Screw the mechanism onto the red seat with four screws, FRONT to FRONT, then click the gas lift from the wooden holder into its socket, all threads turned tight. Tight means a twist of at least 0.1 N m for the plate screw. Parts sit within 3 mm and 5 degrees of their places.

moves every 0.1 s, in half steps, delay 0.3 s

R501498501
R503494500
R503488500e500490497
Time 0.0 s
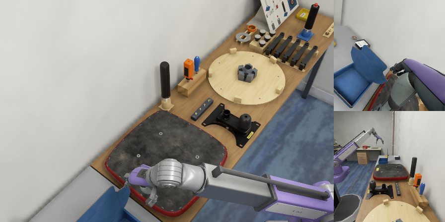C550 R469764391500600500415500553093t515490622i521603619m504605623r487605619l472601598e516727382

R503478500e500480500
R501466501e499468499
R503456503e500458500
R503448503e500450500
R503440500e499444499
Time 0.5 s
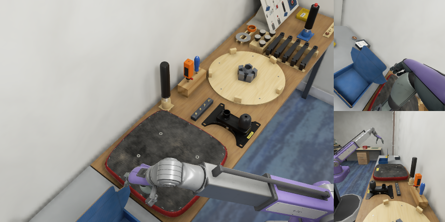C550 R469760391500600500415500552093t515490622i521603619m504605623r487605619l472601598e516723382

R503440500e499444499
R503446500e499448499
R503452503e500454500
R501452501e499454499
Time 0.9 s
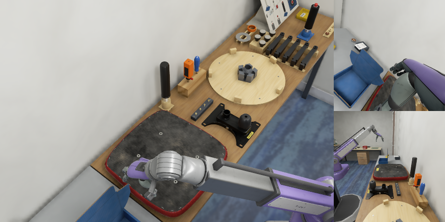C550 R469749391500600500415500552093t515490622i521603619m504605623r487605619l472601598e516712382

R501452501e499454499
R503450500e499454499
R504456502e500458500
R504456502e500458500
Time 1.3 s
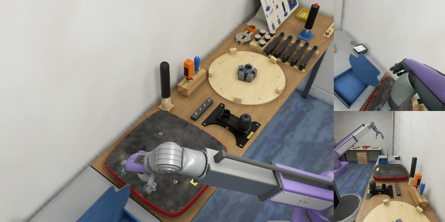C550 R469740391500600500415500552093t515490622i521603619m504605623r487605619l472601598e516703382

R503454503e500456500
R501452501e499454499
R501454501e499456499
R503456500e500458497
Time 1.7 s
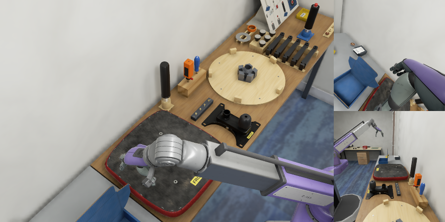C550 R469731391500600500415500552093t515490622i521603619m504605623r487605619l472601598e516694382

R504458502e500460500
R504456502e500458500
R501450501e499452499
R501448501e499450499
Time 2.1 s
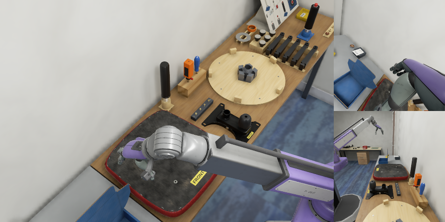C550 R469724391500600500415500552093t515490622i521603619m504605623r487605619l472601598e516686382

R503456500e499458499
R504458502e501460499
R504460502e500462500
R503466503e500466500
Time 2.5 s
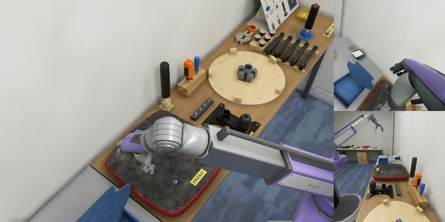C550 R469713391500600500415500552093t515490622i521603619m504605623r487605619l472601598e516677382

R501476501
hold
hold
hold
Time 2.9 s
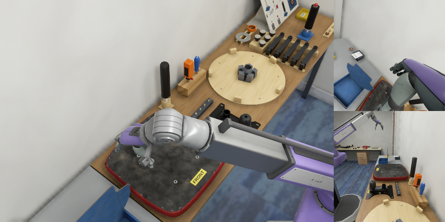C550 R469707391500600500415500552093t515490622i521603619m504605623r487605619l472601598e516670382

hold
hold
B501493500
B503482500
B506468500
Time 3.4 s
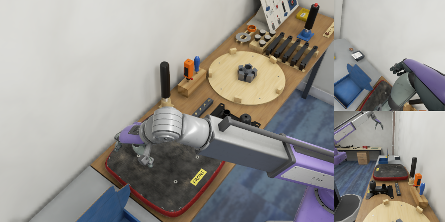C550 R469707391500600500415500552093t515490622i521603619m504605623r487605619l472601598e516670382

B508457500
B510446501
B511439501
B511436500
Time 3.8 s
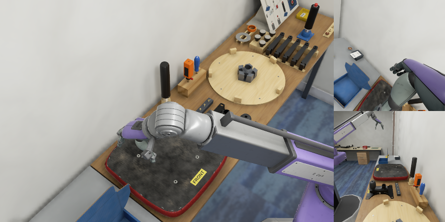C550 R473707399500600500415500552093t515490622i521603619m504605623r487605619l472601598e521670393

B511435500
B511437500
B511441501
B509449500
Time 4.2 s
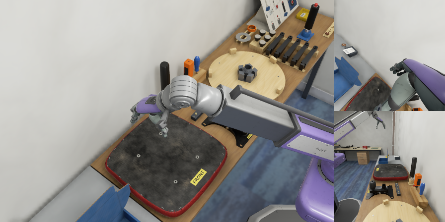C550 R482707423500600500415500552093t515490622i521603619m504605623r487605619l472601598e530670417

B508459500
B505472500
R502498496 B503485500
hold
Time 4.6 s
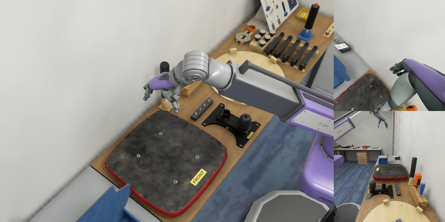C550 R491707445500600500415500552093t515490622i521603619m504605623r487605619l472601598e538670437

hold
hold
hold
hold
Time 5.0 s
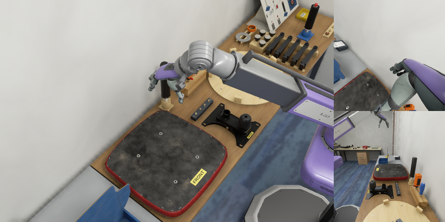C550 R492707449500600500415500552093t515490622i521603619m504605623r487605619l472601598e539670441

hold
hold
R504504507t500502500i500498501m500498500r500498500l500499501
R508514515500498500500t500505500i500496501m500495500r500495500l500497502
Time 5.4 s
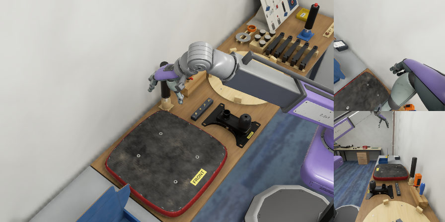C550 R493707450500600500415500552093t515490622i521603619m504605623r487605619l472601598e539670441

R509528527503492500500
R507540540504488502500t500504500i500497501m500495500r500496500l500497502
R504556558506482500500t500503500i500499500m500496500r500497500l500498501
R505568568507478499500l500498501
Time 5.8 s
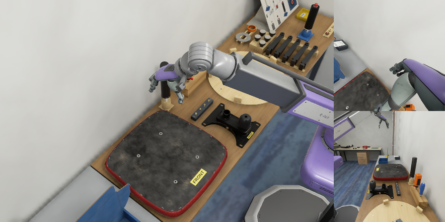C550 R493711453500600501413500549090t515495622i521600620m504601623r488601620l472599600e541673443

R509576578510474499500i500498501m500499500
R513580583511474498500t500507501m500498500
R517578584510476496500t500501500i500499500m499500500
R520578585509476495500i500499500m500501500
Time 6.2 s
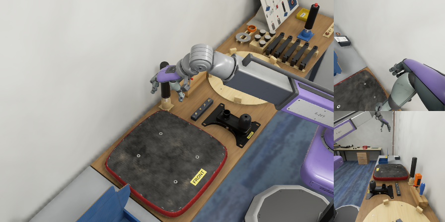C550 R494723465500600506407498537086t515497622i521599621m504598623r488598620l472597601e544685455

R524578583509476495500m500501500
R528576582507478493500
R533576581509478492500
R537576580508478490500
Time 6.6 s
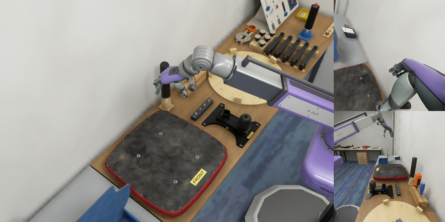C550 R498739481502599512402500521084t515498622i521597621m504598623r488598620l472596601e548699470

R541574579506480492500
R546576577506480492500
R550576576505480490500
R553574573503478489500
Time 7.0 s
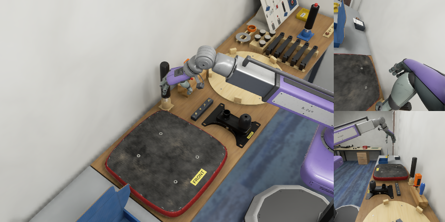C550 R506756499506598518400505504084t515498622i521597621m504598623r488598620l472596601e553711484

R556574571503478489500
R560576570502478490500
R565574566499480490500
R566572561498480489500
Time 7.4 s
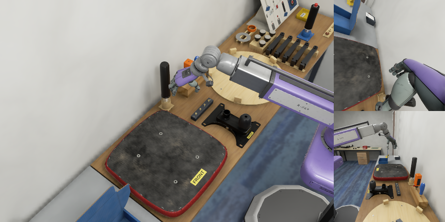C550 R517772513510597522401513489084t515498622i521597621m504598623r488598620l472596601e560723498

R571574557498478489500
R572572553495478488500
R577572549493476490500
R580572546492476491500
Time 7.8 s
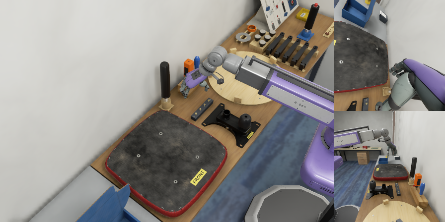C550 R530787525514597522405519475084t515498622i521597621m504598623r488598620l472596601e569735510

R583574541490474492500
R587574537488474492500
R588572531483472494500
R589572524482472495500
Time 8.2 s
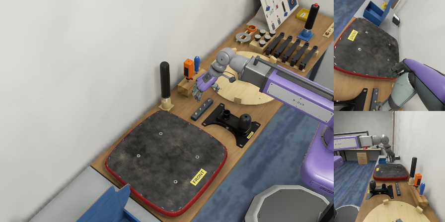C550 R544800532515597519411522460084t515498622i521597621m504598623r488598620l472596601e579747522

R591570517480472499500
R593572510477470502500
R589570506474470504500
R581568500474474504500
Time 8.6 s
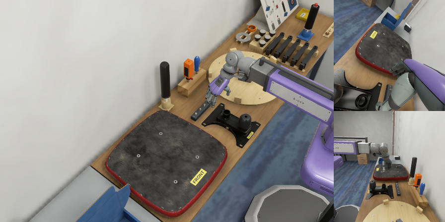C550 R561815536515598510421518441084t515498622i521597621m504598623r488598620l472596601e591759533

R564560496480480505500
R546552494484486503500
R526540496490490501500
R513528496
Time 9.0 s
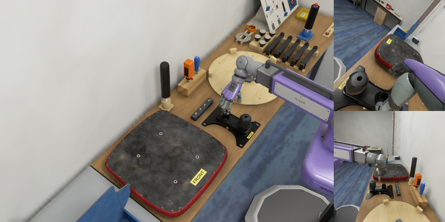C550 R577828536510599496433504426084t515498622i521597621m504598623r488598620l472596601e603773541

R504514499
hold
hold
hold
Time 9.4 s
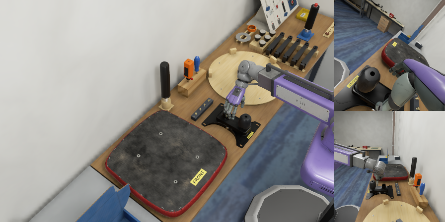C550 R580835535509599492436500423084t515498622i521597621m504598623r488598620l472596601e605780543

hold
hold
R503498500
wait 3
R500506500t500502500i500498501m500497500r500497500l500498501
R500518500
R500536500t500502500
R501550499
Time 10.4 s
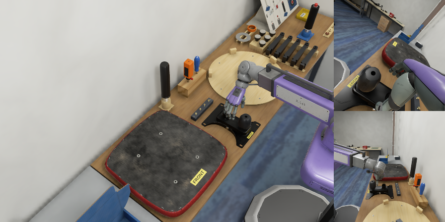C550 R580835535509599492436500423084t515498622i521596621m504597623r488598620l472596601e605780543

R501558499
R500558497500500503500
R500550500
R501542499
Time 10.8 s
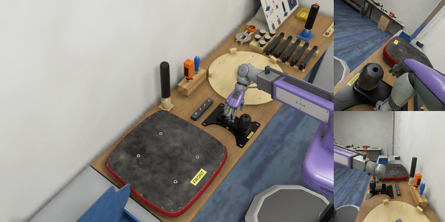C550 R580844535510599492436500423080t515500622i521595622m504595623r488595620l472594602e604787543

R500530500
R501522499
R500512500
hold
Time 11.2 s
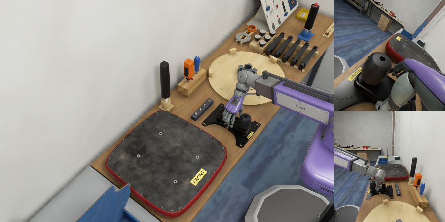C550 R580853535508599492436499423080t515500622i521595622m504595623r488595620l472594602e605795543

hold
hold
Rt500503500i500497501m500497500r500497500l500497501
Rt500504500i500495501m500495500r500496500l501496502
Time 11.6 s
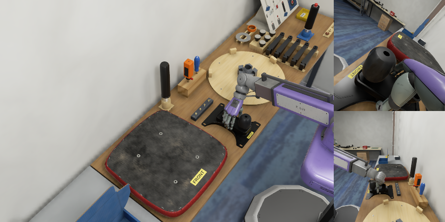C550 R580855535508599492436499423080t515500622i521595622m504595623r488595620l472594602e604797543

Rt500504500m500495500r500496500l500497501
Rt500504500i500495501m500495500r500496500
Rt500504500i500496501m500495500r500496500l500497501
R503498500i500498500m500495500r500496500l500496501
Rt500508500i500495501m500498500r500495500l501495502
Rt502529496i499484501m500492499r500497500
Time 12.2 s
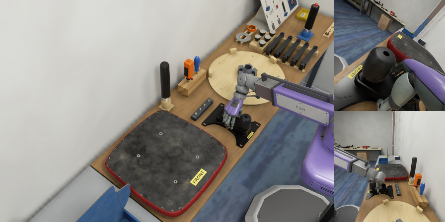C550 R580855535508599492436499423070t515504622i521589623m504589623r488589620l472589604e604797543

Rt504547488i499473500m500486498r500494500
Rt505552483i499469498m500483497r500492500
Rt505553482i500467497m501481497l500499500
Rl500497501
hold
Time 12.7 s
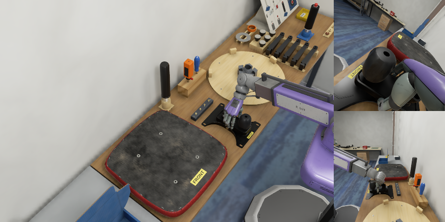C550 R580855535509599492436500423065t515508622i521588623m504588623r487588620l473585605e605796543

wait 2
R501492499
R501482499
R501466499
R497450497
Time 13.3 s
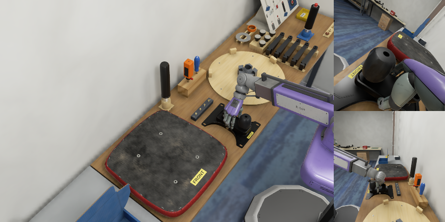C550 R580855535509599493436500423065t515508623i521588623m504588623r487588620l473583606e604796543

R489432491t505553480l500501500
R475410482
R455404468500500500500
R437410454
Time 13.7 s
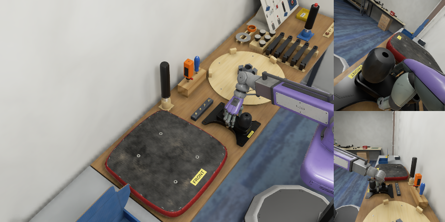C550 R580850534509599493436500423065t515507623i521587623m504587623r487588620l473583606e604790542

R425428444
R419436441500500500500
R414446438
R413454436
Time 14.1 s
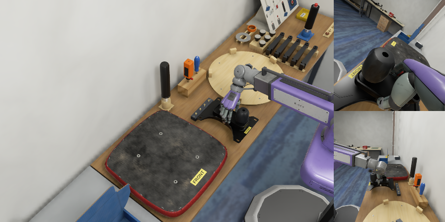C550 R568832526509599493436500423065t516507623i521587623m504587623r487588620l473584606e595777535

R408460435
R410464436500500500500
R410470436
R410472433
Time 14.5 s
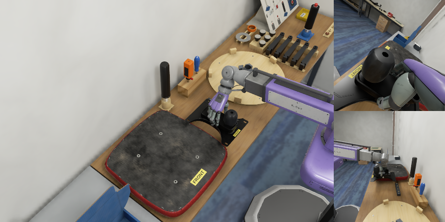C550 R552825516510599493436501423065t516507623i521587623m504587623r487588620l473584606e580771526

R408476435
R408480435
R406486434501500501500
R408492435t503553479i499468497r501492500
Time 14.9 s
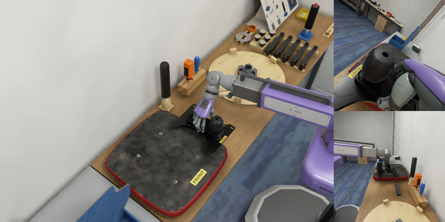C550 R534821503510599493436502423065t516507623i521587623m504587623r487588620l473584606e563768516

R407500436
R411508438
R417522441
R426536448
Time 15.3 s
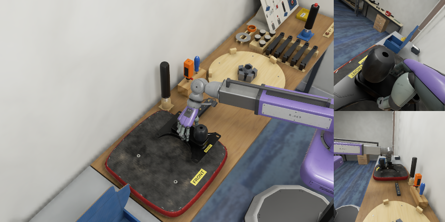C550 R515821490511599494437503423065t516507623i521587623m504587623r488588620l473584606e545768506

R447546465
R468546480
R488534492t505553479m500482497r500493500l500499500
R497522497
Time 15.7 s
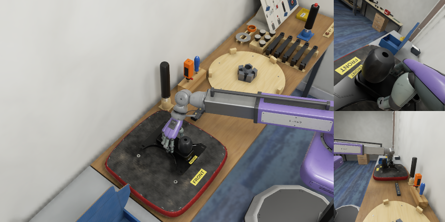C550 R497830478511599494437502423065t515508623i521588623m504588623r488588620l473584606e531776498

R501504501
hold
hold
hold
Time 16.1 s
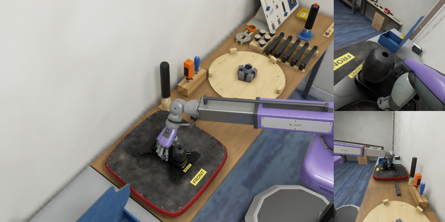C550 R495837477510599494437502423065t516508623i521588623m504588623r488588620l473583606e529782497

R503492500500498500500
R501496499500496497500
R501498499
R503496500
R504494502
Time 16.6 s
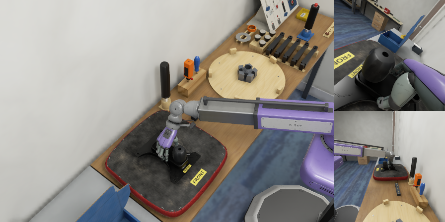C550 R495838477511599494437502422065t516508623i521588623m504588623r488588620l473583606e529783497

hold
R501490501t503553479
hold
hold
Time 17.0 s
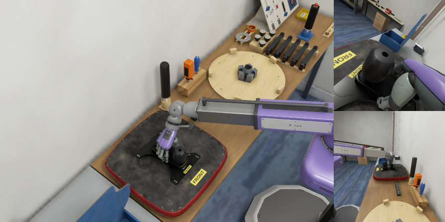C550 R495839477511599494438502422065t516508623i521588623m504588623r488588620l473583606e528783497

R503498500t501530494i500484500m500491499r500496500
Rt501500500i500501500m500499500r500499500
R503498500t500499500m500501500r500501500l500501500
Rr500501500
Rt500501500i500499500m500501500l500502499
Rt500501500i500501500m500501500r500502500l500501500
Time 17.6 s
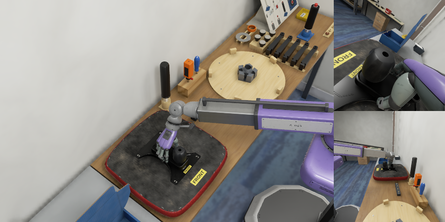C550 R495839477511599494438502422069t516505623i521590623m504589623r487588620l473583606e528784497

Rt500497499i500504499m500505500r500505500l500502499
Rt500492499i500508498m500508500r500508500l499509497
Rt499493499r500507500
Rt499497499i500503499m500503500r500504500l499508497
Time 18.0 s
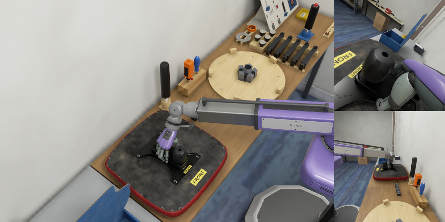C550 R495839477511599494438503422074t516503623i521592622m504592623r487592620l473586605e528784497

Rt499501500i500499501m500499500r500500499
Rt500502500i500497501r500498500l500501500
Rt500502500
hold
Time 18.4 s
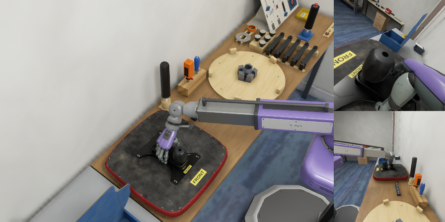C550 R495839477511599494438503422082t515499622i521596621m504596623r487597619l472595602e528784497

R501492501
R503484500
R503470500
R503458500
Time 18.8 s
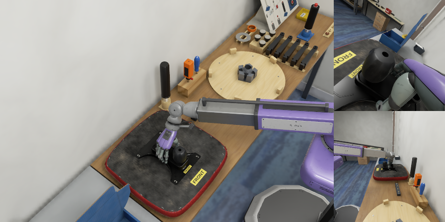C550 R495839477511599494438503422079t515500622i521594622m504595623r487595620l472594602e528784497

R501442501
R504426502
R504420502
R503420500
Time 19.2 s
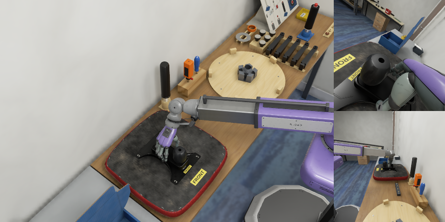C550 R495831477511599494438503422079t515501622i521594622m504595623r487595620l472594602e528777496

R501436501
R503454500
R503474500
R503488500
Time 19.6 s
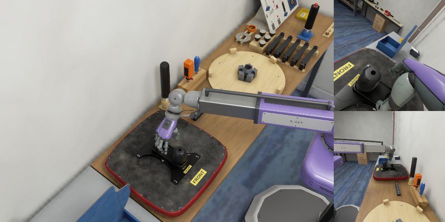C550 R495817477511599495438503422079t515501622i521594622m504595623r487595620l472594602e528765496

hold
hold
hold
hold
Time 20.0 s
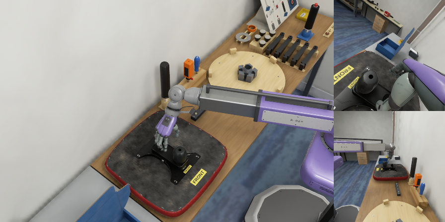C550 R495814477511599494438503422079t515501622i521594622m504595623r487595620l472594602e528762496

hold
R504498502
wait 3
Rm500498500
Rt500498500i499503499m500486499r500494500l500499500
Rt500494500i497506498m501468493r500471497l501484504
Rt500491500i495508497m502454478r501451483l505459499
Rt500491500m502457471r503447465l508446481
Rr504464466l508455470
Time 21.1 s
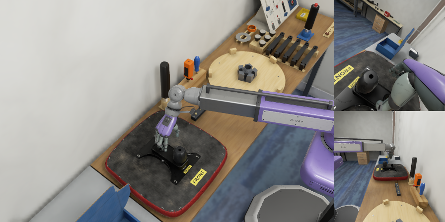C550 R495814477511599494438503422074t515497622i519598621m504574620r487579619l472586605e528762496

Ri499502499r503485478l506476470
Rm500495492l503492485
Rm500497493r501499497l501499493
R504494504t500504500i500497501r500498494l502499496
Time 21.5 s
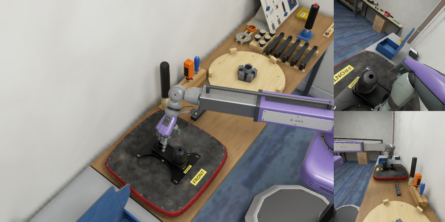C550 R495814477511599494438503422066t515490622i516603619m506539593r491533584l480534577e528762496

R505486506500502500500t500507500i500493502
R512482516500508500500t500510500i500490503
R521484532501518501500t500511500i499491503
R530490551501528501500t500510497i499492501
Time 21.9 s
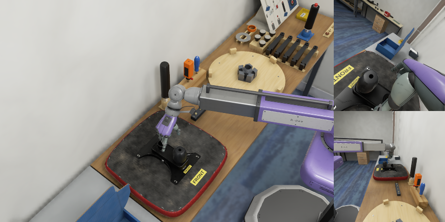C550 R496813477511599494437503422058t515495622i516599620m506537587r491532579l482532571e529762497

R538498568504538502500t500512489i500492494r500500499
R545506583504546502500t500510487i500490488
R551514592504550502500t500509488i501490484
R553518595503552500500t501508492i501490488
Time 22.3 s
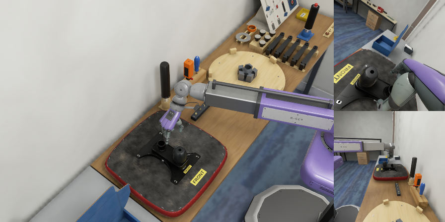C550 R501811486510599494425503434041t515507619i515589621m506537587r491532579l482532571e538760502

R555522596506554500500t501509495i501490494
R555524596506554500500t502510496i502489498
R555526596506554500500t501511497i501490499
R553528598506554500500t501508499i501494500
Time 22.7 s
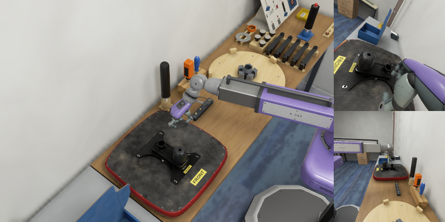C550 R512816506507600493405504469021t516520606i516575606m506536587r491532579l482532571e554763510

R553530598506554500500t500503500i500495500
R553532598506554500500i500497500
R553534598506554500500t500500499
R553536595506554500500t500502500
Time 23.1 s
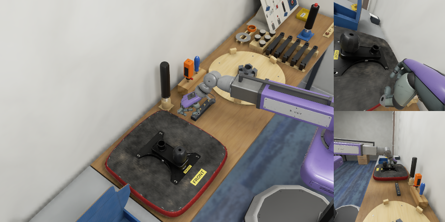C550 R523822525504600493400504505009t517528604i518567606m506536587r491532579l482532571e568767517

R553536595506554500500t500502499i501496498m500500499r500499498l500500499
R552538596507554499500t500500501i500500499m501500500r500500499l500501500
R551542595507554499500t500501500
R551544595506552500500l501500501
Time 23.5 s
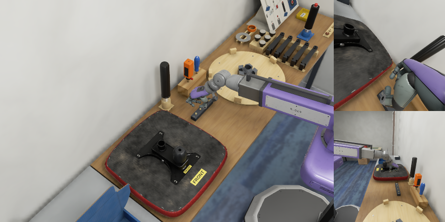C550 R532828542501600495407503537007t517529604i518565605m506536587r491532579l482532571e578773523

R551548592506552500500
R548550586504550499500m499500500
R543554577504544499500
R535552565504536499500
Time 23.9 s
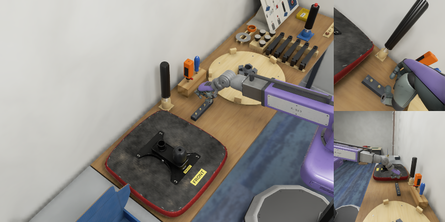C550 R542837560500600497426502568006t517530604i518566605m507536587r491532578l482532571e584780529

R526552549504528499500
R517544531504518499500
R508532515503510500500
R505520506501504499500
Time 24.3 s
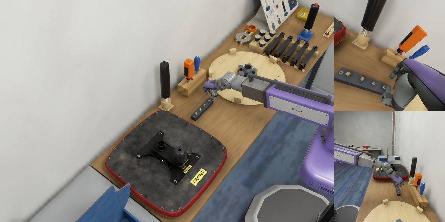C550 R550847573499600499446501584006t517530604i518566605m506536587r491532579l482532571e585789536

hold
hold
hold
R500498500
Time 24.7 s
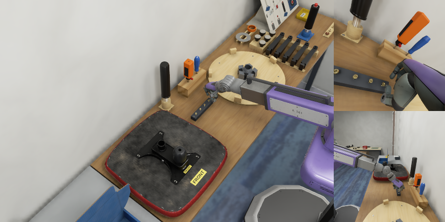C550 R551852576500600500450500587006t517530604i518566605m506536587r491532579l482532571e585794537

hold
R499498499
R499498499
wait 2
R500506500
R500514500
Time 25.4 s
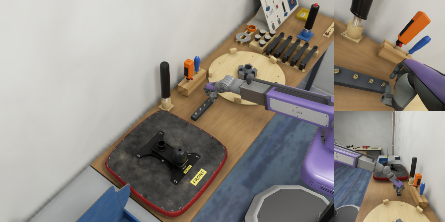C550 R550852575500600500450500587006t517530604i518566605m506536587r491532579l482532571e584794536

R500520500
R500522500
R500522500
R500516500
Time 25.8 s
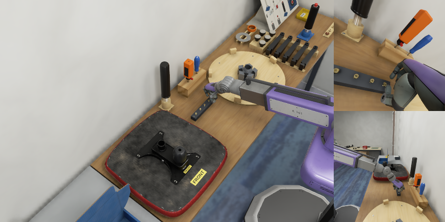C550 R550854576500600500450500587006t517530604i518566605m506536587r491532579l482532571e584796537

R501508499
hold
hold
R500498500
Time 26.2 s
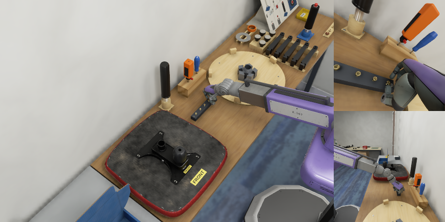C550 R550858575500600500450500587006t517530604i518566605m506536587r491532579l482532571e584799537

hold
Rt500503500i500497500
Rt500505500i500496500
hold
Ri500495499
Ri501495499
Rt500501500i501495499
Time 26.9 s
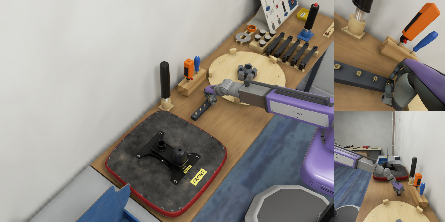C550 R550858575500600500450500587000t517534604i518562605m506536587r491532579l482532571e584799537

Rt501502500i501495499
Rt500502500i500495499
Rt500501499i500499499m500500499r500499499l500500499
Rt500503497i500498498m500498496r500499496l501500497
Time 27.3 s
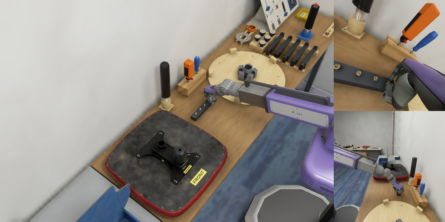C550 R550858575500600500450500587000t517536604i519557604m506536587r491532579l482532571e584799537

Rl502499496
Rt501504498i501496498m501498496r500499496
Rm501498496r500499496l502499496
Rt500502500m500498496r500499496l501499496
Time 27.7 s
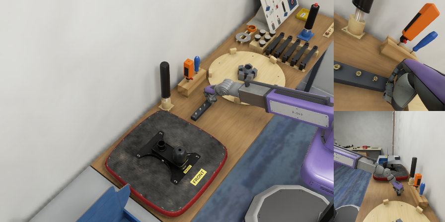C550 R550858575500600500450500587000t517537603i519556603m506535584r491531576l482532568e584799537

Rm500499496r500499496
Rt500502499m500499496r500499496l501500497
R501496499m500499496r500499496
R500490500
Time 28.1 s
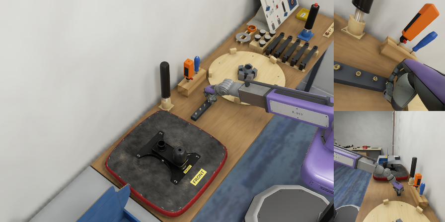C550 R550858575500600500450500587000t518538603i520556603m507533579r491530572l483530563e584799537

R500482500m500500497r500499496l500501498
R500474497
R499466484
R496462469499502501500t500503498i500496498m500500498r500500497
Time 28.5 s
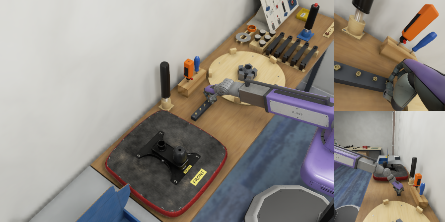C550 R550857575500600500450500587000t518538604i520556603m507532576r492529570l483530561e584797537

R490458444499504501500
R485456424500506500500
R481458401500508500500
R478462393500508500500
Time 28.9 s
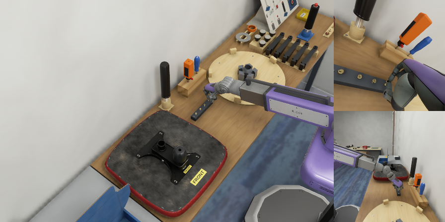C550 R549850571500600500451500587000t518538604i519556603m507533574r492528567l483531559e583791531

R477468388500508500500
R477470388500508500500
R477472386500508500500
R477474386497508500500
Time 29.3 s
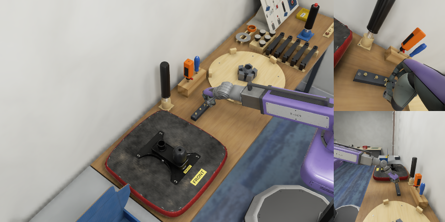C550 R544842550500600501456499590000t518538604i519556603m507532573r492528567l483531559e580785513

R477478386497508500500
R477480386497510500500
R476484384500510500500
R477486386500508500500
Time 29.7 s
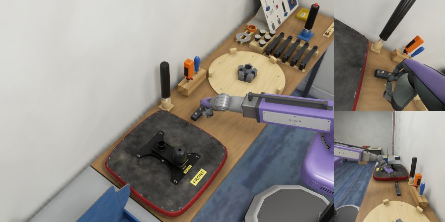C550 R539837527500600501461499592000t518538604i519556603m507532573r492528567l483531559e576780493

R477490386497508500500
R477492386497508500500
R474500388497508500500
R477510394497508500500
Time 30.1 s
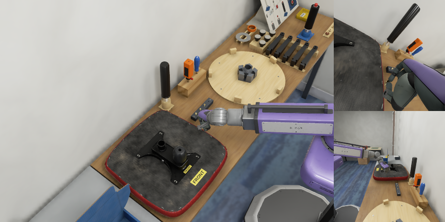C550 R534834504500600501467499595000t518538604i519556603m507532573r492528567l483531559e571778474

R482522411497506500500
R488530436499504499500
R493530466499502499500
R497526484
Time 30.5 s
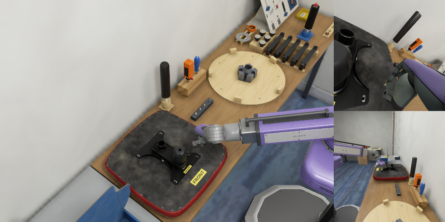C550 R529836483499600501473499596000t518538604i519556603m507532573r492528567l483531559e565780457

R500514497t500502499m500500501r500501499l501500501
Ri501497499m500501503r500501500l501500503
Rm500501504r500501501l501500504
Rr500501502
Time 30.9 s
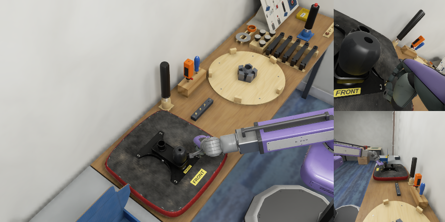C550 R527841478500600501474499597000t518538604i519556603m507532573r492528567l483531559e563784453

Rm500500503l500500503
R501502501
R500508503
R500514503
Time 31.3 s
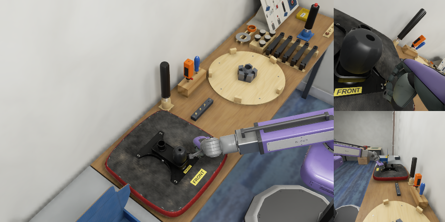C550 R527841478500600500474500596000t518538604i520556604m507533576r492530569l483531561e563784453

R500514503
R501514501
R501512501
R501510501
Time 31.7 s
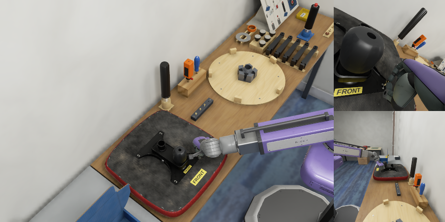C550 R527843479500600500474500596000t518538604i520556604m507533578r492530570l483531562e562786453

R501510501
R503510500
R501510499
R501506499
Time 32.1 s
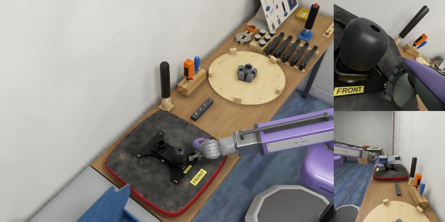C550 R527846479500600500474500596000t518538604i520556604m507533578r492530570l483531562e562788453

Ri500497498
Rm500500499
hold
Rr500500498
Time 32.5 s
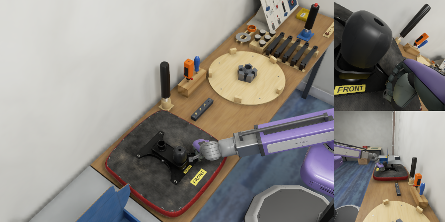C550 R527847478500600500474500596000t518538604i520556604m507533578r492530570l483531562e562789453

Ri500498499l501500500
Rt500501500i500499500r500500499l501500500
Rt500499500i500501500r500500501l500500501
Rl500500501
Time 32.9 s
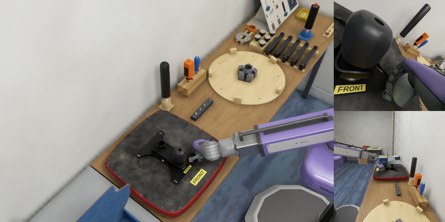C550 R527847478500600500474500596000t518538604i519555604m507533577r492530570l483531562e562789453

Rt500498500
Rt500497500i499504501m500501503r500500502l500500502
Rt500495500i499506501m500501504r499501503
Rt500492501i499509501m499502507l500501504
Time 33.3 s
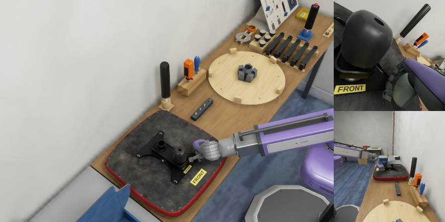C550 R527847478500600500474500596000t518537604i519556604m507533577r492530571l483531563e562789453

Rt500495501m499502506r499501503l500502504
Rt500498500m500501503r500501503l500502504
Rm500501503l500501502
Rm500501502r500500502l500500502
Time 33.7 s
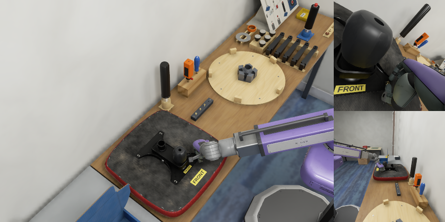C550 R527847478500600500474500596004t518530604i518563605m506534582r491531574l482531565e562789453

hold
Rl500500502
Rr500500501
Rl500500502
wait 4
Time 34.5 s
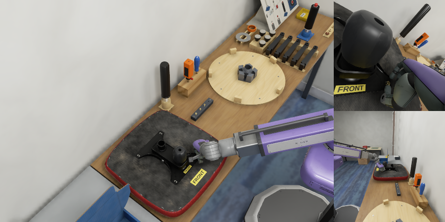C550 R527847478500600500474500596006t518530604i518566605m506536586r491531579l482532570e562789453

R503498503
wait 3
R503492500
R503484500
R503474503
R504468513
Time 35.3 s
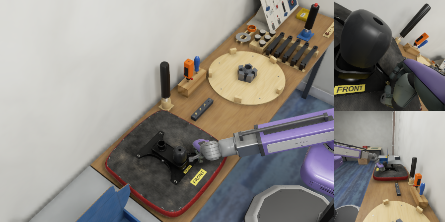C550 R527847479500600500474500596006t518530604i518566605m506536586r491531579l482532570e562789453

R507466534
R510468559500498500500
R516474586500496500500
R519480601501494501500
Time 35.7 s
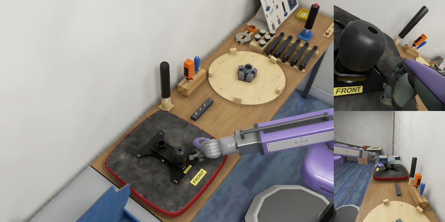C550 R528842480500600500474500596006t518530604i518566605m506536586r491531579l482532570e563784455

R520486611501494501500
R520492614501494501500
R520496614500494500500
R521500616500494500500
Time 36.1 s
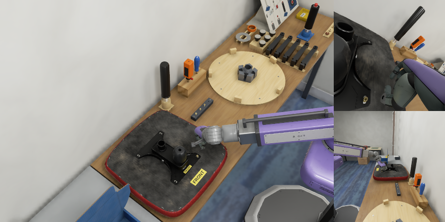C550 R531837500500600500470500595006t518530604i518566605m506536586r491531579l482532570e567781470

R521502616501494501500
R522506617503494500500
R521508616503494500500
R521512616500494500500
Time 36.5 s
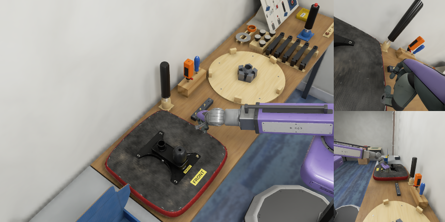C550 R535837522500600499466501594006t518530604i518566605m506536586r491531579l482532570e571781489

R520516614500494500500
R520522611501494501500
R519528607503494500500
R516534599503494500500
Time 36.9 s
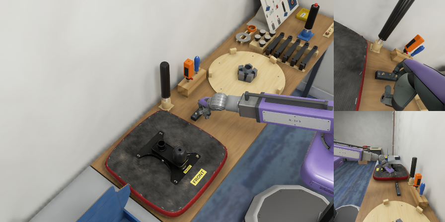C550 R539839542500600499462501593006t518530604i518566605m506536586r491531579l482532570e575783508

R515540579
R511544554501498501500
R507536531
R502526514
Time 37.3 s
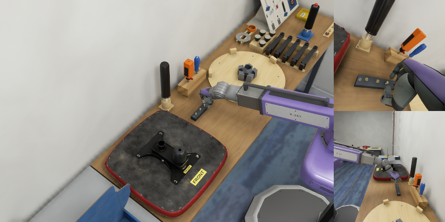C550 R543846564500600500458500591006t518530604i518566605m506536586r491531579l482532570e577789525

R501512501500500500500
R501504499
hold
hold
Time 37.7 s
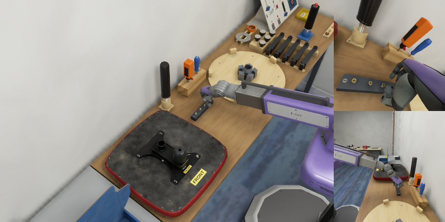C550 R544852568500600500458500591006t518530604i518566605m506536586r491531579l482532570e578794529

R501506499
R500512500
R500518500
R500520500500498500500
R501520499
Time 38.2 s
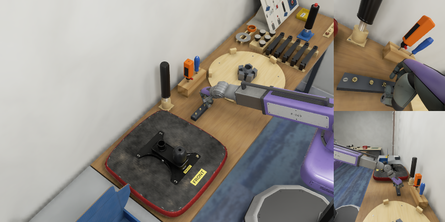C550 R544854568500600500458500591006t518530604i518566605m506536586r491531579l482532570e577795529

R501514499
R503506500
hold
R501500501
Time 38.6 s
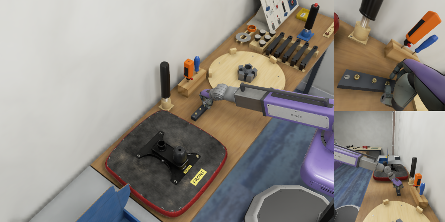C550 R544858568500600500457500590006t518530604i518566605m506536586r491531579l482532570e577798529

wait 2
Rt500504500i500497500
Rt500505500i500495500
hold
Ri501495499
Ri501495499
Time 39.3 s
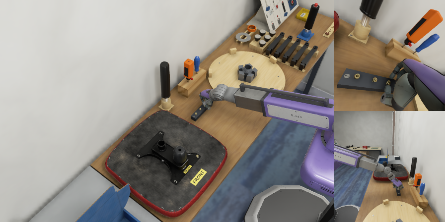C550 R544858568500600500457500590004t518531604i518565605m506536586r491531579l482532570e577799529

Rt500501500i501495499
R501498499t500502500i501495499
Ri500498499
Rt500501498i500498498m500500499r500500498l501500500
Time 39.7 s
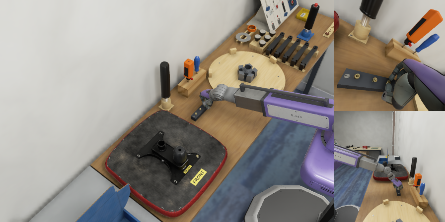C550 R544858568500600500457500590000t518535604i519558604m506536586r491531579l482532570e577799529

Rt500503497i500497497m500498496r500499496l501499497
Rl502499496
Rt501504499i501497499m500498496r500499496
Rm500498496r500499496l502500496
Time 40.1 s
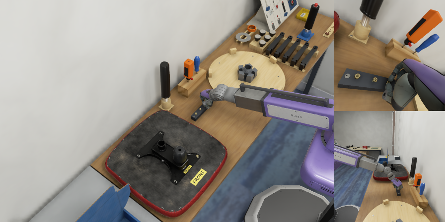C550 R544858568500600500457500590000t517536603i519556603m506536585r491531577l482532570e577799529

Rm500498496r500499496l501499496
Rt500502499i500496498m500499496r500499496
Rm500499496r500499496l501500497
R501494501
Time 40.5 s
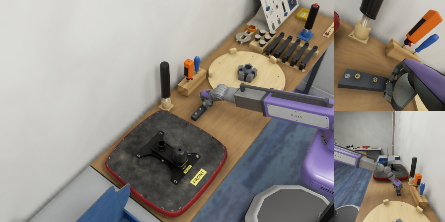C550 R544858568500600500457500590000t518538603i520556603m506533580r492530573l483531564e577799529

R501488501m500499496r500499496l501501498
R500482500
R502476496t500502498m500500497r500500496l500500498
R501466486
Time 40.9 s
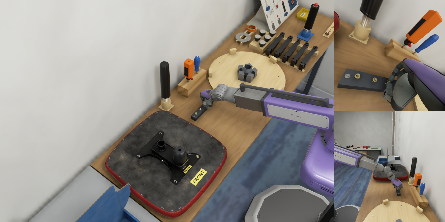C550 R544857568500600500457500590000t518538604i519556603m506532577r492529570l484530561e577798529

R498458474500502500500
R494448454r500500497
R490442436500504500500
R487438417500504500500
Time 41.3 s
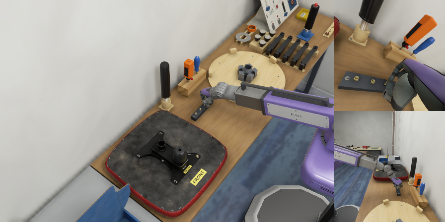C550 R544852566500600500457500590000t518538604i519556603m507532573r492529567l483531559e577793527

R483436407500504500500
R482438403500504500500
R481440401500506500500
R478444398500506500500
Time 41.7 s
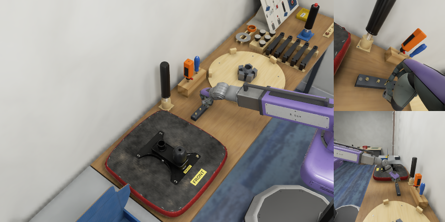C550 R541841553500600500460500591000t518538604i519556603m507532573r492529566l483531558e576783513

R475446398499506499500
R474448397497506500500
R474452400497506500500
R471454397499506501500
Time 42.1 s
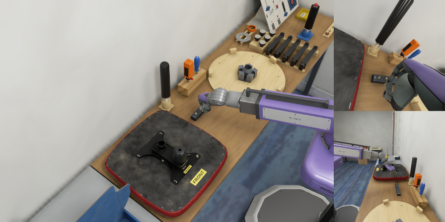C550 R536828530500600501464499593000t518538604i519556603m507532573r492529566l483531558e572773496

R468458396500506500500
R467460395499506499500
R466464396497506500500
R464466395497506500500
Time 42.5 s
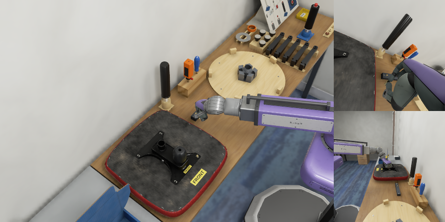C550 R529819510500600501468499595000t518538604i519556603m507532573r492529566l483531558e566766479

R461472395499508501500
R460476393499508501500
R459482395497508500500
R456488394499510499500
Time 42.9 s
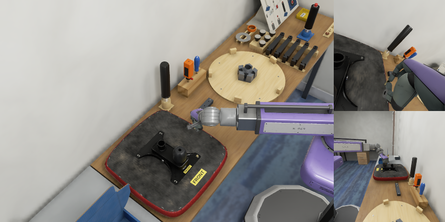C550 R523813492500600501472499596000t518538604i519556603m507532573r492529566l483531558e558761462

R454498396499510499500
R454512396500510500500
R454528401499512501500
R456550410499512501500
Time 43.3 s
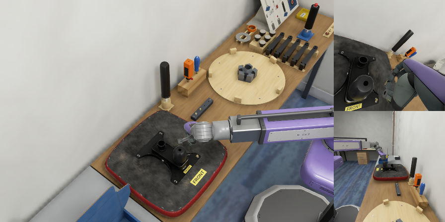C550 R512810468500600501479499598000t518538604i519556603m507532573r492529566l483531558e547759444

R461570427497512500500
R473590449497510500500
R483596469497508500500
R494586487
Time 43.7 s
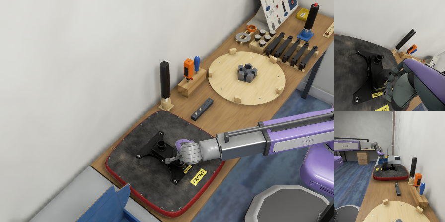C550 R504817452500600501486499599000t518538604i519556603m507532573r492529566l483531558e535767428

R499568496500502500500
R500548500
R501530501
R501514501
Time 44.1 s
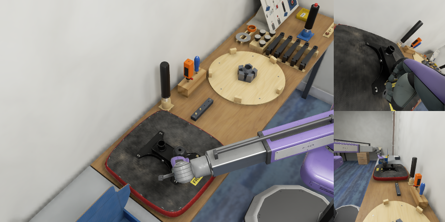C550 R501835446500600500491500600000t518538604i519556603m507532573r492529566l483531558e531781424

hold
hold
hold
R503504500
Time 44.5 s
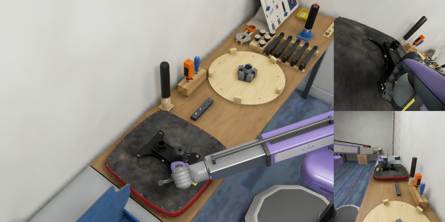C550 R501841446500600500491500600000t518538604i519556603m507532573r492529566l483531558e531785424

R503510500
R503514500
R503512500
R503510500
R501510501
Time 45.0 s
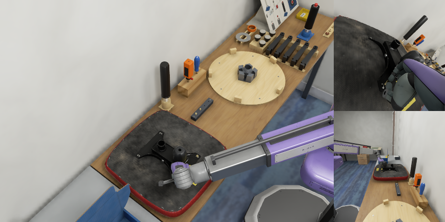C550 R501843446500600500491500600000t518538604i519556603m507532573r492529566l483531558e531787424

R501510501t499503497i501497499
R501510501
R500508500
R500506500i501495498
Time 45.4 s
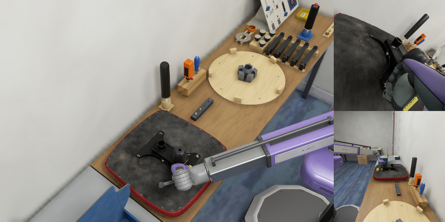C550 R501845446500600500491500600000t518538604i519556603m507532573r492529566l483531558e531789424

R500504500
hold
hold
hold
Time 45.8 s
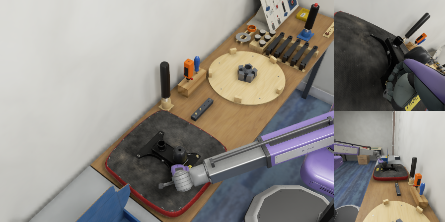C550 R501847446500600500491500600000t517539603i520556604m506532573r492529566l483531558e531791424

Rt500501499i500497498r500500499
Rt501500500i499500500r500500501
Rt500499500i500501500r499500500
Rt500498500i500502500m500500501r500500501l500500501
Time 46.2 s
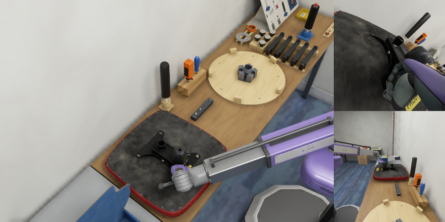C550 R501847446500600500491500600000t517539603i520556604m506532573r492529566l483531558e531791424

Ri500502500
Rt500496501i500504501m500501505r500500503l500500502
Rt500493502i499507501m500502508r499501506l500501505
Rt500493501i498507501m500503509r499501506l500500505
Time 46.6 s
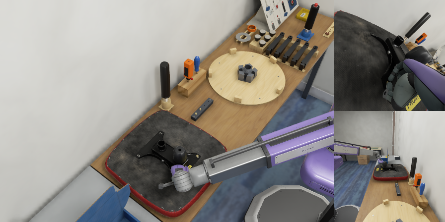C550 R501847445500600500491500600000t517537603i520558604m506532574r492529567l483530559e531791424

Rt500496500m500503508r500502506l499501509
Ri499502500r500502504
Rr500501503
Rm500501502r500501502
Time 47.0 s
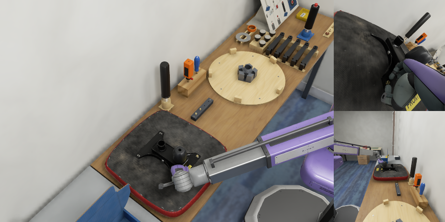C550 R501847446500600500491500600005t517530604i518565606m507535583r491530574l482531564e531791424

Rl500501502
Rr500500501
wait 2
R501490501
R501480501
R503468503
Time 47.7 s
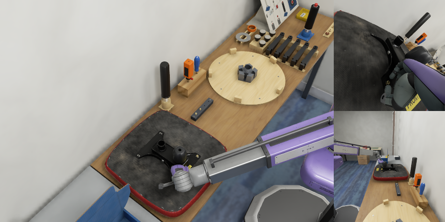C550 R501847446500600500491500600006t517530604i518566605m507536586r492531578l481532570e531791424

R504458502
R504440502
R503424503500498500500
R505404506500492500500
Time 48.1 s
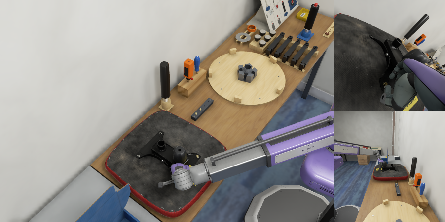C550 R501842446500600500491500600006t517530604i518566605m507536586r492531578l481532570e531786424

R511390515500488500500
R521390529499484501500
R530396545500480500500
R542418567500474500500
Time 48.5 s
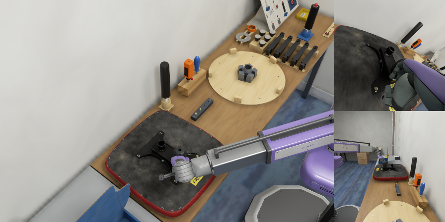C550 R502822447500600500485500599006t517530604i518566605m507536586r492531578l481532570e533771425

R549440587501470501500
R554468602501470501500
R553490606500474500500
R550506609500476500500
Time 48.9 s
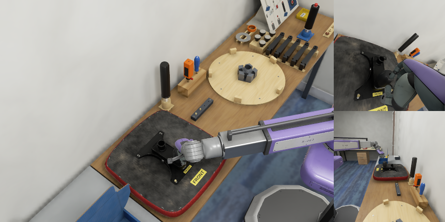C550 R510807461500600500468500595006t517530604i518566605m507536586r492531578l481532570e546757437

R547518609500476500500
R544526611501478501500
R541532611501480501500
R538536611501482501500
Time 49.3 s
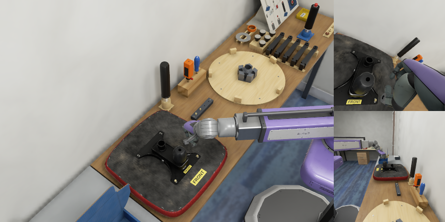C550 R519808480500600499454501589006t517530604i518566605m507536586r492531578l481532570e560757457

R536540608501482501500
R533542608500484500500
R529544609500484500500
R526548609503486500500
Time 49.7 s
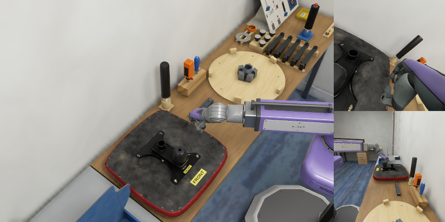C550 R527816501500600500442500582006t517530604i518566605m507536586r492531578l481532570e571763476

R524550607503486500500
R523552606501486501500
R520554609500488500500
R517556606500488500500
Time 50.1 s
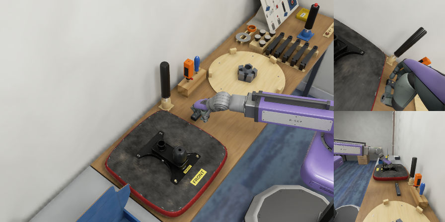C550 R532825522500600500434500575006t517530604i518566605m507536586r492531578l481532570e576771494

R515558603501488501500
R512562597501490501500
R508562590503490500500
R505560574501492499500
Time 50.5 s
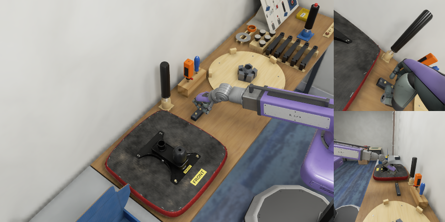C550 R536837543500600499427500569006t517530604i518566605m507536586r492531578l481532570e579780513

R503552554500494500500
R503540533
R502528517
hold
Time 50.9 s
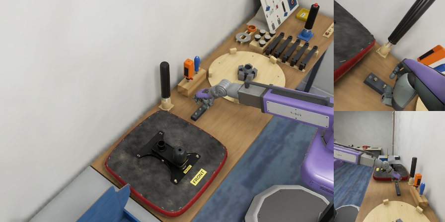C550 R537849558500600500424500564006t517530604i518566605m507536586r492531578l481532570e579791528

hold
R501498499
hold
hold
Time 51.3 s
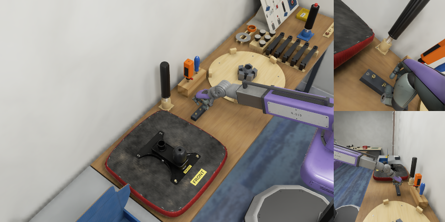C550 R537853560500600500423500564006t517530604i518566605m507536586r492531578l481532570e579794530

R501504499
R501512499
R500518500
R500520500
R501518499
R501514499
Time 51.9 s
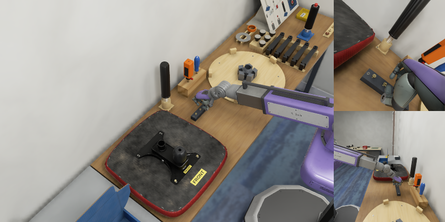C550 R537854560500600500423500564006t517530604i518566605m507536586r492531578l481532570e579796530

hold
hold
hold
Rt500502500i500498499
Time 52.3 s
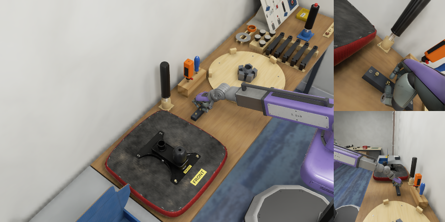C550 R537858560500600500423500564006t517530604i518566605m507536586r492531578l481532570e579799530

Rt500505500i501495499
hold
Ri501495499
Ri500495499
Rt500501500i500495499
Rt500502500i500496499
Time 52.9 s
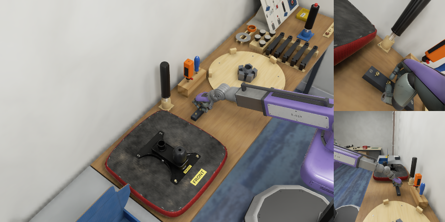C550 R537858560500600500423500564000t517534604i519561604m507536586r492531578l481532570e579799530

Rt500503500i501496499
Rt500500499i500499500
Rt501502498i501498498m500499498r500499498l501500499
Ri501497498m500498496r500499496l502499496
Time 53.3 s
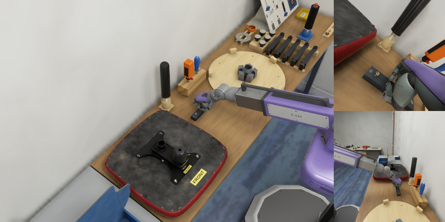C550 R537858560500600500423500564000t517536604i519556603m507536586r492531578l481532570e579799530

Rt501504499i501496498
Rt500503499m500498496r500499496l502499496
Rm500498496r500499496l501499496
Rm500498496r500499496
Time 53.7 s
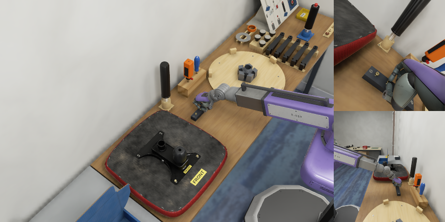C550 R537858560500600500423500564000t518537603i520556603m507535584r492531576l482532568e579799530

Rm500499496r500499496l501500496
R501498501m500499496r500499496
R501494501
R500486500m500500496r500499496l500500498
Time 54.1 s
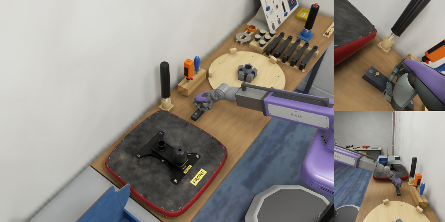C550 R537858560500600500423500564000t518538604i520556603m507533579r492529572l483530563e579798530

R501478499
R497470494
R491462490
R479452476
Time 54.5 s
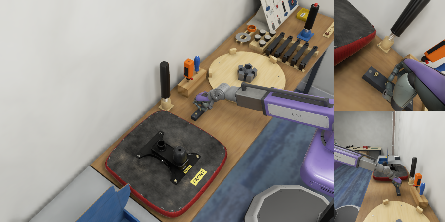C550 R537855560500600500423500564000t518538604i520556603m507533574r492528568l483530560e579797530

R464444463m500500499r500501498
R449440446
R437438436
R433444429
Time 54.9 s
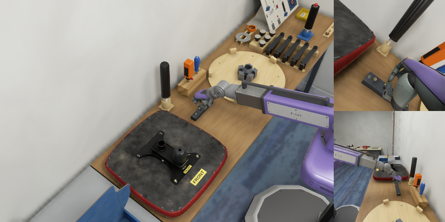C550 R534848557500600500423500564000t518537604i520556603m507533574r492528567l483530559e576789526

R430448426
R427452426
R426458424r499501498
R425464423
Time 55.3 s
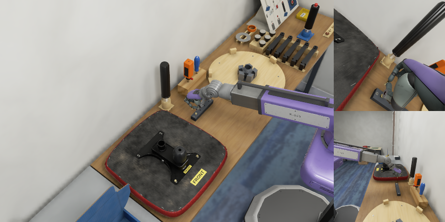C550 R521837545500600500423500564000t518537604i520556603m507533573r492529566l483530559e564780515

R423468421
R422472420
R422478420
R421482418
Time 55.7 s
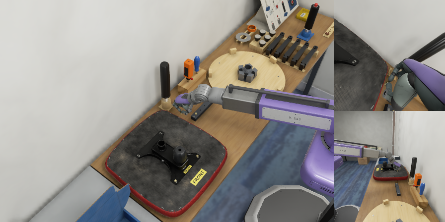C550 R504828528500600500424500564000t518537604i520556603m507533573r492529566l483530559e550774503

R421488418
R422494420
R421502418
R421508418
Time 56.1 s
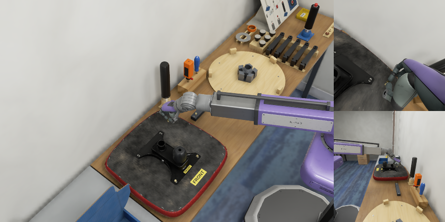C550 R489825514500600500423500564000t518537604i520556603m507533573r492530566l483530559e535771490

R422518420
R426528424
R433538429
R445546442
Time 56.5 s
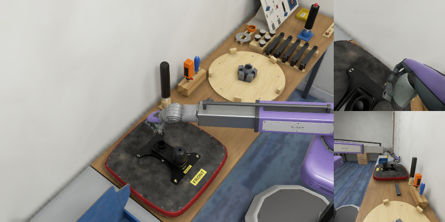C550 R471827496500600500423500564000t518537604i520556603m507533573r492530566l483530559e519773477

R460550456
R477544475
R491532487
R497518497
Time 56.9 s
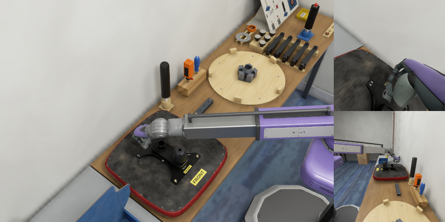C550 R459836484500600500423500564000t518537604i520556603m507533573r492530566l483530559e507781467

hold
hold
hold
hold
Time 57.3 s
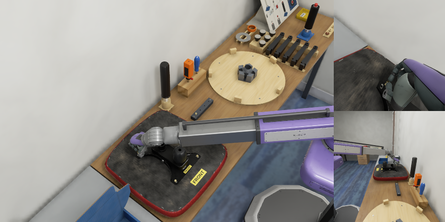C550 R457841482500600500423500564000t518537604i520556603m507533573r492530566l483530559e505786466

hold
R503496500
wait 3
R503502500
R503510500
R501512501
R501512501
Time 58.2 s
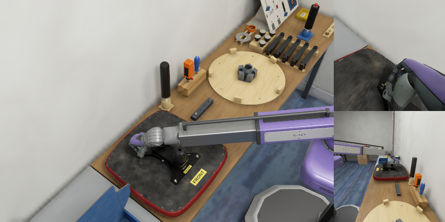C550 R457841482500600500423500564000t518537604i520556603m507533573r492530566l483530559e506786466

R501510501
R503510500
R503508500
R503508500
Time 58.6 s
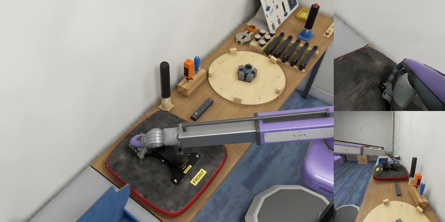C550 R457844482500600500423500564000t518537604i520556603m507533573r492530566l483530559e505789466

R503508503
R503508503
hold
hold
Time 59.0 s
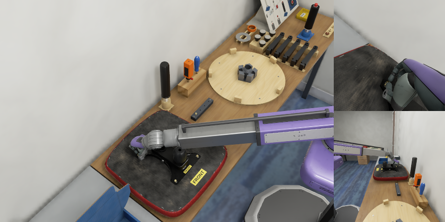C550 R457846482500600500423500564000t518537604i520556603m507533573r492530566l483530559e505790466

hold
Ri500497499
Rt500501499i500499499r500500499
Rt500499500i500501500r500500501l501500500
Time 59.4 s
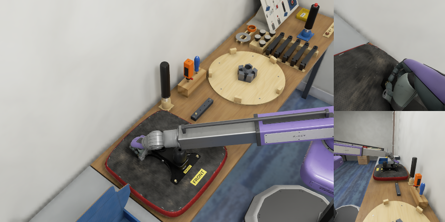C550 R457847482500600500423500564000t518537604i520556603m507533573r492530566l483530559e505791466

Rr499500500l499500500
Rt500498500i500501500r500500499l499500500
Rt500496500i499504501m500501505r500500503l500500503
Rt500493500i499507501m500502508r500500506l501501506
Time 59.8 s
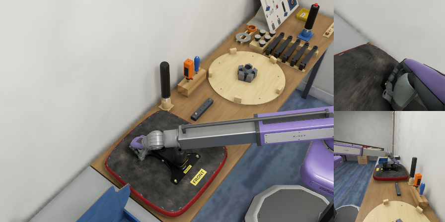C550 R457847482500600500423500564000t518537604i520556603m507533573r492529567l482530559e505791466

Rt500493501i499508501m500502510
Rt500497500i499506501m500502508r500500505l500501505
Rm500502506r500500504l500501504
Rr500501503l500501504
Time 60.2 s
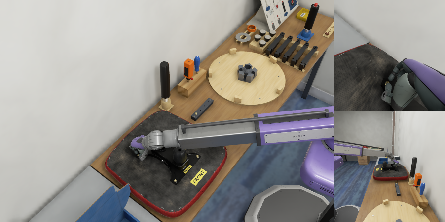C550 R457847482500600500423500564001t518532604i519561604m507534579r492529570l482531562e505791466

Rr500501503
Rl500501502
R503496500m499500501r500501502l500501502
Rl500500503
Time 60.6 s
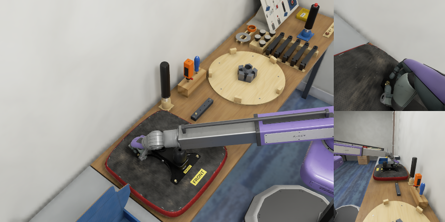C550 R457847482500600500423500564006t518530604i518566605m507536586r492530577l482532568e505791466

hold
Rl500500501
Rl500500501
R503494500
R503486500
R503476500
R503466503
R508454506
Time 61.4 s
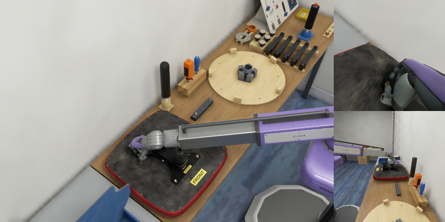C550 R457846482500600500423500564006t518530604i518566605m506536587r492531578l482532571e506790466

R516438515
R531428528
R547422546
R564428561
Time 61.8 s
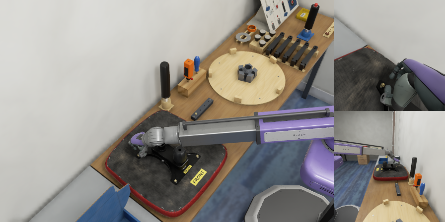C550 R458838483500600500423500564006t518530604i518566605m506536587r492531578l482532571e507783467

R573440572
R580456576
R584468581
R586480584
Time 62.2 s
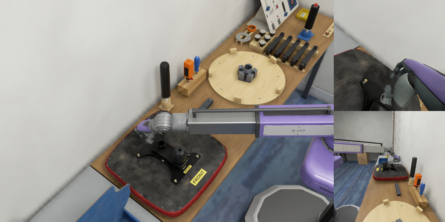C550 R469825494500600500423500564006t518530604i518566605m506536587r492531578l481532571e518771476

R585492582
R585502582
R585510585501500499500
R585518585
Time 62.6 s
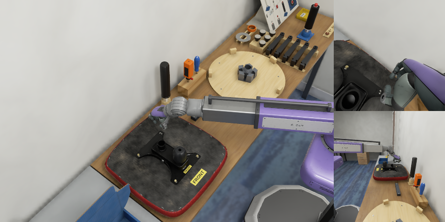C550 R486820510499600499423500564006t518530604i518566605m506536587r492531578l481532571e534768489

R584524581
R582532579
R581540578
R578548578
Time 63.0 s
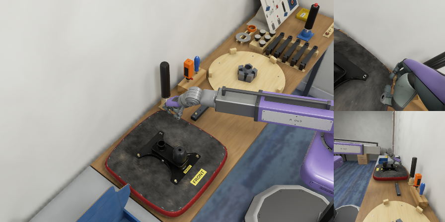C550 R505825528500600500423500564006t518530604i518566605m506536587r492531578l481532571e550770502

R576554575
R572560570
R566566564
R554568551
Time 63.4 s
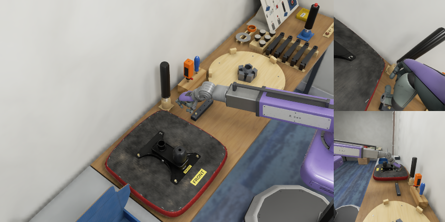C550 R518833541500600500423500564006t518530604i518566605m506536587r492531578l481532571e564778514

R541564539
R526552525
R514536512
R507520505
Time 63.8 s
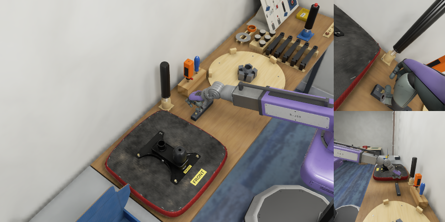C550 R530848552500600500423500564006t518530604i518566605m506536587r492531578l481532571e573789522

R503508500
hold
hold
hold
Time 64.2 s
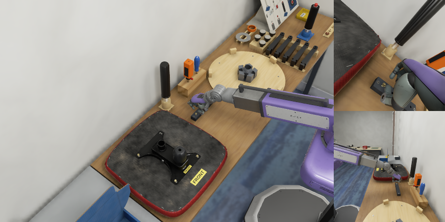C550 R531852553500600500423500564006t518530604i518566605m506536587r492531578l481532571e574794524

hold
hold
hold
R500500500
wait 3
R503504500
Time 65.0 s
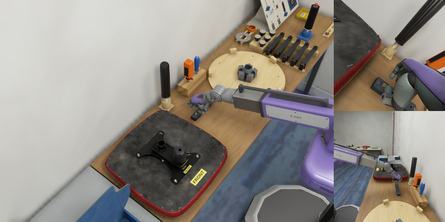C550 R531852553500600500423500564006t518530604i518566605m506536587r492531578l481532571e574794524

R503512500
R503518500
R501520499
R501518499
R501514499
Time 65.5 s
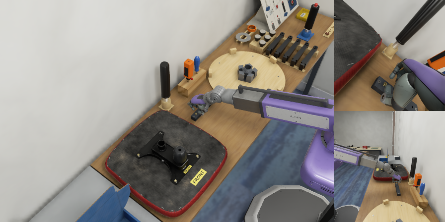C550 R531855553500600500423500564006t518530604i518566605m506536587r492531578l481532571e574796524

R503508500
hold
hold
hold
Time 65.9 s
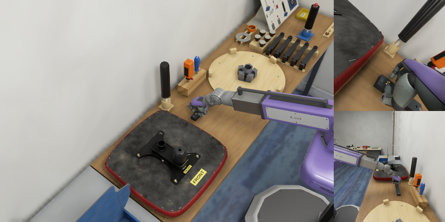C550 R531858552500600500423500564006t518530604i518566605m506536587r492531578l481532571e574799523

Rt499503500i500496499
Rt499505500i500495499
hold
Rt500503500i500495499
Ri501495499
hold
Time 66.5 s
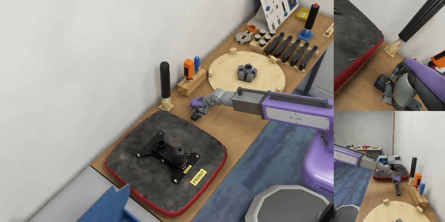C550 R531858552500600500423500564000t517534604i518562604m506536587r492531578l481532571e574799523

Rt500502500i500496499
Rt500503500i500496499
Rt500499500i500499500
Rt501501498i501498498m500500498r500500498l501500498
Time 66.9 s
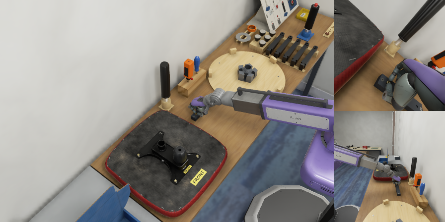C550 R531858552500600500423500564000t517536604i519557604m506536587r492531578l481532571e574799523

Rt501503498i501497498m501498496r500499496l502499496
Rt501504498i501496498m501498496
Rm501498496r500499496l502499496
Rm500498496r500499496l501499496
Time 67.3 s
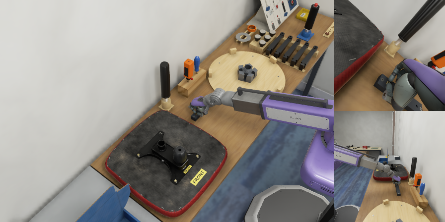C550 R531858552500600500423500564000t518537603i520555602m506535584r492531576l482532568e574799523

Rm500498496r500499496
Rm500499496r500499496l501500496
Rm500499496r500499496
hold
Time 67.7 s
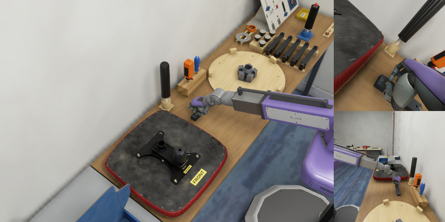C550 R531858552500600500423500564000t518538604i520556603m507532579r492529571l483530563e574798524

R500494500m500500497r500499496l500500498
R500488500
R500480500
R501474499t499502498m500500497r499500498
R495466494
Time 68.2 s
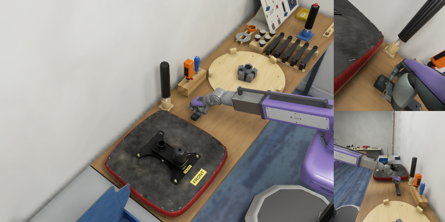C550 R531856552500600500423500564000t518538604i520556603m507532575r492528568l483530560e574798523

R484458485
R465450470
R447446453
R431448441
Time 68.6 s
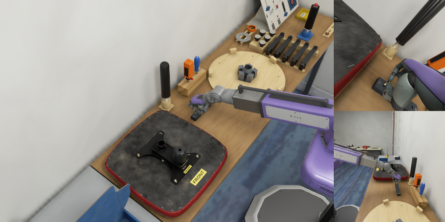C550 R528849551500600500423500564000t518538604i520556604m507532573r492528567l483530559e572792522

R424452434
R417456429
R416462428
R413468428
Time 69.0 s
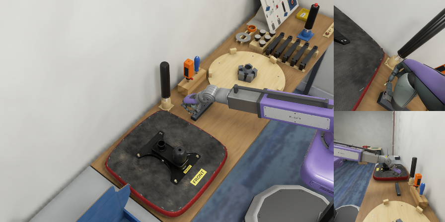C550 R514840539500600500423500564000t518538604i520556604m507532572r492528567l483530559e561784514

R414476426
R414486426
R420498432
R436516447
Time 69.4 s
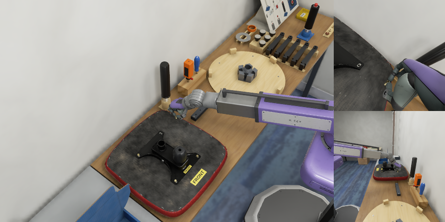C550 R499834527500600500423500564000t518538604i520556604m507532572r492528567l483530559e545779503

R455530462
R478534479
R492526491
R501512499
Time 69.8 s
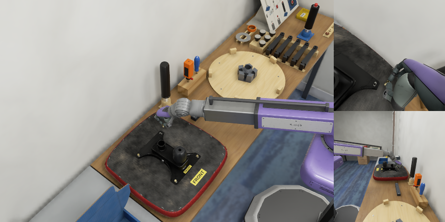C550 R484838515501600500423500564000t518538604i520556604m507532572r492528567l483530559e532782494

hold
hold
hold
hold
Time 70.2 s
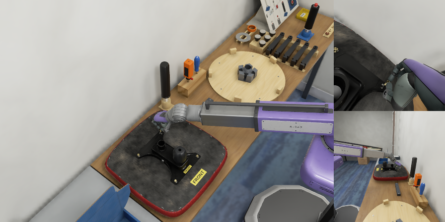C550 R484841514500600500423500564000t518538604i520556604m507532572r492528567l483530559e531785493

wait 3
R503504503
R503510503
R501514501
R501512501
R501510501
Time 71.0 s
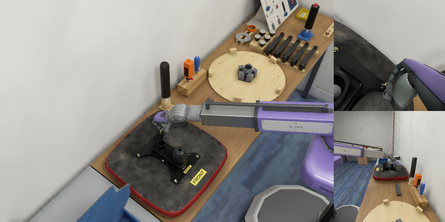C550 R484842515500600500423500564000t518538604i520556604m507532572r492528567l483530559e531786493

R501510501
R503510500
R503510500
R503508500
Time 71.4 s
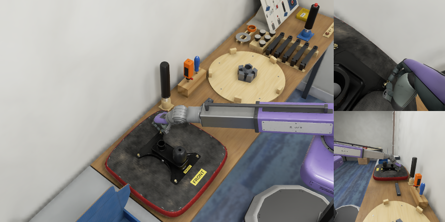C550 R484845515500600500423500564000t518538604i520556604m507532572r492528567l483530559e531789493

R501506501
R503504500
hold
R503498500t500504498i500495497r500501498
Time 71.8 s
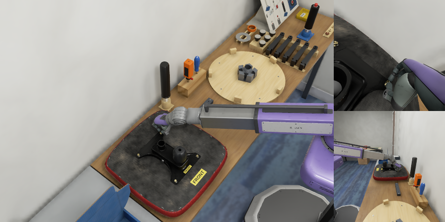C550 R484847515500600500423500564000t518538604i520556604m507532572r492528567l483530559e531790493

hold
hold
Rt500502499i500498499r500500499
Rt500500499i501500500r500499500
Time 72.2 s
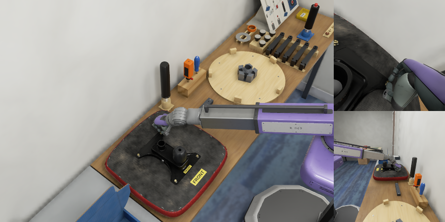C550 R484847515500600500423500564000t517538604i519556603m507532572r492529566l483530559e531791493

Rt500499500i500501500
hold
Rt500498500i499502500
Rt500495501i499506501m500501507r499501504l500500504
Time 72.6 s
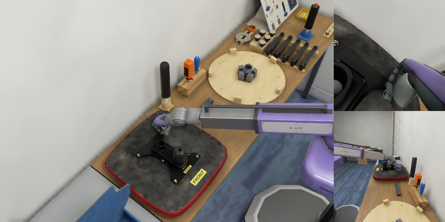C550 R484847515500600500423500564000t517537604i520556603m507532572r492528567l483530559e531791493

Rt500492500i499508501m500502507r499501506l500501508
Rt500494500i499507501m500501505
Rt500497500m500500506r500501503l500501504
Rm499501506r500501503l500501502
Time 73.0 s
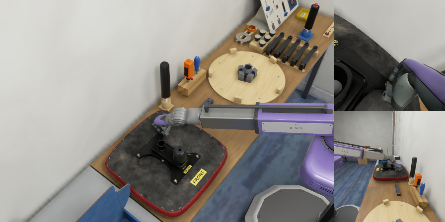C550 R484847515500600500423500564000t517533604i519561604m507533577r492529571l482530562e531791493

Rr500501503l500501502
Rr500501503l500501502
R501496501m500501502r500501502l500501502
Rm500501502l500501503
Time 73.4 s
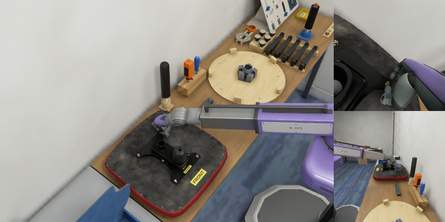C550 R484847515500600500423500564005t517530604i518565605m506534584r491530576l482532567e531791493

hold
Rm500501502
Rm500501501
R503496500
R503490500
R503480500
R503468500
R503458500
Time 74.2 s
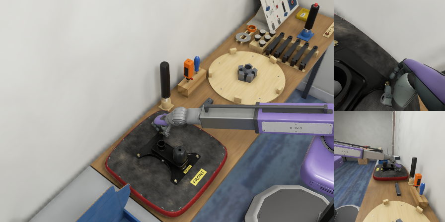C550 R484847515500600500423500564006t517530604i518565605m506536586r491531578l482532570e531790493

R501446501
R503442503
R503450503
R503466500
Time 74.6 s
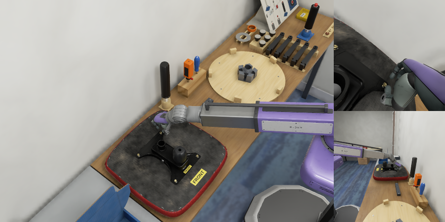C550 R484839515500600500423500564006t517530604i518565605m506536586r491531578l482532570e531784493

R503482500
hold
hold
hold
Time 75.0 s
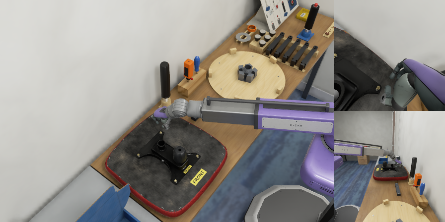C550 R484832515500600500423500564006t517530604i518565605m506536586r491531578l482532570e531778493

Rt500481513i503492502m500499506r499500507l502497502
Rm499507512r498506512l502499504
Rt499479512i502492502m499511514r498509514l497507512
Rt498481507i501493502m499512514r499510514l496507512
Rt498485505i500496503m499514512r499512513l496508512
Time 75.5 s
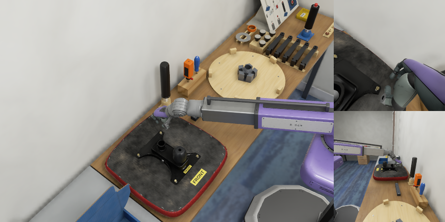C550 R484832515500600500423500564016t518517614i520560606m506536592r491532584l483531572e532778493

Rt498488503i500499503m499515511r499513512l498510510
Ri500503504m500517510r499515511l499511509
Ri500504504m500518509r500516509l499511508
Ri500504504m500515507r500517508l499508506
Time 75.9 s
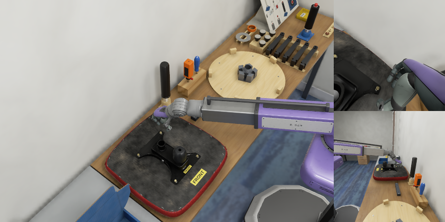C550 R484832515500600500423500564042t516497622i521554609m505553608r489546601l479540586e532778493

Ri499505504m500511505r500514506l500506505
Ri500505504m499508504r499510505l500504504
Ri500505504m499507504r499507504l500504504
Ri500505503m500506503r499506504l500504503
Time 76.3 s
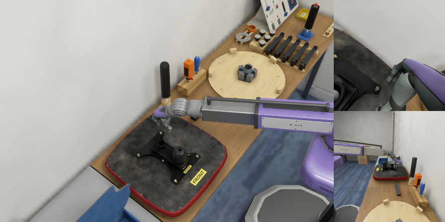C550 R484832515500600500423500564056t515495622i521559614m505573618r489566611l477552595e532778493

R503494503i500506503m500505502r500506503l500504503
R505488506501498501500i500506503r500506503l500504503
R513482518506496503500i500506503m500501501r500506503l499504503
R522478534513494505500i500506502r500506502l499504503
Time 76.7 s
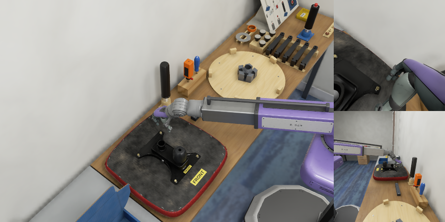C550 R484832515500600500423500564063t515495622i521566619m504580622r488574616l477557599e532778493

R531478553518492505500i500507502l499505502
R540478569525488507500i500508501l500505502
R548478580531486510500i500507501l500505502
R554478589536482510500l500505502
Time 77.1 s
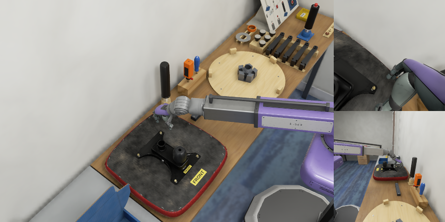C550 R486829520498600506421495562067t515495622i521573622m504581623r488581619l476561603e536776496

R555476593541480509500l499505502
R556476595545478508500i500501500l499505501
R558474593548476505500l499506501
R558472591551474503500l499506501
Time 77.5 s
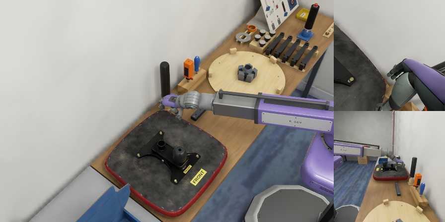C550 R497824538490595530415476548071t515495622i521581623m504581623r488582619l476568606e550778504

R556470589554472503500l499506500
R557472584555472501500l499506500
R554474578555470499500l498507499
R552474569557470497500
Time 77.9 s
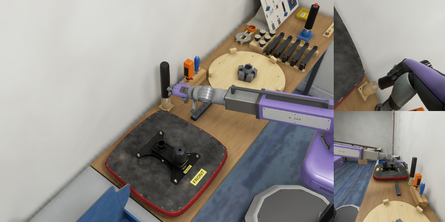C550 R506819555482582554410464525071t515495622i521581623m504581623r488582619l475575607e565781514

R549476563555468496500l499505499
R547478558554466494500
R543486550553466493500
R543494547554466494500l500502500
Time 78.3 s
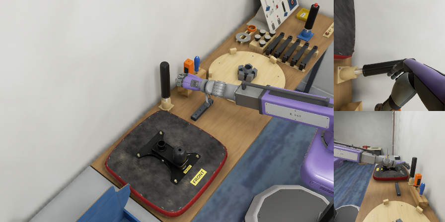C550 R517813572467554578408463487071t515495622i521581623m504581623r488582619l473583606e579786524

R540500544553464493500
R540506542551464491500
R538514542551462491500
R536522543550460493500
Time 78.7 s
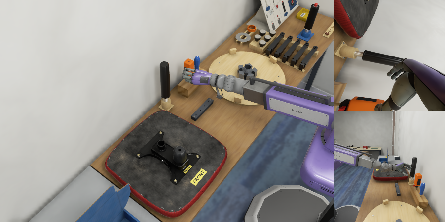C550 R525811581450527582414479454071t515495622i521581623m504581623r488582619l473585605e591791537

R529524544541464492500
R519524545531470493500
R507518540523478495500
R497512530511488498500
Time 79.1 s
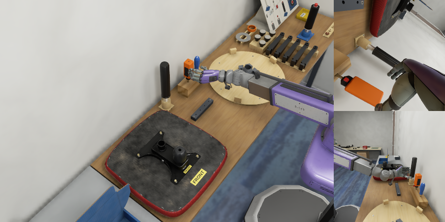C550 R531814589430504572429504430071t515495622i521581623m504581623r488582619l473586605e599798553

R494504517504496499500
hold
hold
R501498499500500500500
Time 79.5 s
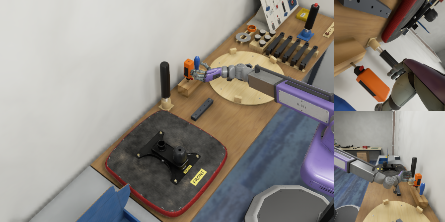C550 R531817595423499564436514424071t515495622i521581623m504581623r488582619l473586605e600801563

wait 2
R497504503
R491514505
R481528512500498500500
R472536520
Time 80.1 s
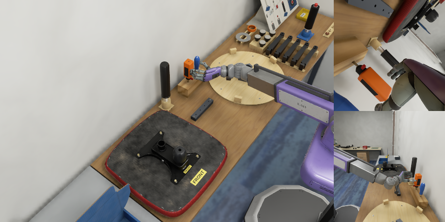C550 R531817595423499564436514424071t515495622i521581623m504581623r488582619l473586605e599801564

R462534529500498500500
R454524533500498500500
R451512536
R451504536
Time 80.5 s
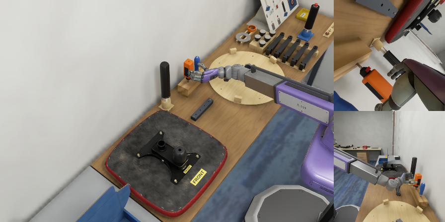C550 R526823599423499563437514423071t515495622i521581623m504581623r488582619l473586605e594807569

R460498531
R469496525
R481496517
R484498512
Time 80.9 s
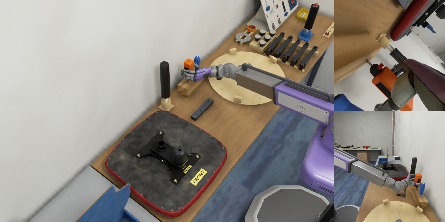C550 R516825606422499563438514423071t515495622i521581623m504581623r488582619l473586605e586809576

R491498505
hold
hold
hold
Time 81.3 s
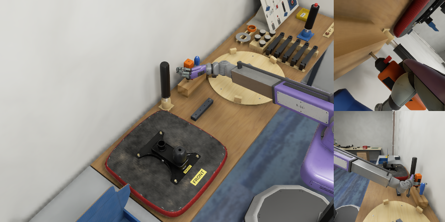C550 R513825609422499563438514423071t515495622i521581623m504581623r488582619l473586605e582809579

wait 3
R501498499
hold
hold
R501498499t500513500i500489501m500487500r500486500l500489502
Rt499523502i502489501m499489501
Rt500539501i502479497m500480494
R501498499t503546494i501479496m501480492
Rt502499498i500479495m501481491
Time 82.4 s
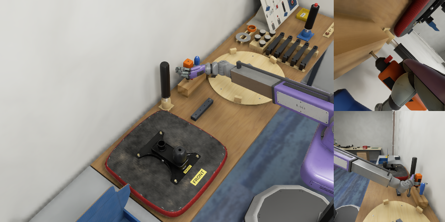C550 R513825609422499563438514423053t514505623i521574624m504572623r488572619l472578607e582809579

Rt502501498i498480493m501482489
Rt501514497m501484488l500498500
Rt502535490i497483493m501485487l500500501
Rt499532491m500486486
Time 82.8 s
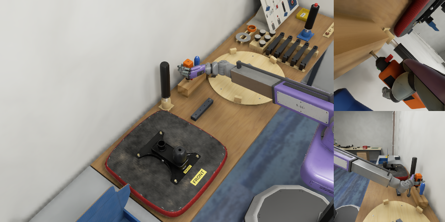C550 R513825609422499563438514423015t516527622i524562622m505552615r488568619l472575607e582809579

Rt498525492i497483493m499486486
Rt497522493i497482493
Rt497522493
Rt496522493m499487487
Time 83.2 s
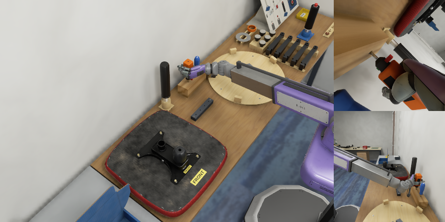C550 R513825609422499563438514423004t515533622i524559621m505545609r488568619l472575608e582809579

hold
R504500502
R504496502500500500500
R504490502
R503480503
R504470502t501521494
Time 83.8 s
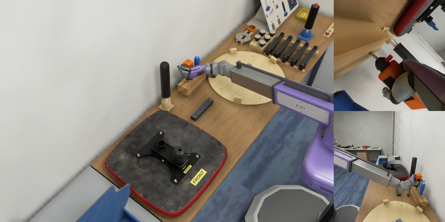C550 R513825609422499563438512423005t514532622i525558621m505545609r488568619l472575608e582809579

R504466502
R503470500t500522493
R503480500t497522493
R503486500t496522493l500501500
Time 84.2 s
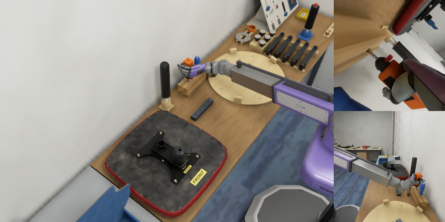C550 R513821609422498563437512423005t515532622i526558621m505545609r488568619l472575608e583806579

Rt494522492l500502499
hold
hold
hold
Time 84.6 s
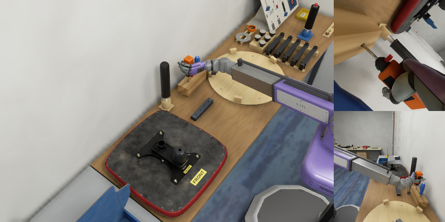C550 R513819609422498563437512423005t515532622i526558621m505545609r488568619l472576608e583804579

R501494501500498497500
R503492503
R503484503
R503474500
R503456500
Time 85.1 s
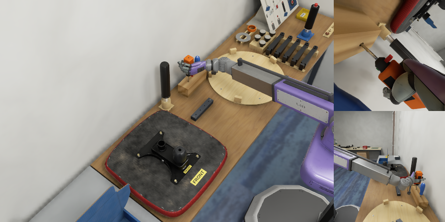C550 R513818610422499563438512423004t513532622i526558621m505545609r488568619l473577607e583803580

R503442497
R503434492500498500500
R504434480500496500500
R505442449499488499500t503520494l500496501
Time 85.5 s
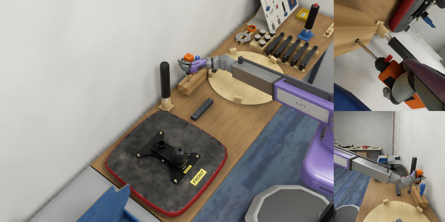C550 R513811610422499563438512423004t513532621i526558621m505545609r488568619l473577607e583797580

R507458418500482497500t504520494l500493501
R508470396500476500500l500491501
R509476384500474500500t500520493l500492500
R510482383500474500500t498520493l500497500
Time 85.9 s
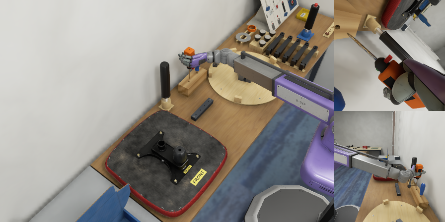C550 R514800601418500557443512419005t515532622i526558621m505545609r488568619l473575608e584788574

R510484380500474500500t496520493l500503499
R509488381497474500500
R509490381497472500500
R509492381499472499500
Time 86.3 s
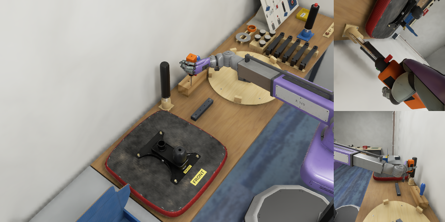C550 R514797578410499543457512410004t514533621i526558621m505545609r488568619l473570608e586784561

R509494381500472500500t503519494l501496501
R509494381500472500500t504519494l502493501
R509496379499472501500
R509496381497472500500t500519494l502494500
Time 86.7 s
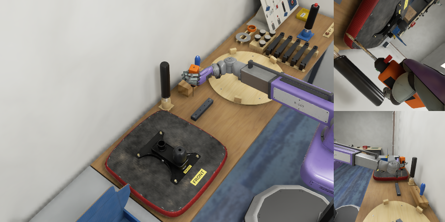C550 R515796557404500529472511405004t513533621i526558621m505545609r488568619l473574607e587783549

R509498381499472499500t497519494l500501500
R509500381500472500500t495519494l499508499
R509500381500474500500
R507502380500472500500
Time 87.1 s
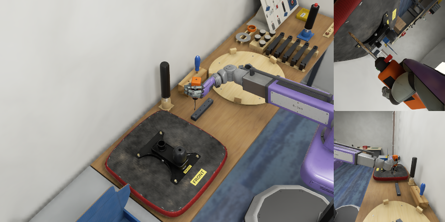C550 R516795533401499511489510401004t516532621i526558621m505545609r488568619l475568608e586783536

R509504381499472499500t502518495l498500500
R509508381497472500500t503518495l498496501
R507510383497472500500l499492501
R506514387500472500500l500492501
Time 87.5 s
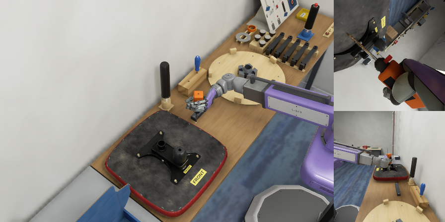C550 R517796510400499494506511401004t513532621i526558621m505545609r488568619l473576607e583783523

R507518394500474500500t499519494l502491500
R507526410500480500500t497519494l503497500
R505528431500484500500
R503526459
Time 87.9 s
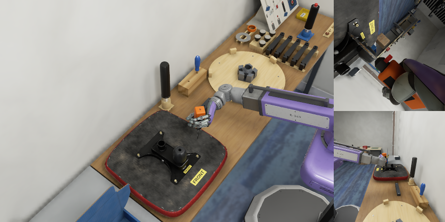C550 R517798486403499476524510403004t516532621i526558621m505545609r488568619l472570608e580786510

R504522480499494499500
R503512494
hold
R503498500501498499500
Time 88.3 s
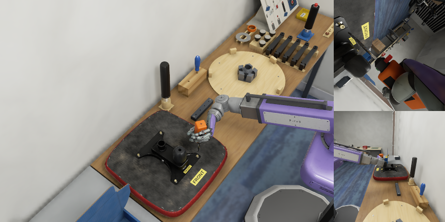C550 R518804474405498468532510406004t515532621i526558621m505545609r488568619l474569608e578790504

hold
hold
R499498501
R497500503
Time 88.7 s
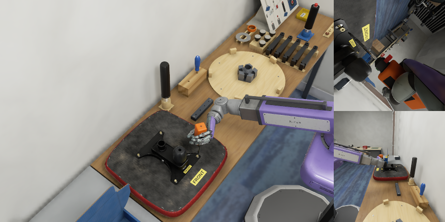C550 R518805473406498466533509406004t515532621i526558621m505545609r488568619l474570608e577791504

R497502503
R498502504
R500506503
R501508501
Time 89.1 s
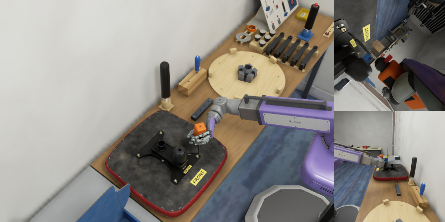C550 R517806473406499466533509406004t515532621i526558621m505545609r488568619l474570608e576791505

R503510500
R503510500
R503510500
R501508501
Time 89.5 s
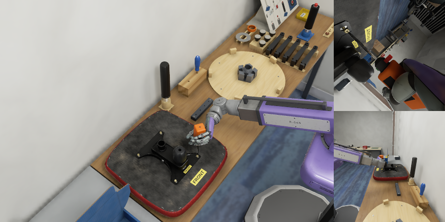C550 R517807474406498466533509406004t515532621i526558621m505545609r488568619l474570608e576793505

R501508501
Rt502519495l498508499
Rl498509499
Rl498508499
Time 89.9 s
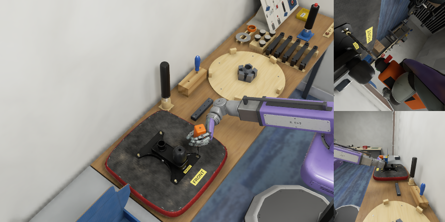C550 R517808474406499466533509406005t514531621i525557620m505545608r488568619l474570608e576794505

Rt501519494l498507499
Rl498504499
R503506503501500501500l499501500
Rt503518495l502493501
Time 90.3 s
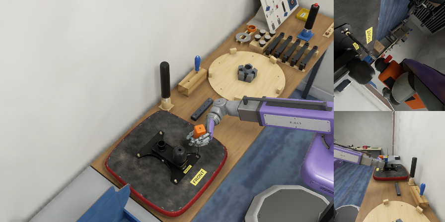C550 R517809473406500466533509406005t514532621i525557620m505545609r488568619l471579607e576794505

hold
R500506503l504491501
Rl504492500
Rt501518495l503493500
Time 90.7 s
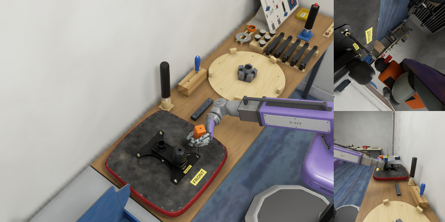C550 R517809473406500467533509406004t514532621i525557620m505545608r488568619l471576607e576794505

R503506503t500518494l502496500
Rt499518494l499501500
R503506503
hold
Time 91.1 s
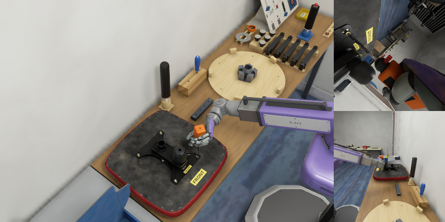C550 R517809473406500467533509406004t514532621i525557620m505545608r488568619l475569608e576794505

hold
R500506503
hold
hold
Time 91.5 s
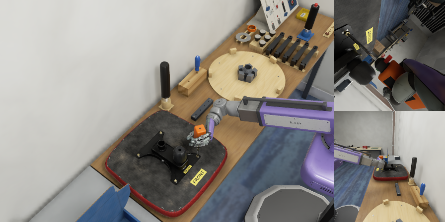C550 R517809473406500467533509406004t514532621i525557620m505545608r488568619l473571608e576794505

R503506503
hold
hold
hold
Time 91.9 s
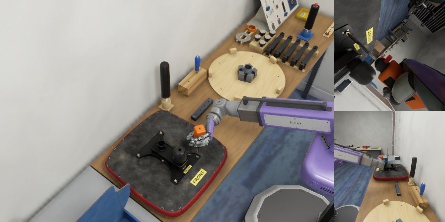C550 R517809473406500467533509406004t514532621i525557620m505545608r488568619l473571608e576794505

hold
hold
R501506501
hold
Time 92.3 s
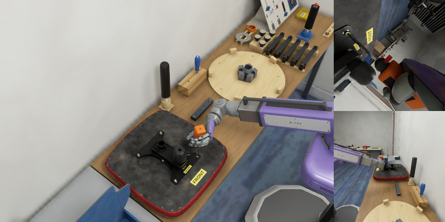C550 R517809473406500467533509406004t514532621i525557620m505545608r488568619l473571608e576794505

hold
R501506504
hold
hold
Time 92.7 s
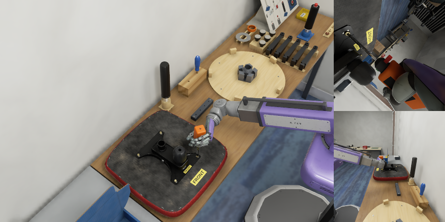C550 R517810473406500467533509406004t514532621i525557620m505545608r488568619l473571608e576794505

R501508501
hold
hold
hold
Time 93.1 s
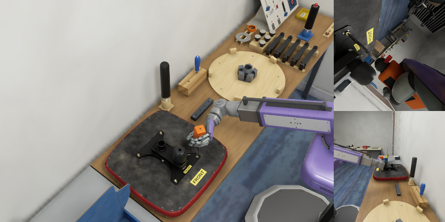C550 R517810473406500467533509406004t514532621i525557620m505545608r488568619l473571608e576795505

R501508504
hold
hold
hold
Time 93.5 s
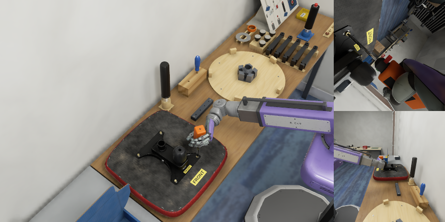C550 R517810473406500466534509406004t513532621i525557620m505545608r488568619l473571608e575795505

hold
hold
R503508506
hold
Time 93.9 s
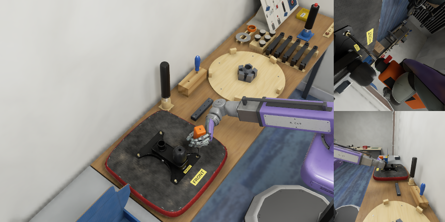C550 R517810473406500465535509407004t513533620i525558621m505545608r488568619l473571608e575795505

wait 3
R501504504
R501500504
R503498503501500501500
R503498503501496501500
R503498503501494501500
R504496502501492501500
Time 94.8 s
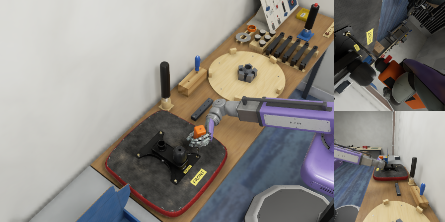C550 R517810473406500465535509407004t514533620i525557620m505545608r488568619l473571608e575795505

R503488500
R503480500t502517495l499505500
R501466499
R502456493503502500500t501517495
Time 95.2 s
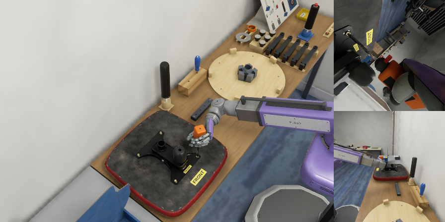C550 R517809473408499461539509408004t514532621i526557620m505545608r488568619l474571608e574795507

R498442474500506500500t499517495l499500500
R492434453500512500500t498518494
R480430427500520500500l499498500
R466438412500528500500
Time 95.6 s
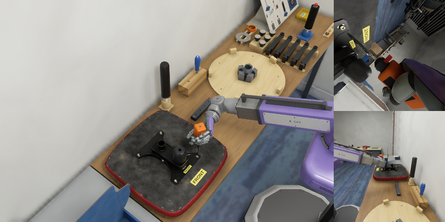C550 R517803472408499461538510408004t515532621i526557620m505545608r488568619l472576607e574788504

R445460404500534500500
R429488410500536500500
R419520425499532499500
R419544444499528499500
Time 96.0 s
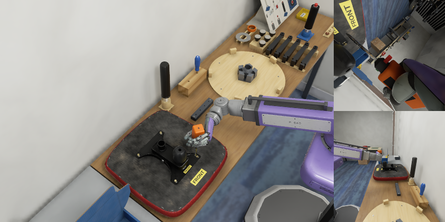C550 R511791458403499475525510404003t513533620i526557620m505545608r488568619l472575607e576778486

R437560466500522500500
R456562481501514499500
R478550493
R490532498500502500500
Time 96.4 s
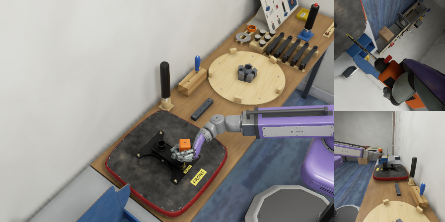C550 R493797445400499498502509400003t513533620i526557620m505545608r488568619l472575607e567784470

R499516501500502500500
hold
R503498500
hold
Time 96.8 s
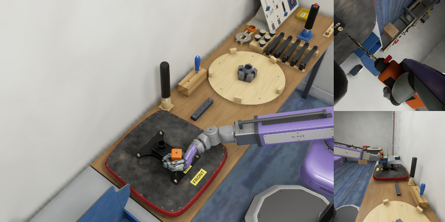C550 R490805444400499501499509400003t513533620i526557620m505545608r488568619l472575607e564791468

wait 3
R503498503
R501496504499500499500
hold
R501496501
R503498500
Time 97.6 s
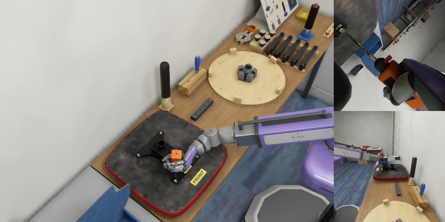C550 R490805444400499501499509400003t513533620i526557620m505545608r488568619l472575607e564791468

hold
R503500500
R500502500
R500506500
R500510500
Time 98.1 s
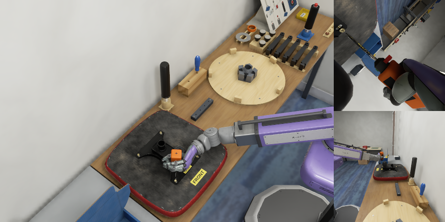C550 R490805444400500501499509400003t513533620i526557620m505545608r488568619l472575607e564791468

R501512501
R501510501
R501508501
R503508500
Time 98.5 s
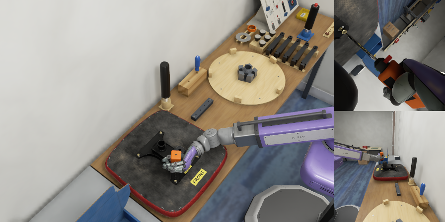C550 R489808444400500501499509400003t513533620i526557620m505545608r488568619l472575607e563793468

R503508500
hold
hold
hold
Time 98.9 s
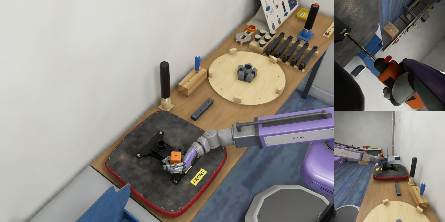C550 R490809444400500501499509400003t512533620i526557620m505545608r488568619l471575607e563794468

hold
hold
hold
R503506503
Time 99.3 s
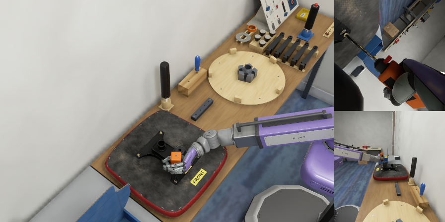C550 R489809444400501501499509400003t512533620i526557620m505545608r488568619l471575607e563794468

hold
hold
hold
R503506503
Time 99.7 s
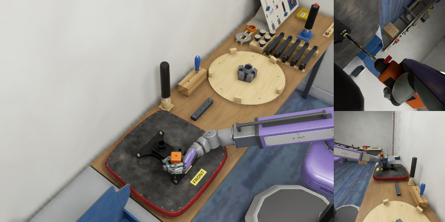C550 R490809444400501501499509400003t512533620i526557620m505545608r488568619l471575607e563794468

hold
hold
hold
R503506503
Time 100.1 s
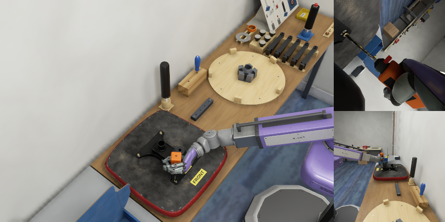C550 R490809444400500501499509400003t512533620i526557620m505545608r488568619l471575607e563794468

hold
hold
hold
hold
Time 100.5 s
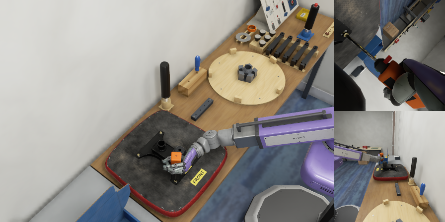C550 R490810444400500501499508400003t512533620i526557620m505545608r488568619l471575607e563794468

R501506501
hold
hold
R501506504t505517495l502497500
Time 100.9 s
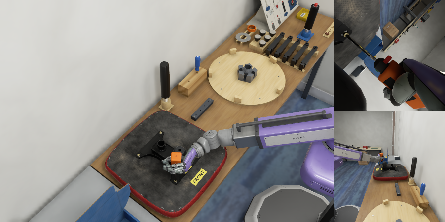C550 R489810444400500501499508400003t512533620i526557620m505545608r488568619l471575607e563794468

Rt506517495l504493500
R503506503t506517495l505493500
Rl504493500
R501508501l502493500
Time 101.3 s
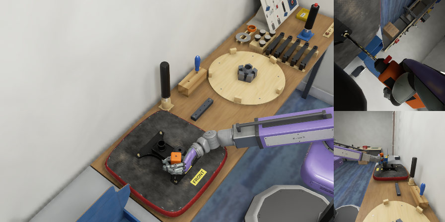C550 R489810444400501501499509400003t514533620i526557620m505544608r488568619l473573607e563794468

Rt503517495l500496500
hold
R504508502
hold
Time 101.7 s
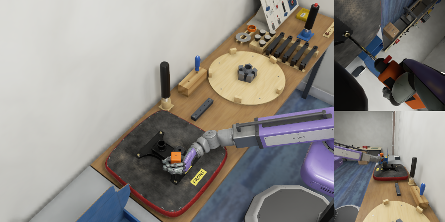C550 R489810444400501500500510400004t515532620i525557620m505544608r488568619l476566608e563794468

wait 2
R503504503
R503500503
R504498502499500501500
R503498500499496501500
R503498500499494501500
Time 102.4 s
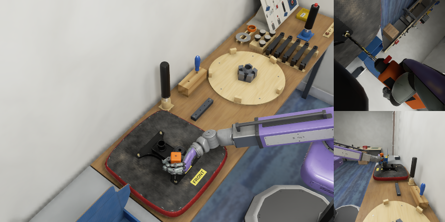C550 R489810444400501500500509400004t515532620i525557620m505544608r488568619l476566607e563794468

R504498499500492500500
R504490499
R503482500
R504470502
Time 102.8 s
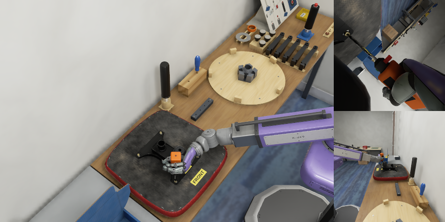C550 R490810444400500495505510401004t515532620i526557620m505544608r488568619l476566607e562794470

R503462503t501517495l495511500
R498446504t499518495l493515499
R490434509497502500500t498518495l492516498
R469432528t497518494l494511498
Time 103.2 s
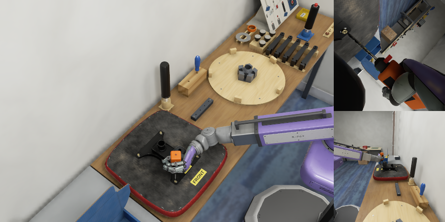C550 R490806443400500494506510401004t516532620i526557620m505544608r488568619l476566607e562791470

R445440547497504500500l499501500
R427458563499504499500t500518494l504493501
R419476568499504499500
R416492571499504499500t504517495
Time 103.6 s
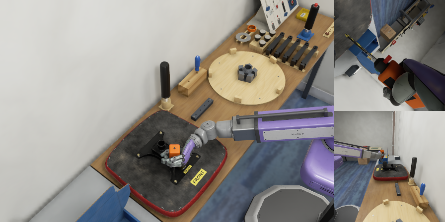C550 R486795447400500495505508400003t513533620i526557620m505544608r488568619l467584606e557781474

R416502571499504499500l500499500
R417512572499504499500t504516495l499501500
R420520570l498502500
R425528566t501516495l499501500
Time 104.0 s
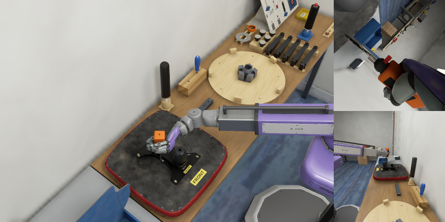C550 R469791460400501498502507400003t514533620i526557620m505544608r488568619l471576607e541780485

R432536559499502499500t500516495
R448542544t499516495
R464544532
R485534516500502500500
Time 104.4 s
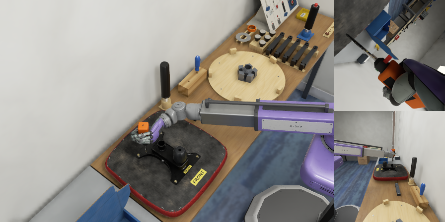C550 R451797476400501499501506400003t515533620i526557620m505544608r488568619l470578607e525785497

R495524507
hold
hold
R503496500
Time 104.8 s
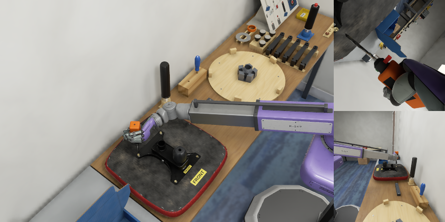C550 R446804480400501500500506400002t514533620i526557620m505544608r488568619l470578607e520792501

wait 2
R500500503
R498504504
R498508504
R501508501
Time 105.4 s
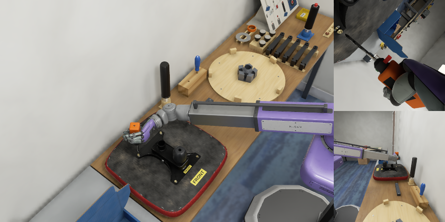C550 R446806480400501500500506400002t514533620i526557620m505544608r488568619l470578607e520793501

R503508500
R503508500
R503508500
R503508500
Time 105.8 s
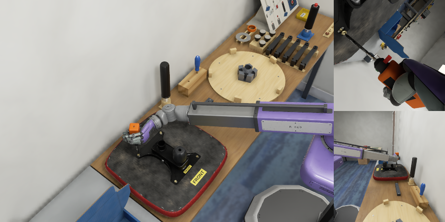C550 R446808481400501500500506400002t514533620i526557620m505544608r488568619l470578607e519795501

hold
R501508501t504516496
Rt505515496
Rt506516496
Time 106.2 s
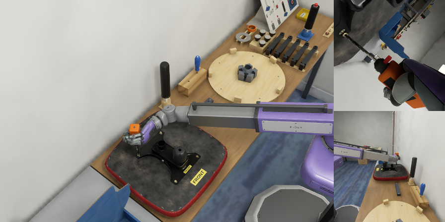C550 R446809480400502500500506400003t513533620i526557620m505544608r488568619l470578607e519796501

Rt506516495
hold
hold
hold
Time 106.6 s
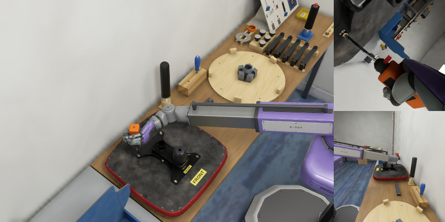C550 R445809480400502500500506400003t514533620i526557620m505544608r488568619l470578607e519796501

hold
hold
R504508502
hold
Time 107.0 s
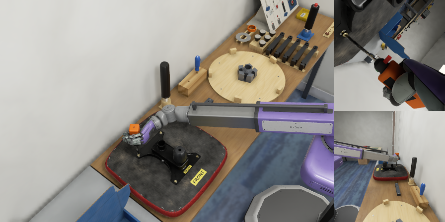C550 R445809480400502500500506400003t515533620i526557620m505544608r488568619l470578607e519796501

hold
hold
hold
hold
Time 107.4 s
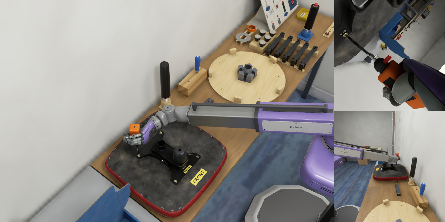C550 R446809481400502500500506400003t515533620i526557620m505544608r488568619l470578607e519796501

hold
R503508500
hold
hold
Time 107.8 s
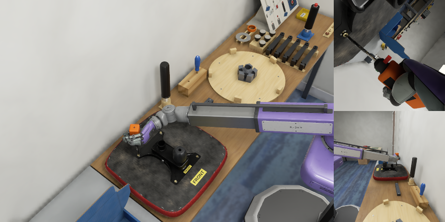C550 R446809481400502500500506400003t515533620i526557620m505544608r488568619l470578607e519796501

hold
hold
hold
hold
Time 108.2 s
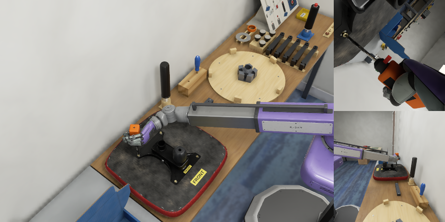C550 R446810480400502500500506400003t515533620i526557620m505544608r488568619l470578607e519796501

R503508503
hold
hold
hold
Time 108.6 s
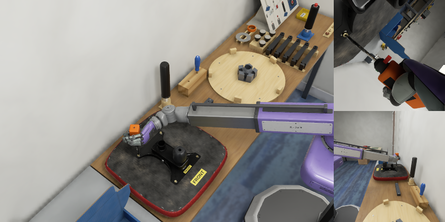C550 R445810481400502500500506400003t515533620i526557620m505544608r488568619l470578607e519796501

R503508500
hold
hold
hold
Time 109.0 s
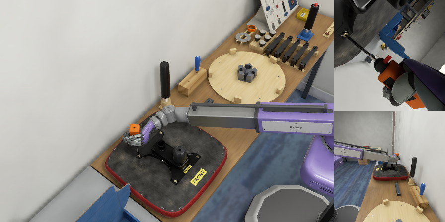C550 R445810481400502500500506400003t515533620i526557620m505544608r488568619l470578607e519797501

R503508503
hold
hold
hold
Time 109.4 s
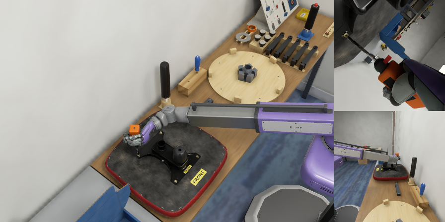C550 R445810480400502499501506400003t515533620i526557620m505544608r488568619l470578607e518797501

R504508502
hold
hold
R504502502
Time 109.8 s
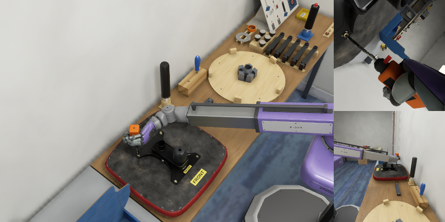C550 R445810480400502498502506400003t515533620i526557620m505544608r488568619l470578607e518797501

R504498502
R504498502500500503500
R504498502500498500500
R503498500500496500500
R504496499500494500500t502516495
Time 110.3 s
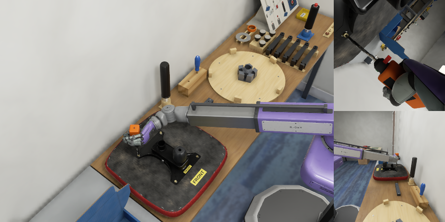C550 R446810480400502498502506400002t516533620i526557620m505544608r488568619l470578607e518797502

R504490499t501516495
R504480502t500516495
R506468503t499516495
R508460506
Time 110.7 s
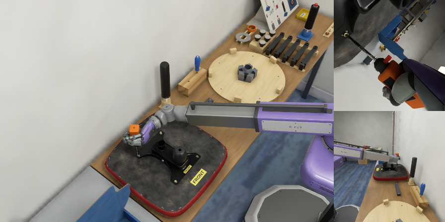C550 R446810480400502494506507400002t516533620i526557620m505544608r488568619l470578607e517796503

R516454518t499516495
R528452537
R545456559499504499500
R557464575
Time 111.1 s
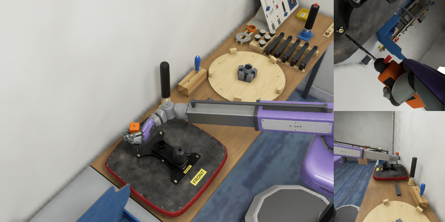C550 R446804480400502494506506400002t514533620i526557620m505544608r488568619l470578607e519791504

R565474587499506499500
R568486590500506500500
R568502587500506500500
R561516580499506499500
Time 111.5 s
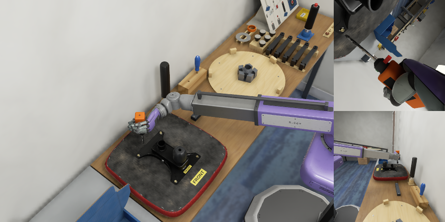C550 R457797494400502497503506400002t514533619i526557620m505544608r488568619l470578607e529785514

R545530562
R532540544
R517536522
R510524508
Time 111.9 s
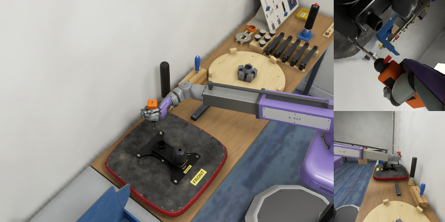C550 R469799510400503500500505400002t514533619i526557620m505544608r488568619l470578607e541787525

R504510502
hold
hold
hold
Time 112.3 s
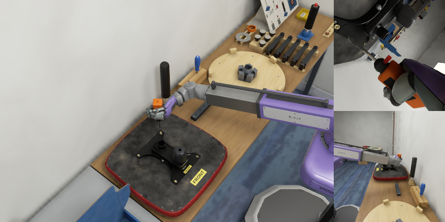C550 R471805513400502501500505400002t514533619i526557620m505544608r488568619l470578607e542792528

R506498500
R508500503
R510502505
R507504505
R506506503
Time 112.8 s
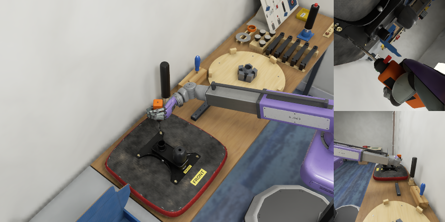C550 R472806513400503501500505400002t514533619i526557620m505544608r488568619l470578607e543792528

R504508502
R503510500
R503510500
R503508500
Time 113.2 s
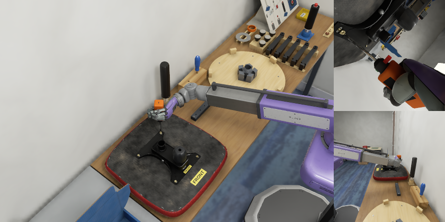C550 R472808513400503501500505400002t514533619i526557620m505544608r488568619l470578607e543794528

R503508500
hold
hold
Rt504515496
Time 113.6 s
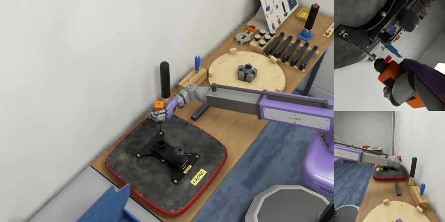C550 R472809513400503501500505400002t513533619i526557620m505544608r488568619l470578607e543795528

Rt505515496
hold
hold
hold
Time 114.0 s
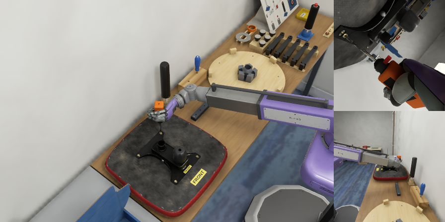C550 R472809513400503501500505400003t514533620i526557620m505544608r488568619l470578607e543795528

hold
R504506502
hold
hold
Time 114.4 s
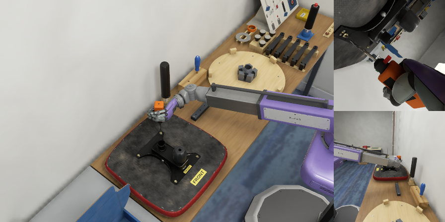C550 R472809513400503501500505400003t514533620i526557620m505544608r488568619l470578607e543795528

R503506500
hold
R503506500
hold
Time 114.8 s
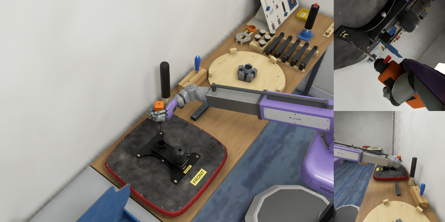C550 R472809513400503501500505400003t514533620i526557620m505544608r488568619l470578607e543796528

hold
hold
R501506501
hold
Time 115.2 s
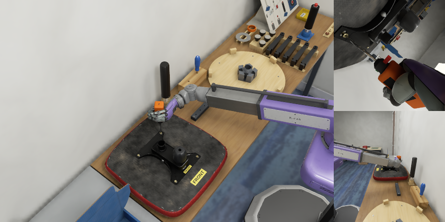C550 R472810513400503501500505400003t514533620i526557620m505544608r488568619l470578607e543796528

R504506502
hold
hold
hold
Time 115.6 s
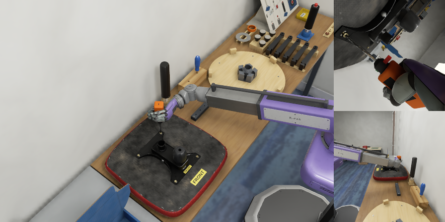C550 R472810513400503501500505400003t514533620i526557620m505544608r488568619l470578607e543796528

hold
R503506500
hold
hold
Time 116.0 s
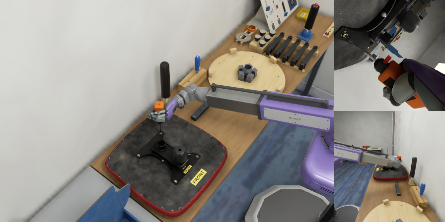C550 R472810513400503501500505400003t514533620i526557620m505544608r488568619l470578607e543796528

hold
R503506500
hold
R503508500
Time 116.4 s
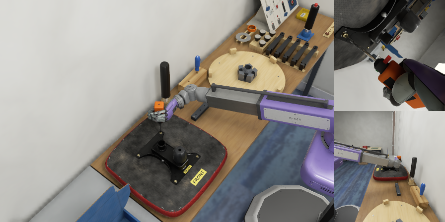C550 R472810513400503501500505400003t514533620i526557620m505544608r488568619l470578607e543796528

hold
hold
hold
hold
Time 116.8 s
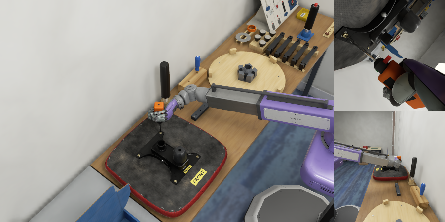C550 R472810513400503501500505400003t514533620i526557620m505544608r488568619l470578607e543796528

R504508502
hold
hold
hold
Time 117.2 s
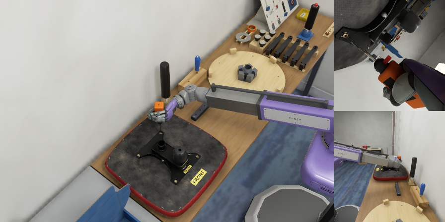C550 R472810513400503500500505400003t514533620i526557620m505544608r488568619l470578607e543796528

R501508501
R501510501
hold
hold
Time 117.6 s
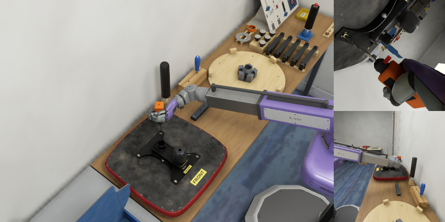C550 R472810513400503500500505400003t514533620i526557620m505544608r488568619l470578607e543796529

hold
hold
hold
hold
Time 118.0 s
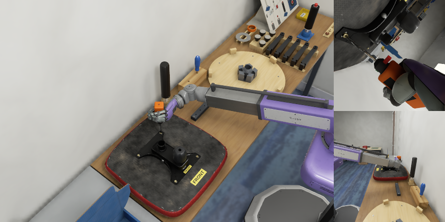C550 R472810513400504499501505400003t514533620i526557620m505544608r488568619l470578607e542796529

R504504502
R504498502
R504498502500502503500
R503498500501498501500
R504498499500494500500
R504496499500494500500
R504490499500496500500t502516496
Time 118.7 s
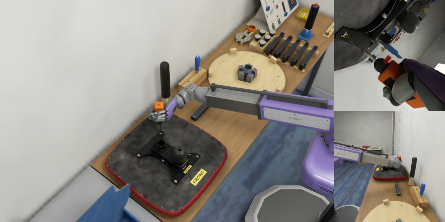C550 R472810513400503498502505400003t515533620i526557620m505544608r488568619l470578607e542796529

R503480500t501516496
R506468503t500516495
R514460509500502500500t499516495
R528458525499508499500
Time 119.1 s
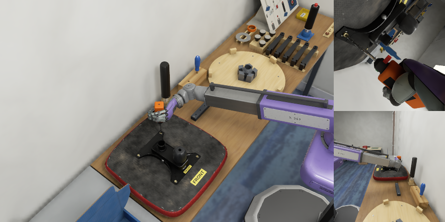C550 R472809513400502495505505400003t515533620i526557620m505544608r488568619l470578607e542795530

R543460545499514499500
R556466565500518500500
R565470581500522500500
R566474591500524500500
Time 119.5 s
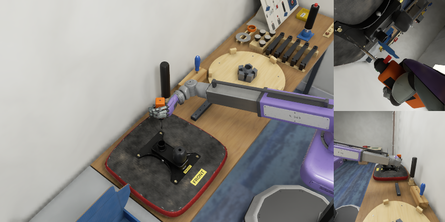C550 R477802517400503500501505400002t514533620i526557620m505544608r488568619l470578607e547789532

R563478597500524500500
R559484601500524500500
R556488603500526500500
R551490605501526499500
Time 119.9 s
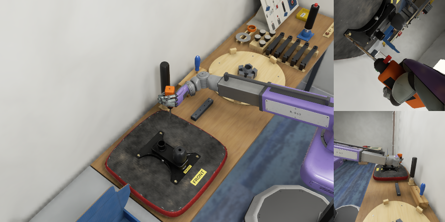C550 R488797532401503513488505401002t514533620i526557620m505544608r488568619l470578607e562785539

R548492607500526497500
R544494608499524499500
R540496610500524500500
R536498611500524500500
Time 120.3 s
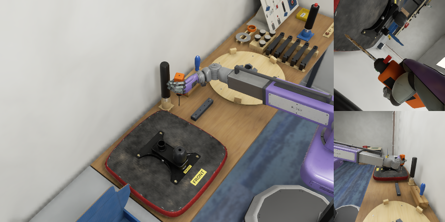C550 R499795553404503529471505404002t514533620i526557620m505544608r488568619l470578607e573783549

R531500612500524500500
R527504613499524499500
R523510612499524499500
R519516607501522499500
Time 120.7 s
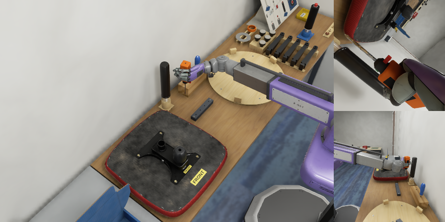C550 R508796578411503545455505411002t514533620i526557620m505544608r488568619l470578607e580784561

R515522600501520499500
R510528583500516500500
R507534561499514499500
R503530533
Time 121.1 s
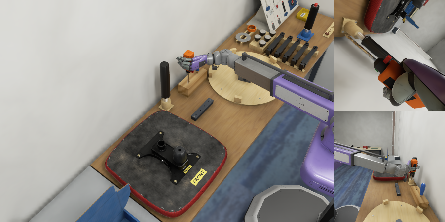C550 R512799600418503558443505418002t514533620i526557620m505544608r488568619l470578607e583787574

R502522514
R501510504
R503504500
R501498499
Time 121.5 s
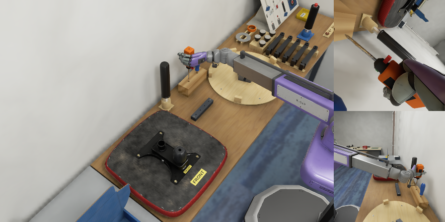C550 R513805609422503562438505422002t514533620i526557620m505544608r488568619l470578607e583792580

hold
hold
hold
hold
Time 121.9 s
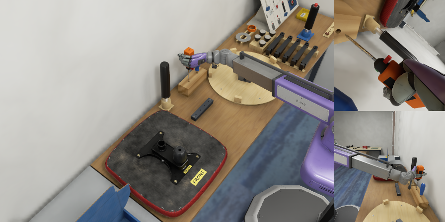C550 R513806610422503562438505422002t514533620i526557620m505544608r488568619l470578607e583793580

R502496496
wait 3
R503498503
R503500506
R504504507
R504508504
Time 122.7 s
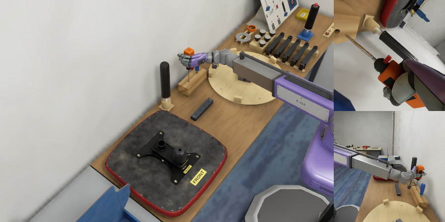C550 R513806609422503562438505422002t514533620i526557620m505544608r488568619l470578607e583793580

R504512502
R501514499
R501516499
R501514499
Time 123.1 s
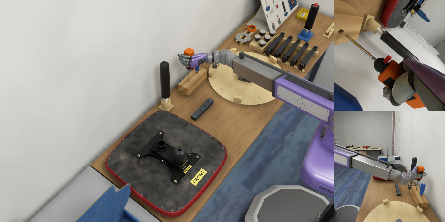C550 R513808611422503562438505422002t514533620i526557620m505544608r488568619l470578607e583795581

R501508499
R501502499
hold
hold
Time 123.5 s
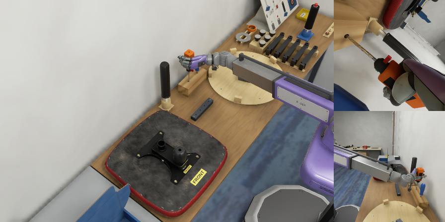C550 R513811611422503562438505422002t514533620i526557620m505544608r488568619l470578607e583797581

hold
R501504499
R501512499
R501518499
R501516499
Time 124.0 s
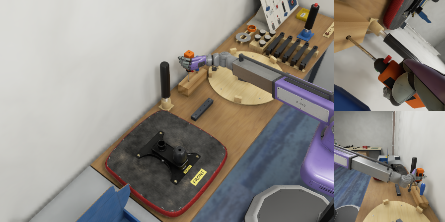C550 R513812611422503562438505422002t514533620i526557620m505544608r488568619l470578607e583798581

R503516500
R503514500
R501518499
R501522499
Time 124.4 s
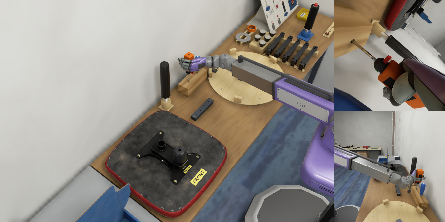C550 R513815611422503562438505422002t514533620i526557620m505544608r488568619l470578607e583801581

R501528499
R501528499
R501522499
R501516499
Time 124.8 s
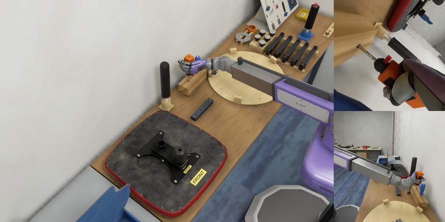C550 R513820611422503562438505422002t514533620i526557620m505544608r488568619l470578607e583806581

R501508499
hold
hold
hold
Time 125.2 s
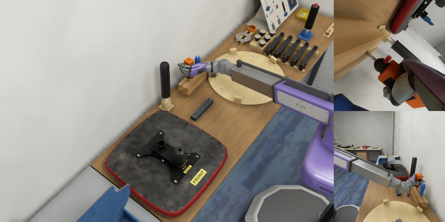C550 R513825611422503562438505422002t514533620i526557620m505544608r488568619l470578607e583809581

Rt503484501i501509500m501514510r500514500l499510497
Rt508474502m501516509l500513496
Rt514474501i498510500m501518510l502517495
Rt514480499i496510499m501517506l503509497
Rt499481499i497518501m500518505l502498501
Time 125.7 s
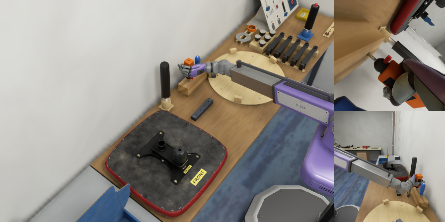C550 R513825611422503562438505422011t515528620i526560620m505549612r488574619l469583606e583809581

Rt490487501i498513502m499518503l501492503
R501498499500500503500t488492501i499504502m498513502l500492503
Ri499500501
Rt497500500i499501501
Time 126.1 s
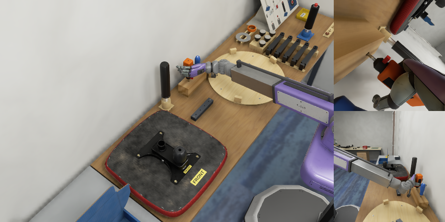C550 R513825611422504562438505422065t523497621i523579621m506575621r488582619l472590604e583809581

R503498500
hold
hold
hold
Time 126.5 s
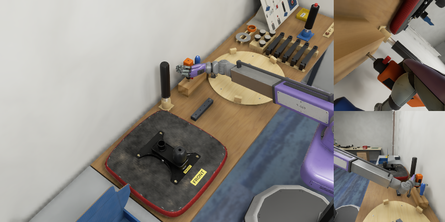C550 R513825611422503562438504422071t516495622i522580623m504581622r488582619l472586605e583810581

R507498493
R516498485
R531498472
R543496461
R550496454
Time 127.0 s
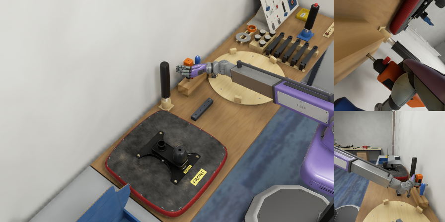C550 R515825609422503562438504422071t515495622i522581623m504581622r488582619l472586605e584810580

R552496450501500499500
R547498436
R537498418502500496500
R503496402502502493500
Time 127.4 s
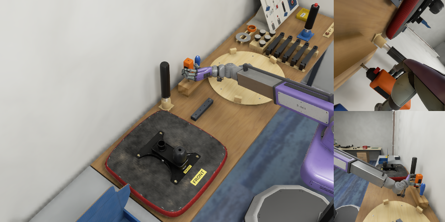C550 R524825600422503563438505422071t515495622i522581623m504581622r488582619l472586605e592809572

R470492395503502492500
R440492398505502490500
R425492408505500490500
R413492422505500490500
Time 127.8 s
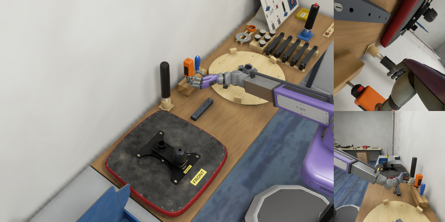C550 R524824583423505564437508423071t515495622i522581623m504581622r488582619l472586605e594806554

R408492435503500492500
R412494456502500493500
R425496476503500494500
R448496496
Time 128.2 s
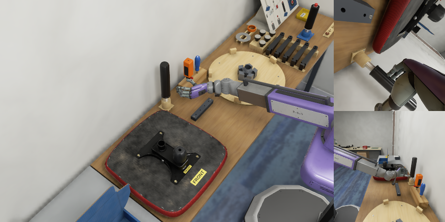C550 R505823566424509565437515424071t515495622i522581623m504581622r488582619l472586605e580802540

R470496506
R488498508
hold
hold
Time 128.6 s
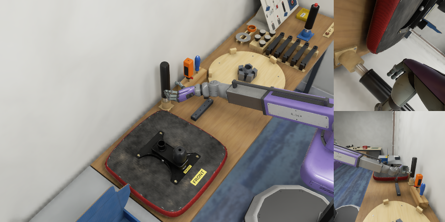C550 R495823565424509565437517424071t515495622i522581623m504581622r488582619l472586605e569801538

hold
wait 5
R496500504499500499500
R487500512
R473498521
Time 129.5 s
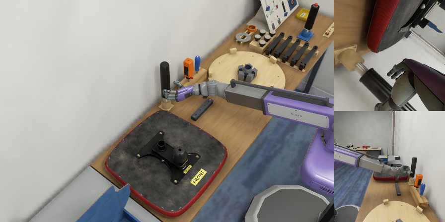C550 R495823566424509565437517424071t515495622i522581623m504581622r488582619l472586605e568801539

R465498529
R459498535
R457498536
R463496531
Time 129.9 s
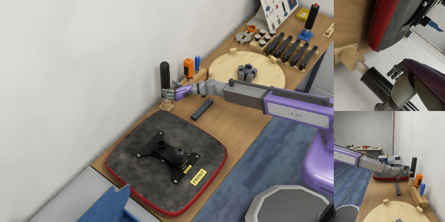C550 R492823569424510565437517424071t515495622i522581623m504581622r488582619l472586605e563801543

R470496524
R481496517
R487498512
R495498507
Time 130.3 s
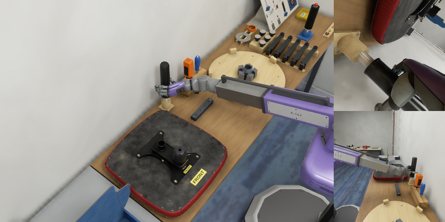C550 R483823575424510565438517424071t515495622i522581623m504581622r488582619l472586605e556802549

hold
hold
hold
Rt500514500i500489500m499488501r500486500l501486503
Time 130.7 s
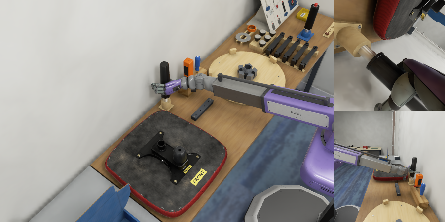C550 R481823578424510565437517424071t515495622i522581623m504581622r488582619l472586605e554802551

Rt499523502i501489501m499490502r498488501l496488503
Rt499541500i500479497m500480494r499480496l499481502
Rt503546494i500479496m501480493r501480494l502481500
Rt502511498i500479495m501480492r502481493l505482499
Rt502502499i499480493m501482490r502482491l506483497
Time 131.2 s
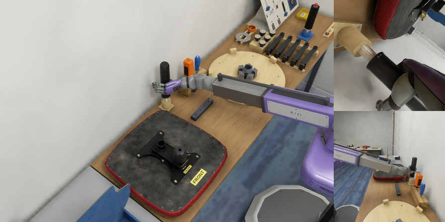C550 R481823578424510565437517424047t515510623i522572624m504572624r487571620l470575608e554802551

Rt500515498i498480493m501483488r502483489l506484496
R500498500t501538486i497481491m501484487r502484488l507484494
Rt499539485i497482490m500486486r502486487l507485493
Rt497537485i498482490m500487485r502487486l507485492
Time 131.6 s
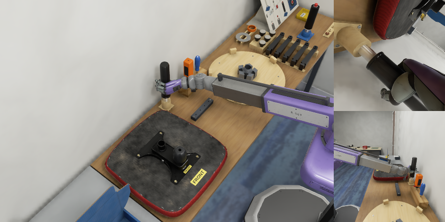C550 R481823578424510564437517424013t517524623i523555620m505548613r488547611l473555607e554802551

Rt495532487i500483490m499488485r502488485l507486492
Rt493531488m499488484r503488485l507487492
Rt494532487i499486493l507489493
hold
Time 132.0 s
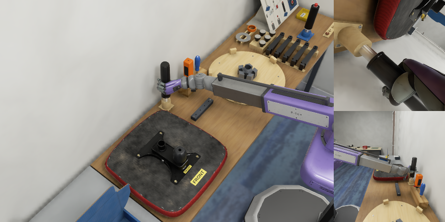C550 R481823578424511564438518424000t516533620i521548615m505538604r490536602l476545603e554802551

R501494501
R500488503
R499478501
R500464500
R501450499
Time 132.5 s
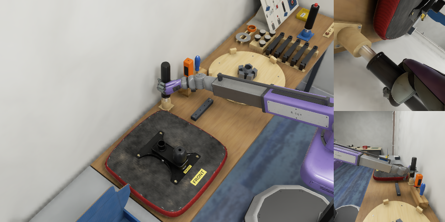C550 R481824578424511564438518424000t514532620i520548615m505537603r491536601l476545603e554801551

R501442501
R500440500
R500440500
R500440497
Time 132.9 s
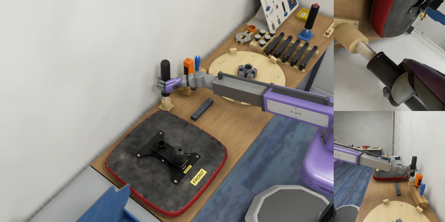C550 R481818578424511564438518424000t514532620i520548615m505537603r491536601l476545603e554795551

R501440483
R498438459500496500500
R499436431499494499500
R499440412499492499500
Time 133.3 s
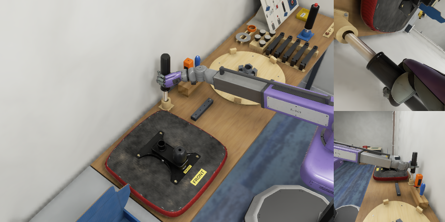C550 R481807577424510565437518424000t514532620i520548615m505537603r491535600l476544602e554787550

R498448402499492499500
R497454398499490499500
R497458398500490497500
R498462397500490497500
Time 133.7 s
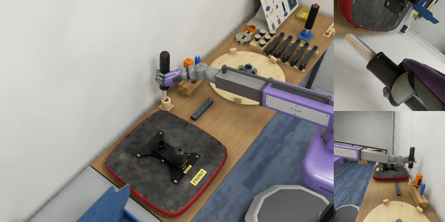C550 R479795561421510561441517421000t514532620i520548615m505537603r491535600l476544602e555777537

R497462395499490499500
R497464395497490497500
R497468395497490497500
R497470395499490496500
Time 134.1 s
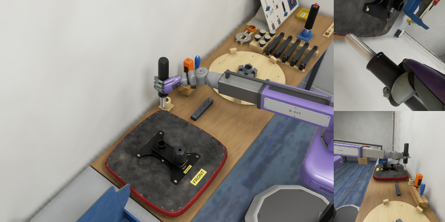C550 R478789543418510557446518418000t514532620i520548615m505537603r491535600l476544602e555771522

R497472395500490497500
R497474395499490499500
R498478394499490499500
R498484397497490497500
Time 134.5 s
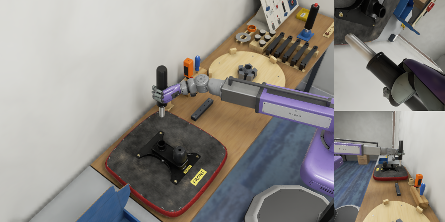C550 R476783519415511551452519414000t514532620i520548615m505537603r491535600l476544602e554766507

R499496404499492496500
R498508418500492497500
R500516441
R500518467499496499500
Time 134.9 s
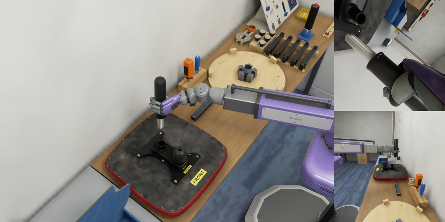C550 R474781498412512546457518412000t514532620i520548615m505537603r491535600l476544602e554764492

R503514489
R504506499
hold
hold
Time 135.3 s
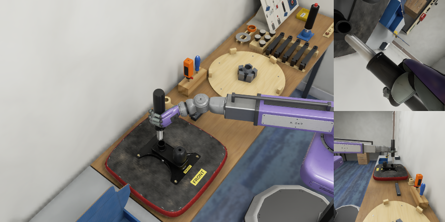C550 R473785490411511544459519411000t514532620i520548615m505537603r491535600l476544602e553767486

R503496500499500496500
hold
hold
R503496494497486494500
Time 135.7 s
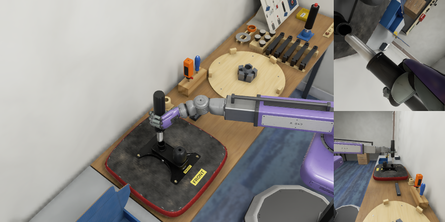C550 R474785490411512543459519411000t514532620i520548615m505537603r491535600l476544602e553768486

R503500489498472491500
R505508490499470493500
R505512493499476496500
R504514496499486496500
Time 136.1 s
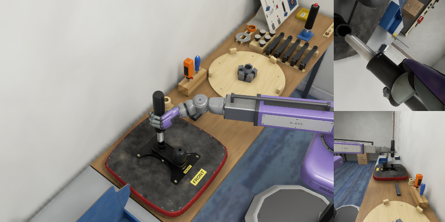C550 R473786488408514536467519407000t514532620i520548615m505537603r491535600l476544602e552767489

R503512500
R503510500
R503510500
R503508500
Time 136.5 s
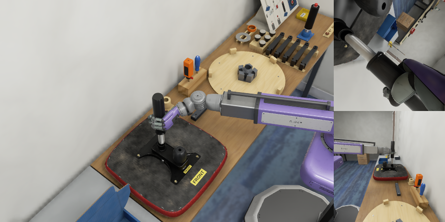C550 R473789487404516525478519404000t514532620i520548615m505537603r491535600l476544602e551769493

R504508502
hold
hold
hold
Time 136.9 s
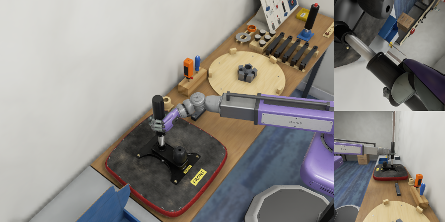C550 R473792487404516525478519404000t514532620i520548615m505537603r491535600l476544602e550771493

hold
hold
hold
R504494502
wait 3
R503506500
R503518500
R503524500
R504524502
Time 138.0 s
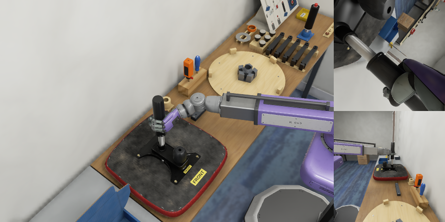C550 R473792487404516525478519404000t514532620i520548615m505537603r491535600l476544602e551772493

R506520500
R504514502
R504510499
R503510500
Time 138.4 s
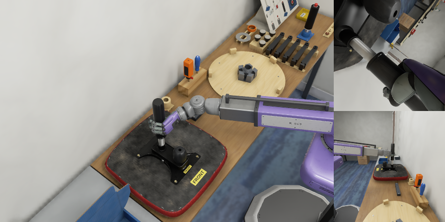C550 R473799487404516525478519404000t514532620i520548615m505537603r491535600l476544602e550777493

R503510500
R503514500
R503518500
R501522501
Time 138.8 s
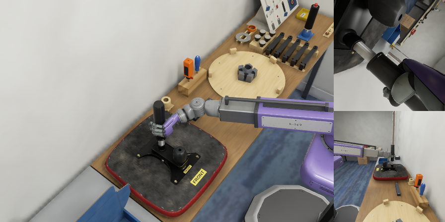C550 R473800487404516525478519404000t514532620i520548615m505537603r491535600l476544602e550778493

R501522501
hold
hold
R501504501
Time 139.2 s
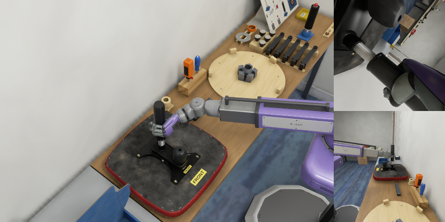C550 R474801487405517525478519404000t513532620i520548615m505537603r491535600l475543602e550778493

R501492501
R503486500
R503484500
hold
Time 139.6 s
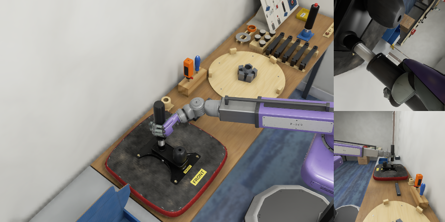C550 R474801487405517525478519404000t513532620i520548616m505537603r491535600l476543602e550778493

hold
Rt500515496i500505503m500504507r499505506l498505503
Rt497481502i499515504m501516513r497516512l497517505
R503486500t499478503i499515504m501516512l497517505
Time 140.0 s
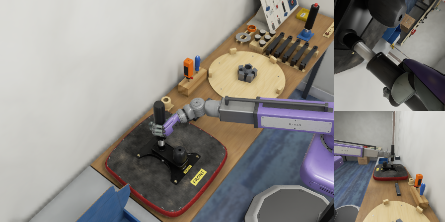C550 R473800487405515525478519404000t514532619i520548615m505537603r491535600l477543602e551778492

Rt499477502i497515503m501518511r499517510l497518503
R500502500500500497500t501482499i498516502m500517507r499519508l500519501
R499504501500500500500t501486498i500516501m500516505r499519507l499518499
Rt498484497i501513500m501515503r498518504l498515498
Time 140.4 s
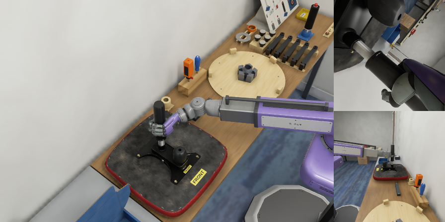C550 R474798487404515525478519404025t514516622i520562620m506551615r488549611l474559607e551777493

Rt500481498m501515502r498516502l497510498
Rt504487500m501513501r499513500l497505499
Rt506504502
Rt507511503i500499500
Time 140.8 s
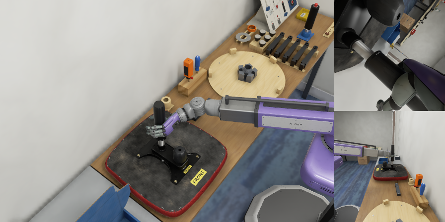C550 R473799487404515525478519404063t514497620i519580621m506569621r487571619l472580607e550777493

Rt506512503i500499500
Rt505512501
R507498499t501513500
R514498495t497512500
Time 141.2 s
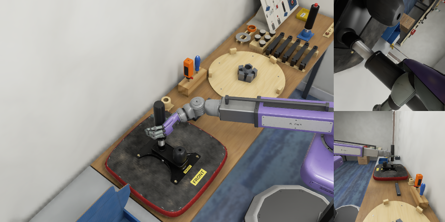C550 R473799487404516525478519404068t521498623i520582621m506580622r486581618l469583606e550777493

R527496491t496505500
R540496485t503492500m499501500l501501500
R550498481t510486499i501500501r501500501l502502500
R555498477t511486499i501499502m498501501
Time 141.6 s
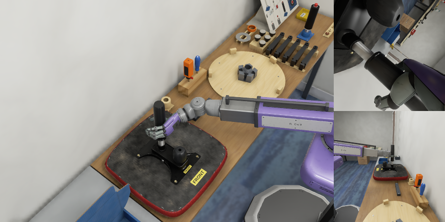C550 R475799486404516525478519404056t521510623i520582621m506580622r486581618l469583606e552777492

R554496473t509491498l502501500
R551492467
R543488455
R533484444t501499500
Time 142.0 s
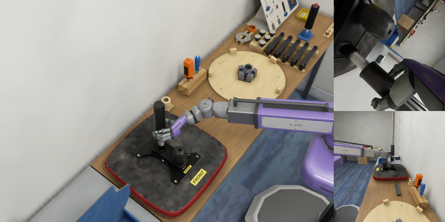C550 R484799482404516525478519404070t530497622i520582623m505581622r487581619l471585606e562777487

R520480436
R512480435
R505482446
R505486463
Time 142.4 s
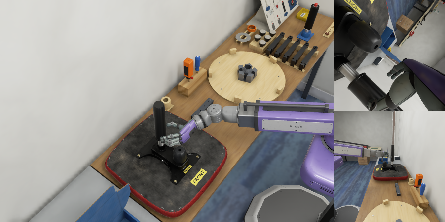C550 R492796470404516525478519404072t533494621i521581623m504581623r487581619l472585606e569774478

R502490479
hold
R501498499
hold
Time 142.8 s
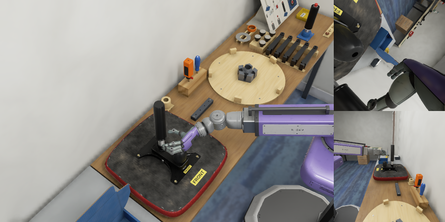C550 R492794462404516525478519404072t533494622i521581623m504581623r487581619l472585606e570772471

hold
hold
hold
R501500501
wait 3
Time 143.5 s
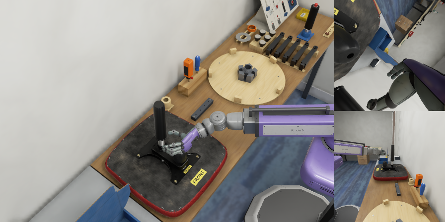C550 R492794462404516525478519404072t533494622i521581623m504581623r487581619l472585606e570772471

hold
hold
hold
hold
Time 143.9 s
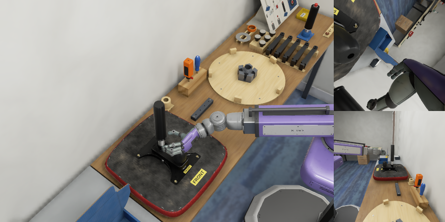C550 R492794462404516525478519404072t533494622i521581623m504581623r487581619l472585606e570772471

hold
hold
hold
hold
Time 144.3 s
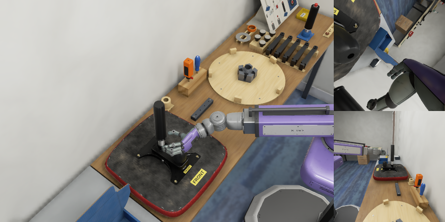C550 R492794462404516525478519404072t533494622i521581623m504581623r487581619l472585606e570772471

done
